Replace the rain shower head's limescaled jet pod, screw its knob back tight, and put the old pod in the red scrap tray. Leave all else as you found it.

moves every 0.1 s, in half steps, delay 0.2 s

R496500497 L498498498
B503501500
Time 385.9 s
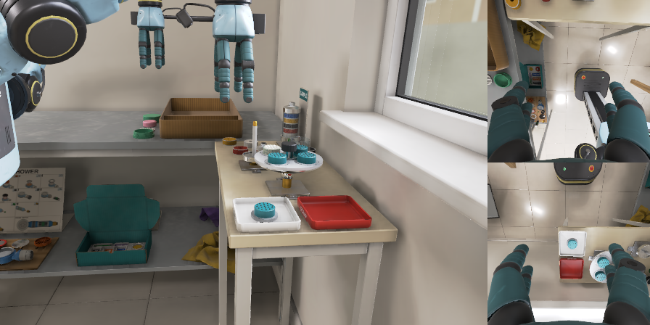C517 R492519413500600500487500599112t519434631i519566631m481566631r481434631e430493379 L438513506500600500514500401112t519566631i519434631m481434631r481566631e366479523

B511504500
B522509500
B532513500
B541516500
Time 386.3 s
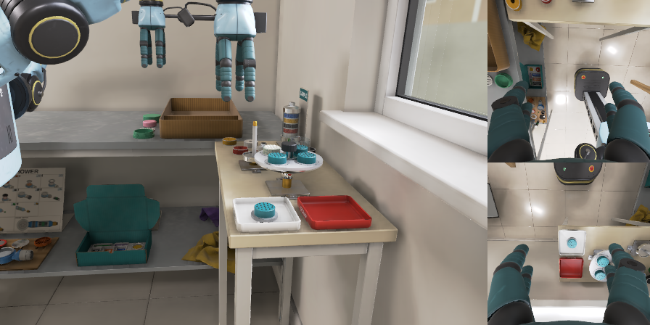C517 R495518415500600500487500599112t519434631i519566631m481566631r481434631e434493382 L441512507500600500514500401112t519566631i519434631m481434631r481566631e370479525

B548519500
B553521500
B555521499
B555521499
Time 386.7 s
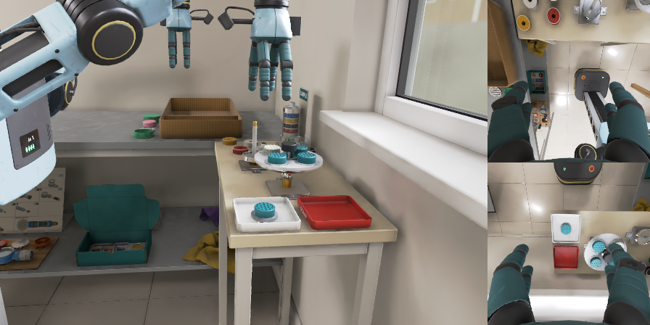C517 R514519425500600500487500599112t519434631i519566631m481566631r481434631e452493392 L459513518500600500514500401112t519566631i519434631m481434631r481566631e388479535

B552520500
B547518500
B540515500
B531512500
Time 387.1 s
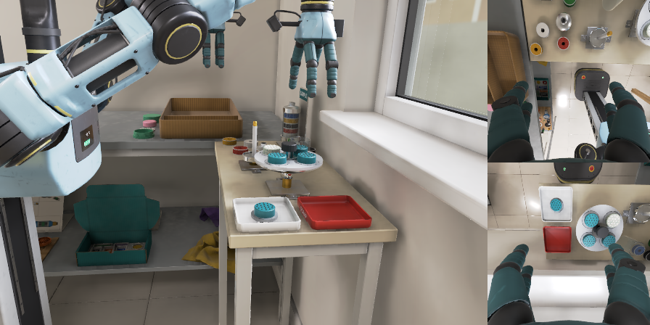C517 R537519438500600500487500599112t519434631i519566631m481566631r481434631e472493403 L482513530500600500513500401112t519566631i519434631m481434631r481566631e408479546

B520508500
B509504500
hold
hold
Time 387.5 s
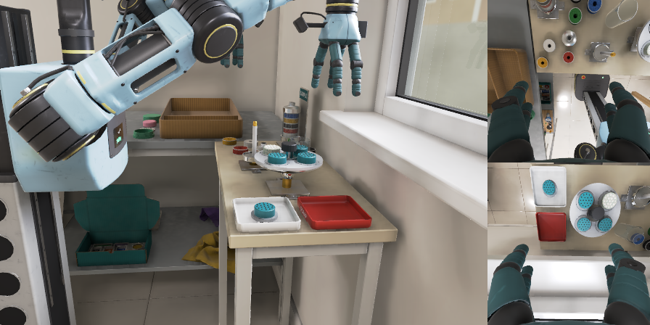C517 R544519442500600500487500599112t519434631i519566631m481566631r481434631e480492407 L489513534500600500513500401112t519566631i519434631m481434631r481566631e417479551

hold
hold
hold
hold
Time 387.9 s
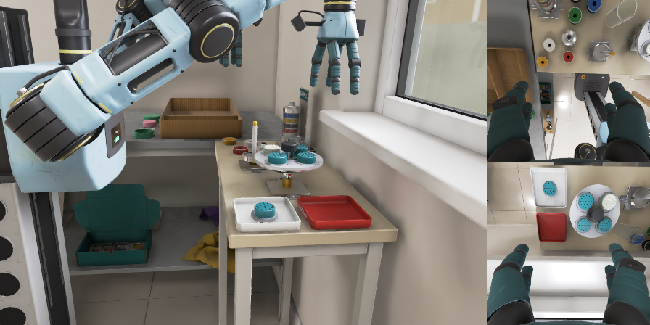C517 R543519441500600500487500599112t519434631i519566631m481566631r481434631e480493407 L488513534500600500513500401112t519566631i519434631m481434631r481566631e417479551

hold
hold
hold
hold
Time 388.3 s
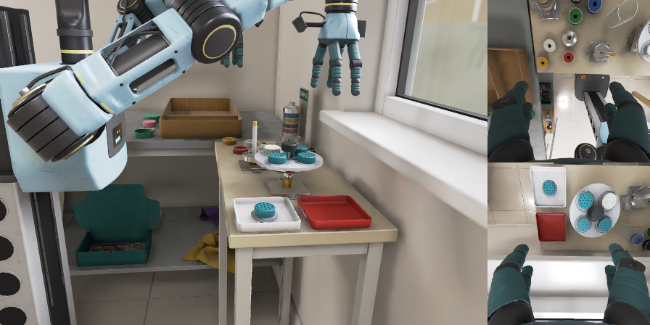C517 R543519441500600500487500599112t519434631i519566631m481566631r481434631e480493407 L488513534500600500513500401112t519566631i519434631m481434631r481566631e417479551

hold
L496496499
L491492505500500498500
L486486514499500494500
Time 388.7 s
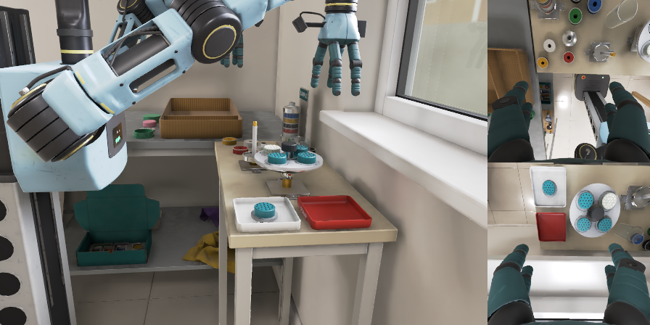C517 R543519441500600500487500599112t519434631i519566631m481566631r481434631e480493407 L488513534500600500513500401112t519566631i519434631m481434631r481566631e417479551

L476480523498500489500e468508511
L466476533494500485500e453512515
L457470540493500483500e441516517
L450470545491502478500e435526524
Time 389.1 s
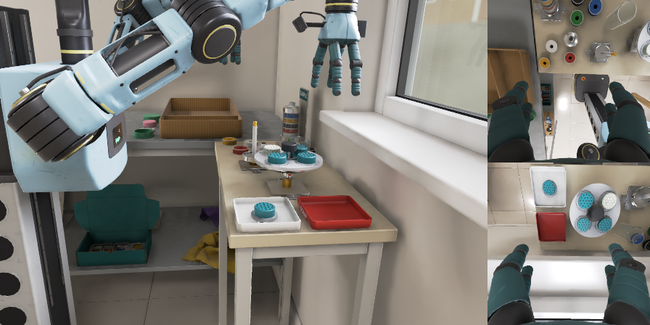C517 R543519441500600500487500599112t519434631i519566631m481566631r481434631e480493408 L486510537505600498513498401112t519566631i519434631m481434631r481566631e412480553

L446470548492504476500e431536528
L442474548490506474500e429550529
L440478545488510472500e430560532
L441484539487516470500e436574534
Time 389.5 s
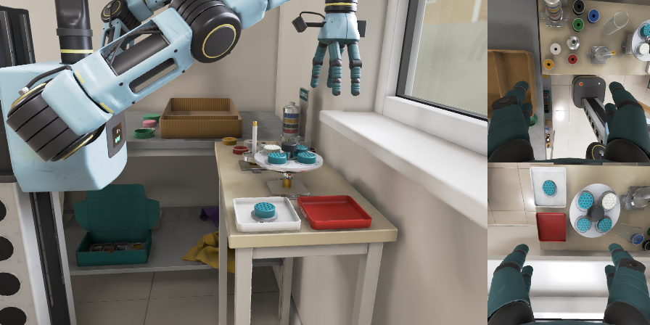C517 R543519441500600500487500599112t519434631i519566631m481566631r481434631e480493407 L477505545518598492511490401112t519566631i519434631m481434631r481566631e400486558

L447490530487522468500e446582536
L455498517487530466500e460592536
L468506507489540464500e480598537
L489516494492556462500e510606542
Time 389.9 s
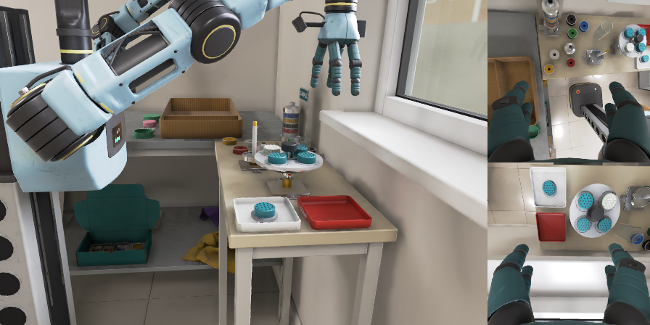C517 R543519441500600500487500599112t519434631i519566631m481566631r481434631e481493407 L469503551535592481497481402112t519566631i519434631m481434631r481566631e389500564

L516532478498580463500e544604543
L548548453506608460500e588598544
L578558419517636456500e630586535
Re501498496 L596556381528656452500e665562522
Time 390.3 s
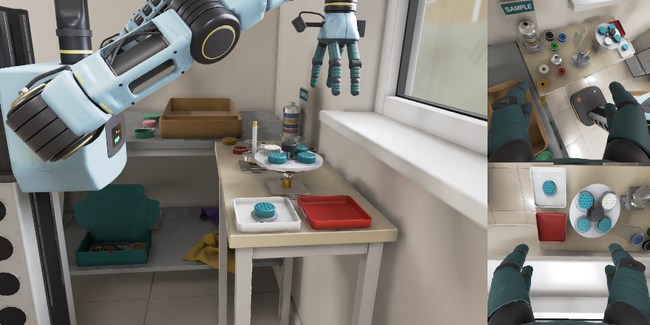C517 R543519441500600500487500599112t519434631i519566631m481566631r481434631e481494408 L472509547541581458445486418112t519566631i519434631m481434631r481566631e394518571

L595548349536666449500e681530498
L582536329545666448500e676490477
L560528323550662451500e662460459
L541524332554652456500e641432443
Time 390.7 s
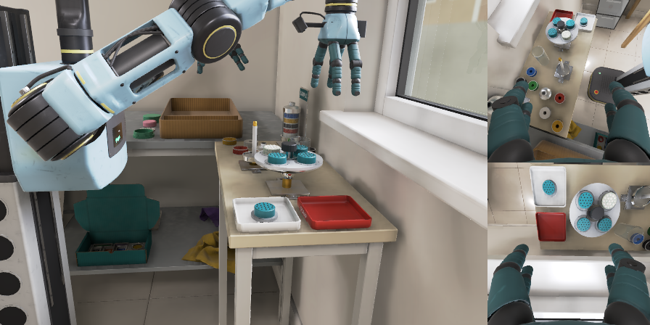C517 R543519441500600500487500599112t519434631i519566631m481566631r481434631e481493407 L485517527520582446402515487112t519566631i519434631m481434631r481566631e423525572

L524522350555640462500e618420434
L512522372554626468500e594414428
L504522397552610476500e570416428
L501522419548594481500e551422431
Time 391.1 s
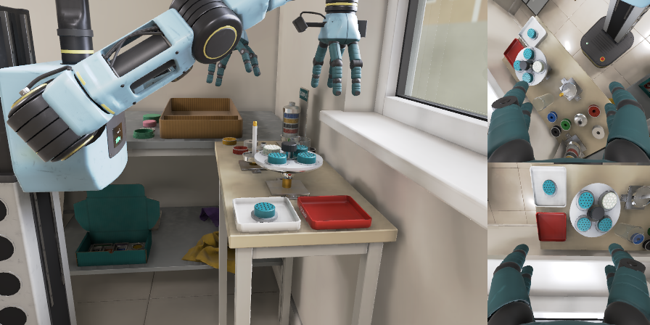C517 R543519441500600500487500599112t519434631i519566631m481566631r481434631e481493407 L491521501501594466433525570112t519566631i519434631m481434631r481566631e445513562

L499518441543576486500e534432439
L498514459534558491500e522446451
L498510473525540494500e514460464
L498506486517524497500e508476477
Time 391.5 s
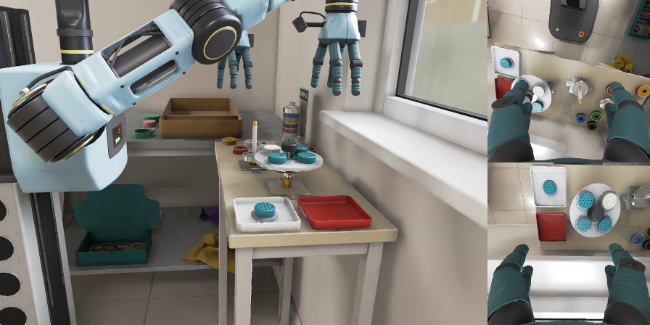C517 R543519441500600500487500599112t519434631i519566631m481566631r481434631e481493408 L491525490499600493477507597112t519566631i519434631m481434631r481566631e452501551

hold
hold
hold
hold
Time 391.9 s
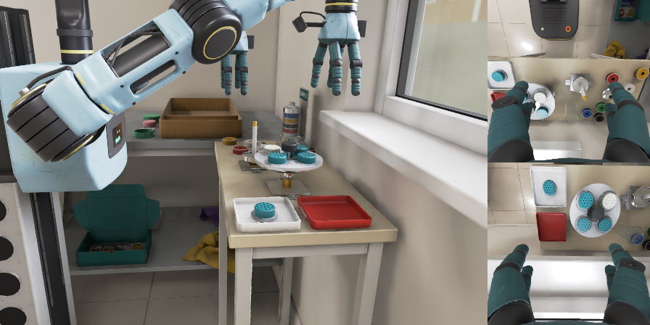C517 R543519441500600500487500599112t519434631i519566631m481566631r481434631e481493407 L491526488500600500488500599112t519566631i519434631m481434631r481566631e453497548

hold
hold
L496498497
hold
hold
L496498497
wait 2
R495500493t500501500i500499500m500499500r500501500 L501500494500506500500t500499500i500501500m500501500r500499500
R486500475t500512500i500488500m500488500r500512500 L517500482500532500500t500488500i500512500m500512500r500488500e509488481
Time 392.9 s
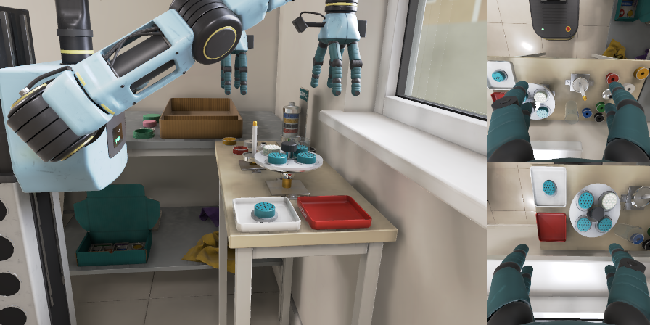C517 R543519441500600500487500599112t519434631i519566631m481566631r481434631e481493407 L491525488500600500487500599112t519566631i519434631m481434631r481566631e453497548

R473500453 L538500465500566500500e526488464
R454502420t500511500i500489500m500489500r500511500 L559500447500602500500t500489500i500511500m500511500r500489500e538480439
R440504395t500510499i500490499m500490499r500510499 L571500432500626498500t500489500i500511500m500511500r500489500e550490425
R430504378t500511500i500490500m500490500r500510500 L578502427500638498500t500489500i500511500m500511500r500489500e556500414
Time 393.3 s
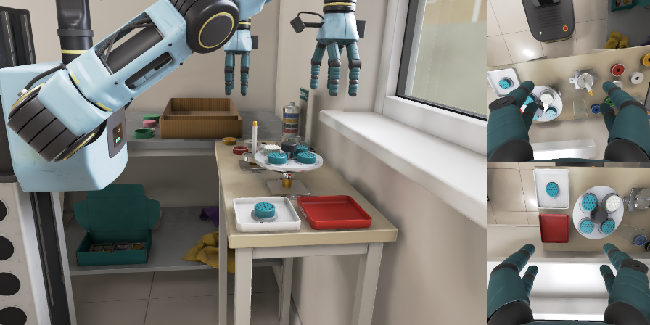C517 R539519433500600500487501599090t519447631i519554632m481554632r481446632e478485395 L498526483499600500527500596091t519553631i519446631m481446631r481554631e456495543

R425504373t500511500i500489500m500489500r500511500e445478350 L581502426500642498500t500489500i500511500m500511500r500489500e553500407
R426504377t500512500i500489500m500489500r500511500e452500357 L582504428498644498500t500489500i500511500m500511500r500489500e550504403
R431504384t500512500i500489500m500489500r500511500e458520370 L582510430498644498500t500489500i500511500m500511500r500489500e544510400
R441504400t500512500i500489500m500489500r500511500 L572532439498644498500t500489500i500511500m500511500r500489500e542526413
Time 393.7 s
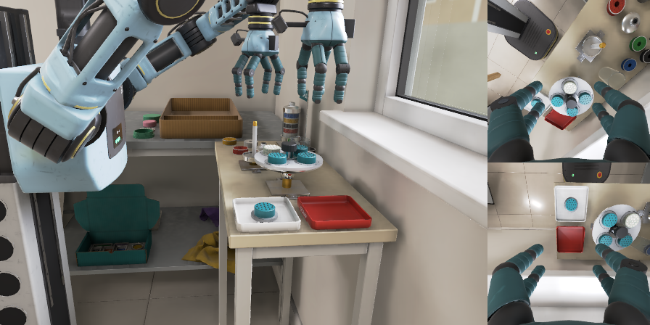C517 R528520415501600500487500599067t519459631i519543631m481543631r481457631e469480368 L510526472499600500584501555068t519541631i519457631m481457631r481543631e465495528

R452504418t500505500i500489500m500489500r500511500 L561554449498642498500t500494500i500511500m500511500r500489500e537540433
R465502440t500504500i500495500m500495500r500505500 L540572468498630498500t500495500i500505500m500505500r500495500e529546468
R474500459t500501500i500499500m500499500r500501500e488518464 L521578483499610496500t500496500i500505500m500505500r500495500
Rt500506499i500493499m500493499r500507499 L507568495499572496500t500495499i500505499m500505499r500495499
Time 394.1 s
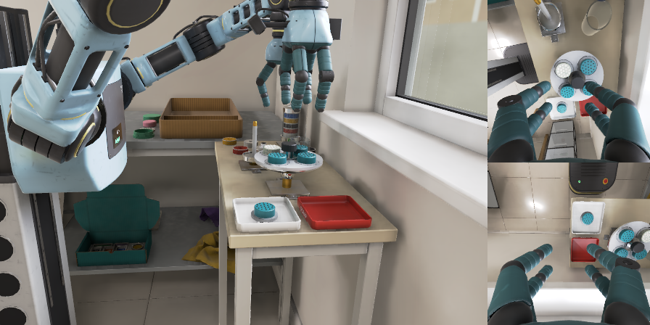C517 R520521400501600501487499599046t519469631i519532632m481532632r481468632e462483352 L521533462498600500597502476047t519531631i519468632m481468632r481532632e471500516

R491498493t500501500i500499500m500499500r500501500 L500550500t500490498i500514497m500514497r500486497
Rt500505499i500492498m500492498r500508498 L498526502t500500499i500502500m500502500r500498500
Rt500498500i500501500m500501500r500499500 L496510501500502500500t500502500
Ri500501500m500501500r500499500 L496502501i500495501m500495501r500505501
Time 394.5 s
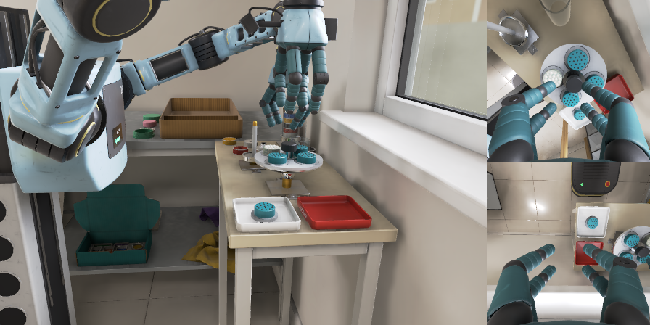C517 R518521397500600500487500599039t519473631i519528631m481528631r481472631e461485349 L522543462500600500585500447031t519524630i519477630m481477630r481523630e473505518

Lt500502501
hold
hold
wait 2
R496498501 L497498506
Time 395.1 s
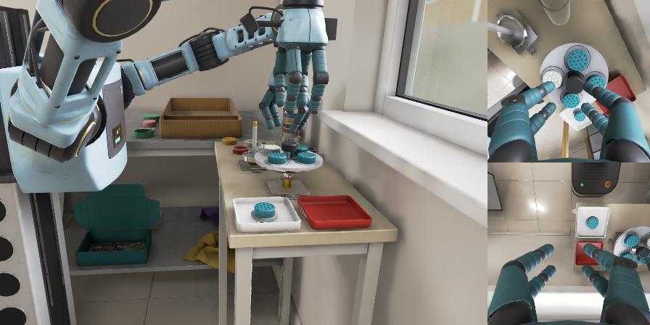C517 R518521397500600500487500599042t519471631i519529631m481529631r481471631e461485349 L522543462500600500585500447040t519528631i519472631m481472631r481528631e473505518

hold
hold
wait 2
R498498502 L505516497500504500500t500497499i500505499m500505499r500495499
L511532494500510500500t500489497i500517496m500517496r500483496
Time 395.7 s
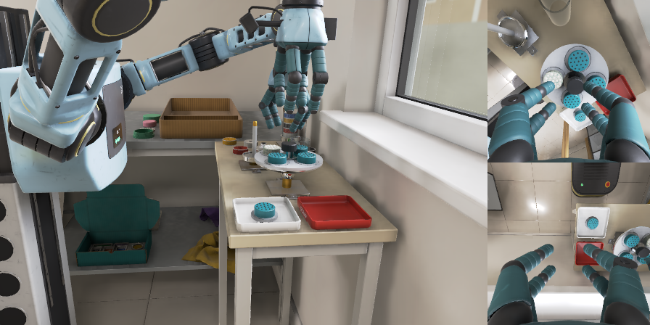C517 R518521397500600500487500599042t519471631i519529631m481529631r481471631e461485349 L522543462500600500585500447040t519528631i519472631m481472631r481528631e473505518

L513548492500514500500t500495499i500507499m500507499r500493499
R498498502 L511552492500514498500t500488497i500518494m500518494r500482494
L505544495500510498500t500503502i500494502m500494502r500506502
L500532498
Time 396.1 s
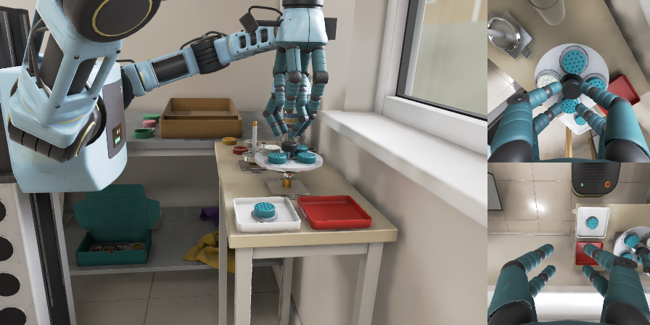C517 R518521397500600500487500599042t519471631i519529631m481529631r481471631e461485349 L524550461500600500581501442020t519520629i519484629m481484629r481517629e474509517

Lr500511503
Lr500507501
Lt500501500r500503501
Lt500494500i500505500m500505500r500494500
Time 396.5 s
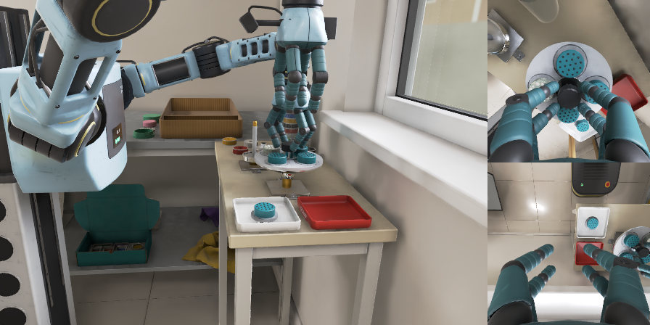C517 R518521397500600500487500599042t519471631i519529631m481529631r481471631e461485349 L525554460500600500580500440030t519524631i519477631m481477631r481523631e475511517

Lt500494500i500505500m500505500r500489500
Li500505500m500505500r500493500
Lt500494500i500505500m500505500r500495500
L497500504i500505500m500505500r500501500
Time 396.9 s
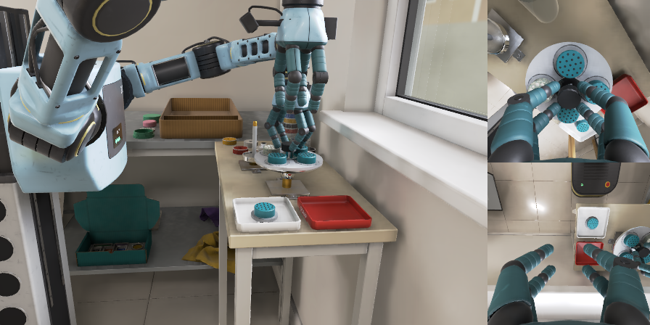C517 R518521397500600500487500599042t519471631i519529631m481529631r481471631e461485349 L525554460500600500580500440021t519518631i519481631m481481631r481518631e475511517

Lt500497499i500504499m500504499r500494498
Lt500493496i500511495m500513495r500485494
L498500502t500492496i500512494m500514494r500482493
Li500512495m500515494r500482493
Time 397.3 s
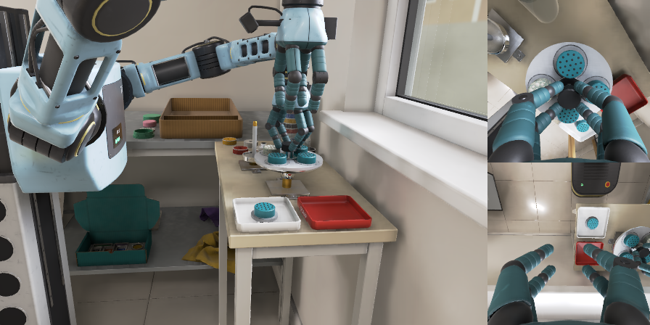C517 R518521397500600500487500599042t519471631i519529631m481529631r481471631e461485349 L525554460500600500580500440011t519514630i519486630m481483631r481517631e475511517

Lt500491496i500515493m500520491r500477490
Lt500492497i500513494m500518492r500480491
Li500514493m500519491r500479490
Lt499491496i500516493m500521490r500476489
Lt499494498i500512495m500517493r500480492
Lt499492497i500514494m500519491r500478490
L497498504500474500500e498492498
L497498504500428500500t500493497i500512494m500517492r500480491
L497498504500384500500t500494497i500510495m500516493r500481492
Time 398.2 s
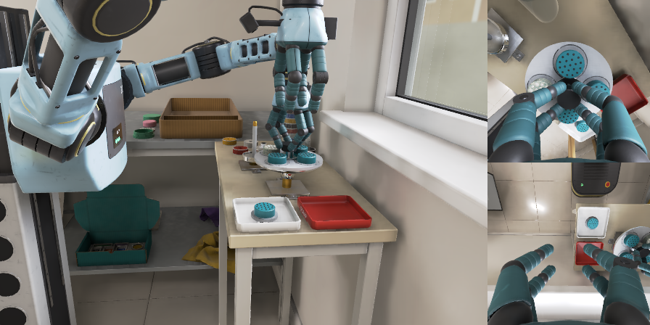C517 R518521397500600500487500599042t519471631i519529631m481529631r481471631e461485349 L525554460500600500580500440006t519511629i519489629m481485630r481516631e475511517

L497498504500358500500t500493497i500512495m500518492r500480491e496488497
L497498504500350500500t499492496i500515493m500520490r500477489
L500498502500348500500t499490495i500518491m500523488r500474487
L500496502500348500500e495486495
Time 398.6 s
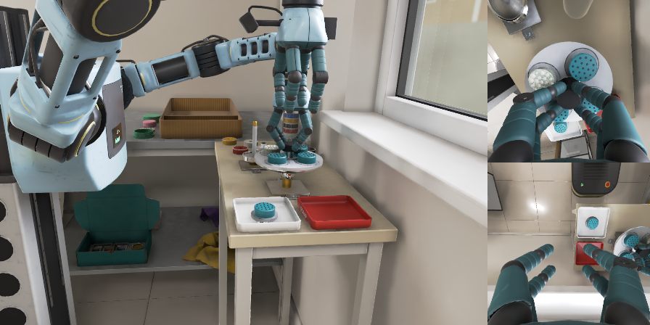C517 R518521397500600500487500599042t519471631i519529631m481529631r481471631e461485349 L525554460500600500600500499007t519511629i519489629m481485630r481515631e474509517

L499496504500346498500m500524488
L499496504500346498500i500519490
L499496504500346500500t500491496e495482495
L499496504498348500500
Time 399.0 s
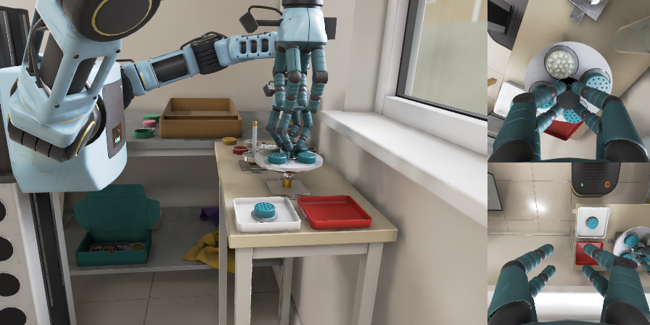C517 R518521397500600500487500599042t519471631i519529631m481529631r481471631e461485349 L525554460500600500564500577006t519511629i519489629m481485630r481514630e474507517

L499496504498348500500
L499496504500348500500e493482493
L501496504500346500500
L501496504500346500500e492478489
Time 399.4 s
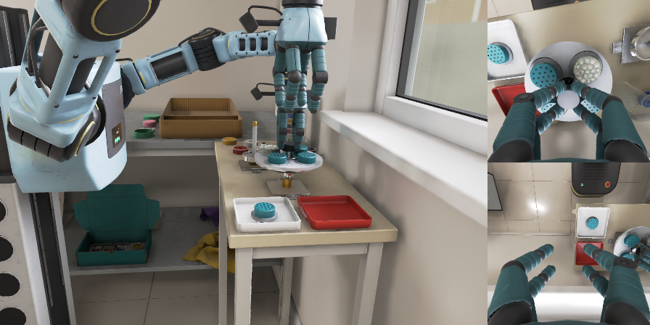C517 R518521397500600500487500599042t519471631i519529631m481529631r481471631e461485349 L524554460500600500472500596006t519511629i519489629m481485630r481514630e473504517

L501496506500346500500
L499496506500348500500t499492497i500518491m500523488
L499496506500348500500e491480491
L499496506500348498500
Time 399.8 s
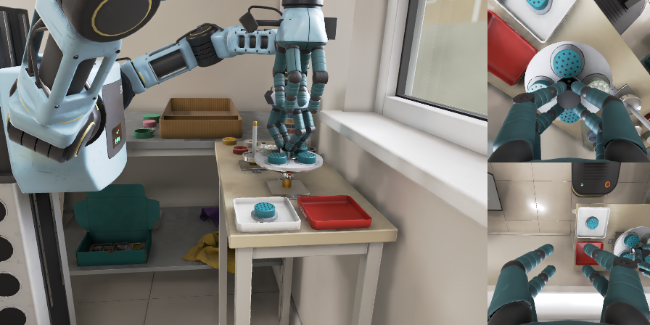C517 R518521397500600500487500599042t519471631i519529631m481529631r481471631e461485350 L525554460500600500413500549006t520511629i519489629m481486630r481514630e471501515

L499496506500346498500m501522489r501476488
L497496506500346498500e490478488
L497496506500346500500
L497496506500348500500i501517492m501521490e488474484
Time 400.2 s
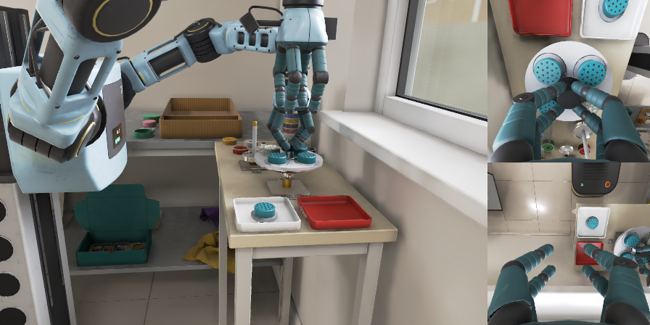C517 R518521397500600500487500599042t519471631i519529631m481529631r481471631e461485350 L525554460500600500407500464006t519511629i519489629m481486630r481515630e470497514

L497496506500348500500
L497496506500348498500t499496499i500508497m500511496r500488495
L497496506500346498500t500499500i500499500m500500499r500499500e487476482
L497498504500372498500t500502500i500498500m500498500r500502500
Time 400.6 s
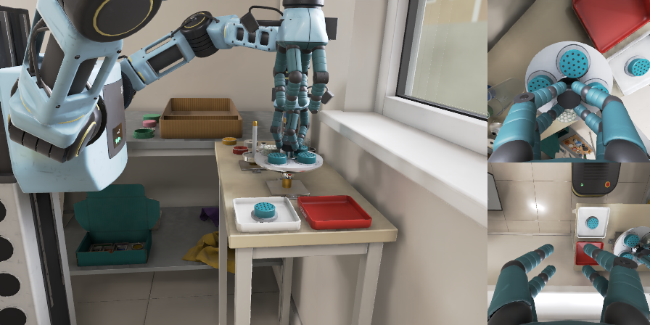C517 R518521397500600500487500599042t519471631i519529631m481529631r481471631e461485349 L525554460500600500479500402006t519512629i519489629m481486630r481515631e468493512

L497498504500420500500t500504500i500496500m500496500r500503500
Lt500511500i500488500m500490500r500509499
L497498504500490500500t499514501i500485501m500488500r500510499
Li500486502r500509500
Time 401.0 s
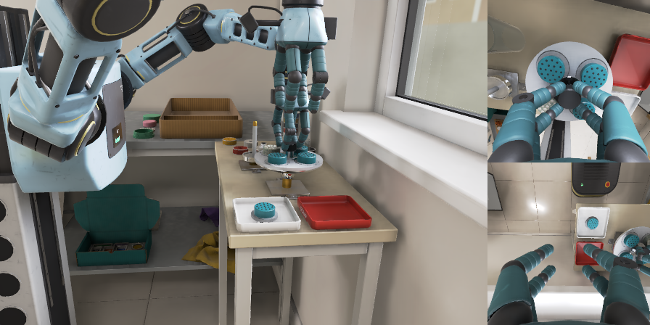C517 R518521397500600500487500599042t519471631i519529631m481529631r481471631e461485349 L525554460500600500534500406012t520515630i519487629m481483630r481519631e466491510

Lt499505501i500493501m500496500r500504500
L498498502500508500500i500498501m500499501r500501501
L498500502500550500500
L498500502500598500500r500499500e509516507
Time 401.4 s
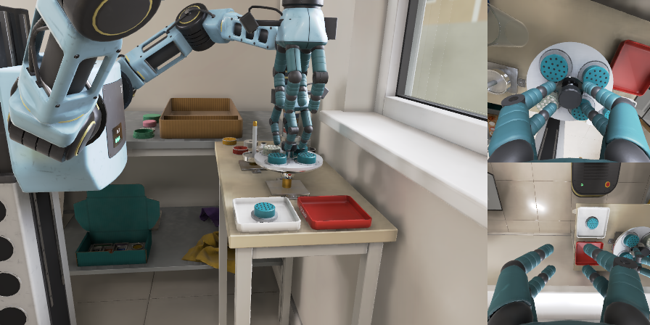C517 R518521397500600500487500599042t519471631i519529631m481529631r481471631e461485349 L525554460500600500536500407038t519527631i519473631m481473630r481527631e466490510

L498500502500634500500
L498500502500648500500
L498498502500652500500e514526514
L498498502500654500500
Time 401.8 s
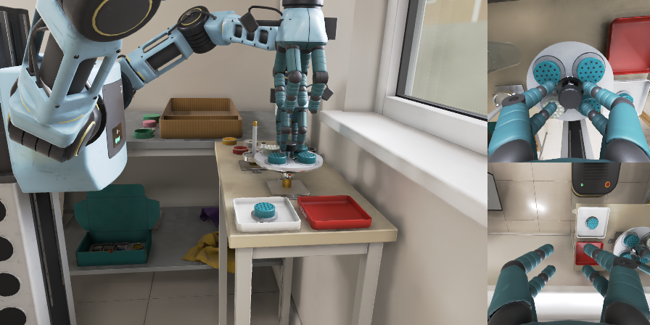C517 R518521397500600500487500599042t519471631i519529631m481529631r481471631e461485349 L525554460500600500482500402038t518527631i519473631m481473631r481527631e468494512

L496498501500654500500e511522510
L496500499500654500500
L498500502500652500500e511522508
L498498502500652500500
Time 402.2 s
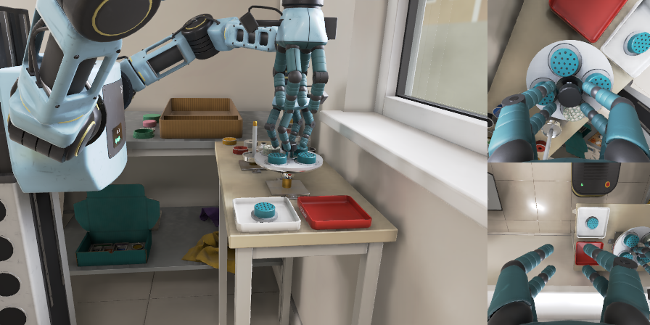C517 R518521397500600500487500599042t519471631i519529631m481529631r481471631e461485349 L525554460500600500412500453038t518527631i519473631m481473631r481526631e470497514

L498498502500652500500e509520506
L498500502500654500500
L498500502500654500500e510520502
L498500502500654500500
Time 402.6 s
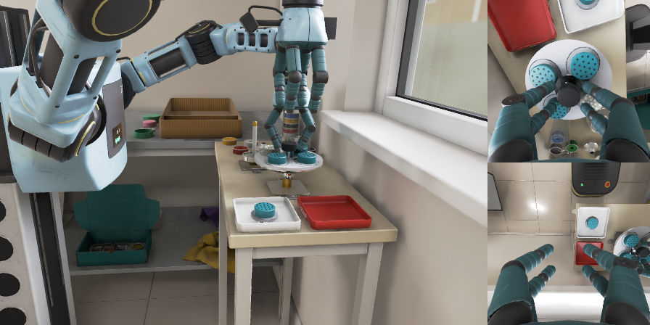C517 R518521397500600500487500599042t519471631i519529631m481529631r481471631e461485349 L525554460500600500413500548038t518527631i519473631m481473631r481526631e471501516

L498498502500652500500e508516501
L498498502500652500500
L498500502502654500500
L498500502500654500500e506516499
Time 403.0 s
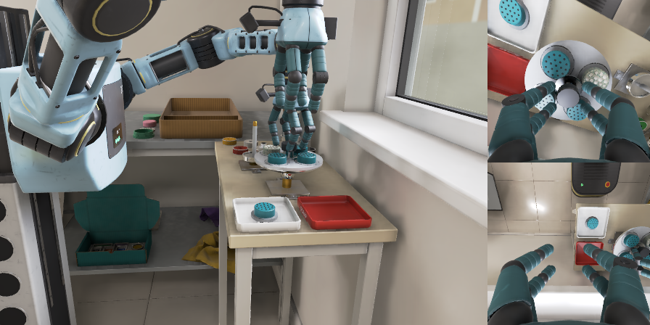C517 R518521397500600500487500599042t519471631i519529631m481529631r481471631e461485349 L525554460500600500472500596038t518527631i519473631m481473631r481526631e473504517

L498500502500654500500
L498498502500652500500
L498498502500654498500e506514499
L498500502500654498500t500494500i500506500m500506500r500495500
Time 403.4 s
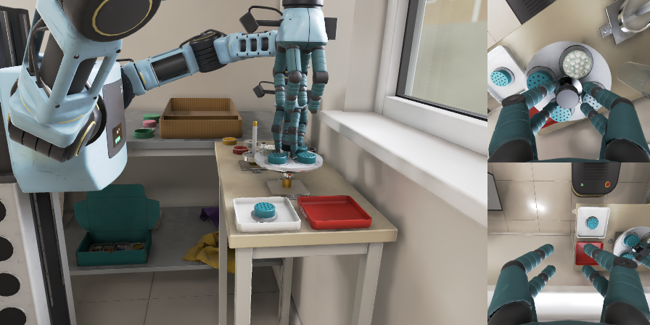C517 R518521397500600500487500599042t519471631i519529631m481529631r481471631e461485349 L525554460500600500557500582038t518527631i519473631m481473631r481526631e474507517

L498500502500654500500t500488500i500512500m500513500r500489500
L496500501500636500500t500488500i500512500r500489500e504510499
L496498501500554500500t500497499i500505499m500506498r500495499
L498498502500458498500t500490496i500518493m500518492r500483493
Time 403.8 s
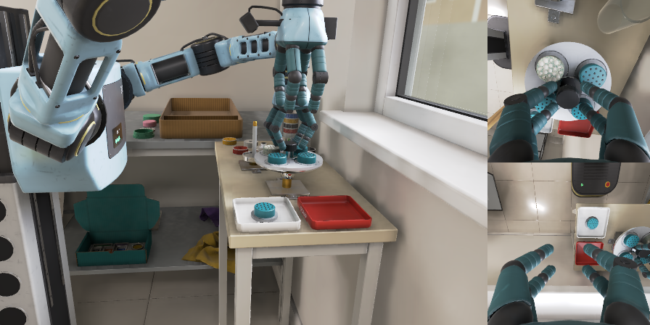C517 R518521397500600500487500599042t519471631i519529631m481529631r481471631e461485349 L525554460500600500600500507023t518519631i519480631m481480631r481520631e474509517

L498498502500384498500t500485492i500525487m500526486r500474487e496488497
L498498502500356500500t500480491i500530483m500532482r500469483
L500496502500348500500t500481490i500531481m500533480r500468481
L499496504500346500500i500530480m500533479r500468480e497486493
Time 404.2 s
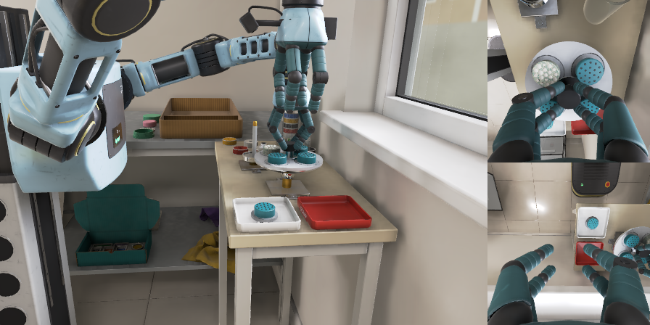C517 R518521397500600500487500599042t519471631i519529631m481529631r481471631e461485349 L525554460500600500597500526009t519513629i519488629m481486630r481514629e474508517

L499496504500344500500i500530481m500532480r500469481
L499496504500344500500t499484492i500529482m500531481e493480495
L499496504500344500500r500470482
L499496504500344500500
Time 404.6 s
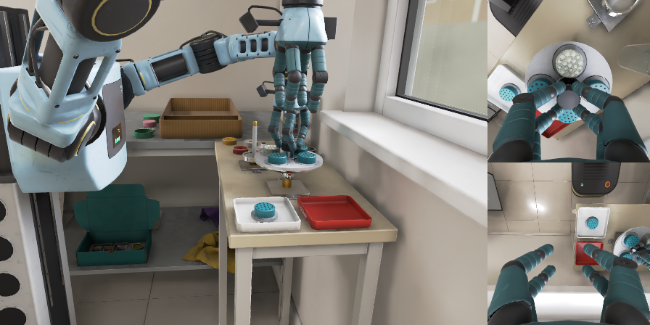C517 R518521397500600500487500599042t519471631i519529631m481529631r481471631e461485349 L525554460500600500541500591007t519511628i519488629m481486630r481514629e473506517

L499496504500344500500e493482493
L499496504500344500500
L499496504500346498500i500528483
L499496506500346500500e493480493
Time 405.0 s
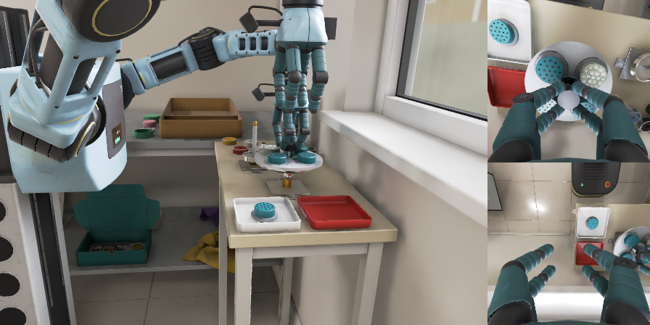C517 R518521397500600500487500599042t519471631i519529631m481529631r481471631e461485349 L525554460500600500455500589007t519512628i519488629m481486630r481514629e472503516

L499496506500346500500
L499496506498344500500e489474490
L499496506500344498500
L499496506500344498500
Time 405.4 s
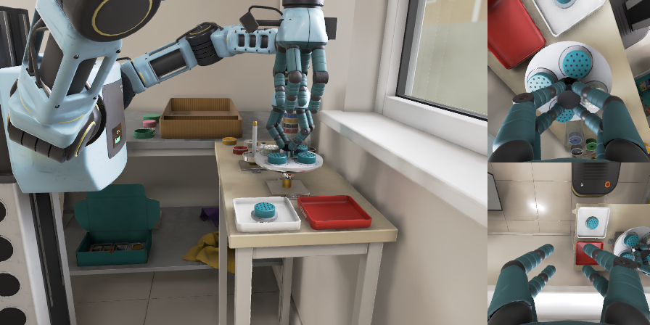C517 R518521397500600500487500599042t519471631i519529631m481529631r481471631e461485349 L525554460500600500402500521007t519512628i519488629m481487630r481514629e471499515

L497496506500344500500e490480488
L497496506498344500500
L497496506498344498500
L497496506500346498500t499488495i500522488m500524487r500477488e488476484
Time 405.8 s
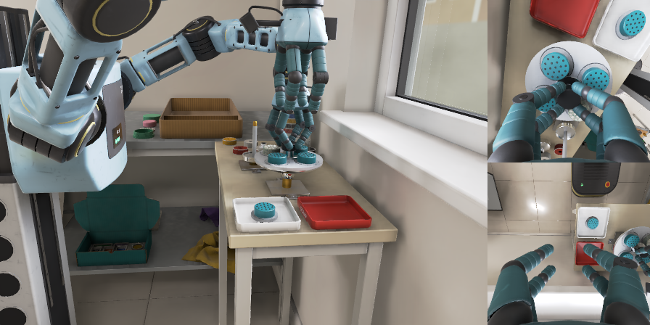C517 R518521397500600500487500599042t519471631i519529631m481529631r481471631e461485350 L525554460500600500430500428007t519512628i519488629m481487630r481514629e469496513

L497496506500346500500t500496499i500508497m500509497r500492497
L497496504500354500500t500501500i500499500m500499500r500501500e487476478
L497496504500394500500t500503500i500497500m500497500r500503500
L497496504500442498500t500504500i500495500m500495500r500504500
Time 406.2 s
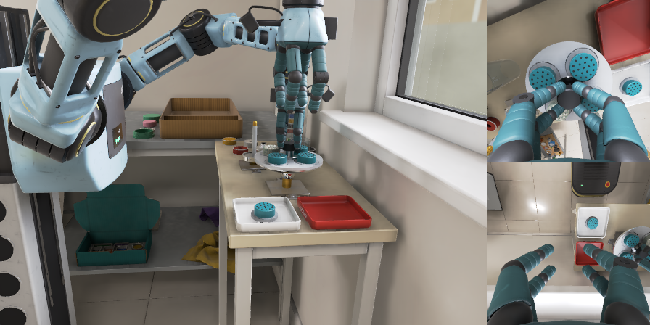C517 R518521397500600500487500599042t519471631i519529631m481529631r481471631e461485349 L525554460500600500500500400009t519513629i519488629m481486630r481515630e467492511

Lt499510501i500488501m500489501r500510501
L498498502t499512501i500487501m500488501r500511501
Lt499509501i500491501m500492501
Lt500504501r500503500
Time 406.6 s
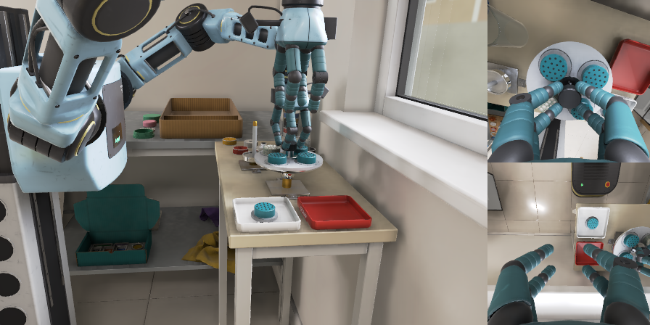C517 R518521397500600500487500599042t519471631i519529631m481529631r481471631e461485349 L525553460500600500536500407024t519521630i519480630m481479630r481522630e466490510

L498500502500528500500
L498500502500574500500r500499500
L498498502500618500500e512520512
L498498502500642500500
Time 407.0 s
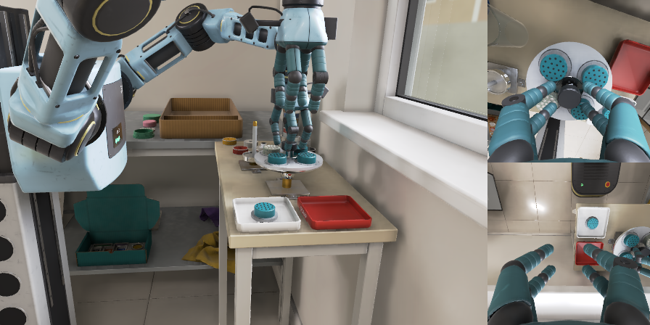C517 R518521397500600500487500599042t519471631i519529631m481529631r481471631e461485349 L525554460500600500529500404037t519527631i519474631m481474631r481527631e467491511

L498498502500652500500e512522512
L496500501500654500500
L498500502500654500500
L498500502500652500500e511524508
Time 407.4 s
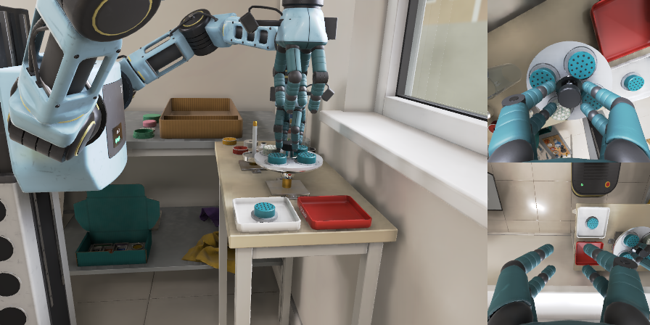C517 R518521397500600500487500599042t519471631i519529631m481529631r481471631e461485349 L525553460500600500451500413037t519527631i519474631m481474631r481527631e469495513

L498500502500652500500
L498498502500652500500
L496498501500654500500e511522506
L497498504500654500500
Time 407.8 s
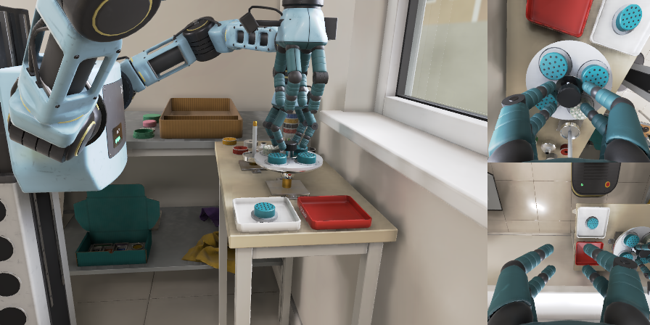C517 R518521397500600500487500599042t519471631i519529631m481529631r481471631e461485349 L525554460500600500401500484037t519527631i519474631m481474631r481526631e471499515

L498500502500654500500e508518503
L498500502500654500500
L498500502500652500500
L498498502500652500500e508518501
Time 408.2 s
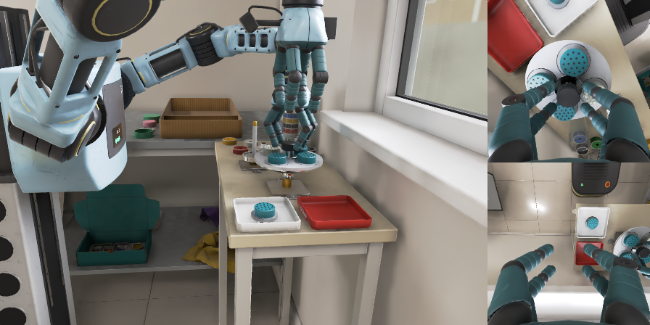C517 R518521397500600500487500599042t519471631i519529631m481529631r481471631e461485349 L525553460500600500426500567037t519527631i519474631m481474631r481526631e472502516

L498500502500652500500
L498498502500654498500e506512499
L498500502500654498500
L498500502500654498500
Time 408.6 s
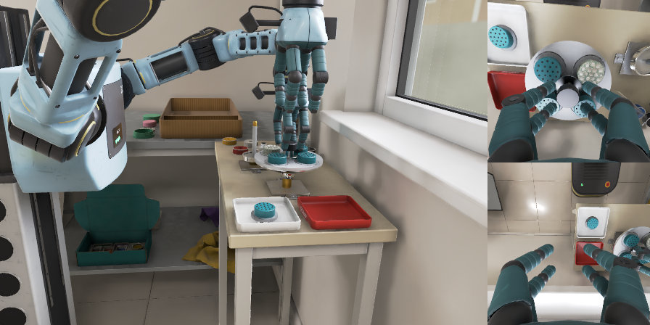C517 R518521397500600500487500599042t519471631i519529631m481529631r481471631e461485349 L525553460500600500505500600037t519527631i519474631m481474631r481526631e473505517

L498500502502654500500e505512497
L498500502502652500500
L498498502500652500500t500488500i500511500m500512500r500489500
L496498501500652500500e504514501
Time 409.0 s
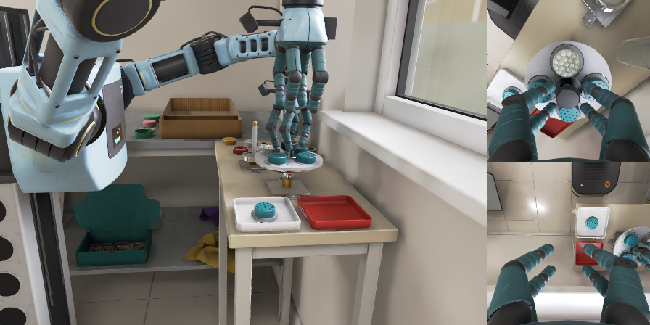C517 R518521397500600500487500599042t519471631i519529631m481529631r481471631e461485349 L525554460500600500587500549037t519527631i519474631m481474631r481526631e474507517

L498498502500600500500t500489500i500511500m500511500r500489500
L498498502500506498500t500493497i500511496m500512496r500489496
L498498502500418498500t500486494i500522490m500523489r500477490
L498498502500366498500t500487493i500520490m500523488r500478489e496488497
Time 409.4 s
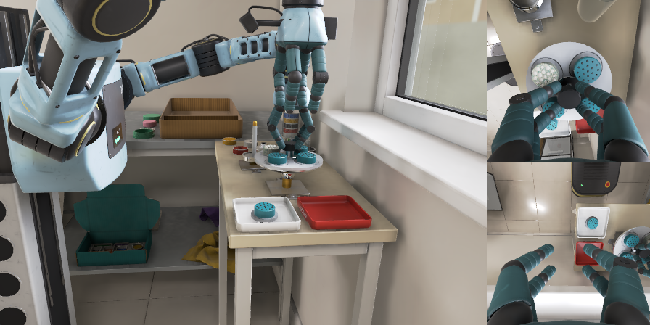C517 R518521397500600500487500599042t519471631i519529631m481529631r481471631e461485349 L525553460500600500599500488015t519515631i519484631m481484631r481517631e474509517

L498498502500350500500t500490495i500517492m500521490r500481491
L498496502500346500500t500490495i500518491m500522489r500479490e495482495
L499496504498344500500t499488495i500521489m500525487r500476488
L499496504500344500500t499487494i500523487m500527485r500474486e495482493
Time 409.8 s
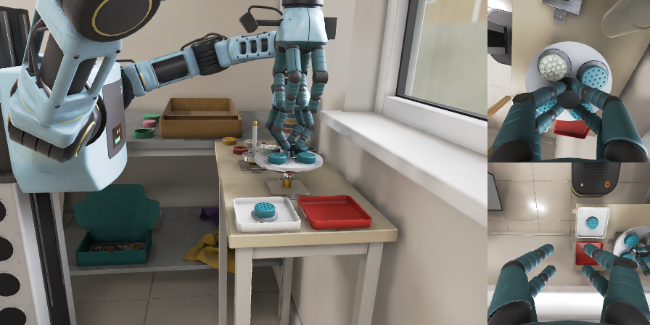C517 R518521397500600500487500599042t519471631i519529631m481529631r481471631e461485349 L525554460500600500576500564007t519511628i519488629m481485630r481514630e474507517

L499496504500344500500
L499496504500346500500
L499496504500346498500i500522488m500526486r500476487e493482495
L499496504500346500500t499489494i500521488
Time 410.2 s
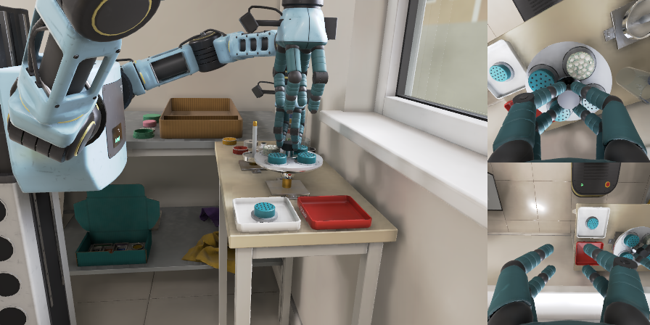C517 R518521397500600500487500599042t519471631i519529631m481529631r481471631e461485349 L525554460500600500508500600006t519510628i519489629m481486630r481514630e473505516

L499496504500346500500e491478493
L499496506498344500500
L497496506500344498500e491478493
L497496506500344498500t499488494i500523487m500527485r500475486
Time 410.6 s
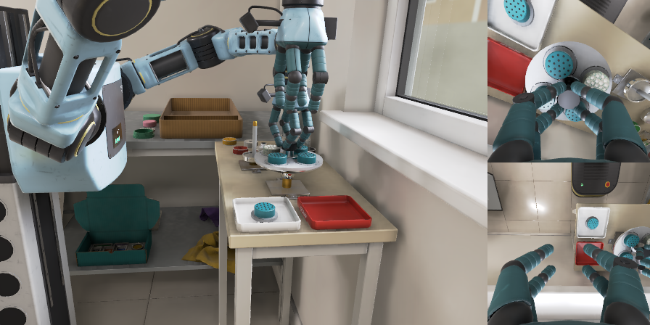C517 R518521397500600500487500599042t519471631i519529631m481529631r481471631e461485349 L525554460500600500428500569006t519511628i519489629m481486630r481514630e472502516

L497496506500346500500e489478490
L497496506498346500500t499487494m500528484r500474485
L497496506498346500500
L497496506500346500500e490480488
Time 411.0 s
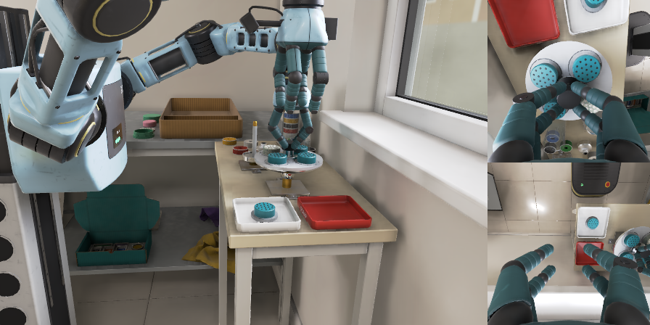C517 R518521397500600500487500599042t519471631i519529631m481529631r481471631e461485349 L525554460500600500401500487005t519511628i519489629m481486630r481514630e470498514

L497496506500346500500
L495496503500346498500e487474482
L495496503500344498500t499489495i500520489m500524487r500477488
L495496503500344498500t499500499i500507496m500511495r500490495e487474480
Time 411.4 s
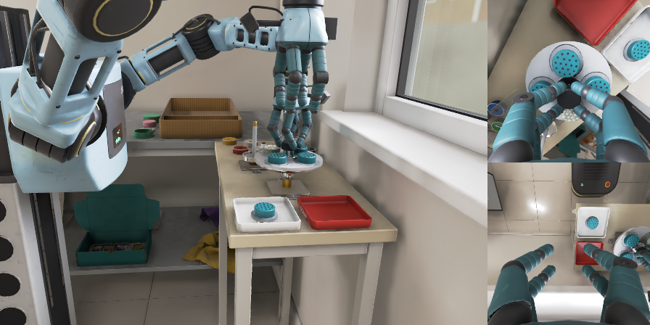C517 R518521397500600500487500599042t519471631i519529631m481529631r481471631e461485349 L525554460500600500448500415005t519511628i519489629m481486630r481514630e469495513

L495496503500372500500t499511502i500490501m500494500r500506500
L495496503500420500500t499515503i500484502m500488501r500512501
Lt499515503i500482503m500486501r500513501
Lt500511501m500490501r500512501
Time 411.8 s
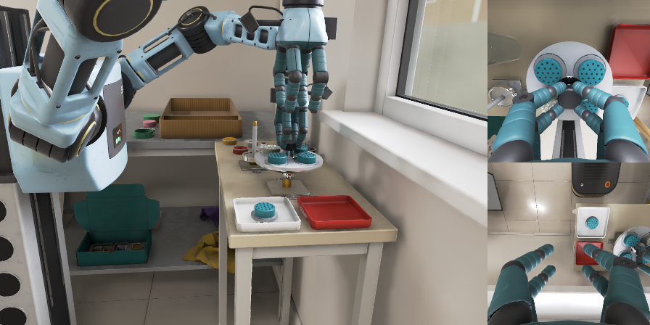C517 R518521397500600500487500599042t519471631i519529631m481529631r481471631e461485349 L525553460500600500527500404014t519516629i519486629m481484630r481517630e467491510

Lt500503501i500495501m500496501r500504501
Lt500499500i500500501m500499500
L498498502500508500500i500502500r500498500
L498498502500550500500
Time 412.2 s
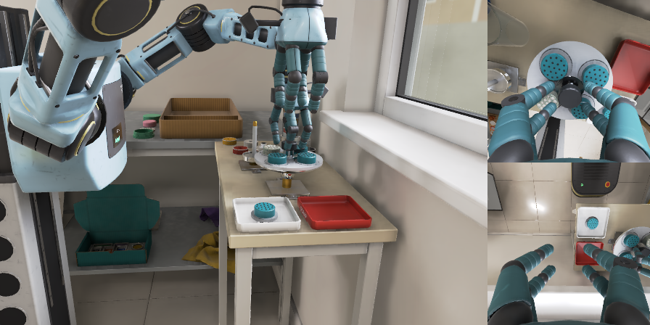C517 R518521397500600500487500599042t519471631i519529631m481529631r481471631e461485349 L525553460500600500536500407041t519528631i519472631m481473631r481528631e467491510

L498498502500596500500e509516509
L498500502500632500500
L498500502500648500500e510522512
L498500502498652500500
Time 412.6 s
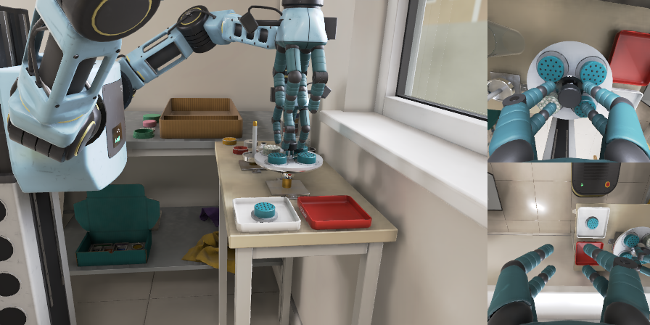C517 R518521397500600500487500599042t519471631i519529631m481529631r481471631e461485349 L525553460500600501504501400037t518527631i519473631m481473631r481527631e468493511

L498498502498652500500e510522512
L498498502500652500500
L498498502500652500500
L498500502500652500500e511522508
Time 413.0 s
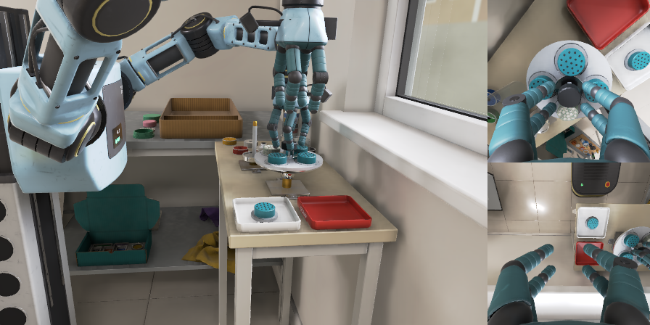C517 R518521397500600500487500599042t519471631i519529631m481529631r481471631e461485349 L525553460500600500425500433037t518527631i519473631m481473631r481527631e469496514

L498500502500652500500
L498500502500652500500
L498500502500652500500e510520504
L498500502500652500500
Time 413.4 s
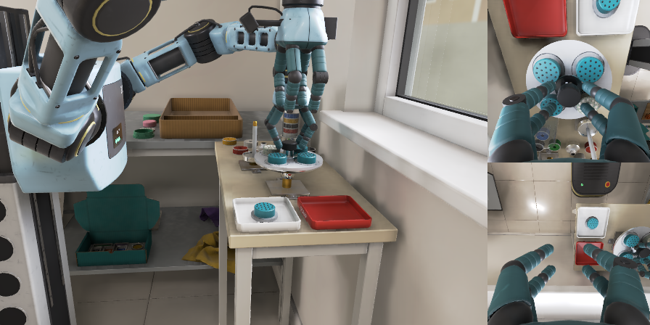C517 R518521397500600500487500599042t519471631i519529631m481529631r481471631e461485349 L525553460500600500404500527037t518527631i519473631m481473631r481527631e471500516

L498498502500652500500
L498498502500652500500e508518501
L498498502500650500500
L498500502500650500500
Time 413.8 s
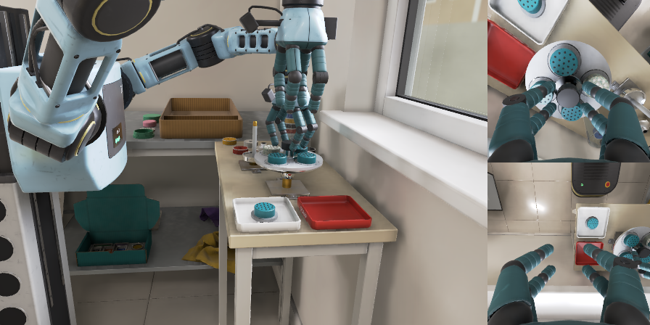C517 R518521397500600500487500599042t519471631i519529631m481529631r481471631e461485349 L525553460500600500460500591037t518527631i519473631m481473631r481527631e473504517

L498500502500652500500e506516499
L498500502500652498500
L498498502500652498500t500494500i500507500m500506500r500494500
L496498501500652498500t500488500i500513500m500512500r500488500e506514499
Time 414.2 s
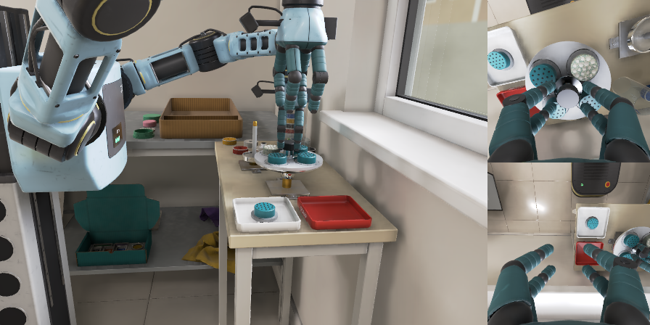C517 R518521397500600500487500599042t519471631i519529631m481529631r481471631e461485349 L525553460500600500535500594037t518527631i519474631m481473631r481527631e473506517

L496498501502636500500t500488500m500512500r500488500
L498500502502554500500t500496499i500506498m500505499r500495499
L498500502500460500500t500488495i500518492m500518493r500482493e498496498
L498500502500386500500t500487494i500521490m500521491r500479491
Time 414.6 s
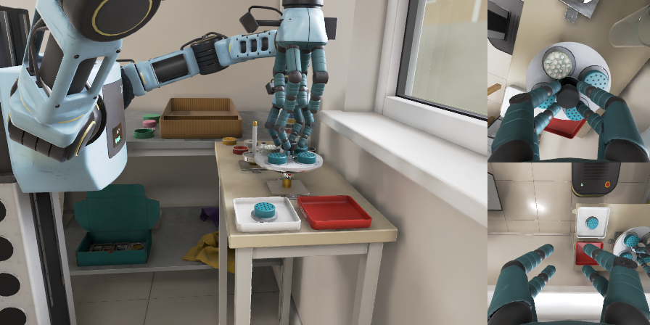C517 R518521397500600500487500599042t519471631i519529631m481529631r481471631e461485349 L525553460500600500593500537016t518516631i519484632m481483631r481517631e474508517

L498498502500356500500t500490496i500517493m500517493r500483493
L498496502500348500500t500488495i500522489m500523489r500477489e495484495
L498496502500348498500t500487494i500524487m500525487r500475487
L500496502500348498500t500486493r500474486
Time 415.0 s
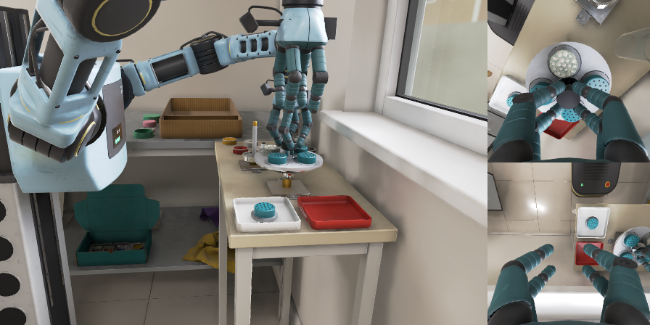C517 R518521397500600500487500599042t519471631i519529631m481529631r481471631e461485349 L525553460500600500557500582008t519512629i519487630m481485630r481515630e474507517

L499496504500348500500t500487494r500475487e493482495
L499496504498348500500t499488495i500523488m500524488
L499496504498348500500t499489495i500522488m500523488r500476487
L499496504498346500500e493482495
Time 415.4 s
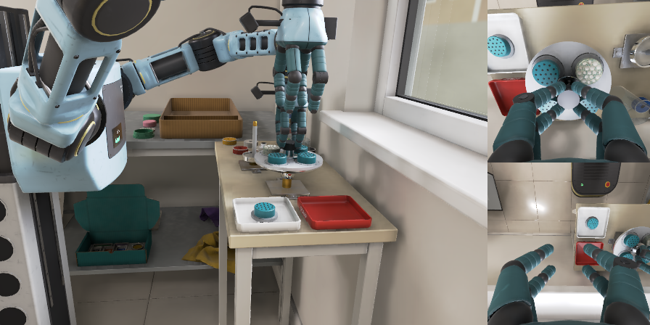C517 R518521397500600500487500599042t519471631i519529631m481529631r481471631e461485349 L524553460500600500473500596007t519511629i519488630m481486630r481514630e473503516

L499496504500346500500r500477488
L499496504500346500500i500521489m500522489e491478491
L499496506500348500500
L499496506500348498500e491478491
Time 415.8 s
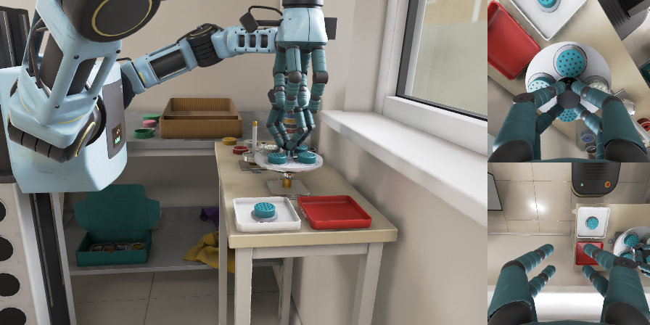C517 R518521397500600500487500599042t519471631i519529631m481529631r481471631e461485349 L525553460500600500404500529007t519511629i519488630m481486630r481514630e471501515

L497496506500348498500
L497496506500348498500e490476488
L497494506500348500500
L497494506498348500500e488476484
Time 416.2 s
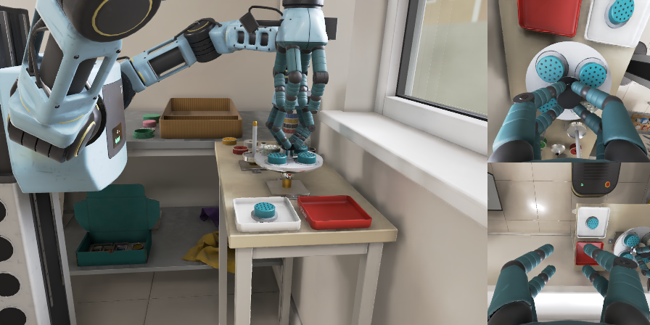C517 R518521397500600500487500599042t519471631i519529631m481529631r481471631e461485349 L525553460500600500411500454007t519511629i519488630m481486630r481514630e470497514

L497496504500348500500
L497496504500348500500
L497496504500356500500e489478482
L497496504500396500500
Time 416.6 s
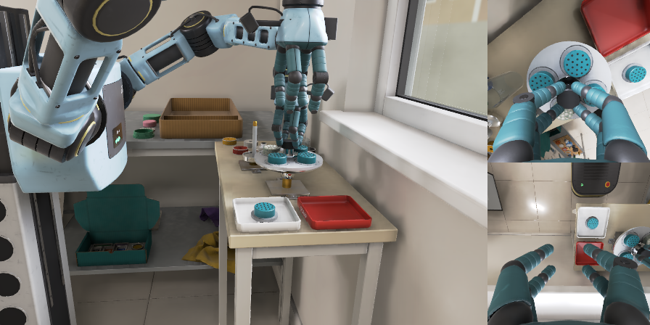C517 R518521397500600500487500599042t519471631i519529631m481529631r481471631e461485349 L525553460500600500479500402007t519511629i519488630m481486630r481514630e468493512

hold
hold
hold
Lt499495498i501514493m501516493r501484493
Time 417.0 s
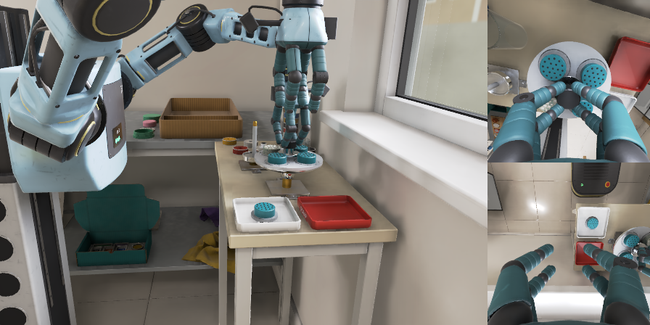C517 R518521397500600500487500599042t519471631i519529631m481529631r481471631e461485349 L525552460500600500535500406007t519511629i519488630m481486630r481514630e466491510

L498498502500500498500
Lr501483492
Lm501516493r501482492
L498498502500500500500t500493497i501515493r501481491
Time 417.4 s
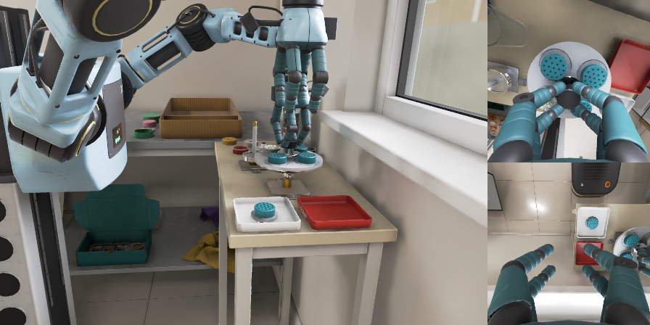C517 R518521397500600500487500599042t519471631i519529631m481529631r481471631e461485349 L525552460500600500535500406008t519512629i519488629m481486630r481515630e466491510

L496486501
L496462501i501515493m501517492r501481491
R496500514t500501500i500499500m500499500r500501500 L495434507
R495504534 L492414515i501516493m501517492r501481491
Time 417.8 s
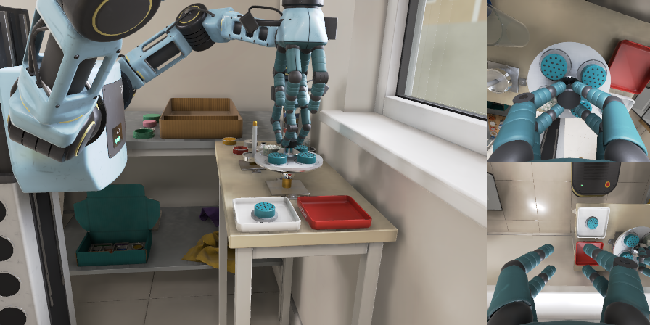C517 R518521397500600500487500599042t519471631i519529631m481529631r481471631e461485349 L525550460500600500535500406008t519512629i519488629m481486630r481515630e466490510

R494508564 L484414536i501516493m501517492r501481491
R495514596 L471426568t499491496i501519491m501520490r501478489e467468545
R493518620 L459448605t499489495i501521489m501523488r501475487e453466580
R492520638 L447470633t499487495i501524487m501525487r501473485e440472608
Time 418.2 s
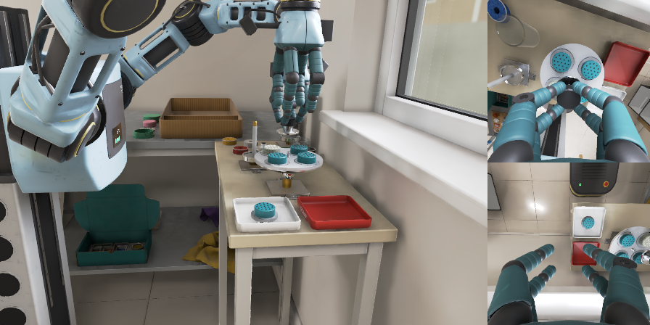C517 R518522405500600500487500599040t519472631i519528631m481528631r481472631e463483354 L523537465501600500535500407007t519512629i519488629m481486630r481515630e462486513

R491522646 L440486648t499488495i501523487m501525487r501473485e434484621
R491522648 L438494652i501523487m501525487r501473485e428498622
R493524649 L438496650i501523488m501524487r501474486e427508614
R493524649 L441496641e427516602
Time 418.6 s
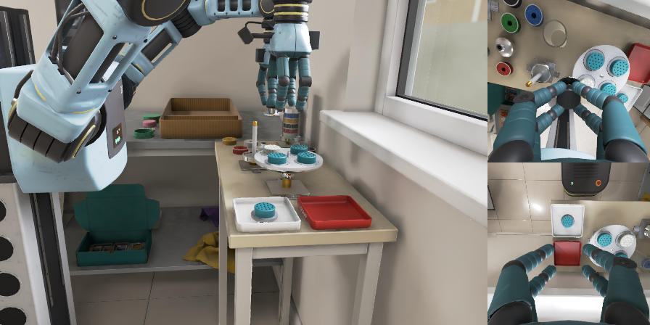C517 R517526429500600499487501599040t519472631i519528631m481528631r481472631e469480370 L514533488501600499535499407007t519511629i519489629m481486630r481515630e451482533

R493526649 L448498625t499489495i501522488m501523487r501475486e434522585
R491528646 L455498604e447526567
R492540630 L465500582i501521489m501523488r501475487e463530553
R494560602 L475500557e480528539
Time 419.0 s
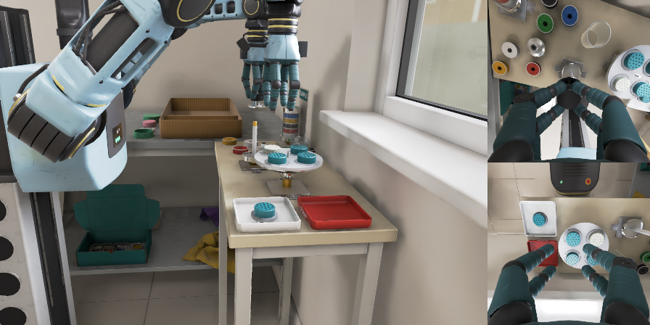C517 R516530454499600499487501599040t519472631i519528631m481528631r481472631e474481390 L505532510501600499535499406007t519511629i519489629m481486630r481515630e439485549

R496574566 L485500534e492522525
R499576534
R498564510 Lt499494498i501514494m501516493r501482492
R498548500 Lt499495498i501514494m501515493r501483492
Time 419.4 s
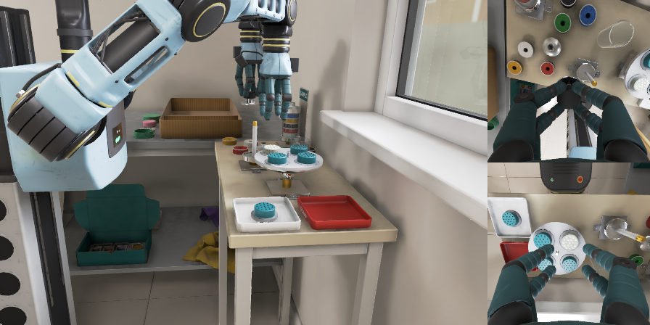C517 R515541468499600499487501599040t519472631i519528631m481528631r481472631e477486402 L502532518501600499535499406007t519511629i519489629m481486630r481515630e436489554

R498530498 Li501514494m501516493r501482492
Li501514494m501516493r501482492
Li501514494m501515493r501481492
R498500498 Li501514494m501515493r501481492
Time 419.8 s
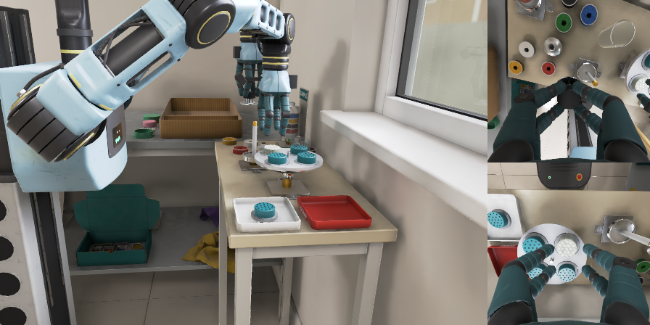C517 R515548468500600500487500599040t519472631i519528631m481528631r481472631e478487401 L502532518500600500535500406008t519512629i519488630m481486630r481515630e436489554

Li501514493m501515493r501481491
hold
Li501514494m501515493r501481491
Li501514494m501516493r501481491
R499500496
R499500494 L499498496
Li501514494m501516493r501481491
Li501514494m501516493r501481491
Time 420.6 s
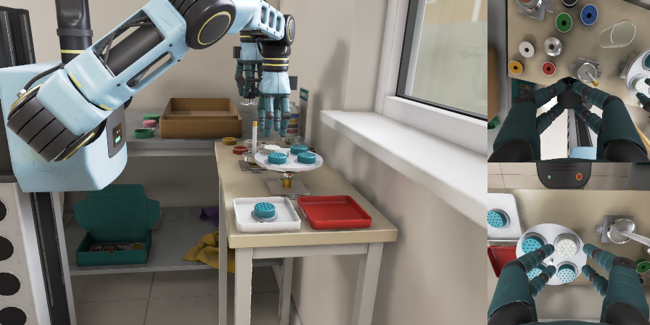C517 R515548468500600500487500599040t519472631i519528631m481528631r481472631e478487401 L502532518500600500535500406008t519512629i519488630m481486630r481515630e436489554

Li501514494m501516493r501481491
Li501514493m501516493r501481491
L496498497i501514493m501516493r501481491
R498502498i500499500m500499500r500501500 Li501514494m501516493r501481491
R497516495t500504500i500493499m500493499r500507499 Li501514494m501516493r501481491
R497534493t500500501i500499500m500499500r500501500 Li501514494m501516493r501481491
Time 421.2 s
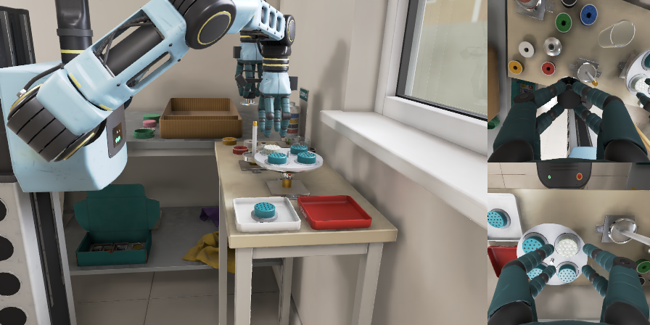C517 R515548468500600500487500599040t519472631i519528631m481528631r481472631e478487401 L502532518500600500535500406008t519512629i519488630m481486630r481515630e436489554

R497546493t500505499i500492498m500492498r500508498 Li501514494m501516493r501481491
R499548494t500499500i500502500m500502500r500498500 Li501514494m501516493r501481491
R499540496 Li501514494m501516493r501481491
R498528498t500498500 L498498498i501514494m501516493r501481491
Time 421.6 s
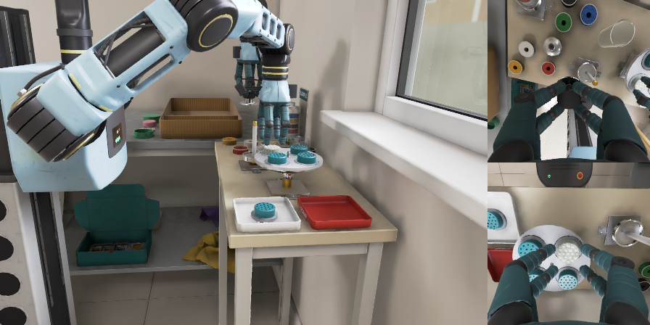C517 R515556467500600500487500599033t519475631i519524630m481524630r481476630e480489400 L502532518500600500535500406008t519512629i519488630m481486630r481515630e436489554

Ri500502501m500502501r500498501 Li501514494m501516493r501481491
Li501514494m501516493r501481491
R498500498 Li501514494m501516493r501481491
R498500498t500505500i500495500m500495500r500505500 Li501514494m501516493r501481491
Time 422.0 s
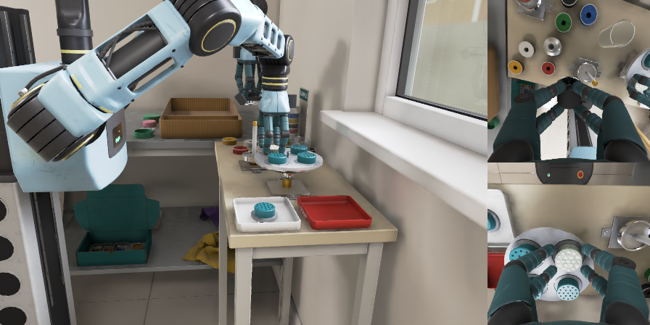C517 R515558467500600500487500599037t519473631i519527631m481527631r481473631e480490400 L502532518500600500535500406008t519512629i519488630m481486630r481515630e436489554

Rt500509500 Li501514494m501516493r501481491
Rt500504500i500495500m500495500r500505500 Li501514494m501516493r501481491
Rt500504500i500495500m500495500r500505500 Li501514494m501516493r501481491
Rt500500501i500499500m500499500r500501500 Li501514494m501516493r501481491
Rt500509497i500487495m500486495r500513495 Li501514494m501516493r501481491
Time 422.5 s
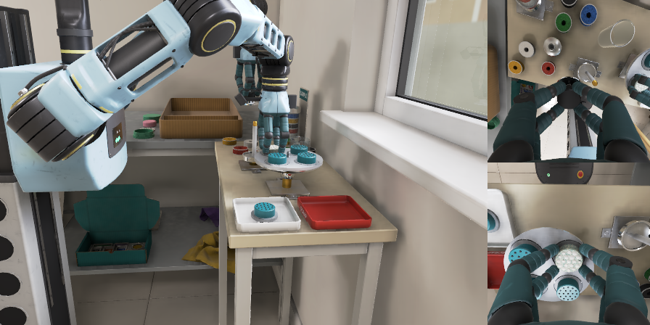C517 R515558467500600500487500599026t519479631i519521631m481522631r481479631e480490400 L502532518500600500535500406008t519512629i519488630m481486630r481515630e436489554

Rt500517493i500474488m500474488r500526488 Li501514494m501516493r501481491
Rt500521490i500469484m500469484r500531484 Li501514494m501516493r501481491
Rt500519492i500472486m500472486r500528486 Li501514494m501515493r501481491
Rt500517493 Li501514494m501515493r501481491
Ri500472486m500472486 Li501514494m501516493r501481491
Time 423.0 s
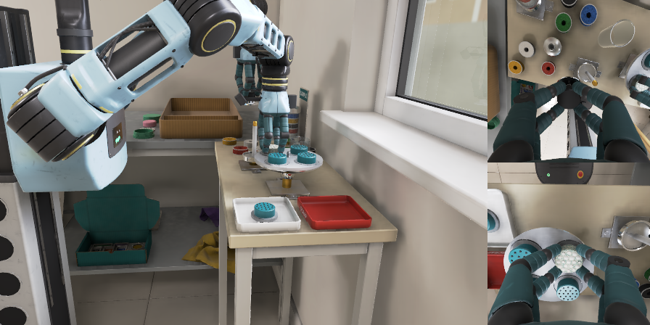C517 R515558467500600500487500599019t519483629i519518630m481518630r481482630e480490400 L502532518500600500535500406008t519512629i519488630m481486630r481515630e436489554

Rt499517493r500528486 Li501514493m501516493r501481491
Li501514493m501516493r501481491
Li501514493m501516493r501481490
Li501514494m501516493r501480491
R498486498 Li501514494m501516493r501480491
R498466498 Li501514493m501516492r501480490
R501442492 Li502515493m501516492r501480490
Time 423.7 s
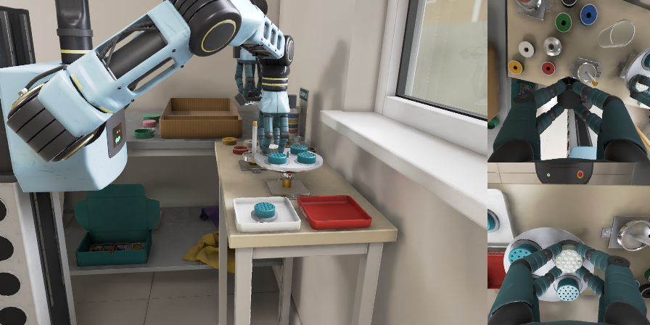C517 R515558467500600500487500599018t519483629i519518630m481518630r481482630e480490400 L502532518500600500535500406008t519512629i519488630m481486630r481515630e436489554

R504426485 Li502515493m502516492r501480490
R518430460 Li502515493m502516493r501480490
R538450429 Li502515493m502517493r501480490
R554472399 Lt499493498i502515493m502517493r501480490
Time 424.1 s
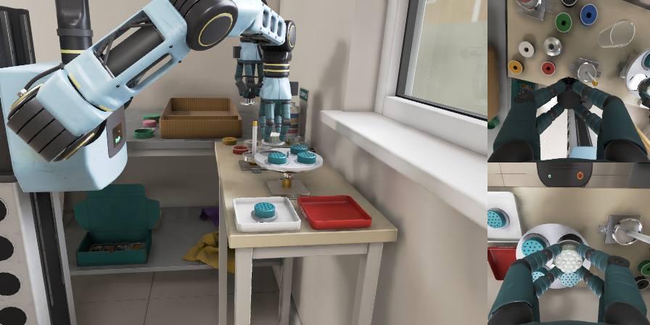C517 R517548465500600500487500599018t519483629i519518630m481518630r481482630e479487399 L502532518500600500535500406008t519512629i519488630m481486629r481515630e436489554

R565488381 Li502515493m502517492r501480490
R571496373 Li502515493m502517492r501480490
R571498371 Lt499494498i502515493m502517493r502480491
R569506371500500498500r501527487 Li502514493m502516493r502481491
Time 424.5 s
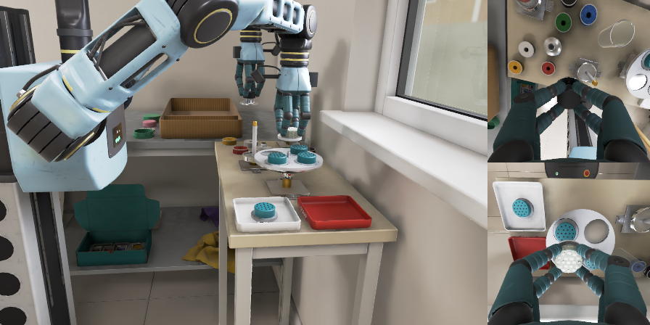C517 R528544445500600501487499599018t519483629i519518630m481518630r481482630e480487387 L502532518500600500535500406008t519512630i519488630m481486630r481515630e436489554

R566518377e505520442 Li502514494m502515493r502481491
R555542395e512532449 Lt499495498i502513494m502515493r502481491
R540570425e520542461 Li502513494m502515493r502482491
R523586457e523546471 Li502513494m502515494r502482492
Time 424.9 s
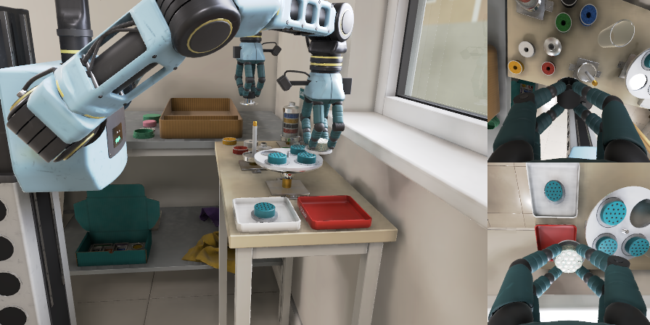C517 R538547427500600501487499599018t519483629i519518630m481518630r481482630e481491375 L502532518500600500535500406008t518512630i519488630m481486630r481515630e436489554

R509586481 Li502513494m502515494r502482492
R501570494 Li502513494m502515494r502482492
R498550500 Li502513494m502515493r502482491
R498532500 Li502513494m502515493r502482491
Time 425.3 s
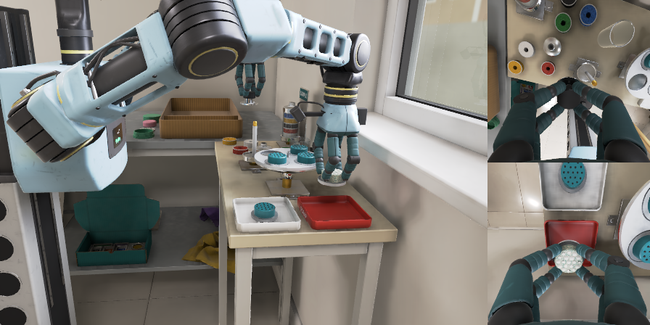C517 R542561422500600501487499599018t519483629i519518630m481518630r481482630e484497371 L502532517500600500535500406008t518512630i519488630m481486630r481515630e436489554

Li502513494m502515493r502482491
Li502513494m502515494r502482492
Li502513494m502515494r502481492
Li502514494m502515494r502481492
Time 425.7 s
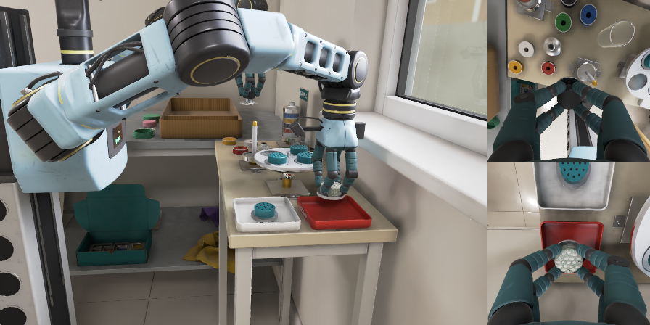C517 R542565422500600501487499599018t519483629i519518630m481518630r481482630e484499371 L502532518500600500535500406008t518512630i519488630m481486630r481515630e436489554

Li502513494m502515493r502481491
R498502498 Li502513494m502515493r502481491
R498520498 Li502513494m502515493r502481491
R498540500 Li502513494m502515494r502481491
R498550500e515532496 Li502513494m502515494r502481491
R498550500e515534494 Li502513494m502515494r502481491
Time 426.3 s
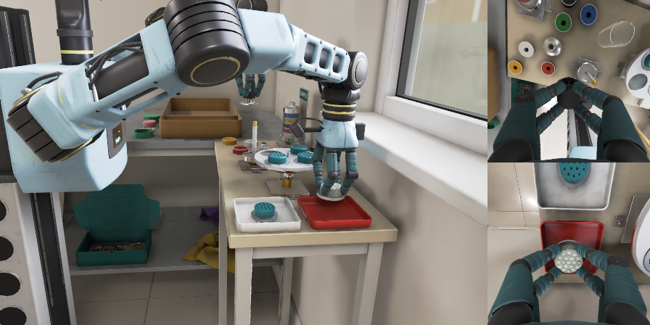C517 R542567422500600501487499599018t519483629i519518630m481518630r481482630e485500371 L502532518500600500535500406008t518512630i519488630m481486630r481515630e436489554

R498540500i501473487m501473487r501527487 Li502513494m502515493r502481491
R498528500t499513495i501479491m501479491r501521491 Li502513494m502515493r502481491
R496516499t500504499i500493498m500493498r500507498 Li502513494m502515493r502481491
Rt500499500i500501500m500501500r500499500 Li502513494m502515494r502481491
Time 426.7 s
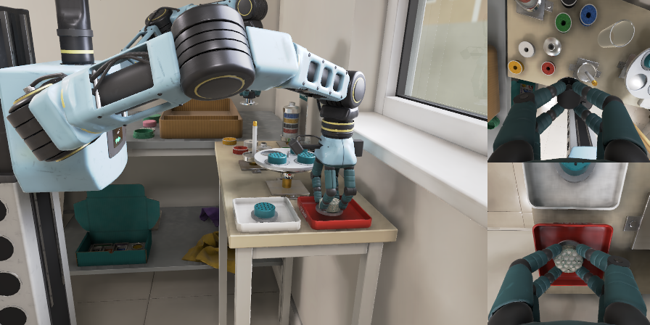C517 R542575422500600501487499599019t519483629i519518630m481518630r481482630e487504370 L502532517500600500535500406008t518512630i519488630m481486630r481515630e436489554

Rt500497500i500503500m500503500r500497500 Li502513494m502515494r502481491
Rt500495500i500505500m500504500r500495500 Li502513494m502515494r502481491
Rt499491500i500509500m500509500r500491500 Li502513494m502515493r502481491
Rt499489501i500510501m500510501r500490501 Li502513494m502515493r502481491
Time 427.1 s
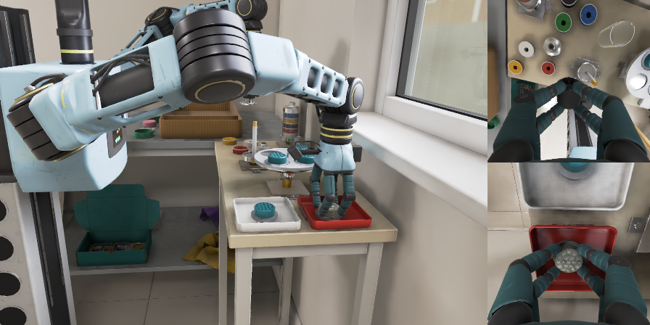C517 R542576422500600501487499599024t519480630i519521630m481521630r481480630e487504370 L502532518500600500535500406008t518512630i519488630m481486630r481515630e436489554

Rt499494501i500506501m500506501r500494501 Li502513494m502515493r502481491
Rt500498501i500502501 Li502513494m502515494r502481491
Li502513494m502515494r502481491
Li502513494m502515494r502481491
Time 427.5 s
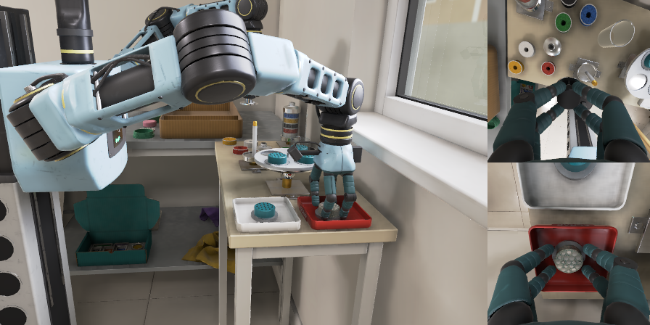C517 R542576422500600501487499599042t519471631i519529631m481529631r481471631e487504370 L502532518500600500535500406008t518512630i519488630m481486630r481515630e436489554

Li502513494m502515494r502481491
Li502513494m502515494r502481491
Li502513494m502515494r502481491
Li502513494m502515493r502481491
R498488498m500499500r500501500 Li502513494m502515493r502481491
R498468498 Li502513494m502515494r502482491
R492442499 Li502513494m502515494r502481491
R482420497 Li502513494m502515494r502481491
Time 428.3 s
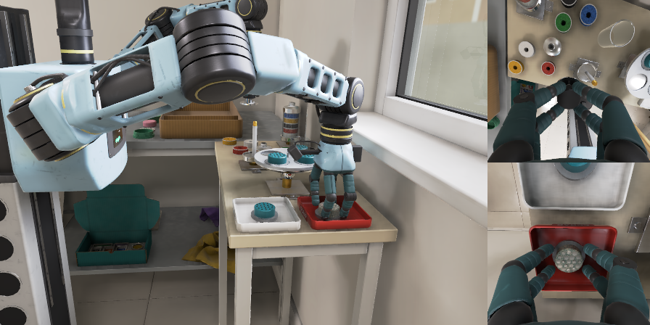C517 R542575422501600501487499599042t519471631i519529631m481529631r481471631e487504370 L502532518500600500535500406008t518512630i519488630m481486630r481515630e436489554

R458418497 Li502513494m502515494r502481492
R430434495 Li502513494m502515494r502482492
R404458493 Li502513494m502515493r502482491
R388478492 Li502513494m502515493r502481491
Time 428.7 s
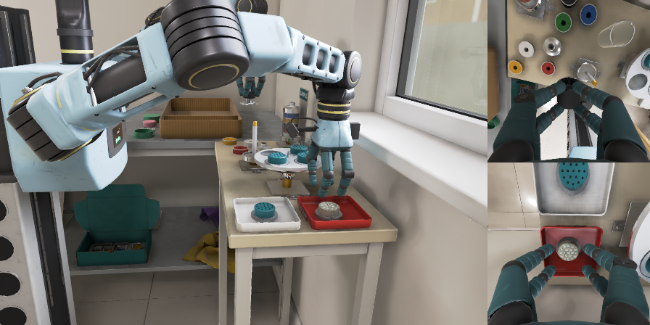C517 R536562421501600501487499599042t519471631i519529631m481529631r481471631e483498366 L502532518500600500535500406008t518512630i519488630m481486630r481515630e436489554

R384490492 Li502513494m502515494r502481491
R388498492 Li502513494m502515494r502481491
R406512495e471490467 Li502513494m502515494r502481491
R432530497 Li502513494m502515494r501481492
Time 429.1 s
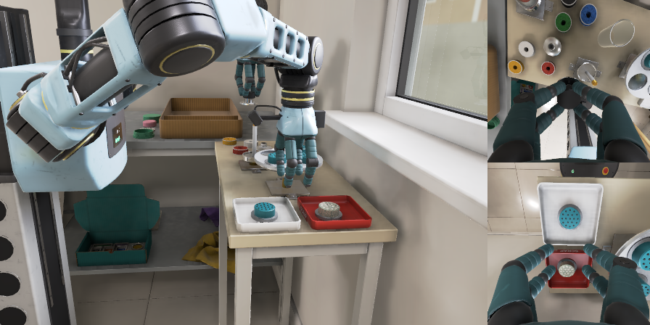C517 R516560420502600501487499599042t519471631i519529631m481529631r481471631e475494356 L502532517500600500535500406008t518512630i519488630m481486630r481515630e436489554

R460540498 Li502513494m502515494r501481492
R482538499 Li502513494m502515493r501481491
R492528499 Li502513494m502515494r501481491
Li502513494m502515494r501482491
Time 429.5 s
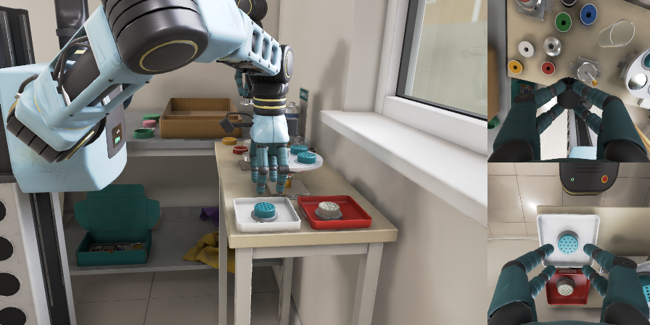C517 R509565420501600501487499599042t519471631i519529631m481529631r481471631e473494353 L502532518500600500535500406008t518512630i519488630m481486630r481515630e436489554

Li502513494m502515494r501482491
Li502513494m502515494r501482491
Li502513494m502515494r501482492
Li502513494m502515494r501482492
Li502513494m502515494r501482492
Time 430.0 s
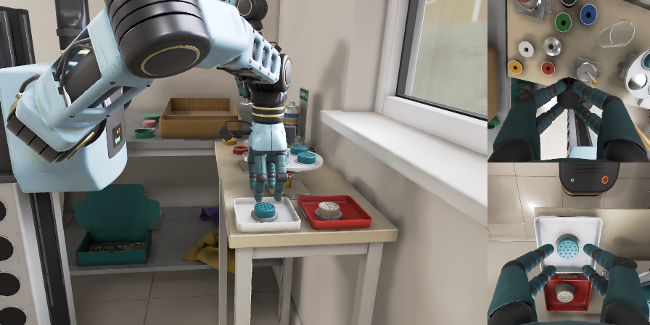C517 R509567420500600501487499599042t519471631i519529631m481529631r481471631e474495353 L502532517500600500535500406008t518512630i519488630m481486630r481515630e436489554

Li502513494m502515494r501482492
Li502513494m502515494r501482492
R500500500 Li502513494m502515494r501482492
Li502513494m502515494r501482492
Li502513494m502515494r501482492
R498498500 Li502513494m502515494r501482492
Li502513494m502515494r501482492
Li502513494m502515494r501482492
R498502500i500499500m500499500r500501500 Li502513494m502515494r501482492
R498516498t500505499i500492498m500492498r500507498 Li502513494m502515494r501482492
R498532498t500501500i500499500m500499500r500501500 Li502513494m502515494r501482492
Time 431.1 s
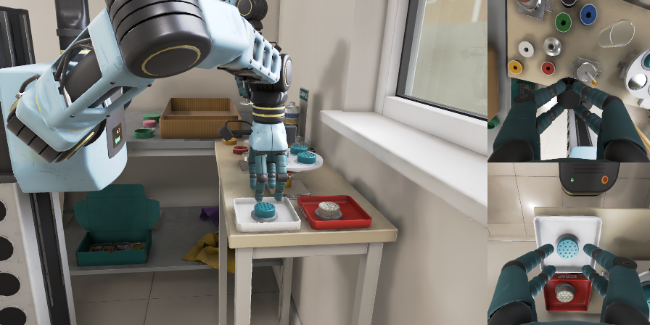C517 R509567420500600501487499599042t519471631i519529631m481529631r481471631e474495354 L502532517500600500535500406008t518512630i519488630m481486630r481515630e436489554

R498542498t500506499i500491498m500491498r500509498 Li502513494m502515494r501482492
R498542498t500500501i500501501m500502501r500499501 Li502513494m502515494r501482492
R496534497 Li502513494m502515494r501482492
R496524497i500504501m500504501 Li502513494m502515494r501482492
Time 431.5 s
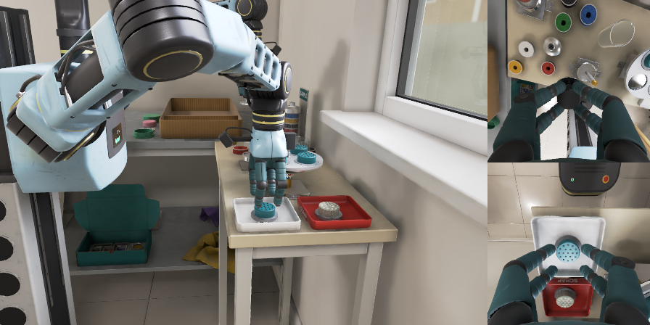C517 R509573420500600501487499599031t519476630i519523630m481523630r481477630e475497354 L502532517500600500535500406008t518512630i519488630m481486630r481515630e436489554

R496514499t500499500 Li502513494m502515494r501482492
R498506500 Li502513494m502515494r501482492
Li502513494m502515494r501482492
Rt500505500i500495500m500495500r500505500 Li502513494m502515494r501482492
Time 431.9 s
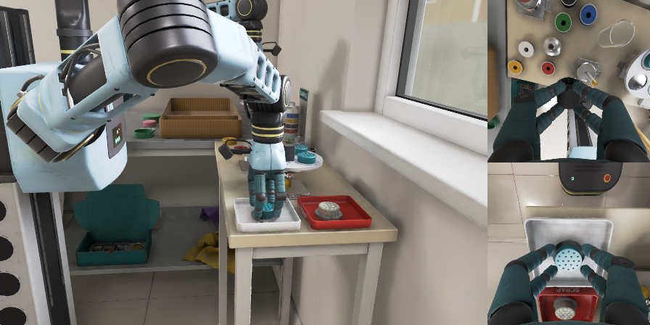C517 R509576420500600501487499599036t519474631i519526631m481526631r481474631e476498354 L502532517500600500535500406008t518512630i519488630m481486630r481515630e436489554

Li502513494m501515494r501482492
Rt500505500i500495500m500495500r500505500 Li502513494m501515494r501482492
Rt500505500i500495500m500495500r500505500 Li501513494m501515494r501482492
Rt500504499i500494499m500494499r500506499 Li501513494m501515494r501482492
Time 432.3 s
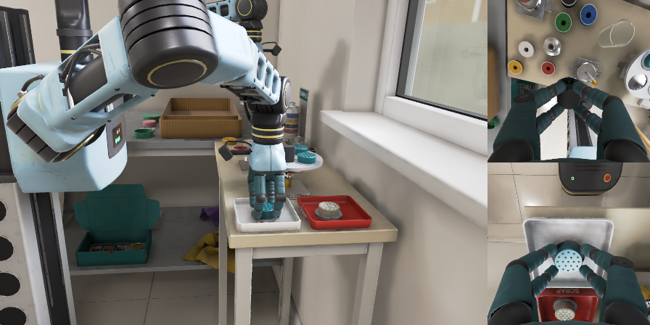C517 R509576420500600501487499599029t519478631i519523631m481523631r481478631e476498354 L502532518500600500535500406008t518512630i519488630m481486630r481515630e436489554

Rt500512496i500481493m500481493r500519493 Li501513494m501515494r501482492
Rt500520491i500470485m500470485r500530485 Li501513494m501515494r501482492
Rt500518492 Li501513494m501515494r501482492
Rt500515493i500475488m500475488r500525488 Li501513494m501515494r501482492
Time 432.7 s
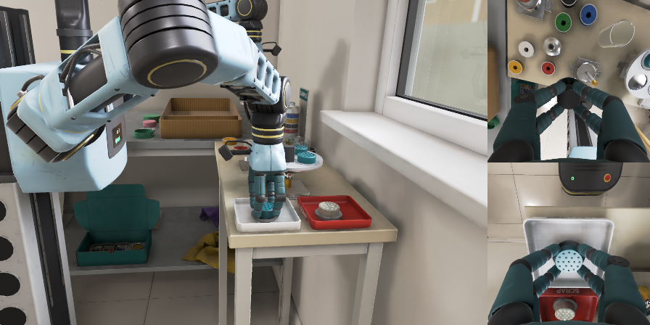C517 R509576420500600501487499599021t519482630i519519631m481519631r481481631e476498354 L502532517500600500535500406008t518512630i519488630m481486630r481515630e436489554

Rt499514494i500477489m500477489r500523489 Li501513494m501515494r501482492
Rt499513495m500477490 Li501513494m501515494r501482492
Rm500477489r500524489 Li501513494m501515494r501482492
Rt499514495i500476489m500476489 Li501513494m501515494r501482492
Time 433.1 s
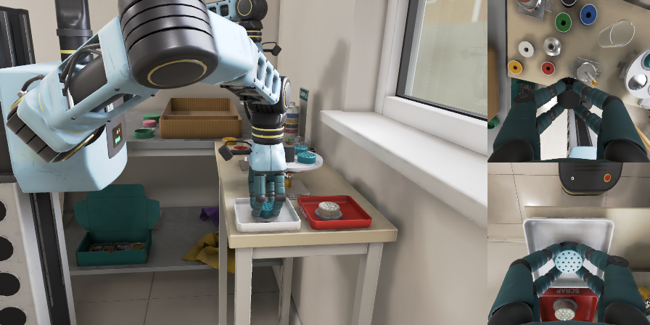C517 R509576420500600501487499599019t519483630i519518630m481518630r481482630e476498354 L502532517500600500535500406008t518512630i519488630m481486630r481515630e436489554

R498486500 Li501513494m501515494r501482492
R498462500 Li501513494m501515494r501482492
R498428500 Li501513494m501515494r501482492
R498398500 Li501513494m501515494r501482492
R497378504e475462504 Li501513494m501515494r501482492
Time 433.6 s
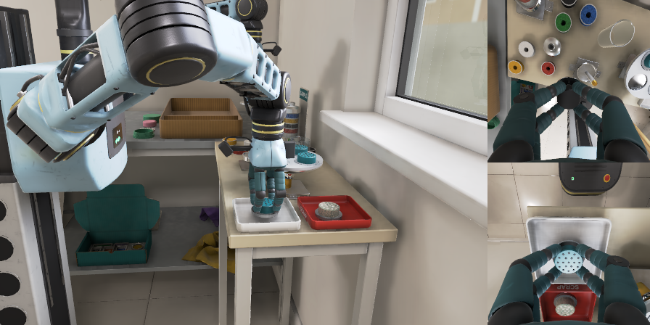C517 R509571420500600501487499599019t519482630i519518630m481518630r481482630e475496353 L502532517500600500535500406008t518512630i519488630m481486630r481515630e436489554

R500370512 Li501513494m501515494r501482492
R502386541t499514495i500477490m500477490 Li501513494m501515494r501482492
R509414584 Li501513494m501515494r501482492
R513448622 Li501513494m501515494r501482492
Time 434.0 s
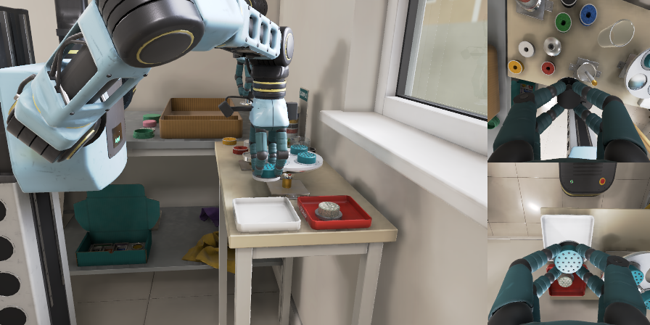C517 R509551422501600501487499599019t519482630i519518630m481518630r481482630e471490355 L502532517500600500535500406008t518512630i519488630m481486630r481515630e436489554

R517474648 Li501513494m501515494r501482492
R518492655 Li501513494m501515494r501482492
R517498650 Li501513494m501515494r501482492
R513506636 Li501513494m501515494r501482492
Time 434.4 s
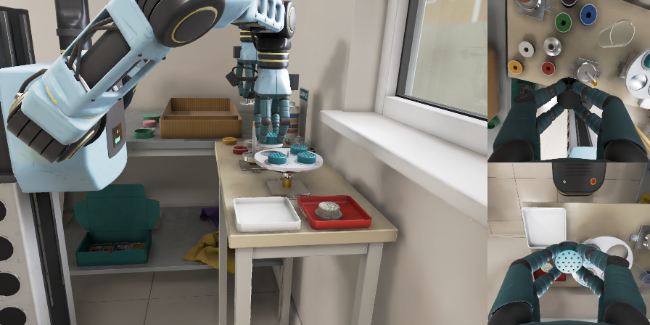C517 R512544444500600500487500599019t519482630i519518630m481518630r481482630e477486375 L502532518500600500535500406008t518512630i519488630m481486630r481515630e436489554

R512516615t499513495i500478490m500478490r500523490 Li501513494m501515494r501482492
R509534586 Li501513494m501515494r501482492
R506550550 Li501513494m501515494r501482492
R503554521 Li501513494m501515494r501482492
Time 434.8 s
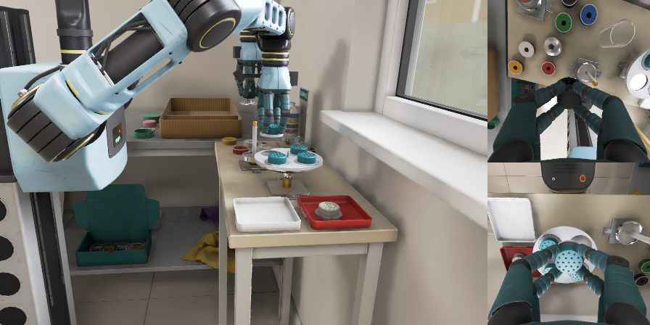C517 R515546464500600500487500599019t519482630i519518630m481518630r481482630e481489396 L502532518500600500535500406008t518512630i519488630m481486630r481515630e436489554

R499546504 Li501513494m501515494r501482492
R498530500 Li501513494m501515494r501482492
Li501513494m501515494r501482492
Li501513494m501515494r501482492
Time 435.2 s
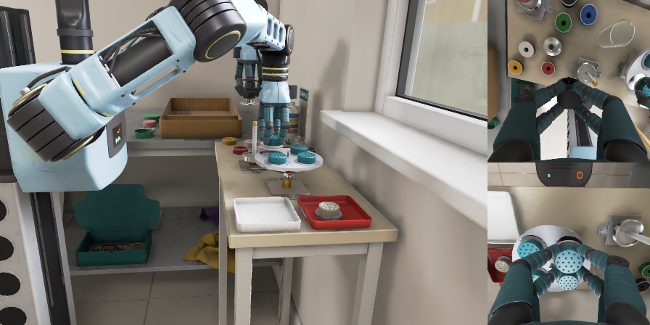C517 R515554467500600500487500599019t519482630i519518630m481518630r481482630e483492398 L502532518500600500535500406008t518512630i519488630m481486630r481515630e436489554

Li501513494m501515494r501482492
R498500498 Li501513494m501515494r501482492
Li501513494m501515494r501482492
Li501513494m501515494r501482492
Li501513494m501515494r501482492
R498502498 Li501513494m501515494r501482492
R498508498 Li501513494m501515494r501482492
R498514498 Li501513494m501515494r501482492
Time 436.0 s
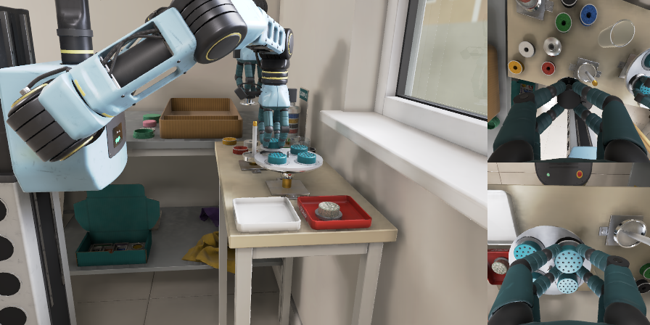C517 R515555468500600501487500599019t519482630i519518630m481518630r481482630e483493398 L502532518500600500535500406008t518512630i519488630m481486630r481515630e436489554

R498516498i500477490m500477490r500524489 Li501513494m501515494r501482492
R498514498 Li501513494m501515494r501482492
R498512498 Li501513494m501515494r501482492
R498510498 Li501513494m501515494r501482492
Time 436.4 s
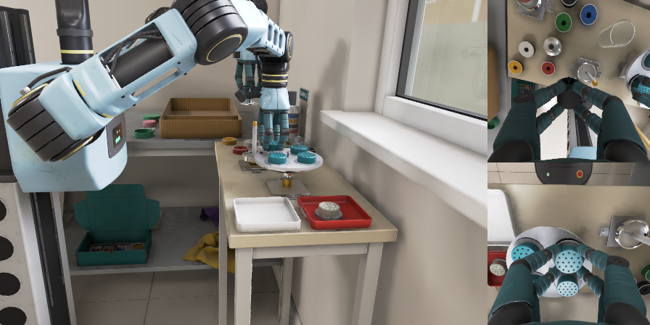C517 R515557468500600500487500599019t519482630i519518630m481518630r481482630e483493398 L502532518500600500535500406008t518512630i519488630m481486630r481515630e436489554

R498508498 Li501513494m501515494r501482492
R498506498 Li501513494m501515494r501482492
R498502498 Li501513494m501515494r501482492
Li501513494m501515494r501482492
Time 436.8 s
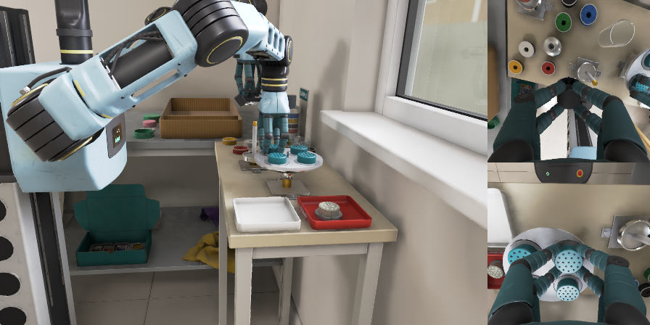C517 R515559467500600500487500599019t519482630i519518630m481518630r481482630e484494398 L502532518500600500535500406008t518512630i519488630m481486630r481515630e436489554

Li501513494m501515494r501482492
Li501513494m501515494r501482492
Lt500494498i501513494m501515494r501482492
Rt500510497i500482493m500482493r500518493 Li501513494m501515494r501482492
Rt500503499i500494498m500494498r500506498 Li501513494m501515494r501482492
Rt500499500i500501500m500501500r500499500 Li501513494m501515494r501482492
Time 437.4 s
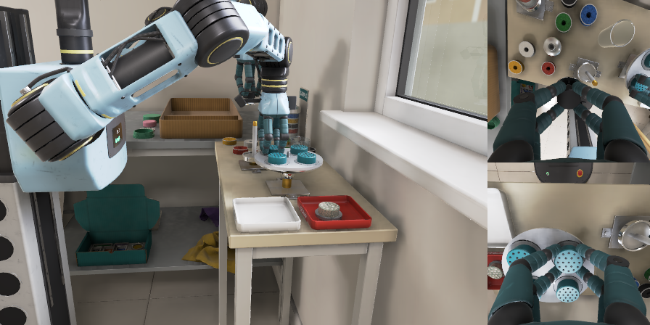C517 R515559467501600501487499599020t519482630i519518630m481518630r481482630e484494398 L502532518500600500535500406008t519512630i519488630m481486630r481515630e436489554

Rt500497500i500503500m500503500r500497500 Li501513494m501515494r501482492
Rt500495500i500505500m500505500r500496500 Lt499495498i501513494m501514494r501482492
Rt499490500i500509500m500510500r500491500 Li501513494m501514494r501482492
Rt499490500i500510500m500511500r500490500 Li502513494m502514494r501482492
Rt500495500i500506500m500506500r500494500 Li502513494m502514494r501482492
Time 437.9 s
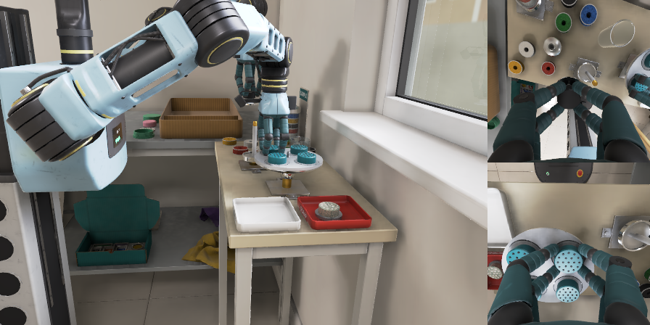C517 R515559467500600501487500599031t519476630i519523631m481523631r481477631e484494398 L502532518500600500535500406008t519512630i519488630m481486630r481515630e436489554

R496494497t500499500 Li502513494m502515494r501482492
R496476497t500501501 Li502513494m502515494r502482492
R496452497 Li502513494m502515494r502482492
R497424493 Li502513494m502515494r502482492
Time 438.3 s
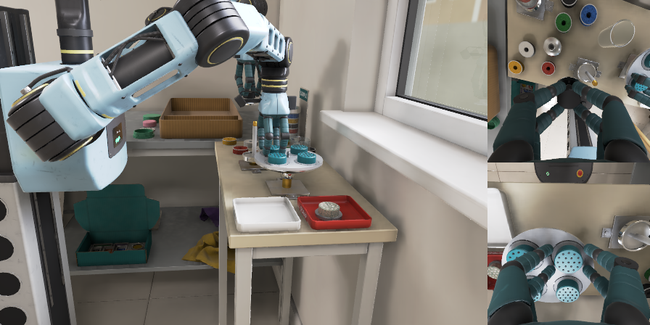C517 R515558467500600501487500599042t519471630i519529631m481530631r481471631e483494398 L502532518500600500535500406008t519512630i519488630m481486630r481515630e436489554

R494408485 L499498494i502513494m502515494r502482492
R484404463e476460474 L506498475i502513494m502515494r502482492
R473412439 L518500448i502513494m502515494r502482492
R458434404 L532500410500496500500i502513494m502515494r502482492
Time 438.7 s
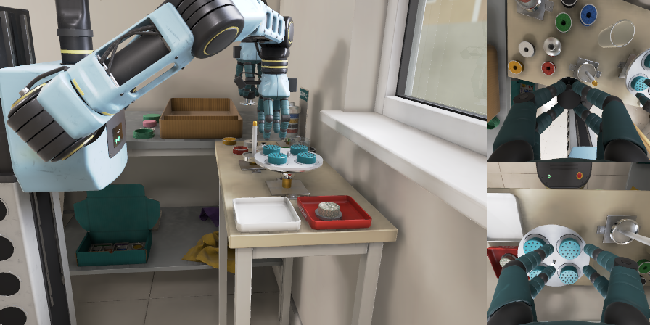C517 R514545466501600501487499599042t519471631i519529631m481530631r481471631e480489396 L503532517500600500535500406008t519512630i519488630m481486630r481515630e436489554

R448456378 L543500381500492500500i502513494m502515494r502482492
R439474361 L550502360500490500500t499493497i502516493m502517492r502479490e576474403
R436482354 L554502351500488500500t499491496i502518491m502520490r502477488e578480389
R434486354 L556502349500488498500t499489496i502520490m502522489r502475487e576488378
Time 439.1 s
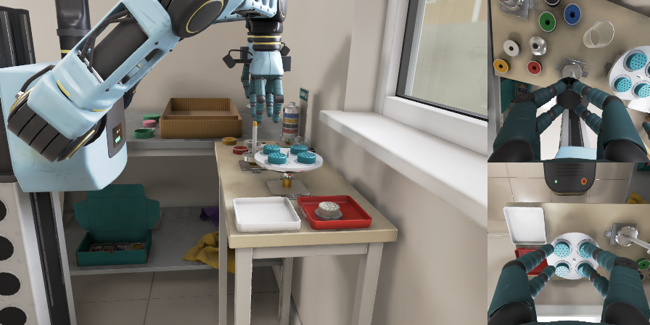C517 R506535445501600501487499599042t519471631i519529631m481530631r481471631e475482377 L510533497499600500539500408008t519512629i519488630m481486630r481515630e446485543

R435486358 L556502351498488498500i502521489m502522488r502474486e573500372
R440488367 L553506358498490498500t499489496i502521489m502523489r502474486
R444490378 L547512372498490498500t499490495i502521489m502522489r502475487
R453492397 L537530396t499490496i502520490m502521490r502476488
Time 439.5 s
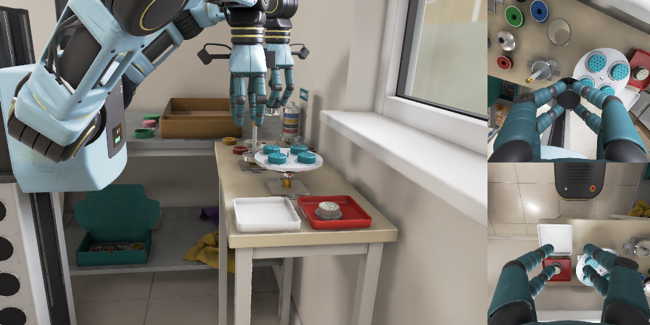C517 R497533424501600502487498599042t519471631i519529631m481530631r481471631e465485354 L519533475499600501545501410007t519512630i519489630m481486630r481515630e459484522

R460494417 L526550425t499491496i502519490m502520490r502477488
R471494443 L515564458i502519490m502520490r502477488
R480496462 L505566483i502519490m502520490r502477488
R487498480 L500554498i502519490m502521490r502477488e508510501
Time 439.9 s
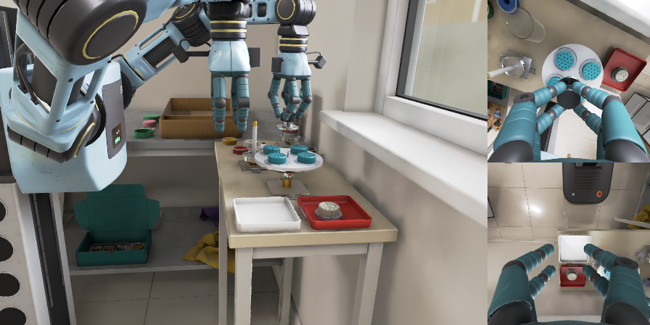C517 R490532408501600502487499599042t519471631i519529631m481530631r481471631e457491340 L525542460500600500547500412007t519512629i519489630m481486630r481515630e465489509

L498538502i502519490m502521490r502477488
L498520502i502519490m502521490r502477488
L498508502i502519490m502521490r502477488
Lt499496498i502512494m502514494r502483492
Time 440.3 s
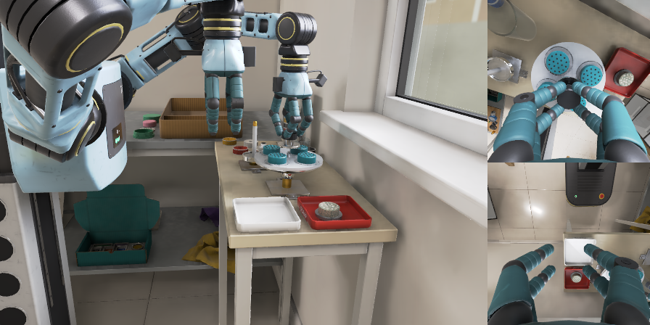C517 R489532406501600501487499599042t519471631i519529631m481530631r481471631e456493338 L525548459500600500547500412007t519512629i519489630m481486630r481515630e466490509

Li502512494m502514494r502483492
Lt499495498i502512494m502514494r502483492
Lt499494498i502514494m502515494r502481491
Lt499493497i502515493m502516493r502479490
Li502515493m502517492r502479490
R497498504 L497498506i502515493m502517492r502479490
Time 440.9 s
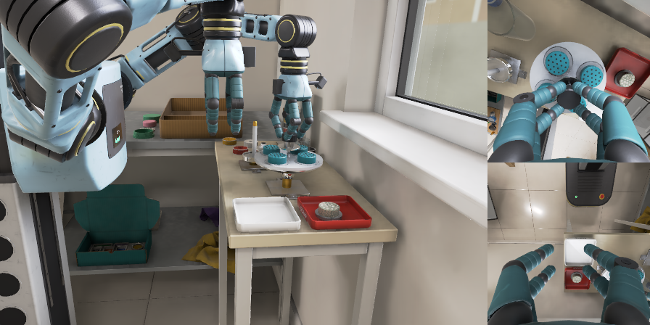C517 R489532406500600501487499599042t519471631i519529631m481530631r481471631e456493338 L525548460500600500547500412008t518512629i519488629m481486630r481515630e466490510

Li502515493m502517493r502479490
Li502516493m502517492r502479490
Li502516493m502517492r502479490
Li502516493m502517492r502479490
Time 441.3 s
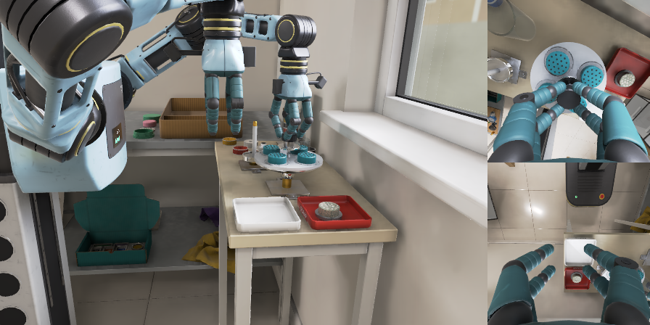C517 R489532406500600501487499599042t519471631i519529631m481530631r481471631e456493338 L525548460500600500547500412008t518512629i519488629m481486630r481515630e466490510

Li502516493m502517492r502479490
Li502515493m502517492r502479490
L498502502i502515493m502517492r502479490
L498506502i502515493m502517493r502479490
L497508504i502515493m502517493r502479490
L497510504i502515493m502517492r502479490
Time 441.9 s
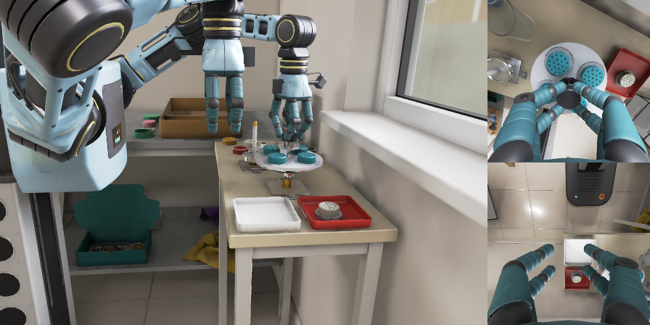C517 R489532406500600501487499599042t519471631i519529631m481530631r481471631e456493338 L525549460500600500547500412008t518512629i519489630m481486630r481515630e466490510

L498510502i502515493m502517492r502479490
L498512502i502515493m502517492r502479490
L498512502t499493498i502515493m502517492r502479490
L498512502i502515493m502517492r502479490
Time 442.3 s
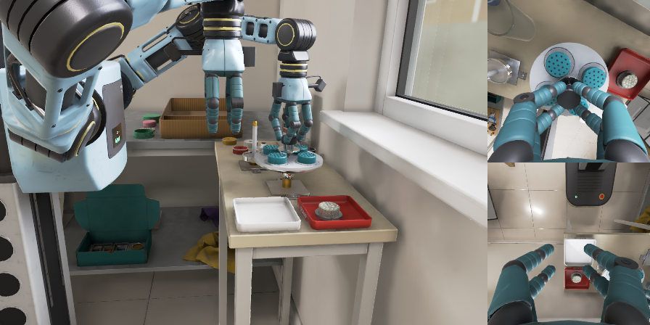C517 R489532406500600501487499599042t519471631i519529631m481530631r481471631e456493338 L525551460500600500547500412008t518512629i519489630m481486630r481515630e467491510

L498512502i502515493m502517492r502479490
L496512501i502515493m502516493r502480490
L496510501i502514493m502516493r502480491
Lt499494498i502514494m502515493r502481491
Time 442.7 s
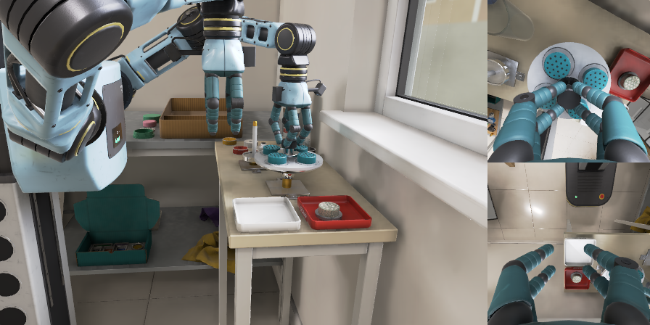C517 R489532406500600501487499599042t519471631i519529631m481530631r481471631e456493338 L525553460500600500547500412008t518512630i519489630m481486630r481515630e467492511

Lt499493497i502515493m502516493r502480490
Lt499492497i502517492m502518492r502477489
Lt499490496i502519490m502521490r502475487
Lt499489495i502520489m502522489r502474486
L498502502500508502500i502520489m502522489r502475487
L498502502500548502500i502520490m502522489r502475487
L496502501500596500500i502521489m502522488r502474486e511518506
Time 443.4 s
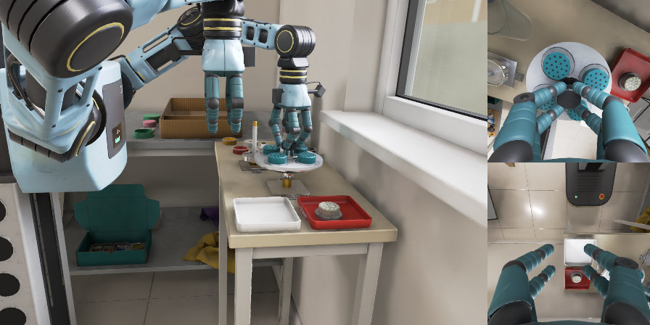C517 R489532406500600501487499599042t519471631i519529631m481530631r481471631e456493338 L525553460501600500547500412007t518512629i519489629m481486630r481515630e467492511

L496504501500632500500i502521489m502523488r502474486
L496504501500648500500i502521489m502523488r502474486e512522512
L495502503500652500500i502521488m502523488r502474485
L495502503500652500500t499489495i502521488m502523488r502474485
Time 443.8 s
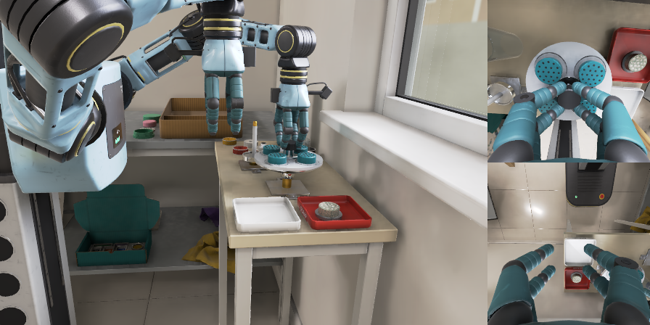C517 R489532406500600501487499599042t519471631i519529631m481530631r481471631e456493338 L525553460500600500496500400007t519512629i519489629m481487629r481515630e469495513

L495504503500652500500i502522489m502523488r502474486e511524510
L497502504500652500500i502522488m502523487r502474485
L497502504500654500500i502522488m502524487r502473485
L497502506500654500500i502522488m502524488r502473486e511522506
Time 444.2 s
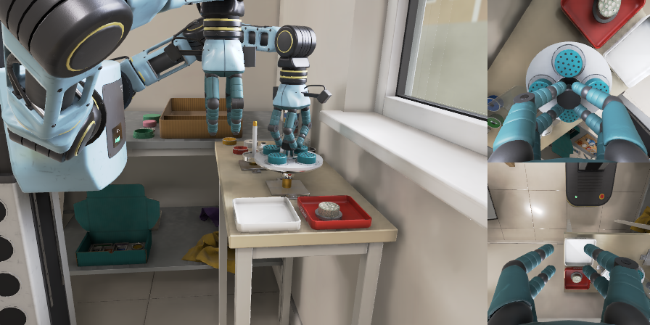C517 R489532406500600501487499599042t519471631i519529631m481530631r481471631e456493338 L525554460500600500421500439006t519512629i519489629m481486629r481514629e470499515

L497504506502654500500i502522487m502524487r502473485
L497504506502652500500i502522487m502524487r502473485
L497502506502652500500i502522487m502524487r502473485e508520503
L499502506500652500500i502522488m502524487r502473485
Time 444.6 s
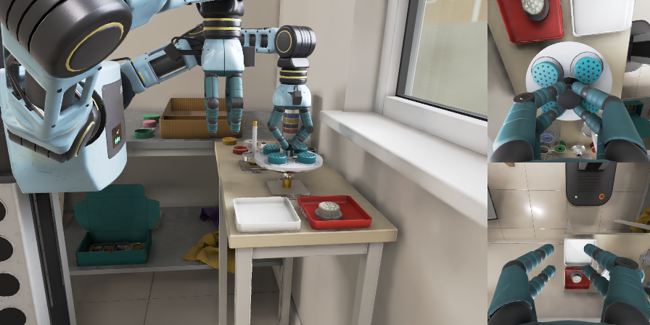C517 R489532406500600501487499599042t519471631i519529631m481530631r481471631e456493338 L525554460500600500403500523006t519511629i519489629m481486629r481514629e472502516

L499502506500652500500i502523488m502525487r502473485e508516501
L499502506500652500500t499488495i502523487m502525486r502472484
L499504504500652500500i502523487m502525486r502472484
L499504504502654500500i502523487m502525486r502473484e506516499
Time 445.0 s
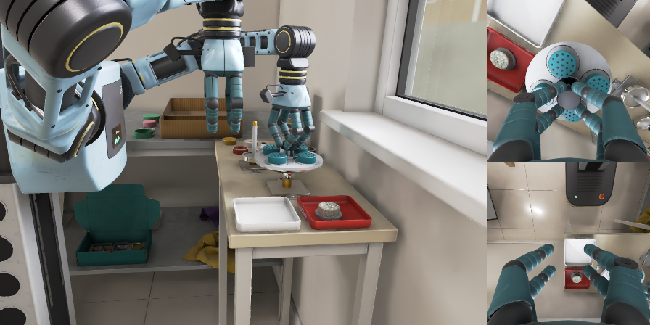C517 R488531406500600501487499599042t519471631i519529631m481530631r481471631e456493339 L525554460500600500455500589006t519511629i519489629m481487629r481514629e473505517

L499502504502654500500i502523488m502525487r502473485
L499502504502654500500i502523488m502524487r502473485
L499502504500652500500i502523488m502524487r502473485e504512501
L499502504500652500500i502523488m502524487r502473485
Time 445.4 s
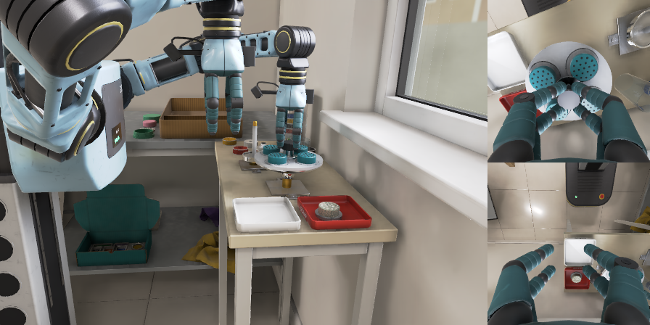C517 R488532406500600501487499599042t519471631i519529631m481530631r481471631e456493338 L524554460500600500541500591006t519511629i519489629m481486629r481514629e474508517

L500500502500652500500t499489495i502523487m502524487r502473485
L500500502500652500500t499492497i501518491m501519491r501479490e504514499
L500500502500652500500t500497499i501506497m501507497r501492497
L498500502500644500500t500501500i500499500m500499500r500501500
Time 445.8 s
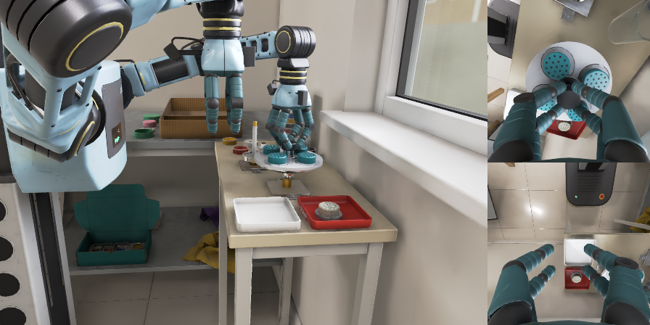C517 R489532406500600501487499599042t519471631i519529631m481530631r481471631e456493338 L525554460500600500596500527006t519511629i519489629m481486629r481514629e475510517

L498500502500604500500t500503500i500497500m500497500r500503500
Lt500505500i500496500m500495500r500504500
Lt499513501i500487501m500488501r500511501
L498500502t499515501i500485501m500487501r500513501
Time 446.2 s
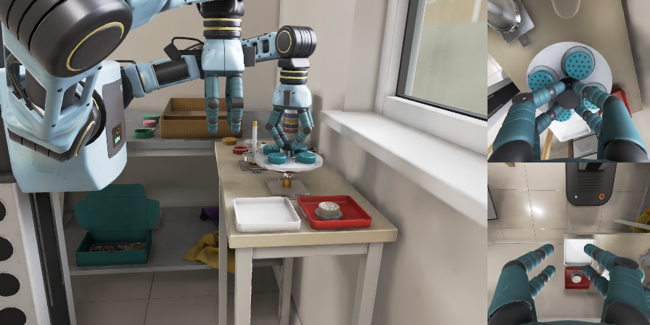C517 R489532406500600501487499599042t519471631i519529631m481530631r481471631e456493338 L525554460500600500589501454011t519514629i519486630m481484630r481517630e475512517

Lt500510501i500487501m500490501r500508501
Lt500503501i500495501m500497501r500502501
L498500502500474500500i500500501e496490499
L498498502500426498500
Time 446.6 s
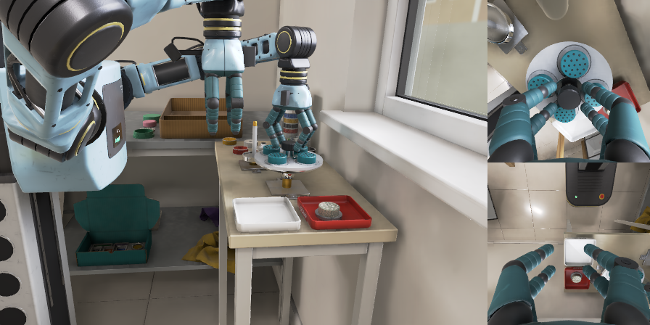C517 R489532406500600501487499599042t519471631i519529631m481530631r481471631e456493338 L525554460500600500587500451039t518527630i519473631m481472631r481528631e475512517

L498498502500382498500i500501500m500501500r500499500
L498498502500356498500
L497498504500350500500e496490499
L497498504498348500500
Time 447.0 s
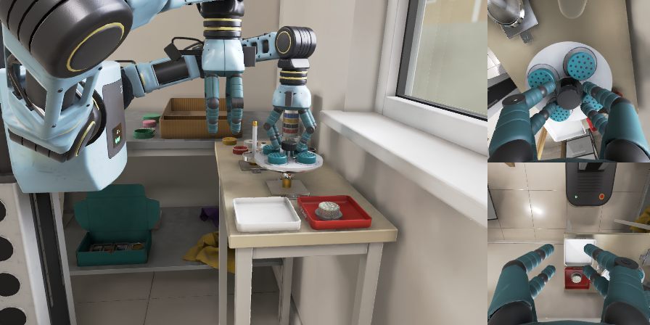C517 R489532406500600501487499599042t519471631i519529631m481530631r481471631e456493338 L525554460500600500600500492037t518527631i519473631m481473631r481527631e475510517

L498498502498346500500e496484497
L498498502500346500500
L498498502500346500500e495484495
L498498502500346500500
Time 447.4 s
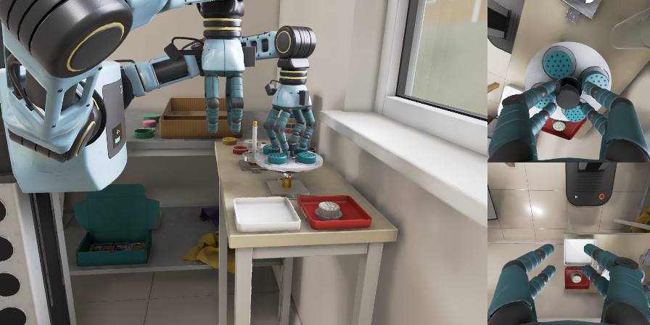C517 R489532406500600501487499599042t519471631i519529631m481530631r481471631e456493338 L525554460500600500569500572037t518527631i519473631m481473631r481527631e474508517

L498498502500346500500
L498498502500346500500e495484495
L498498502498348500500
L498498502500348498500
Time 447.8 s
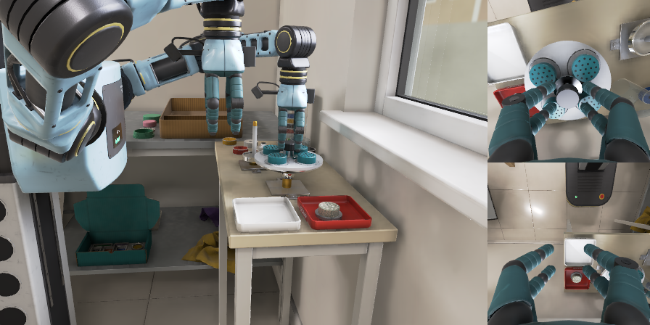C517 R489532406500600501487499599042t519471631i519529631m481530631r481471631e456493338 L525554460500600501487499599037t518527631i519473631m481473631r481527631e473506516

L496498501500348500500e493482495
L498500502500346500500
L498498502498346498500
L498498502500346498500e491480493
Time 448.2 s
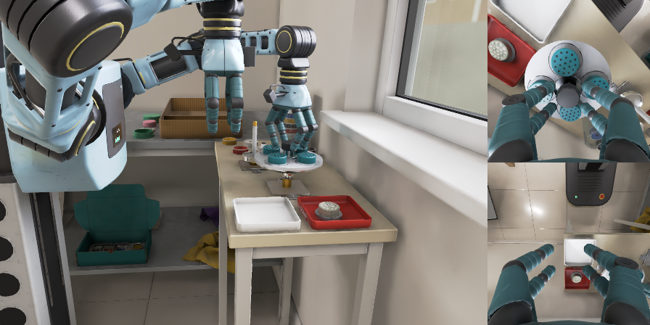C517 R489532406500600501487499599042t519471631i519529631m481530631r481471631e456493338 L525554460500600501409499542037t518527631i519473631m481473631r481527631e472502516

L497498504500348498500
L498498502500348500500
L498498502498346500500e491480491
L498498502498346500500
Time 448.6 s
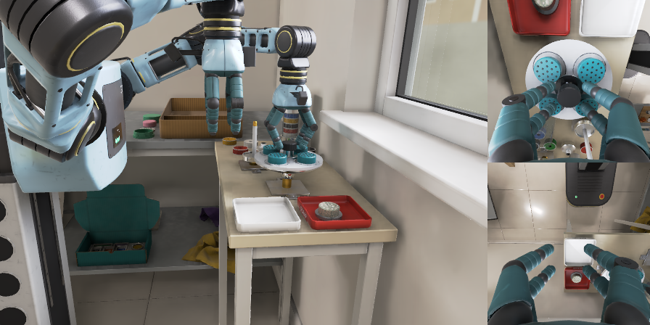C517 R489532406500600501487499599042t519471631i519529631m481530631r481471631e456493338 L525553460500600501406500466037t518527631i519473631m481473631r481527631e471499515

L498498502500346498500t500488500i500512500m500512500r500488500
L498498502500348498500e490478486
L498498502500400500500t500491500i500509500m500509500r500491500
L498498502500494500500t500493497i500511496m500511496r500488496
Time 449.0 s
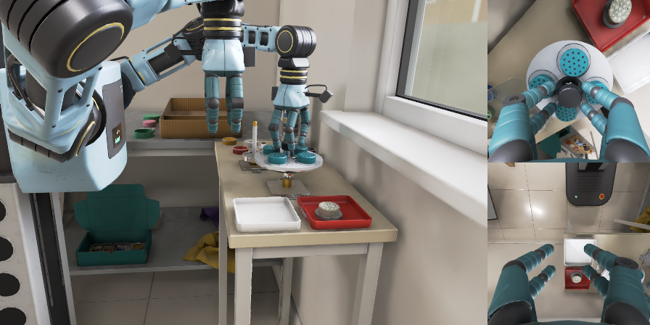C517 R489532406500600501487499599042t519471631i519529631m481530631r481471631e456493338 L525553460500600500478500402022t518518631i519481631m481480631r481519631e469496513

L498498502500584500500t500484492i500523488m500523488r500476488e507514505
L497498504500634500500t500481490i500528484m500528484r500472484
L497498504500650500500t500482491i500526485m500527485r500472484e509520509
L497496504500654500500t499481491i500528483m500529483r500470481
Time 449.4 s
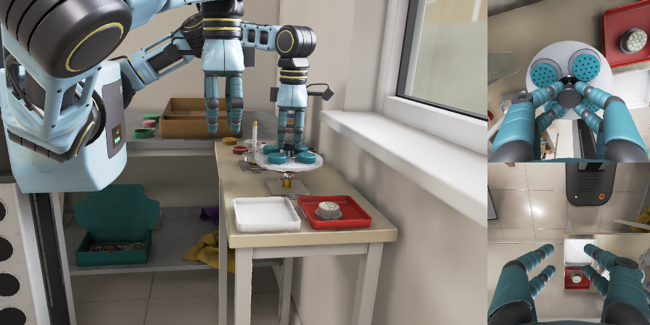C517 R489532406500600501487499599042t519471631i519529631m481530631r481471631e456493338 L525554460500600500470500405010t519514629i519488629m481487629r481514630e470496513

L497496504500654500500t499481490i500529482m500529482r500469480
L497496504500654500500e509520507
L497496504500654500500t499482491i500528483r500470482
L495496503500654500500
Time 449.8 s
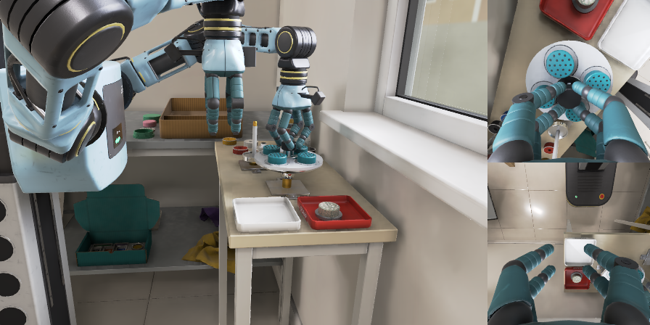C517 R489532406500600501487499599042t519471631i519529631m481530631r481471631e456493338 L525554460500600501407500464008t520512628i519489629m481489629r481513629e471500515

L495496503500654500500e508518503
L497496506500652502500
L497496506500652502500t499483491m500528483
L497496506500652502500e506516501
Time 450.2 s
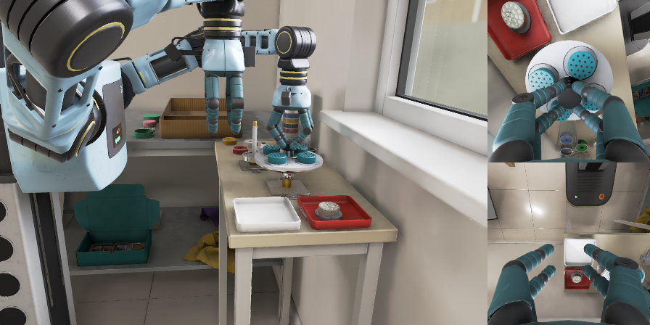C517 R489532406500600501487499599042t519471631i519529631m481530631r481471631e456493338 L525554460500600500413500550007t520512628i519488629m481489629r481513629e472503516

L497496506500654500500
L497496506500654500500
L497496506500654500500e504514501
L497496506500654500500
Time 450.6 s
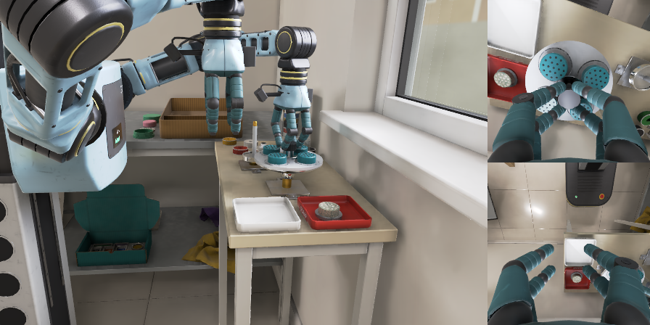C517 R489532406500600501487499599042t519471631i519529631m481530631r481471631e456493338 L525554460500600500495500600007t520512628i519488629m481488629r481513629e473506517

L497496506500654500500
L497496506500654500500e504512499
L499496506500652500500
L499496506500652498500
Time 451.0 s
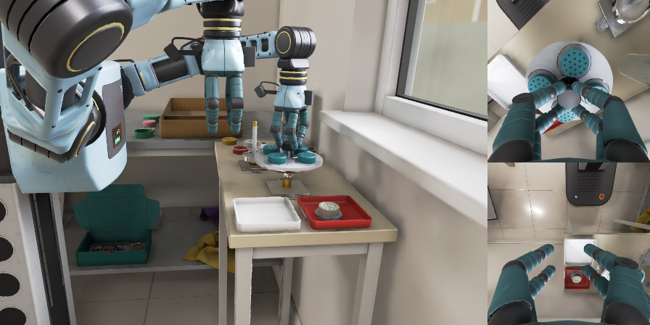C517 R489532406500600501487499599042t519471631i519529631m481530631r481471631e456493339 L525554460500600500567500574007t520512628i519488629m481488629r481513629e474509517

L499496506502652498500t499487493i500524486m500524486r500474485e502510498
L499496506500654498500t499497498i500510495m500510495r500489494
L499496506502628500500t499510502i500492501m500492501r500507500
L499496504500580500500t499514503i500485502m500486502r500513502
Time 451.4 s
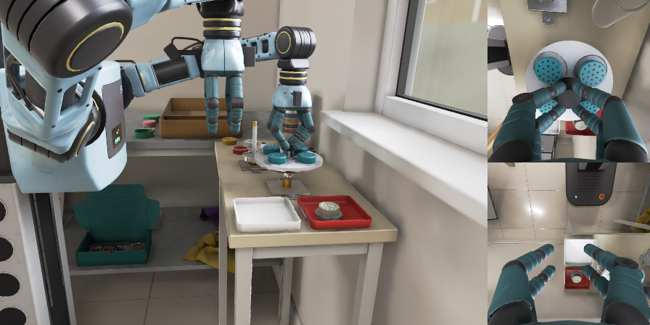C517 R489532406500600501487499599042t519471631i519529631m481530631r481471631e456493339 L525554460500600500600500495007t520512628i519488629m481488629r481513629e475511517

L499496504t499515503i500484502m500484502r500514502
Lr500513502
Lt500503501i500495501m500495501r500505501
Lt500499500i500499500m500499500r500501500
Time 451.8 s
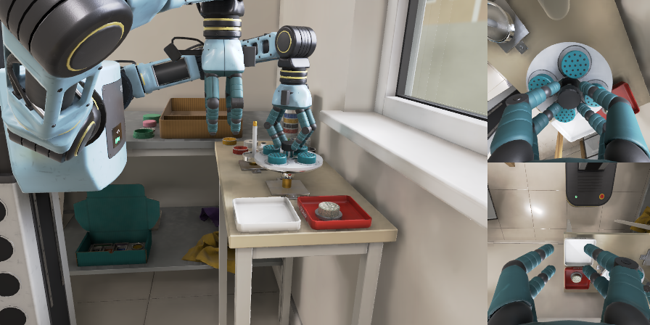C517 R489532406500600501487499599042t519471631i519529631m481530631r481471631e456493339 L525554461500600500587500451035t519526631i519475631m481475631r481525631e475512517

Li500501500m500501500r500498499
hold
L498500502500474500500r500499500e498492498
L498498502500426500500
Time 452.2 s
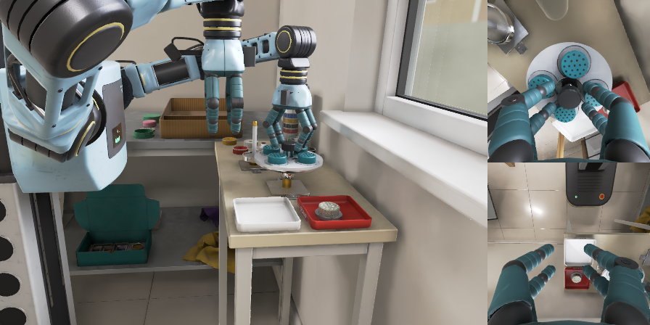C517 R489532406500600501487499599042t519471631i519529631m481530631r481471631e456493338 L525554460500600500587500451038t519527631i519473631m481472631r481527631e475512517

L498498502500382500500
L498498502500356498500e498492498
L498498502500348498500
L498498502500346500500e494482497
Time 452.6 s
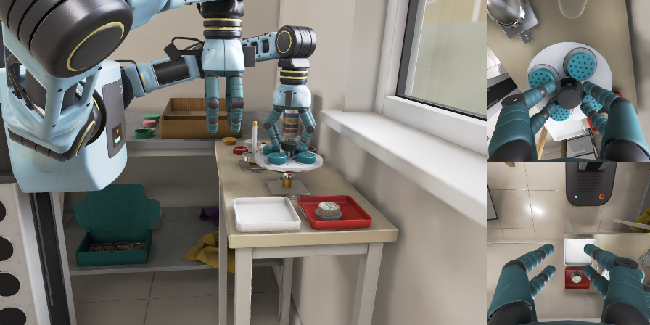C517 R489532406500600501487499599042t519471631i519529631m481530631r481471631e456493338 L525554460500600500600500503037t519527631i519473631m481473631r481527631e475510517

L496500501500348500500
L498498502500348500500
L496500501500348500500e496488497
L498500502498346500500
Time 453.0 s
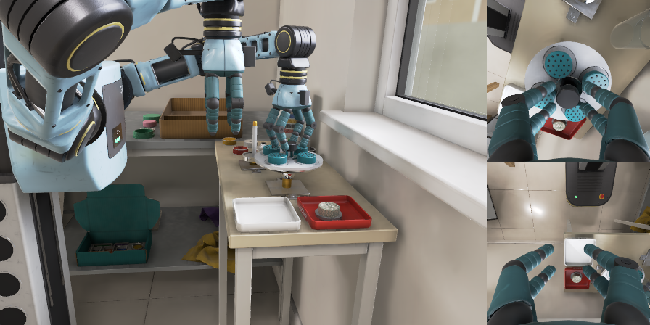C517 R489532406500600501487499599042t519471631i519529631m481530631r481471631e456493338 L525554460500600500569500572037t519527631i519473631m481473631r481527631e474508517

L498498502498346500500
L498498502500346500500e495484495
L498498502500346500500
L498498502500346500500
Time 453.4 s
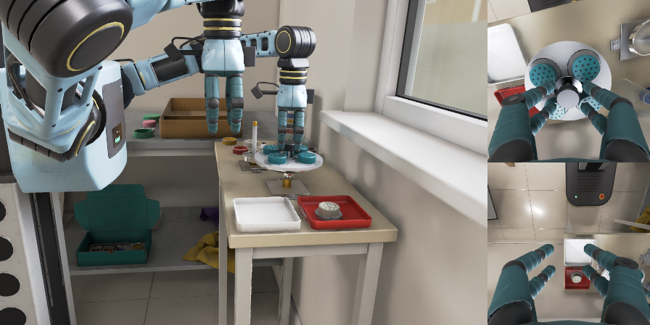C517 R489532406500600501487499599042t519471631i519529631m481530631r481471631e456493338 L525554460500600500476500597037t519527631i519473631m481473631r481527631e473506517

L498498502500346500500e493484495
L497500504500348500500
L498498502500348498500e491480493
L498498502500348498500
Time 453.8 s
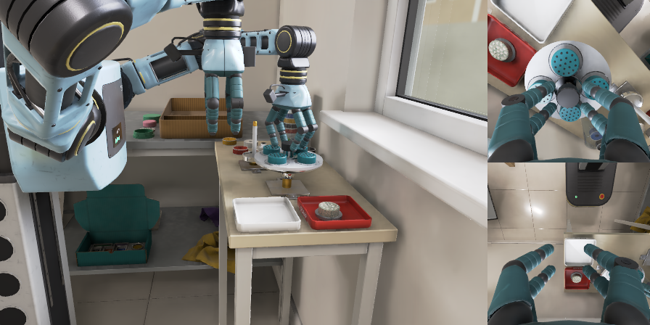C517 R489532406500600501487499599042t519471631i519529631m481530631r481471631e456493338 L525554460500600500409499542037t519527631i519473631m481473631r481527631e472503516

L498498502500346498500e491478493
L498500502498346500500
L498498502498346500500
L498500502500346500500e492480489
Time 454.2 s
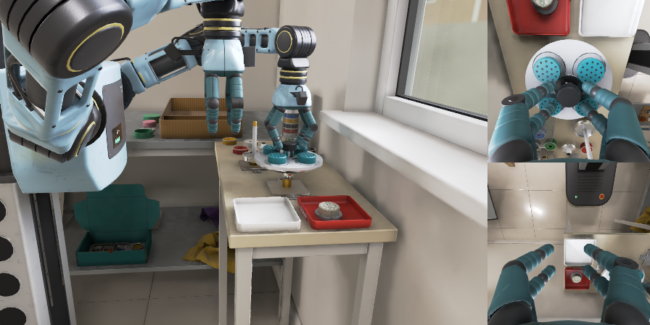C517 R489531406500600501487499599042t519471631i519529631m481530631r481471631e456493338 L525554460500600501406500466037t519527631i519473631m481473631r481527631e471499515

L498498502500346500500t500487500i500512500m500512500r500488500
L498498502500348498500e488474484
L498498502500400498500t500492500i500511500m500512500r500488500
L498498502500496500500t500493497i500510496m500511496r500489496
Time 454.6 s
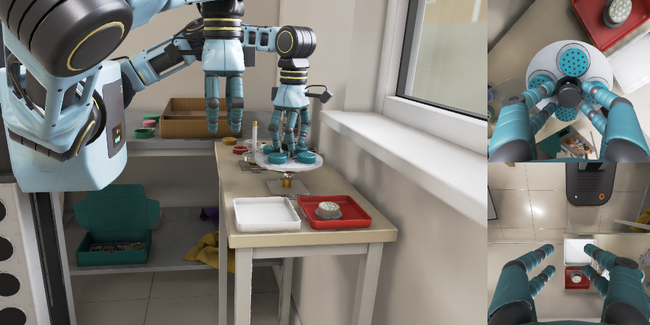C517 R489532406500600501487499599042t519471631i519529631m481530631r481471631e456493338 L525554460500600500478500402021t519518632i519480631m481480631r481520632e469496513

L498498502500584500500t500486493i500519491m500520490r500480490
L497500504500634500500t500485493i500520490m500520490r500479489e511522510
L497498504500650500500t500490496i500514494m500513494r500485493
L497496504500654500500t499488494i500518491m500517491r500481490e509520507
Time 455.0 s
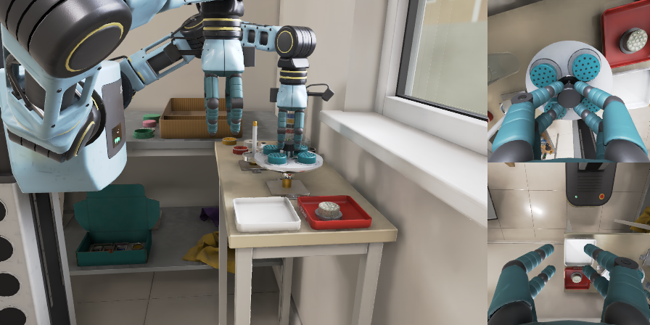C517 R489532406500600501487499599042t519471631i519529631m481530631r481471631e456493338 L525554460500600500460500408011t519514630i519487629m481487629r481514630e470497514

L497496504500654500500t499485493i500522489m500521489r500477488
L497496504500654500500t499484492i500524487m500522487r500475486e509520507
L497496504500654500500i500525487m500523487r500474486
L497496504500654500500t499484492i500525486r500474485e508518503
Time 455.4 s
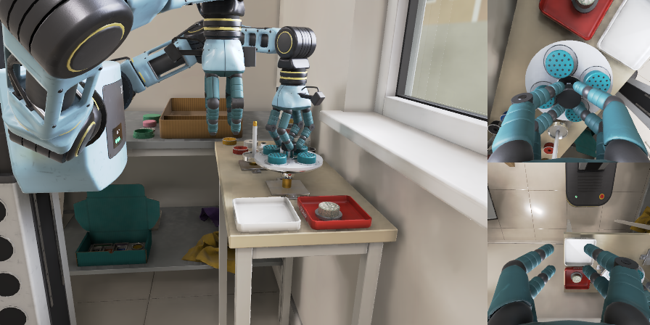C517 R489532406500600501487499599042t519471631i519529631m481530631r481471631e456493338 L525554460500600500407500463011t519513630i519487629m481488629r481514630e471500515

L497496504500654500500t499483492m500524487
L497496504500652500500r500474485
L497496504500652500500i500526485m500524486e508518501
L497496504500654502500
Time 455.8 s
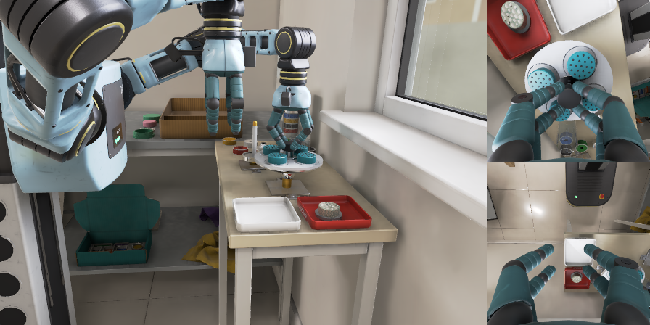C517 R489532406500600501487499599042t519471631i519529631m481530631r481471631e456493338 L525554460500600500419500559010t519513629i519487629m481488629r481513630e473504516

L497496504500654500500e504512501
L497496504500654500500
L497496504500654500500
L497496504500654500500e504514499
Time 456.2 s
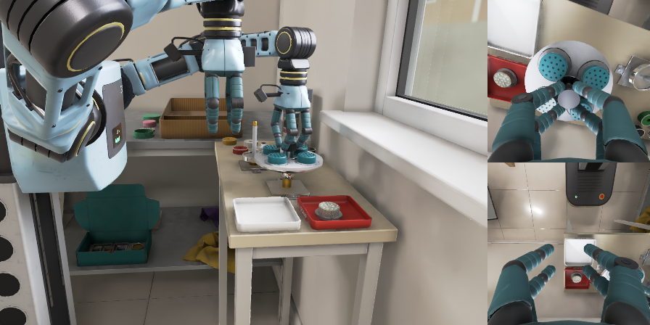C517 R489532406500600501487499599042t519471631i519529631m481530631r481471631e456493338 L525554460500600500484500599010t519513629i519487629m481488629r481513630e473506517

L497496506502654500500
L497496506500652500500
L497496506500652500500e504510499
L497496506500652500500
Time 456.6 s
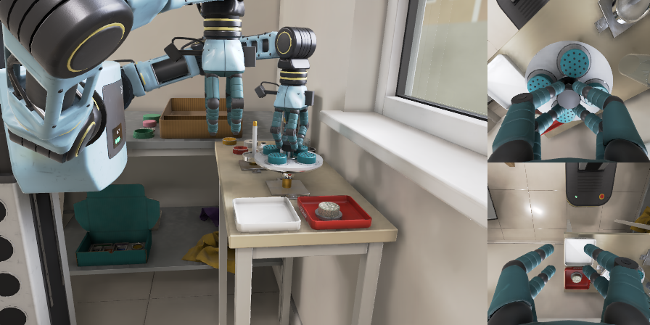C517 R489532406500600501487499599042t519471631i519529631m481530631r481471631e456493338 L525554460500600500575500566010t519513629i519487629m481487629r481513630e474509517

L497496504500654498500t500492497i500514494m500513494r500486494
L497496504500654498500t500501500i500499500m500501500r500499500e502510498
L497496506500628498500t500502500i500498500m500498500r500502500
L497496504500580500500t500504500i500496500m500496500r500504500
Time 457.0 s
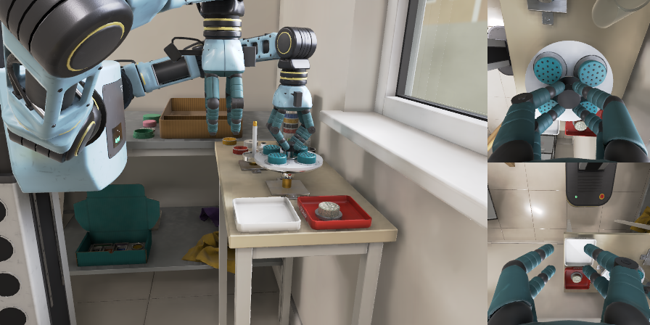C517 R489532406500600501487499599042t519471631i519529631m481530631r481471631e456493338 L525554460500600500600500495011t519513630i519486629m481487629r481514630e475511517

L497498504t500509500i500491500m500490500r500509500
Lt499512501i500489501m500488501r500511500
Lt499509501i500492501m500489501r500510500
Lm500495501r500505500
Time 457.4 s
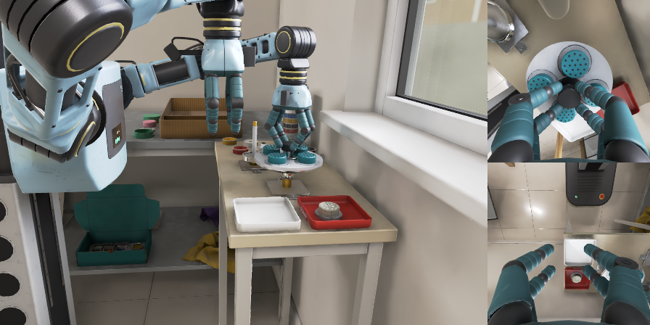C517 R489532406500600501487499599042t519471631i519529631m481530631r481471631e456493339 L525554460500600500587500451024t519520630i519480630m481481630r481520630e475512517

hold
Lr500499500
L498498502500474500500
L498498502500426498500
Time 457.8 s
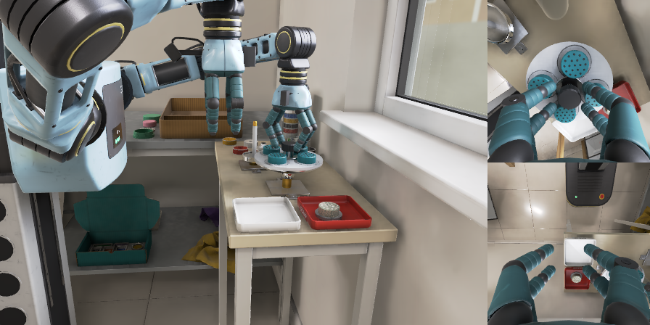C517 R489532406500600501487499599042t519471631i519529631m481530631r481471631e456493338 L525554460500600500587500451036t518527631i519474631m481473631r481527631e475512517

L498498502500382498500e498490498
L498500502500358500500
L498498502500350500500e497484495
L498498502500348500500
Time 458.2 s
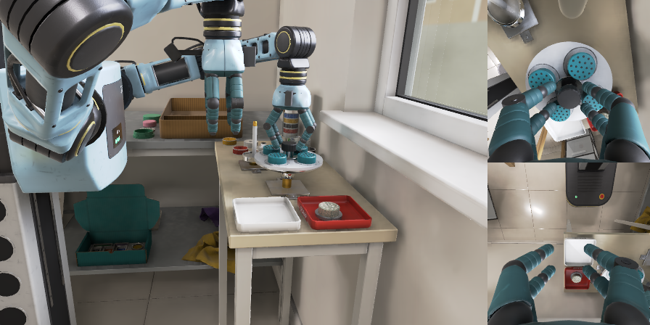C517 R489532406500600501487499599042t519471631i519529631m481530631r481471631e456493338 L525554460500600500600500492036t518527631i519474631m481473631r481527631e475511517

L498498502500348500500
L498500502500348500500e494484497
L497500504500348500500
L498498502500348500500
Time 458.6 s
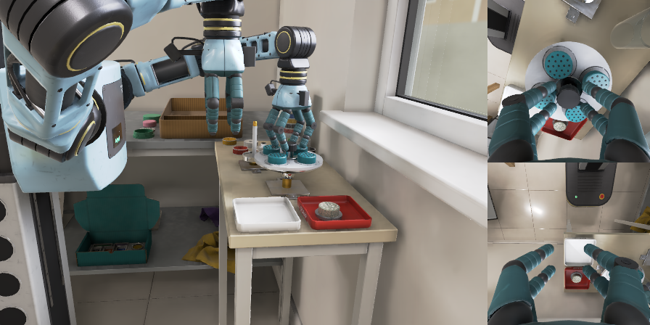C517 R489532406500600501487499599042t519471631i519529631m481530631r481471631e456493338 L525554460500600500570500572036t518527631i519474631m481473631r481526631e474509517

L498498502500348498500
L498498502500348498500e494486497
L498500502500348500500
L498498502498348500500e492482497
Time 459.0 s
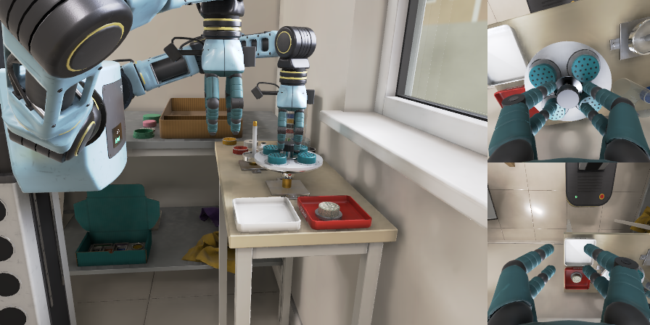C517 R489532406500600501487499599042t519471631i519529631m481530631r481471631e456493338 L525554460500600501478499597036t518527631i519474631m481473631r481526631e473506517

L498498502498348500500
L498498502500348498500
L498498502500348500500e493482495
L498498502500348500500
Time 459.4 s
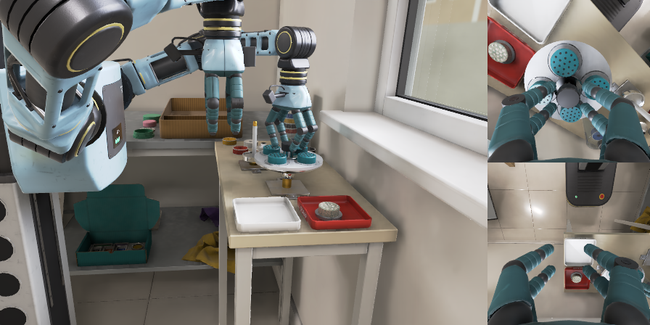C517 R489532406500600501487499599042t519471631i519529631m481530631r481471631e456493338 L525554460500600500416500554036t518527631i519474631m481473631r481526631e472503516

L498498502500348500500
L498498502500348498500e491480493
L498500502500348498500t500489500i500511500m500511500r500489500
L498498502500348498500e489476490
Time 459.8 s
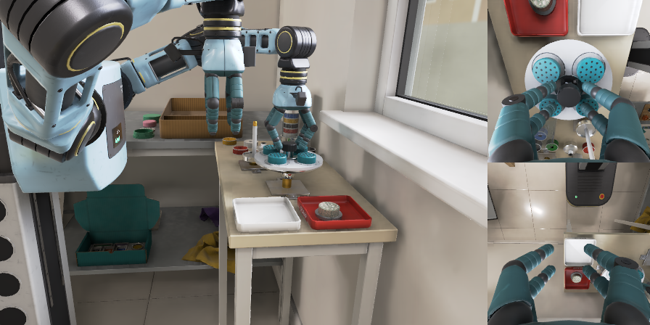C517 R489532406500600501487499599042t519471631i519529631m481530631r481471631e456493338 L525554460499600500405500469036t518527631i519474631m481473631r481526631e471500515

L498498502498376500500t500489500i500511500m500511500r500489500
L498498502500422500500t500497499i500505499m500506499r500495499
Lt500489495i500516493m500517493r500484493
Lt500481490i500528484m500528484r500472484
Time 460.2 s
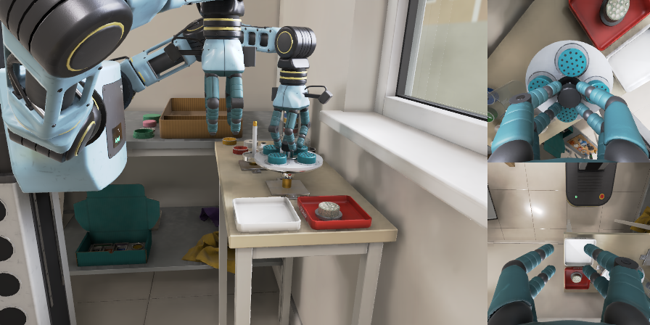C517 R489532406500600501487499599042t519471631i519529631m481530631r481471631e456493338 L525554460500600500457500410016t518517631i519484631m481484631r481516631e470497514

L497498504t500486494i500522489m500521489r500478489
Lt500487494
L497496504500508498500t500486494i500522488m500520489r500478488
L497496504500546500500r500477488
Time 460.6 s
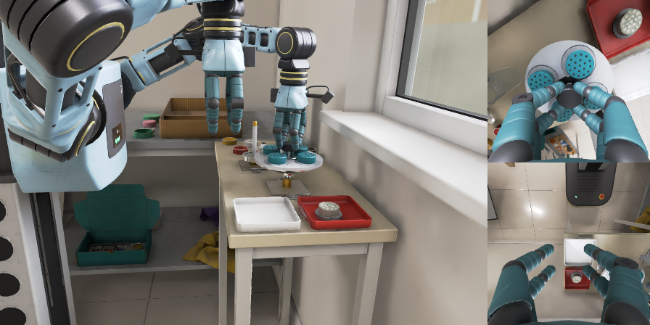C517 R489532406500600501487499599042t519471631i519529631m481530631r481471631e456493338 L525554460499600500465500406011t519514629i519487629m481488629r481514629e470497514

L498496502498590500500e505512505
L498496502498624500500t499484492i500526485m500523487r500474485
L498496502498636500500t499482491i500529482m500527484r500470482
L498496502500640500500t499479489i500532479m500529481r500467479e508518503
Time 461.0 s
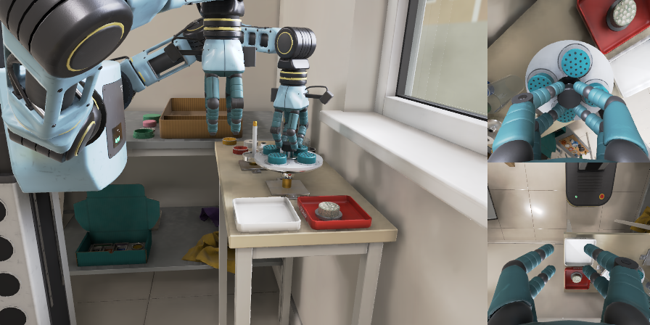C517 R489532406500600501487499599042t519471631i519529631m481530631r481471631e456493338 L525554460500600500431500428011t519514629i519487629m481488629r481514629e471498515

L498496502500642500500r500468479
L495496503500642500500
L495496503500642500500t499480490m500528482r500469480e508518503
L495496503500642500500
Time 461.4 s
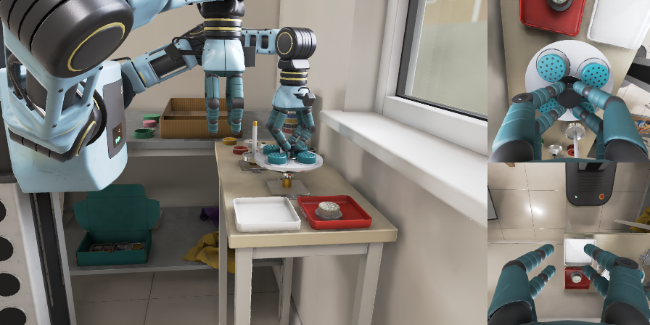C517 R489532406500600501487499599042t519471631i519529631m481530631r481471631e456493338 L525554460500600500400500491010t519513629i519487629m481489629r481513629e472502516

L495496503500642500500t499481490m500527482r500470481
L495496503500642500500e506514501
L495496503500642500500i500531480m500527483r500471482
L495496503500642500500
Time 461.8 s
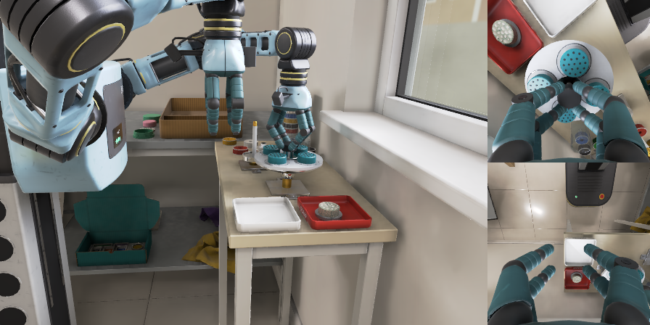C517 R489532406500600501487499599042t519471631i519529631m481530631r481471631e456493338 L525554460500600500426500567010t520513629i519487629m481489629r481512629e473505517

L495496505502642500500e504514499
L495496505502642500500
L495496505502636500500
L495496505500610500500e502508500
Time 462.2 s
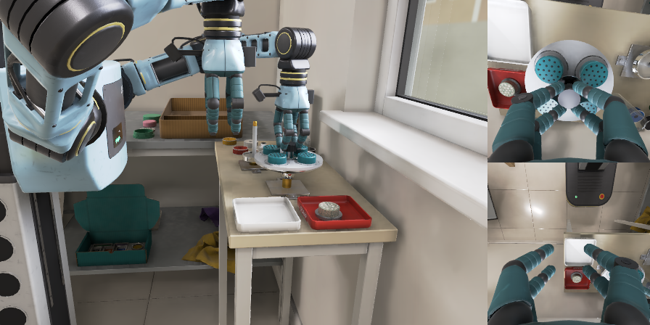C517 R489532406500600501487499599042t519471631i519529631m481530631r481471631e456493338 L525554460500600500499500600010t520513628i519487629m481489629r481512629e474507517

L497496506500582500500t498482491i501532479m501527483r501471482
L497496506500560500500
L497496506500550500500
L497496506500548500500
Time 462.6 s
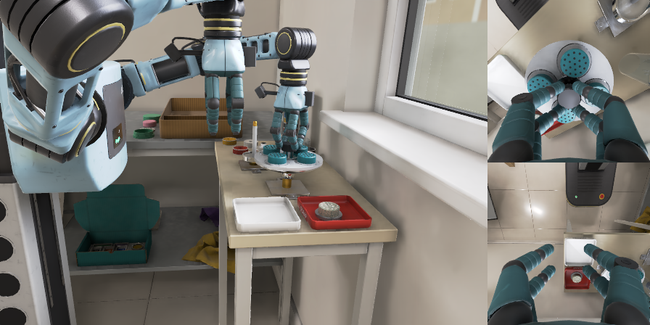C517 R489532406500600501487499599042t519471631i519529631m481530631r481471631e456493338 L525554460500600500558500582010t519513628i519487629m481489629r481512629e474509517

L497496506500548498500
L497496506500548498500
L497496506502546498500t499483491i501532479m501526483r501471482
L497496506502546500500e499496496
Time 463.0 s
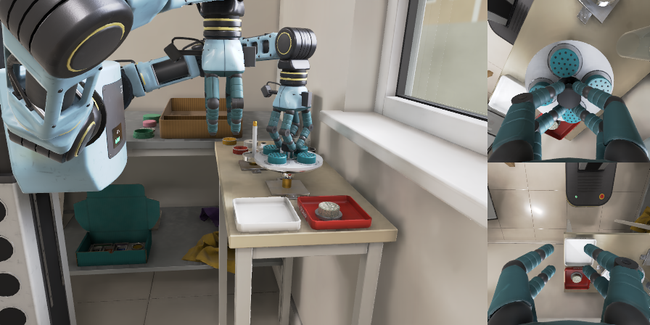C517 R489532406500600501487499599042t519471631i519529631m481530631r481471631e456493339 L525555460500600500580500560010t519512628i519487629m481489629r481512629e475510517

L497496506500546500500t499483492i501532479m501526484r501472482
L497496506500538500500
L499496506500528500500t498484492i501532479m501524485r501472482
L497498504500496500500i501531480m501524486r501472483
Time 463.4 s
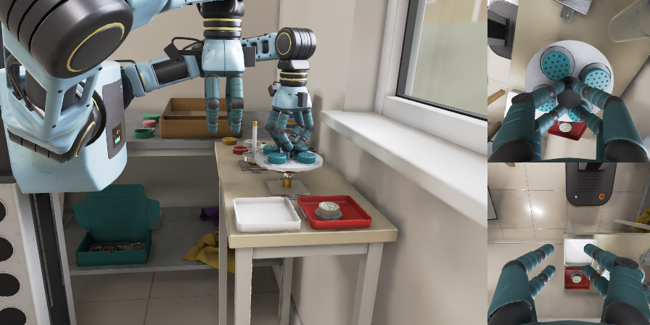C517 R489532406500600501487499599042t519471631i519529631m481530631r481471631e456493339 L525555460500600500593500537008t520511628i519487629m481491628r481512628e475510517

Li501531479m501523485r501472483
Li501531479m501523485r501473483
Li501530480m502524485r502473483
Lt498485492i502530480m502524485r502473483
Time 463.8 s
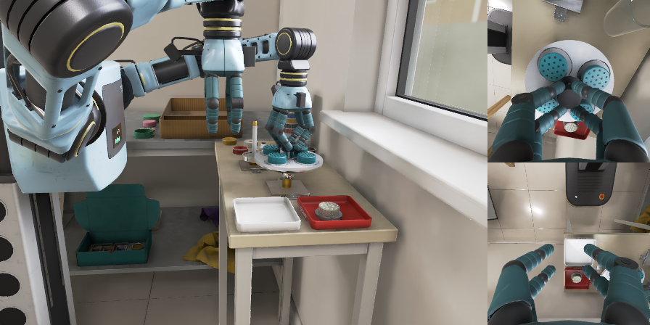C517 R489532406500600501487499599042t519471631i519529631m481530631r481471631e456493339 L525555460500600500592500538008t520512628i519487629m481490628r481511628e475510517

L497498504i502530481m502524486r502473484
Lt499491496i501518491m501514493r501484492
Lt500499499i500502499m500501499r500498499
Lt500502500i500498500m500498500r500502500
Lt500504500i500497500m500496500r500504500
Lt499509501i500492500m500489501r500509501
Lt499513502i500489501m500485502r500513502
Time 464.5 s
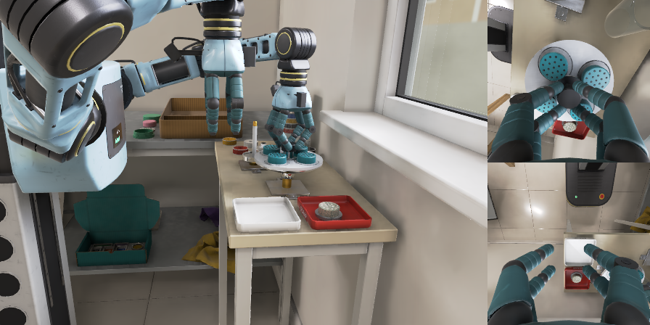C517 R489532406500600501487499599042t519471631i519529631m481530631r481471631e456493338 L525555460500600500592500538014t521514628i519484629m481488628r481513629e475510517

Lt498513502i500489501m500484502r500515502
Lt499506502i500494502m500491502r500509502
Lt499501501i500498501m500497501r500503501
hold
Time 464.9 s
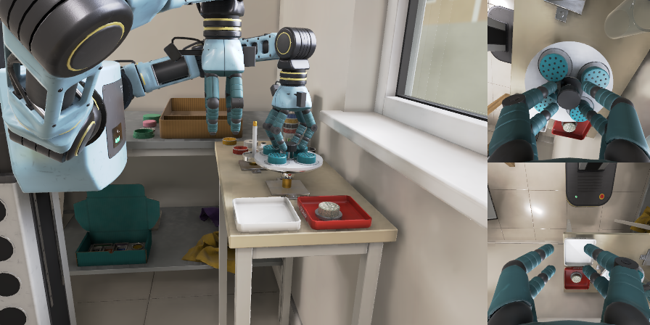C517 R489532406500600501487499599042t519471631i519529631m481530631r481471631e456493338 L525554460500600500592500539038t519528631i519473630m481473631r481527631e475510517

L498490502t500511500i500489500m500490500r500510500
L498468502
L495442503
L491414507500496500500
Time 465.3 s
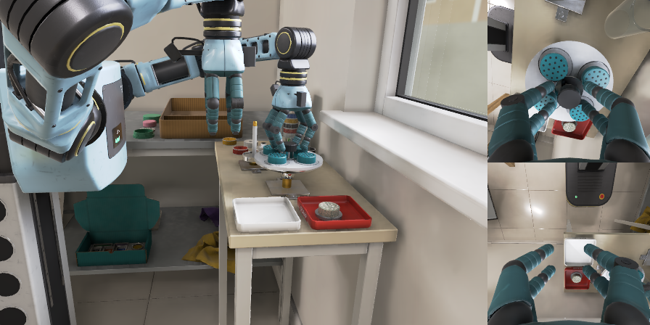C517 R489532406500600501487499599042t519471631i519529631m481530631r481471631e456493338 L525553460499600500592501539052t519535631i519467631m481467631r481533631e475509517

L479402517500488500500e484454498
L461400530500478500500
L444414546500468498500m500499500
L430434558500464500500
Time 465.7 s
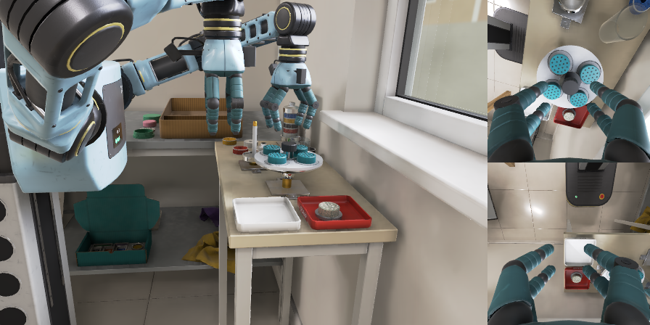C517 R489532406500600501487499599042t519471631i519529631m481530631r481471631e456493338 L522538462500600500590500544059t519538631i519462631m481463631r481537631e472503517

L426452561500464500500e456464574
L430468558500468502500e455466570
L442478548500474502500e459472554
L456484534500482502500
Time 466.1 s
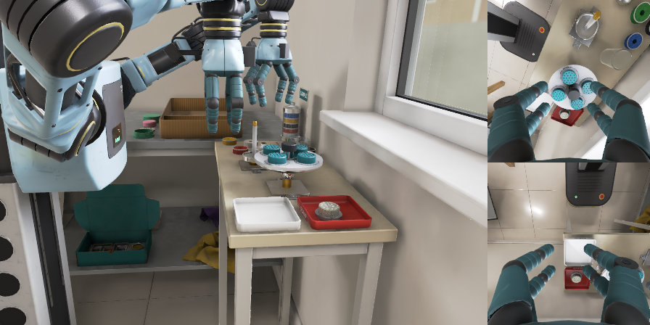C517 R489532406500600501487499599042t519471631i519529631m481530631r481471631e456493338 L511529471501600500579499561060t519538631i519462631m481462631r481537631e465496529

L472490522502488502500
L484494512
hold
L496500501500500500500
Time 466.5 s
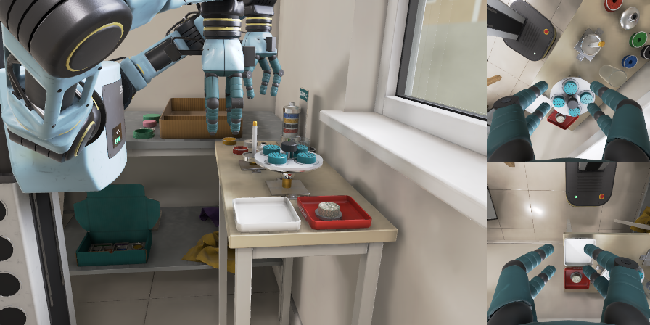C517 R489532406500600501487499599042t519471631i519529631m481530631r481471631e456493338 L505526476500600500573500568060t519538631i519462631m481462631r481537631e461494534

L498500502
hold
hold
hold
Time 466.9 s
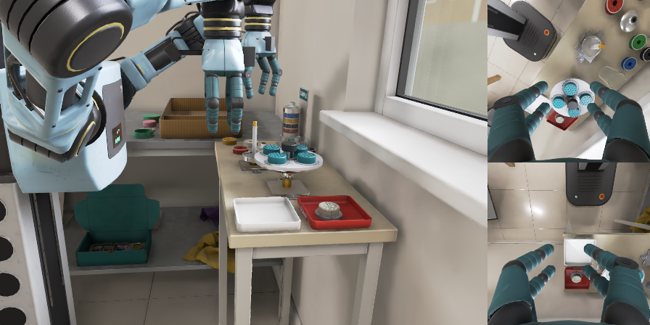C517 R489532406500600501487499599042t519471631i519529631m481530631r481471631e456493338 L505526476500600500573500568060t519538631i519462631m481462631r481537631e461494534

hold
hold
hold
hold
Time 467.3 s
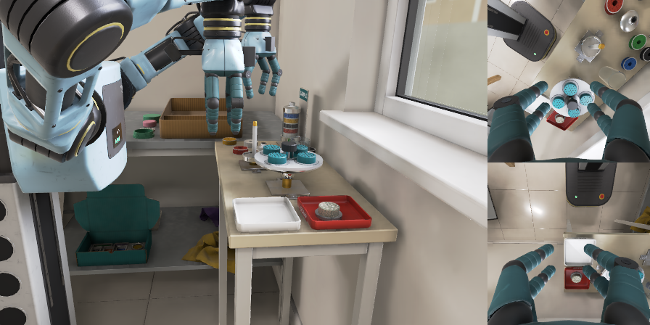C517 R489532406500600501487499599042t519471631i519529631m481530631r481471631e456493338 L505527476500600500573500568060t519538631i519462631m481462631r481537631e461495534

done
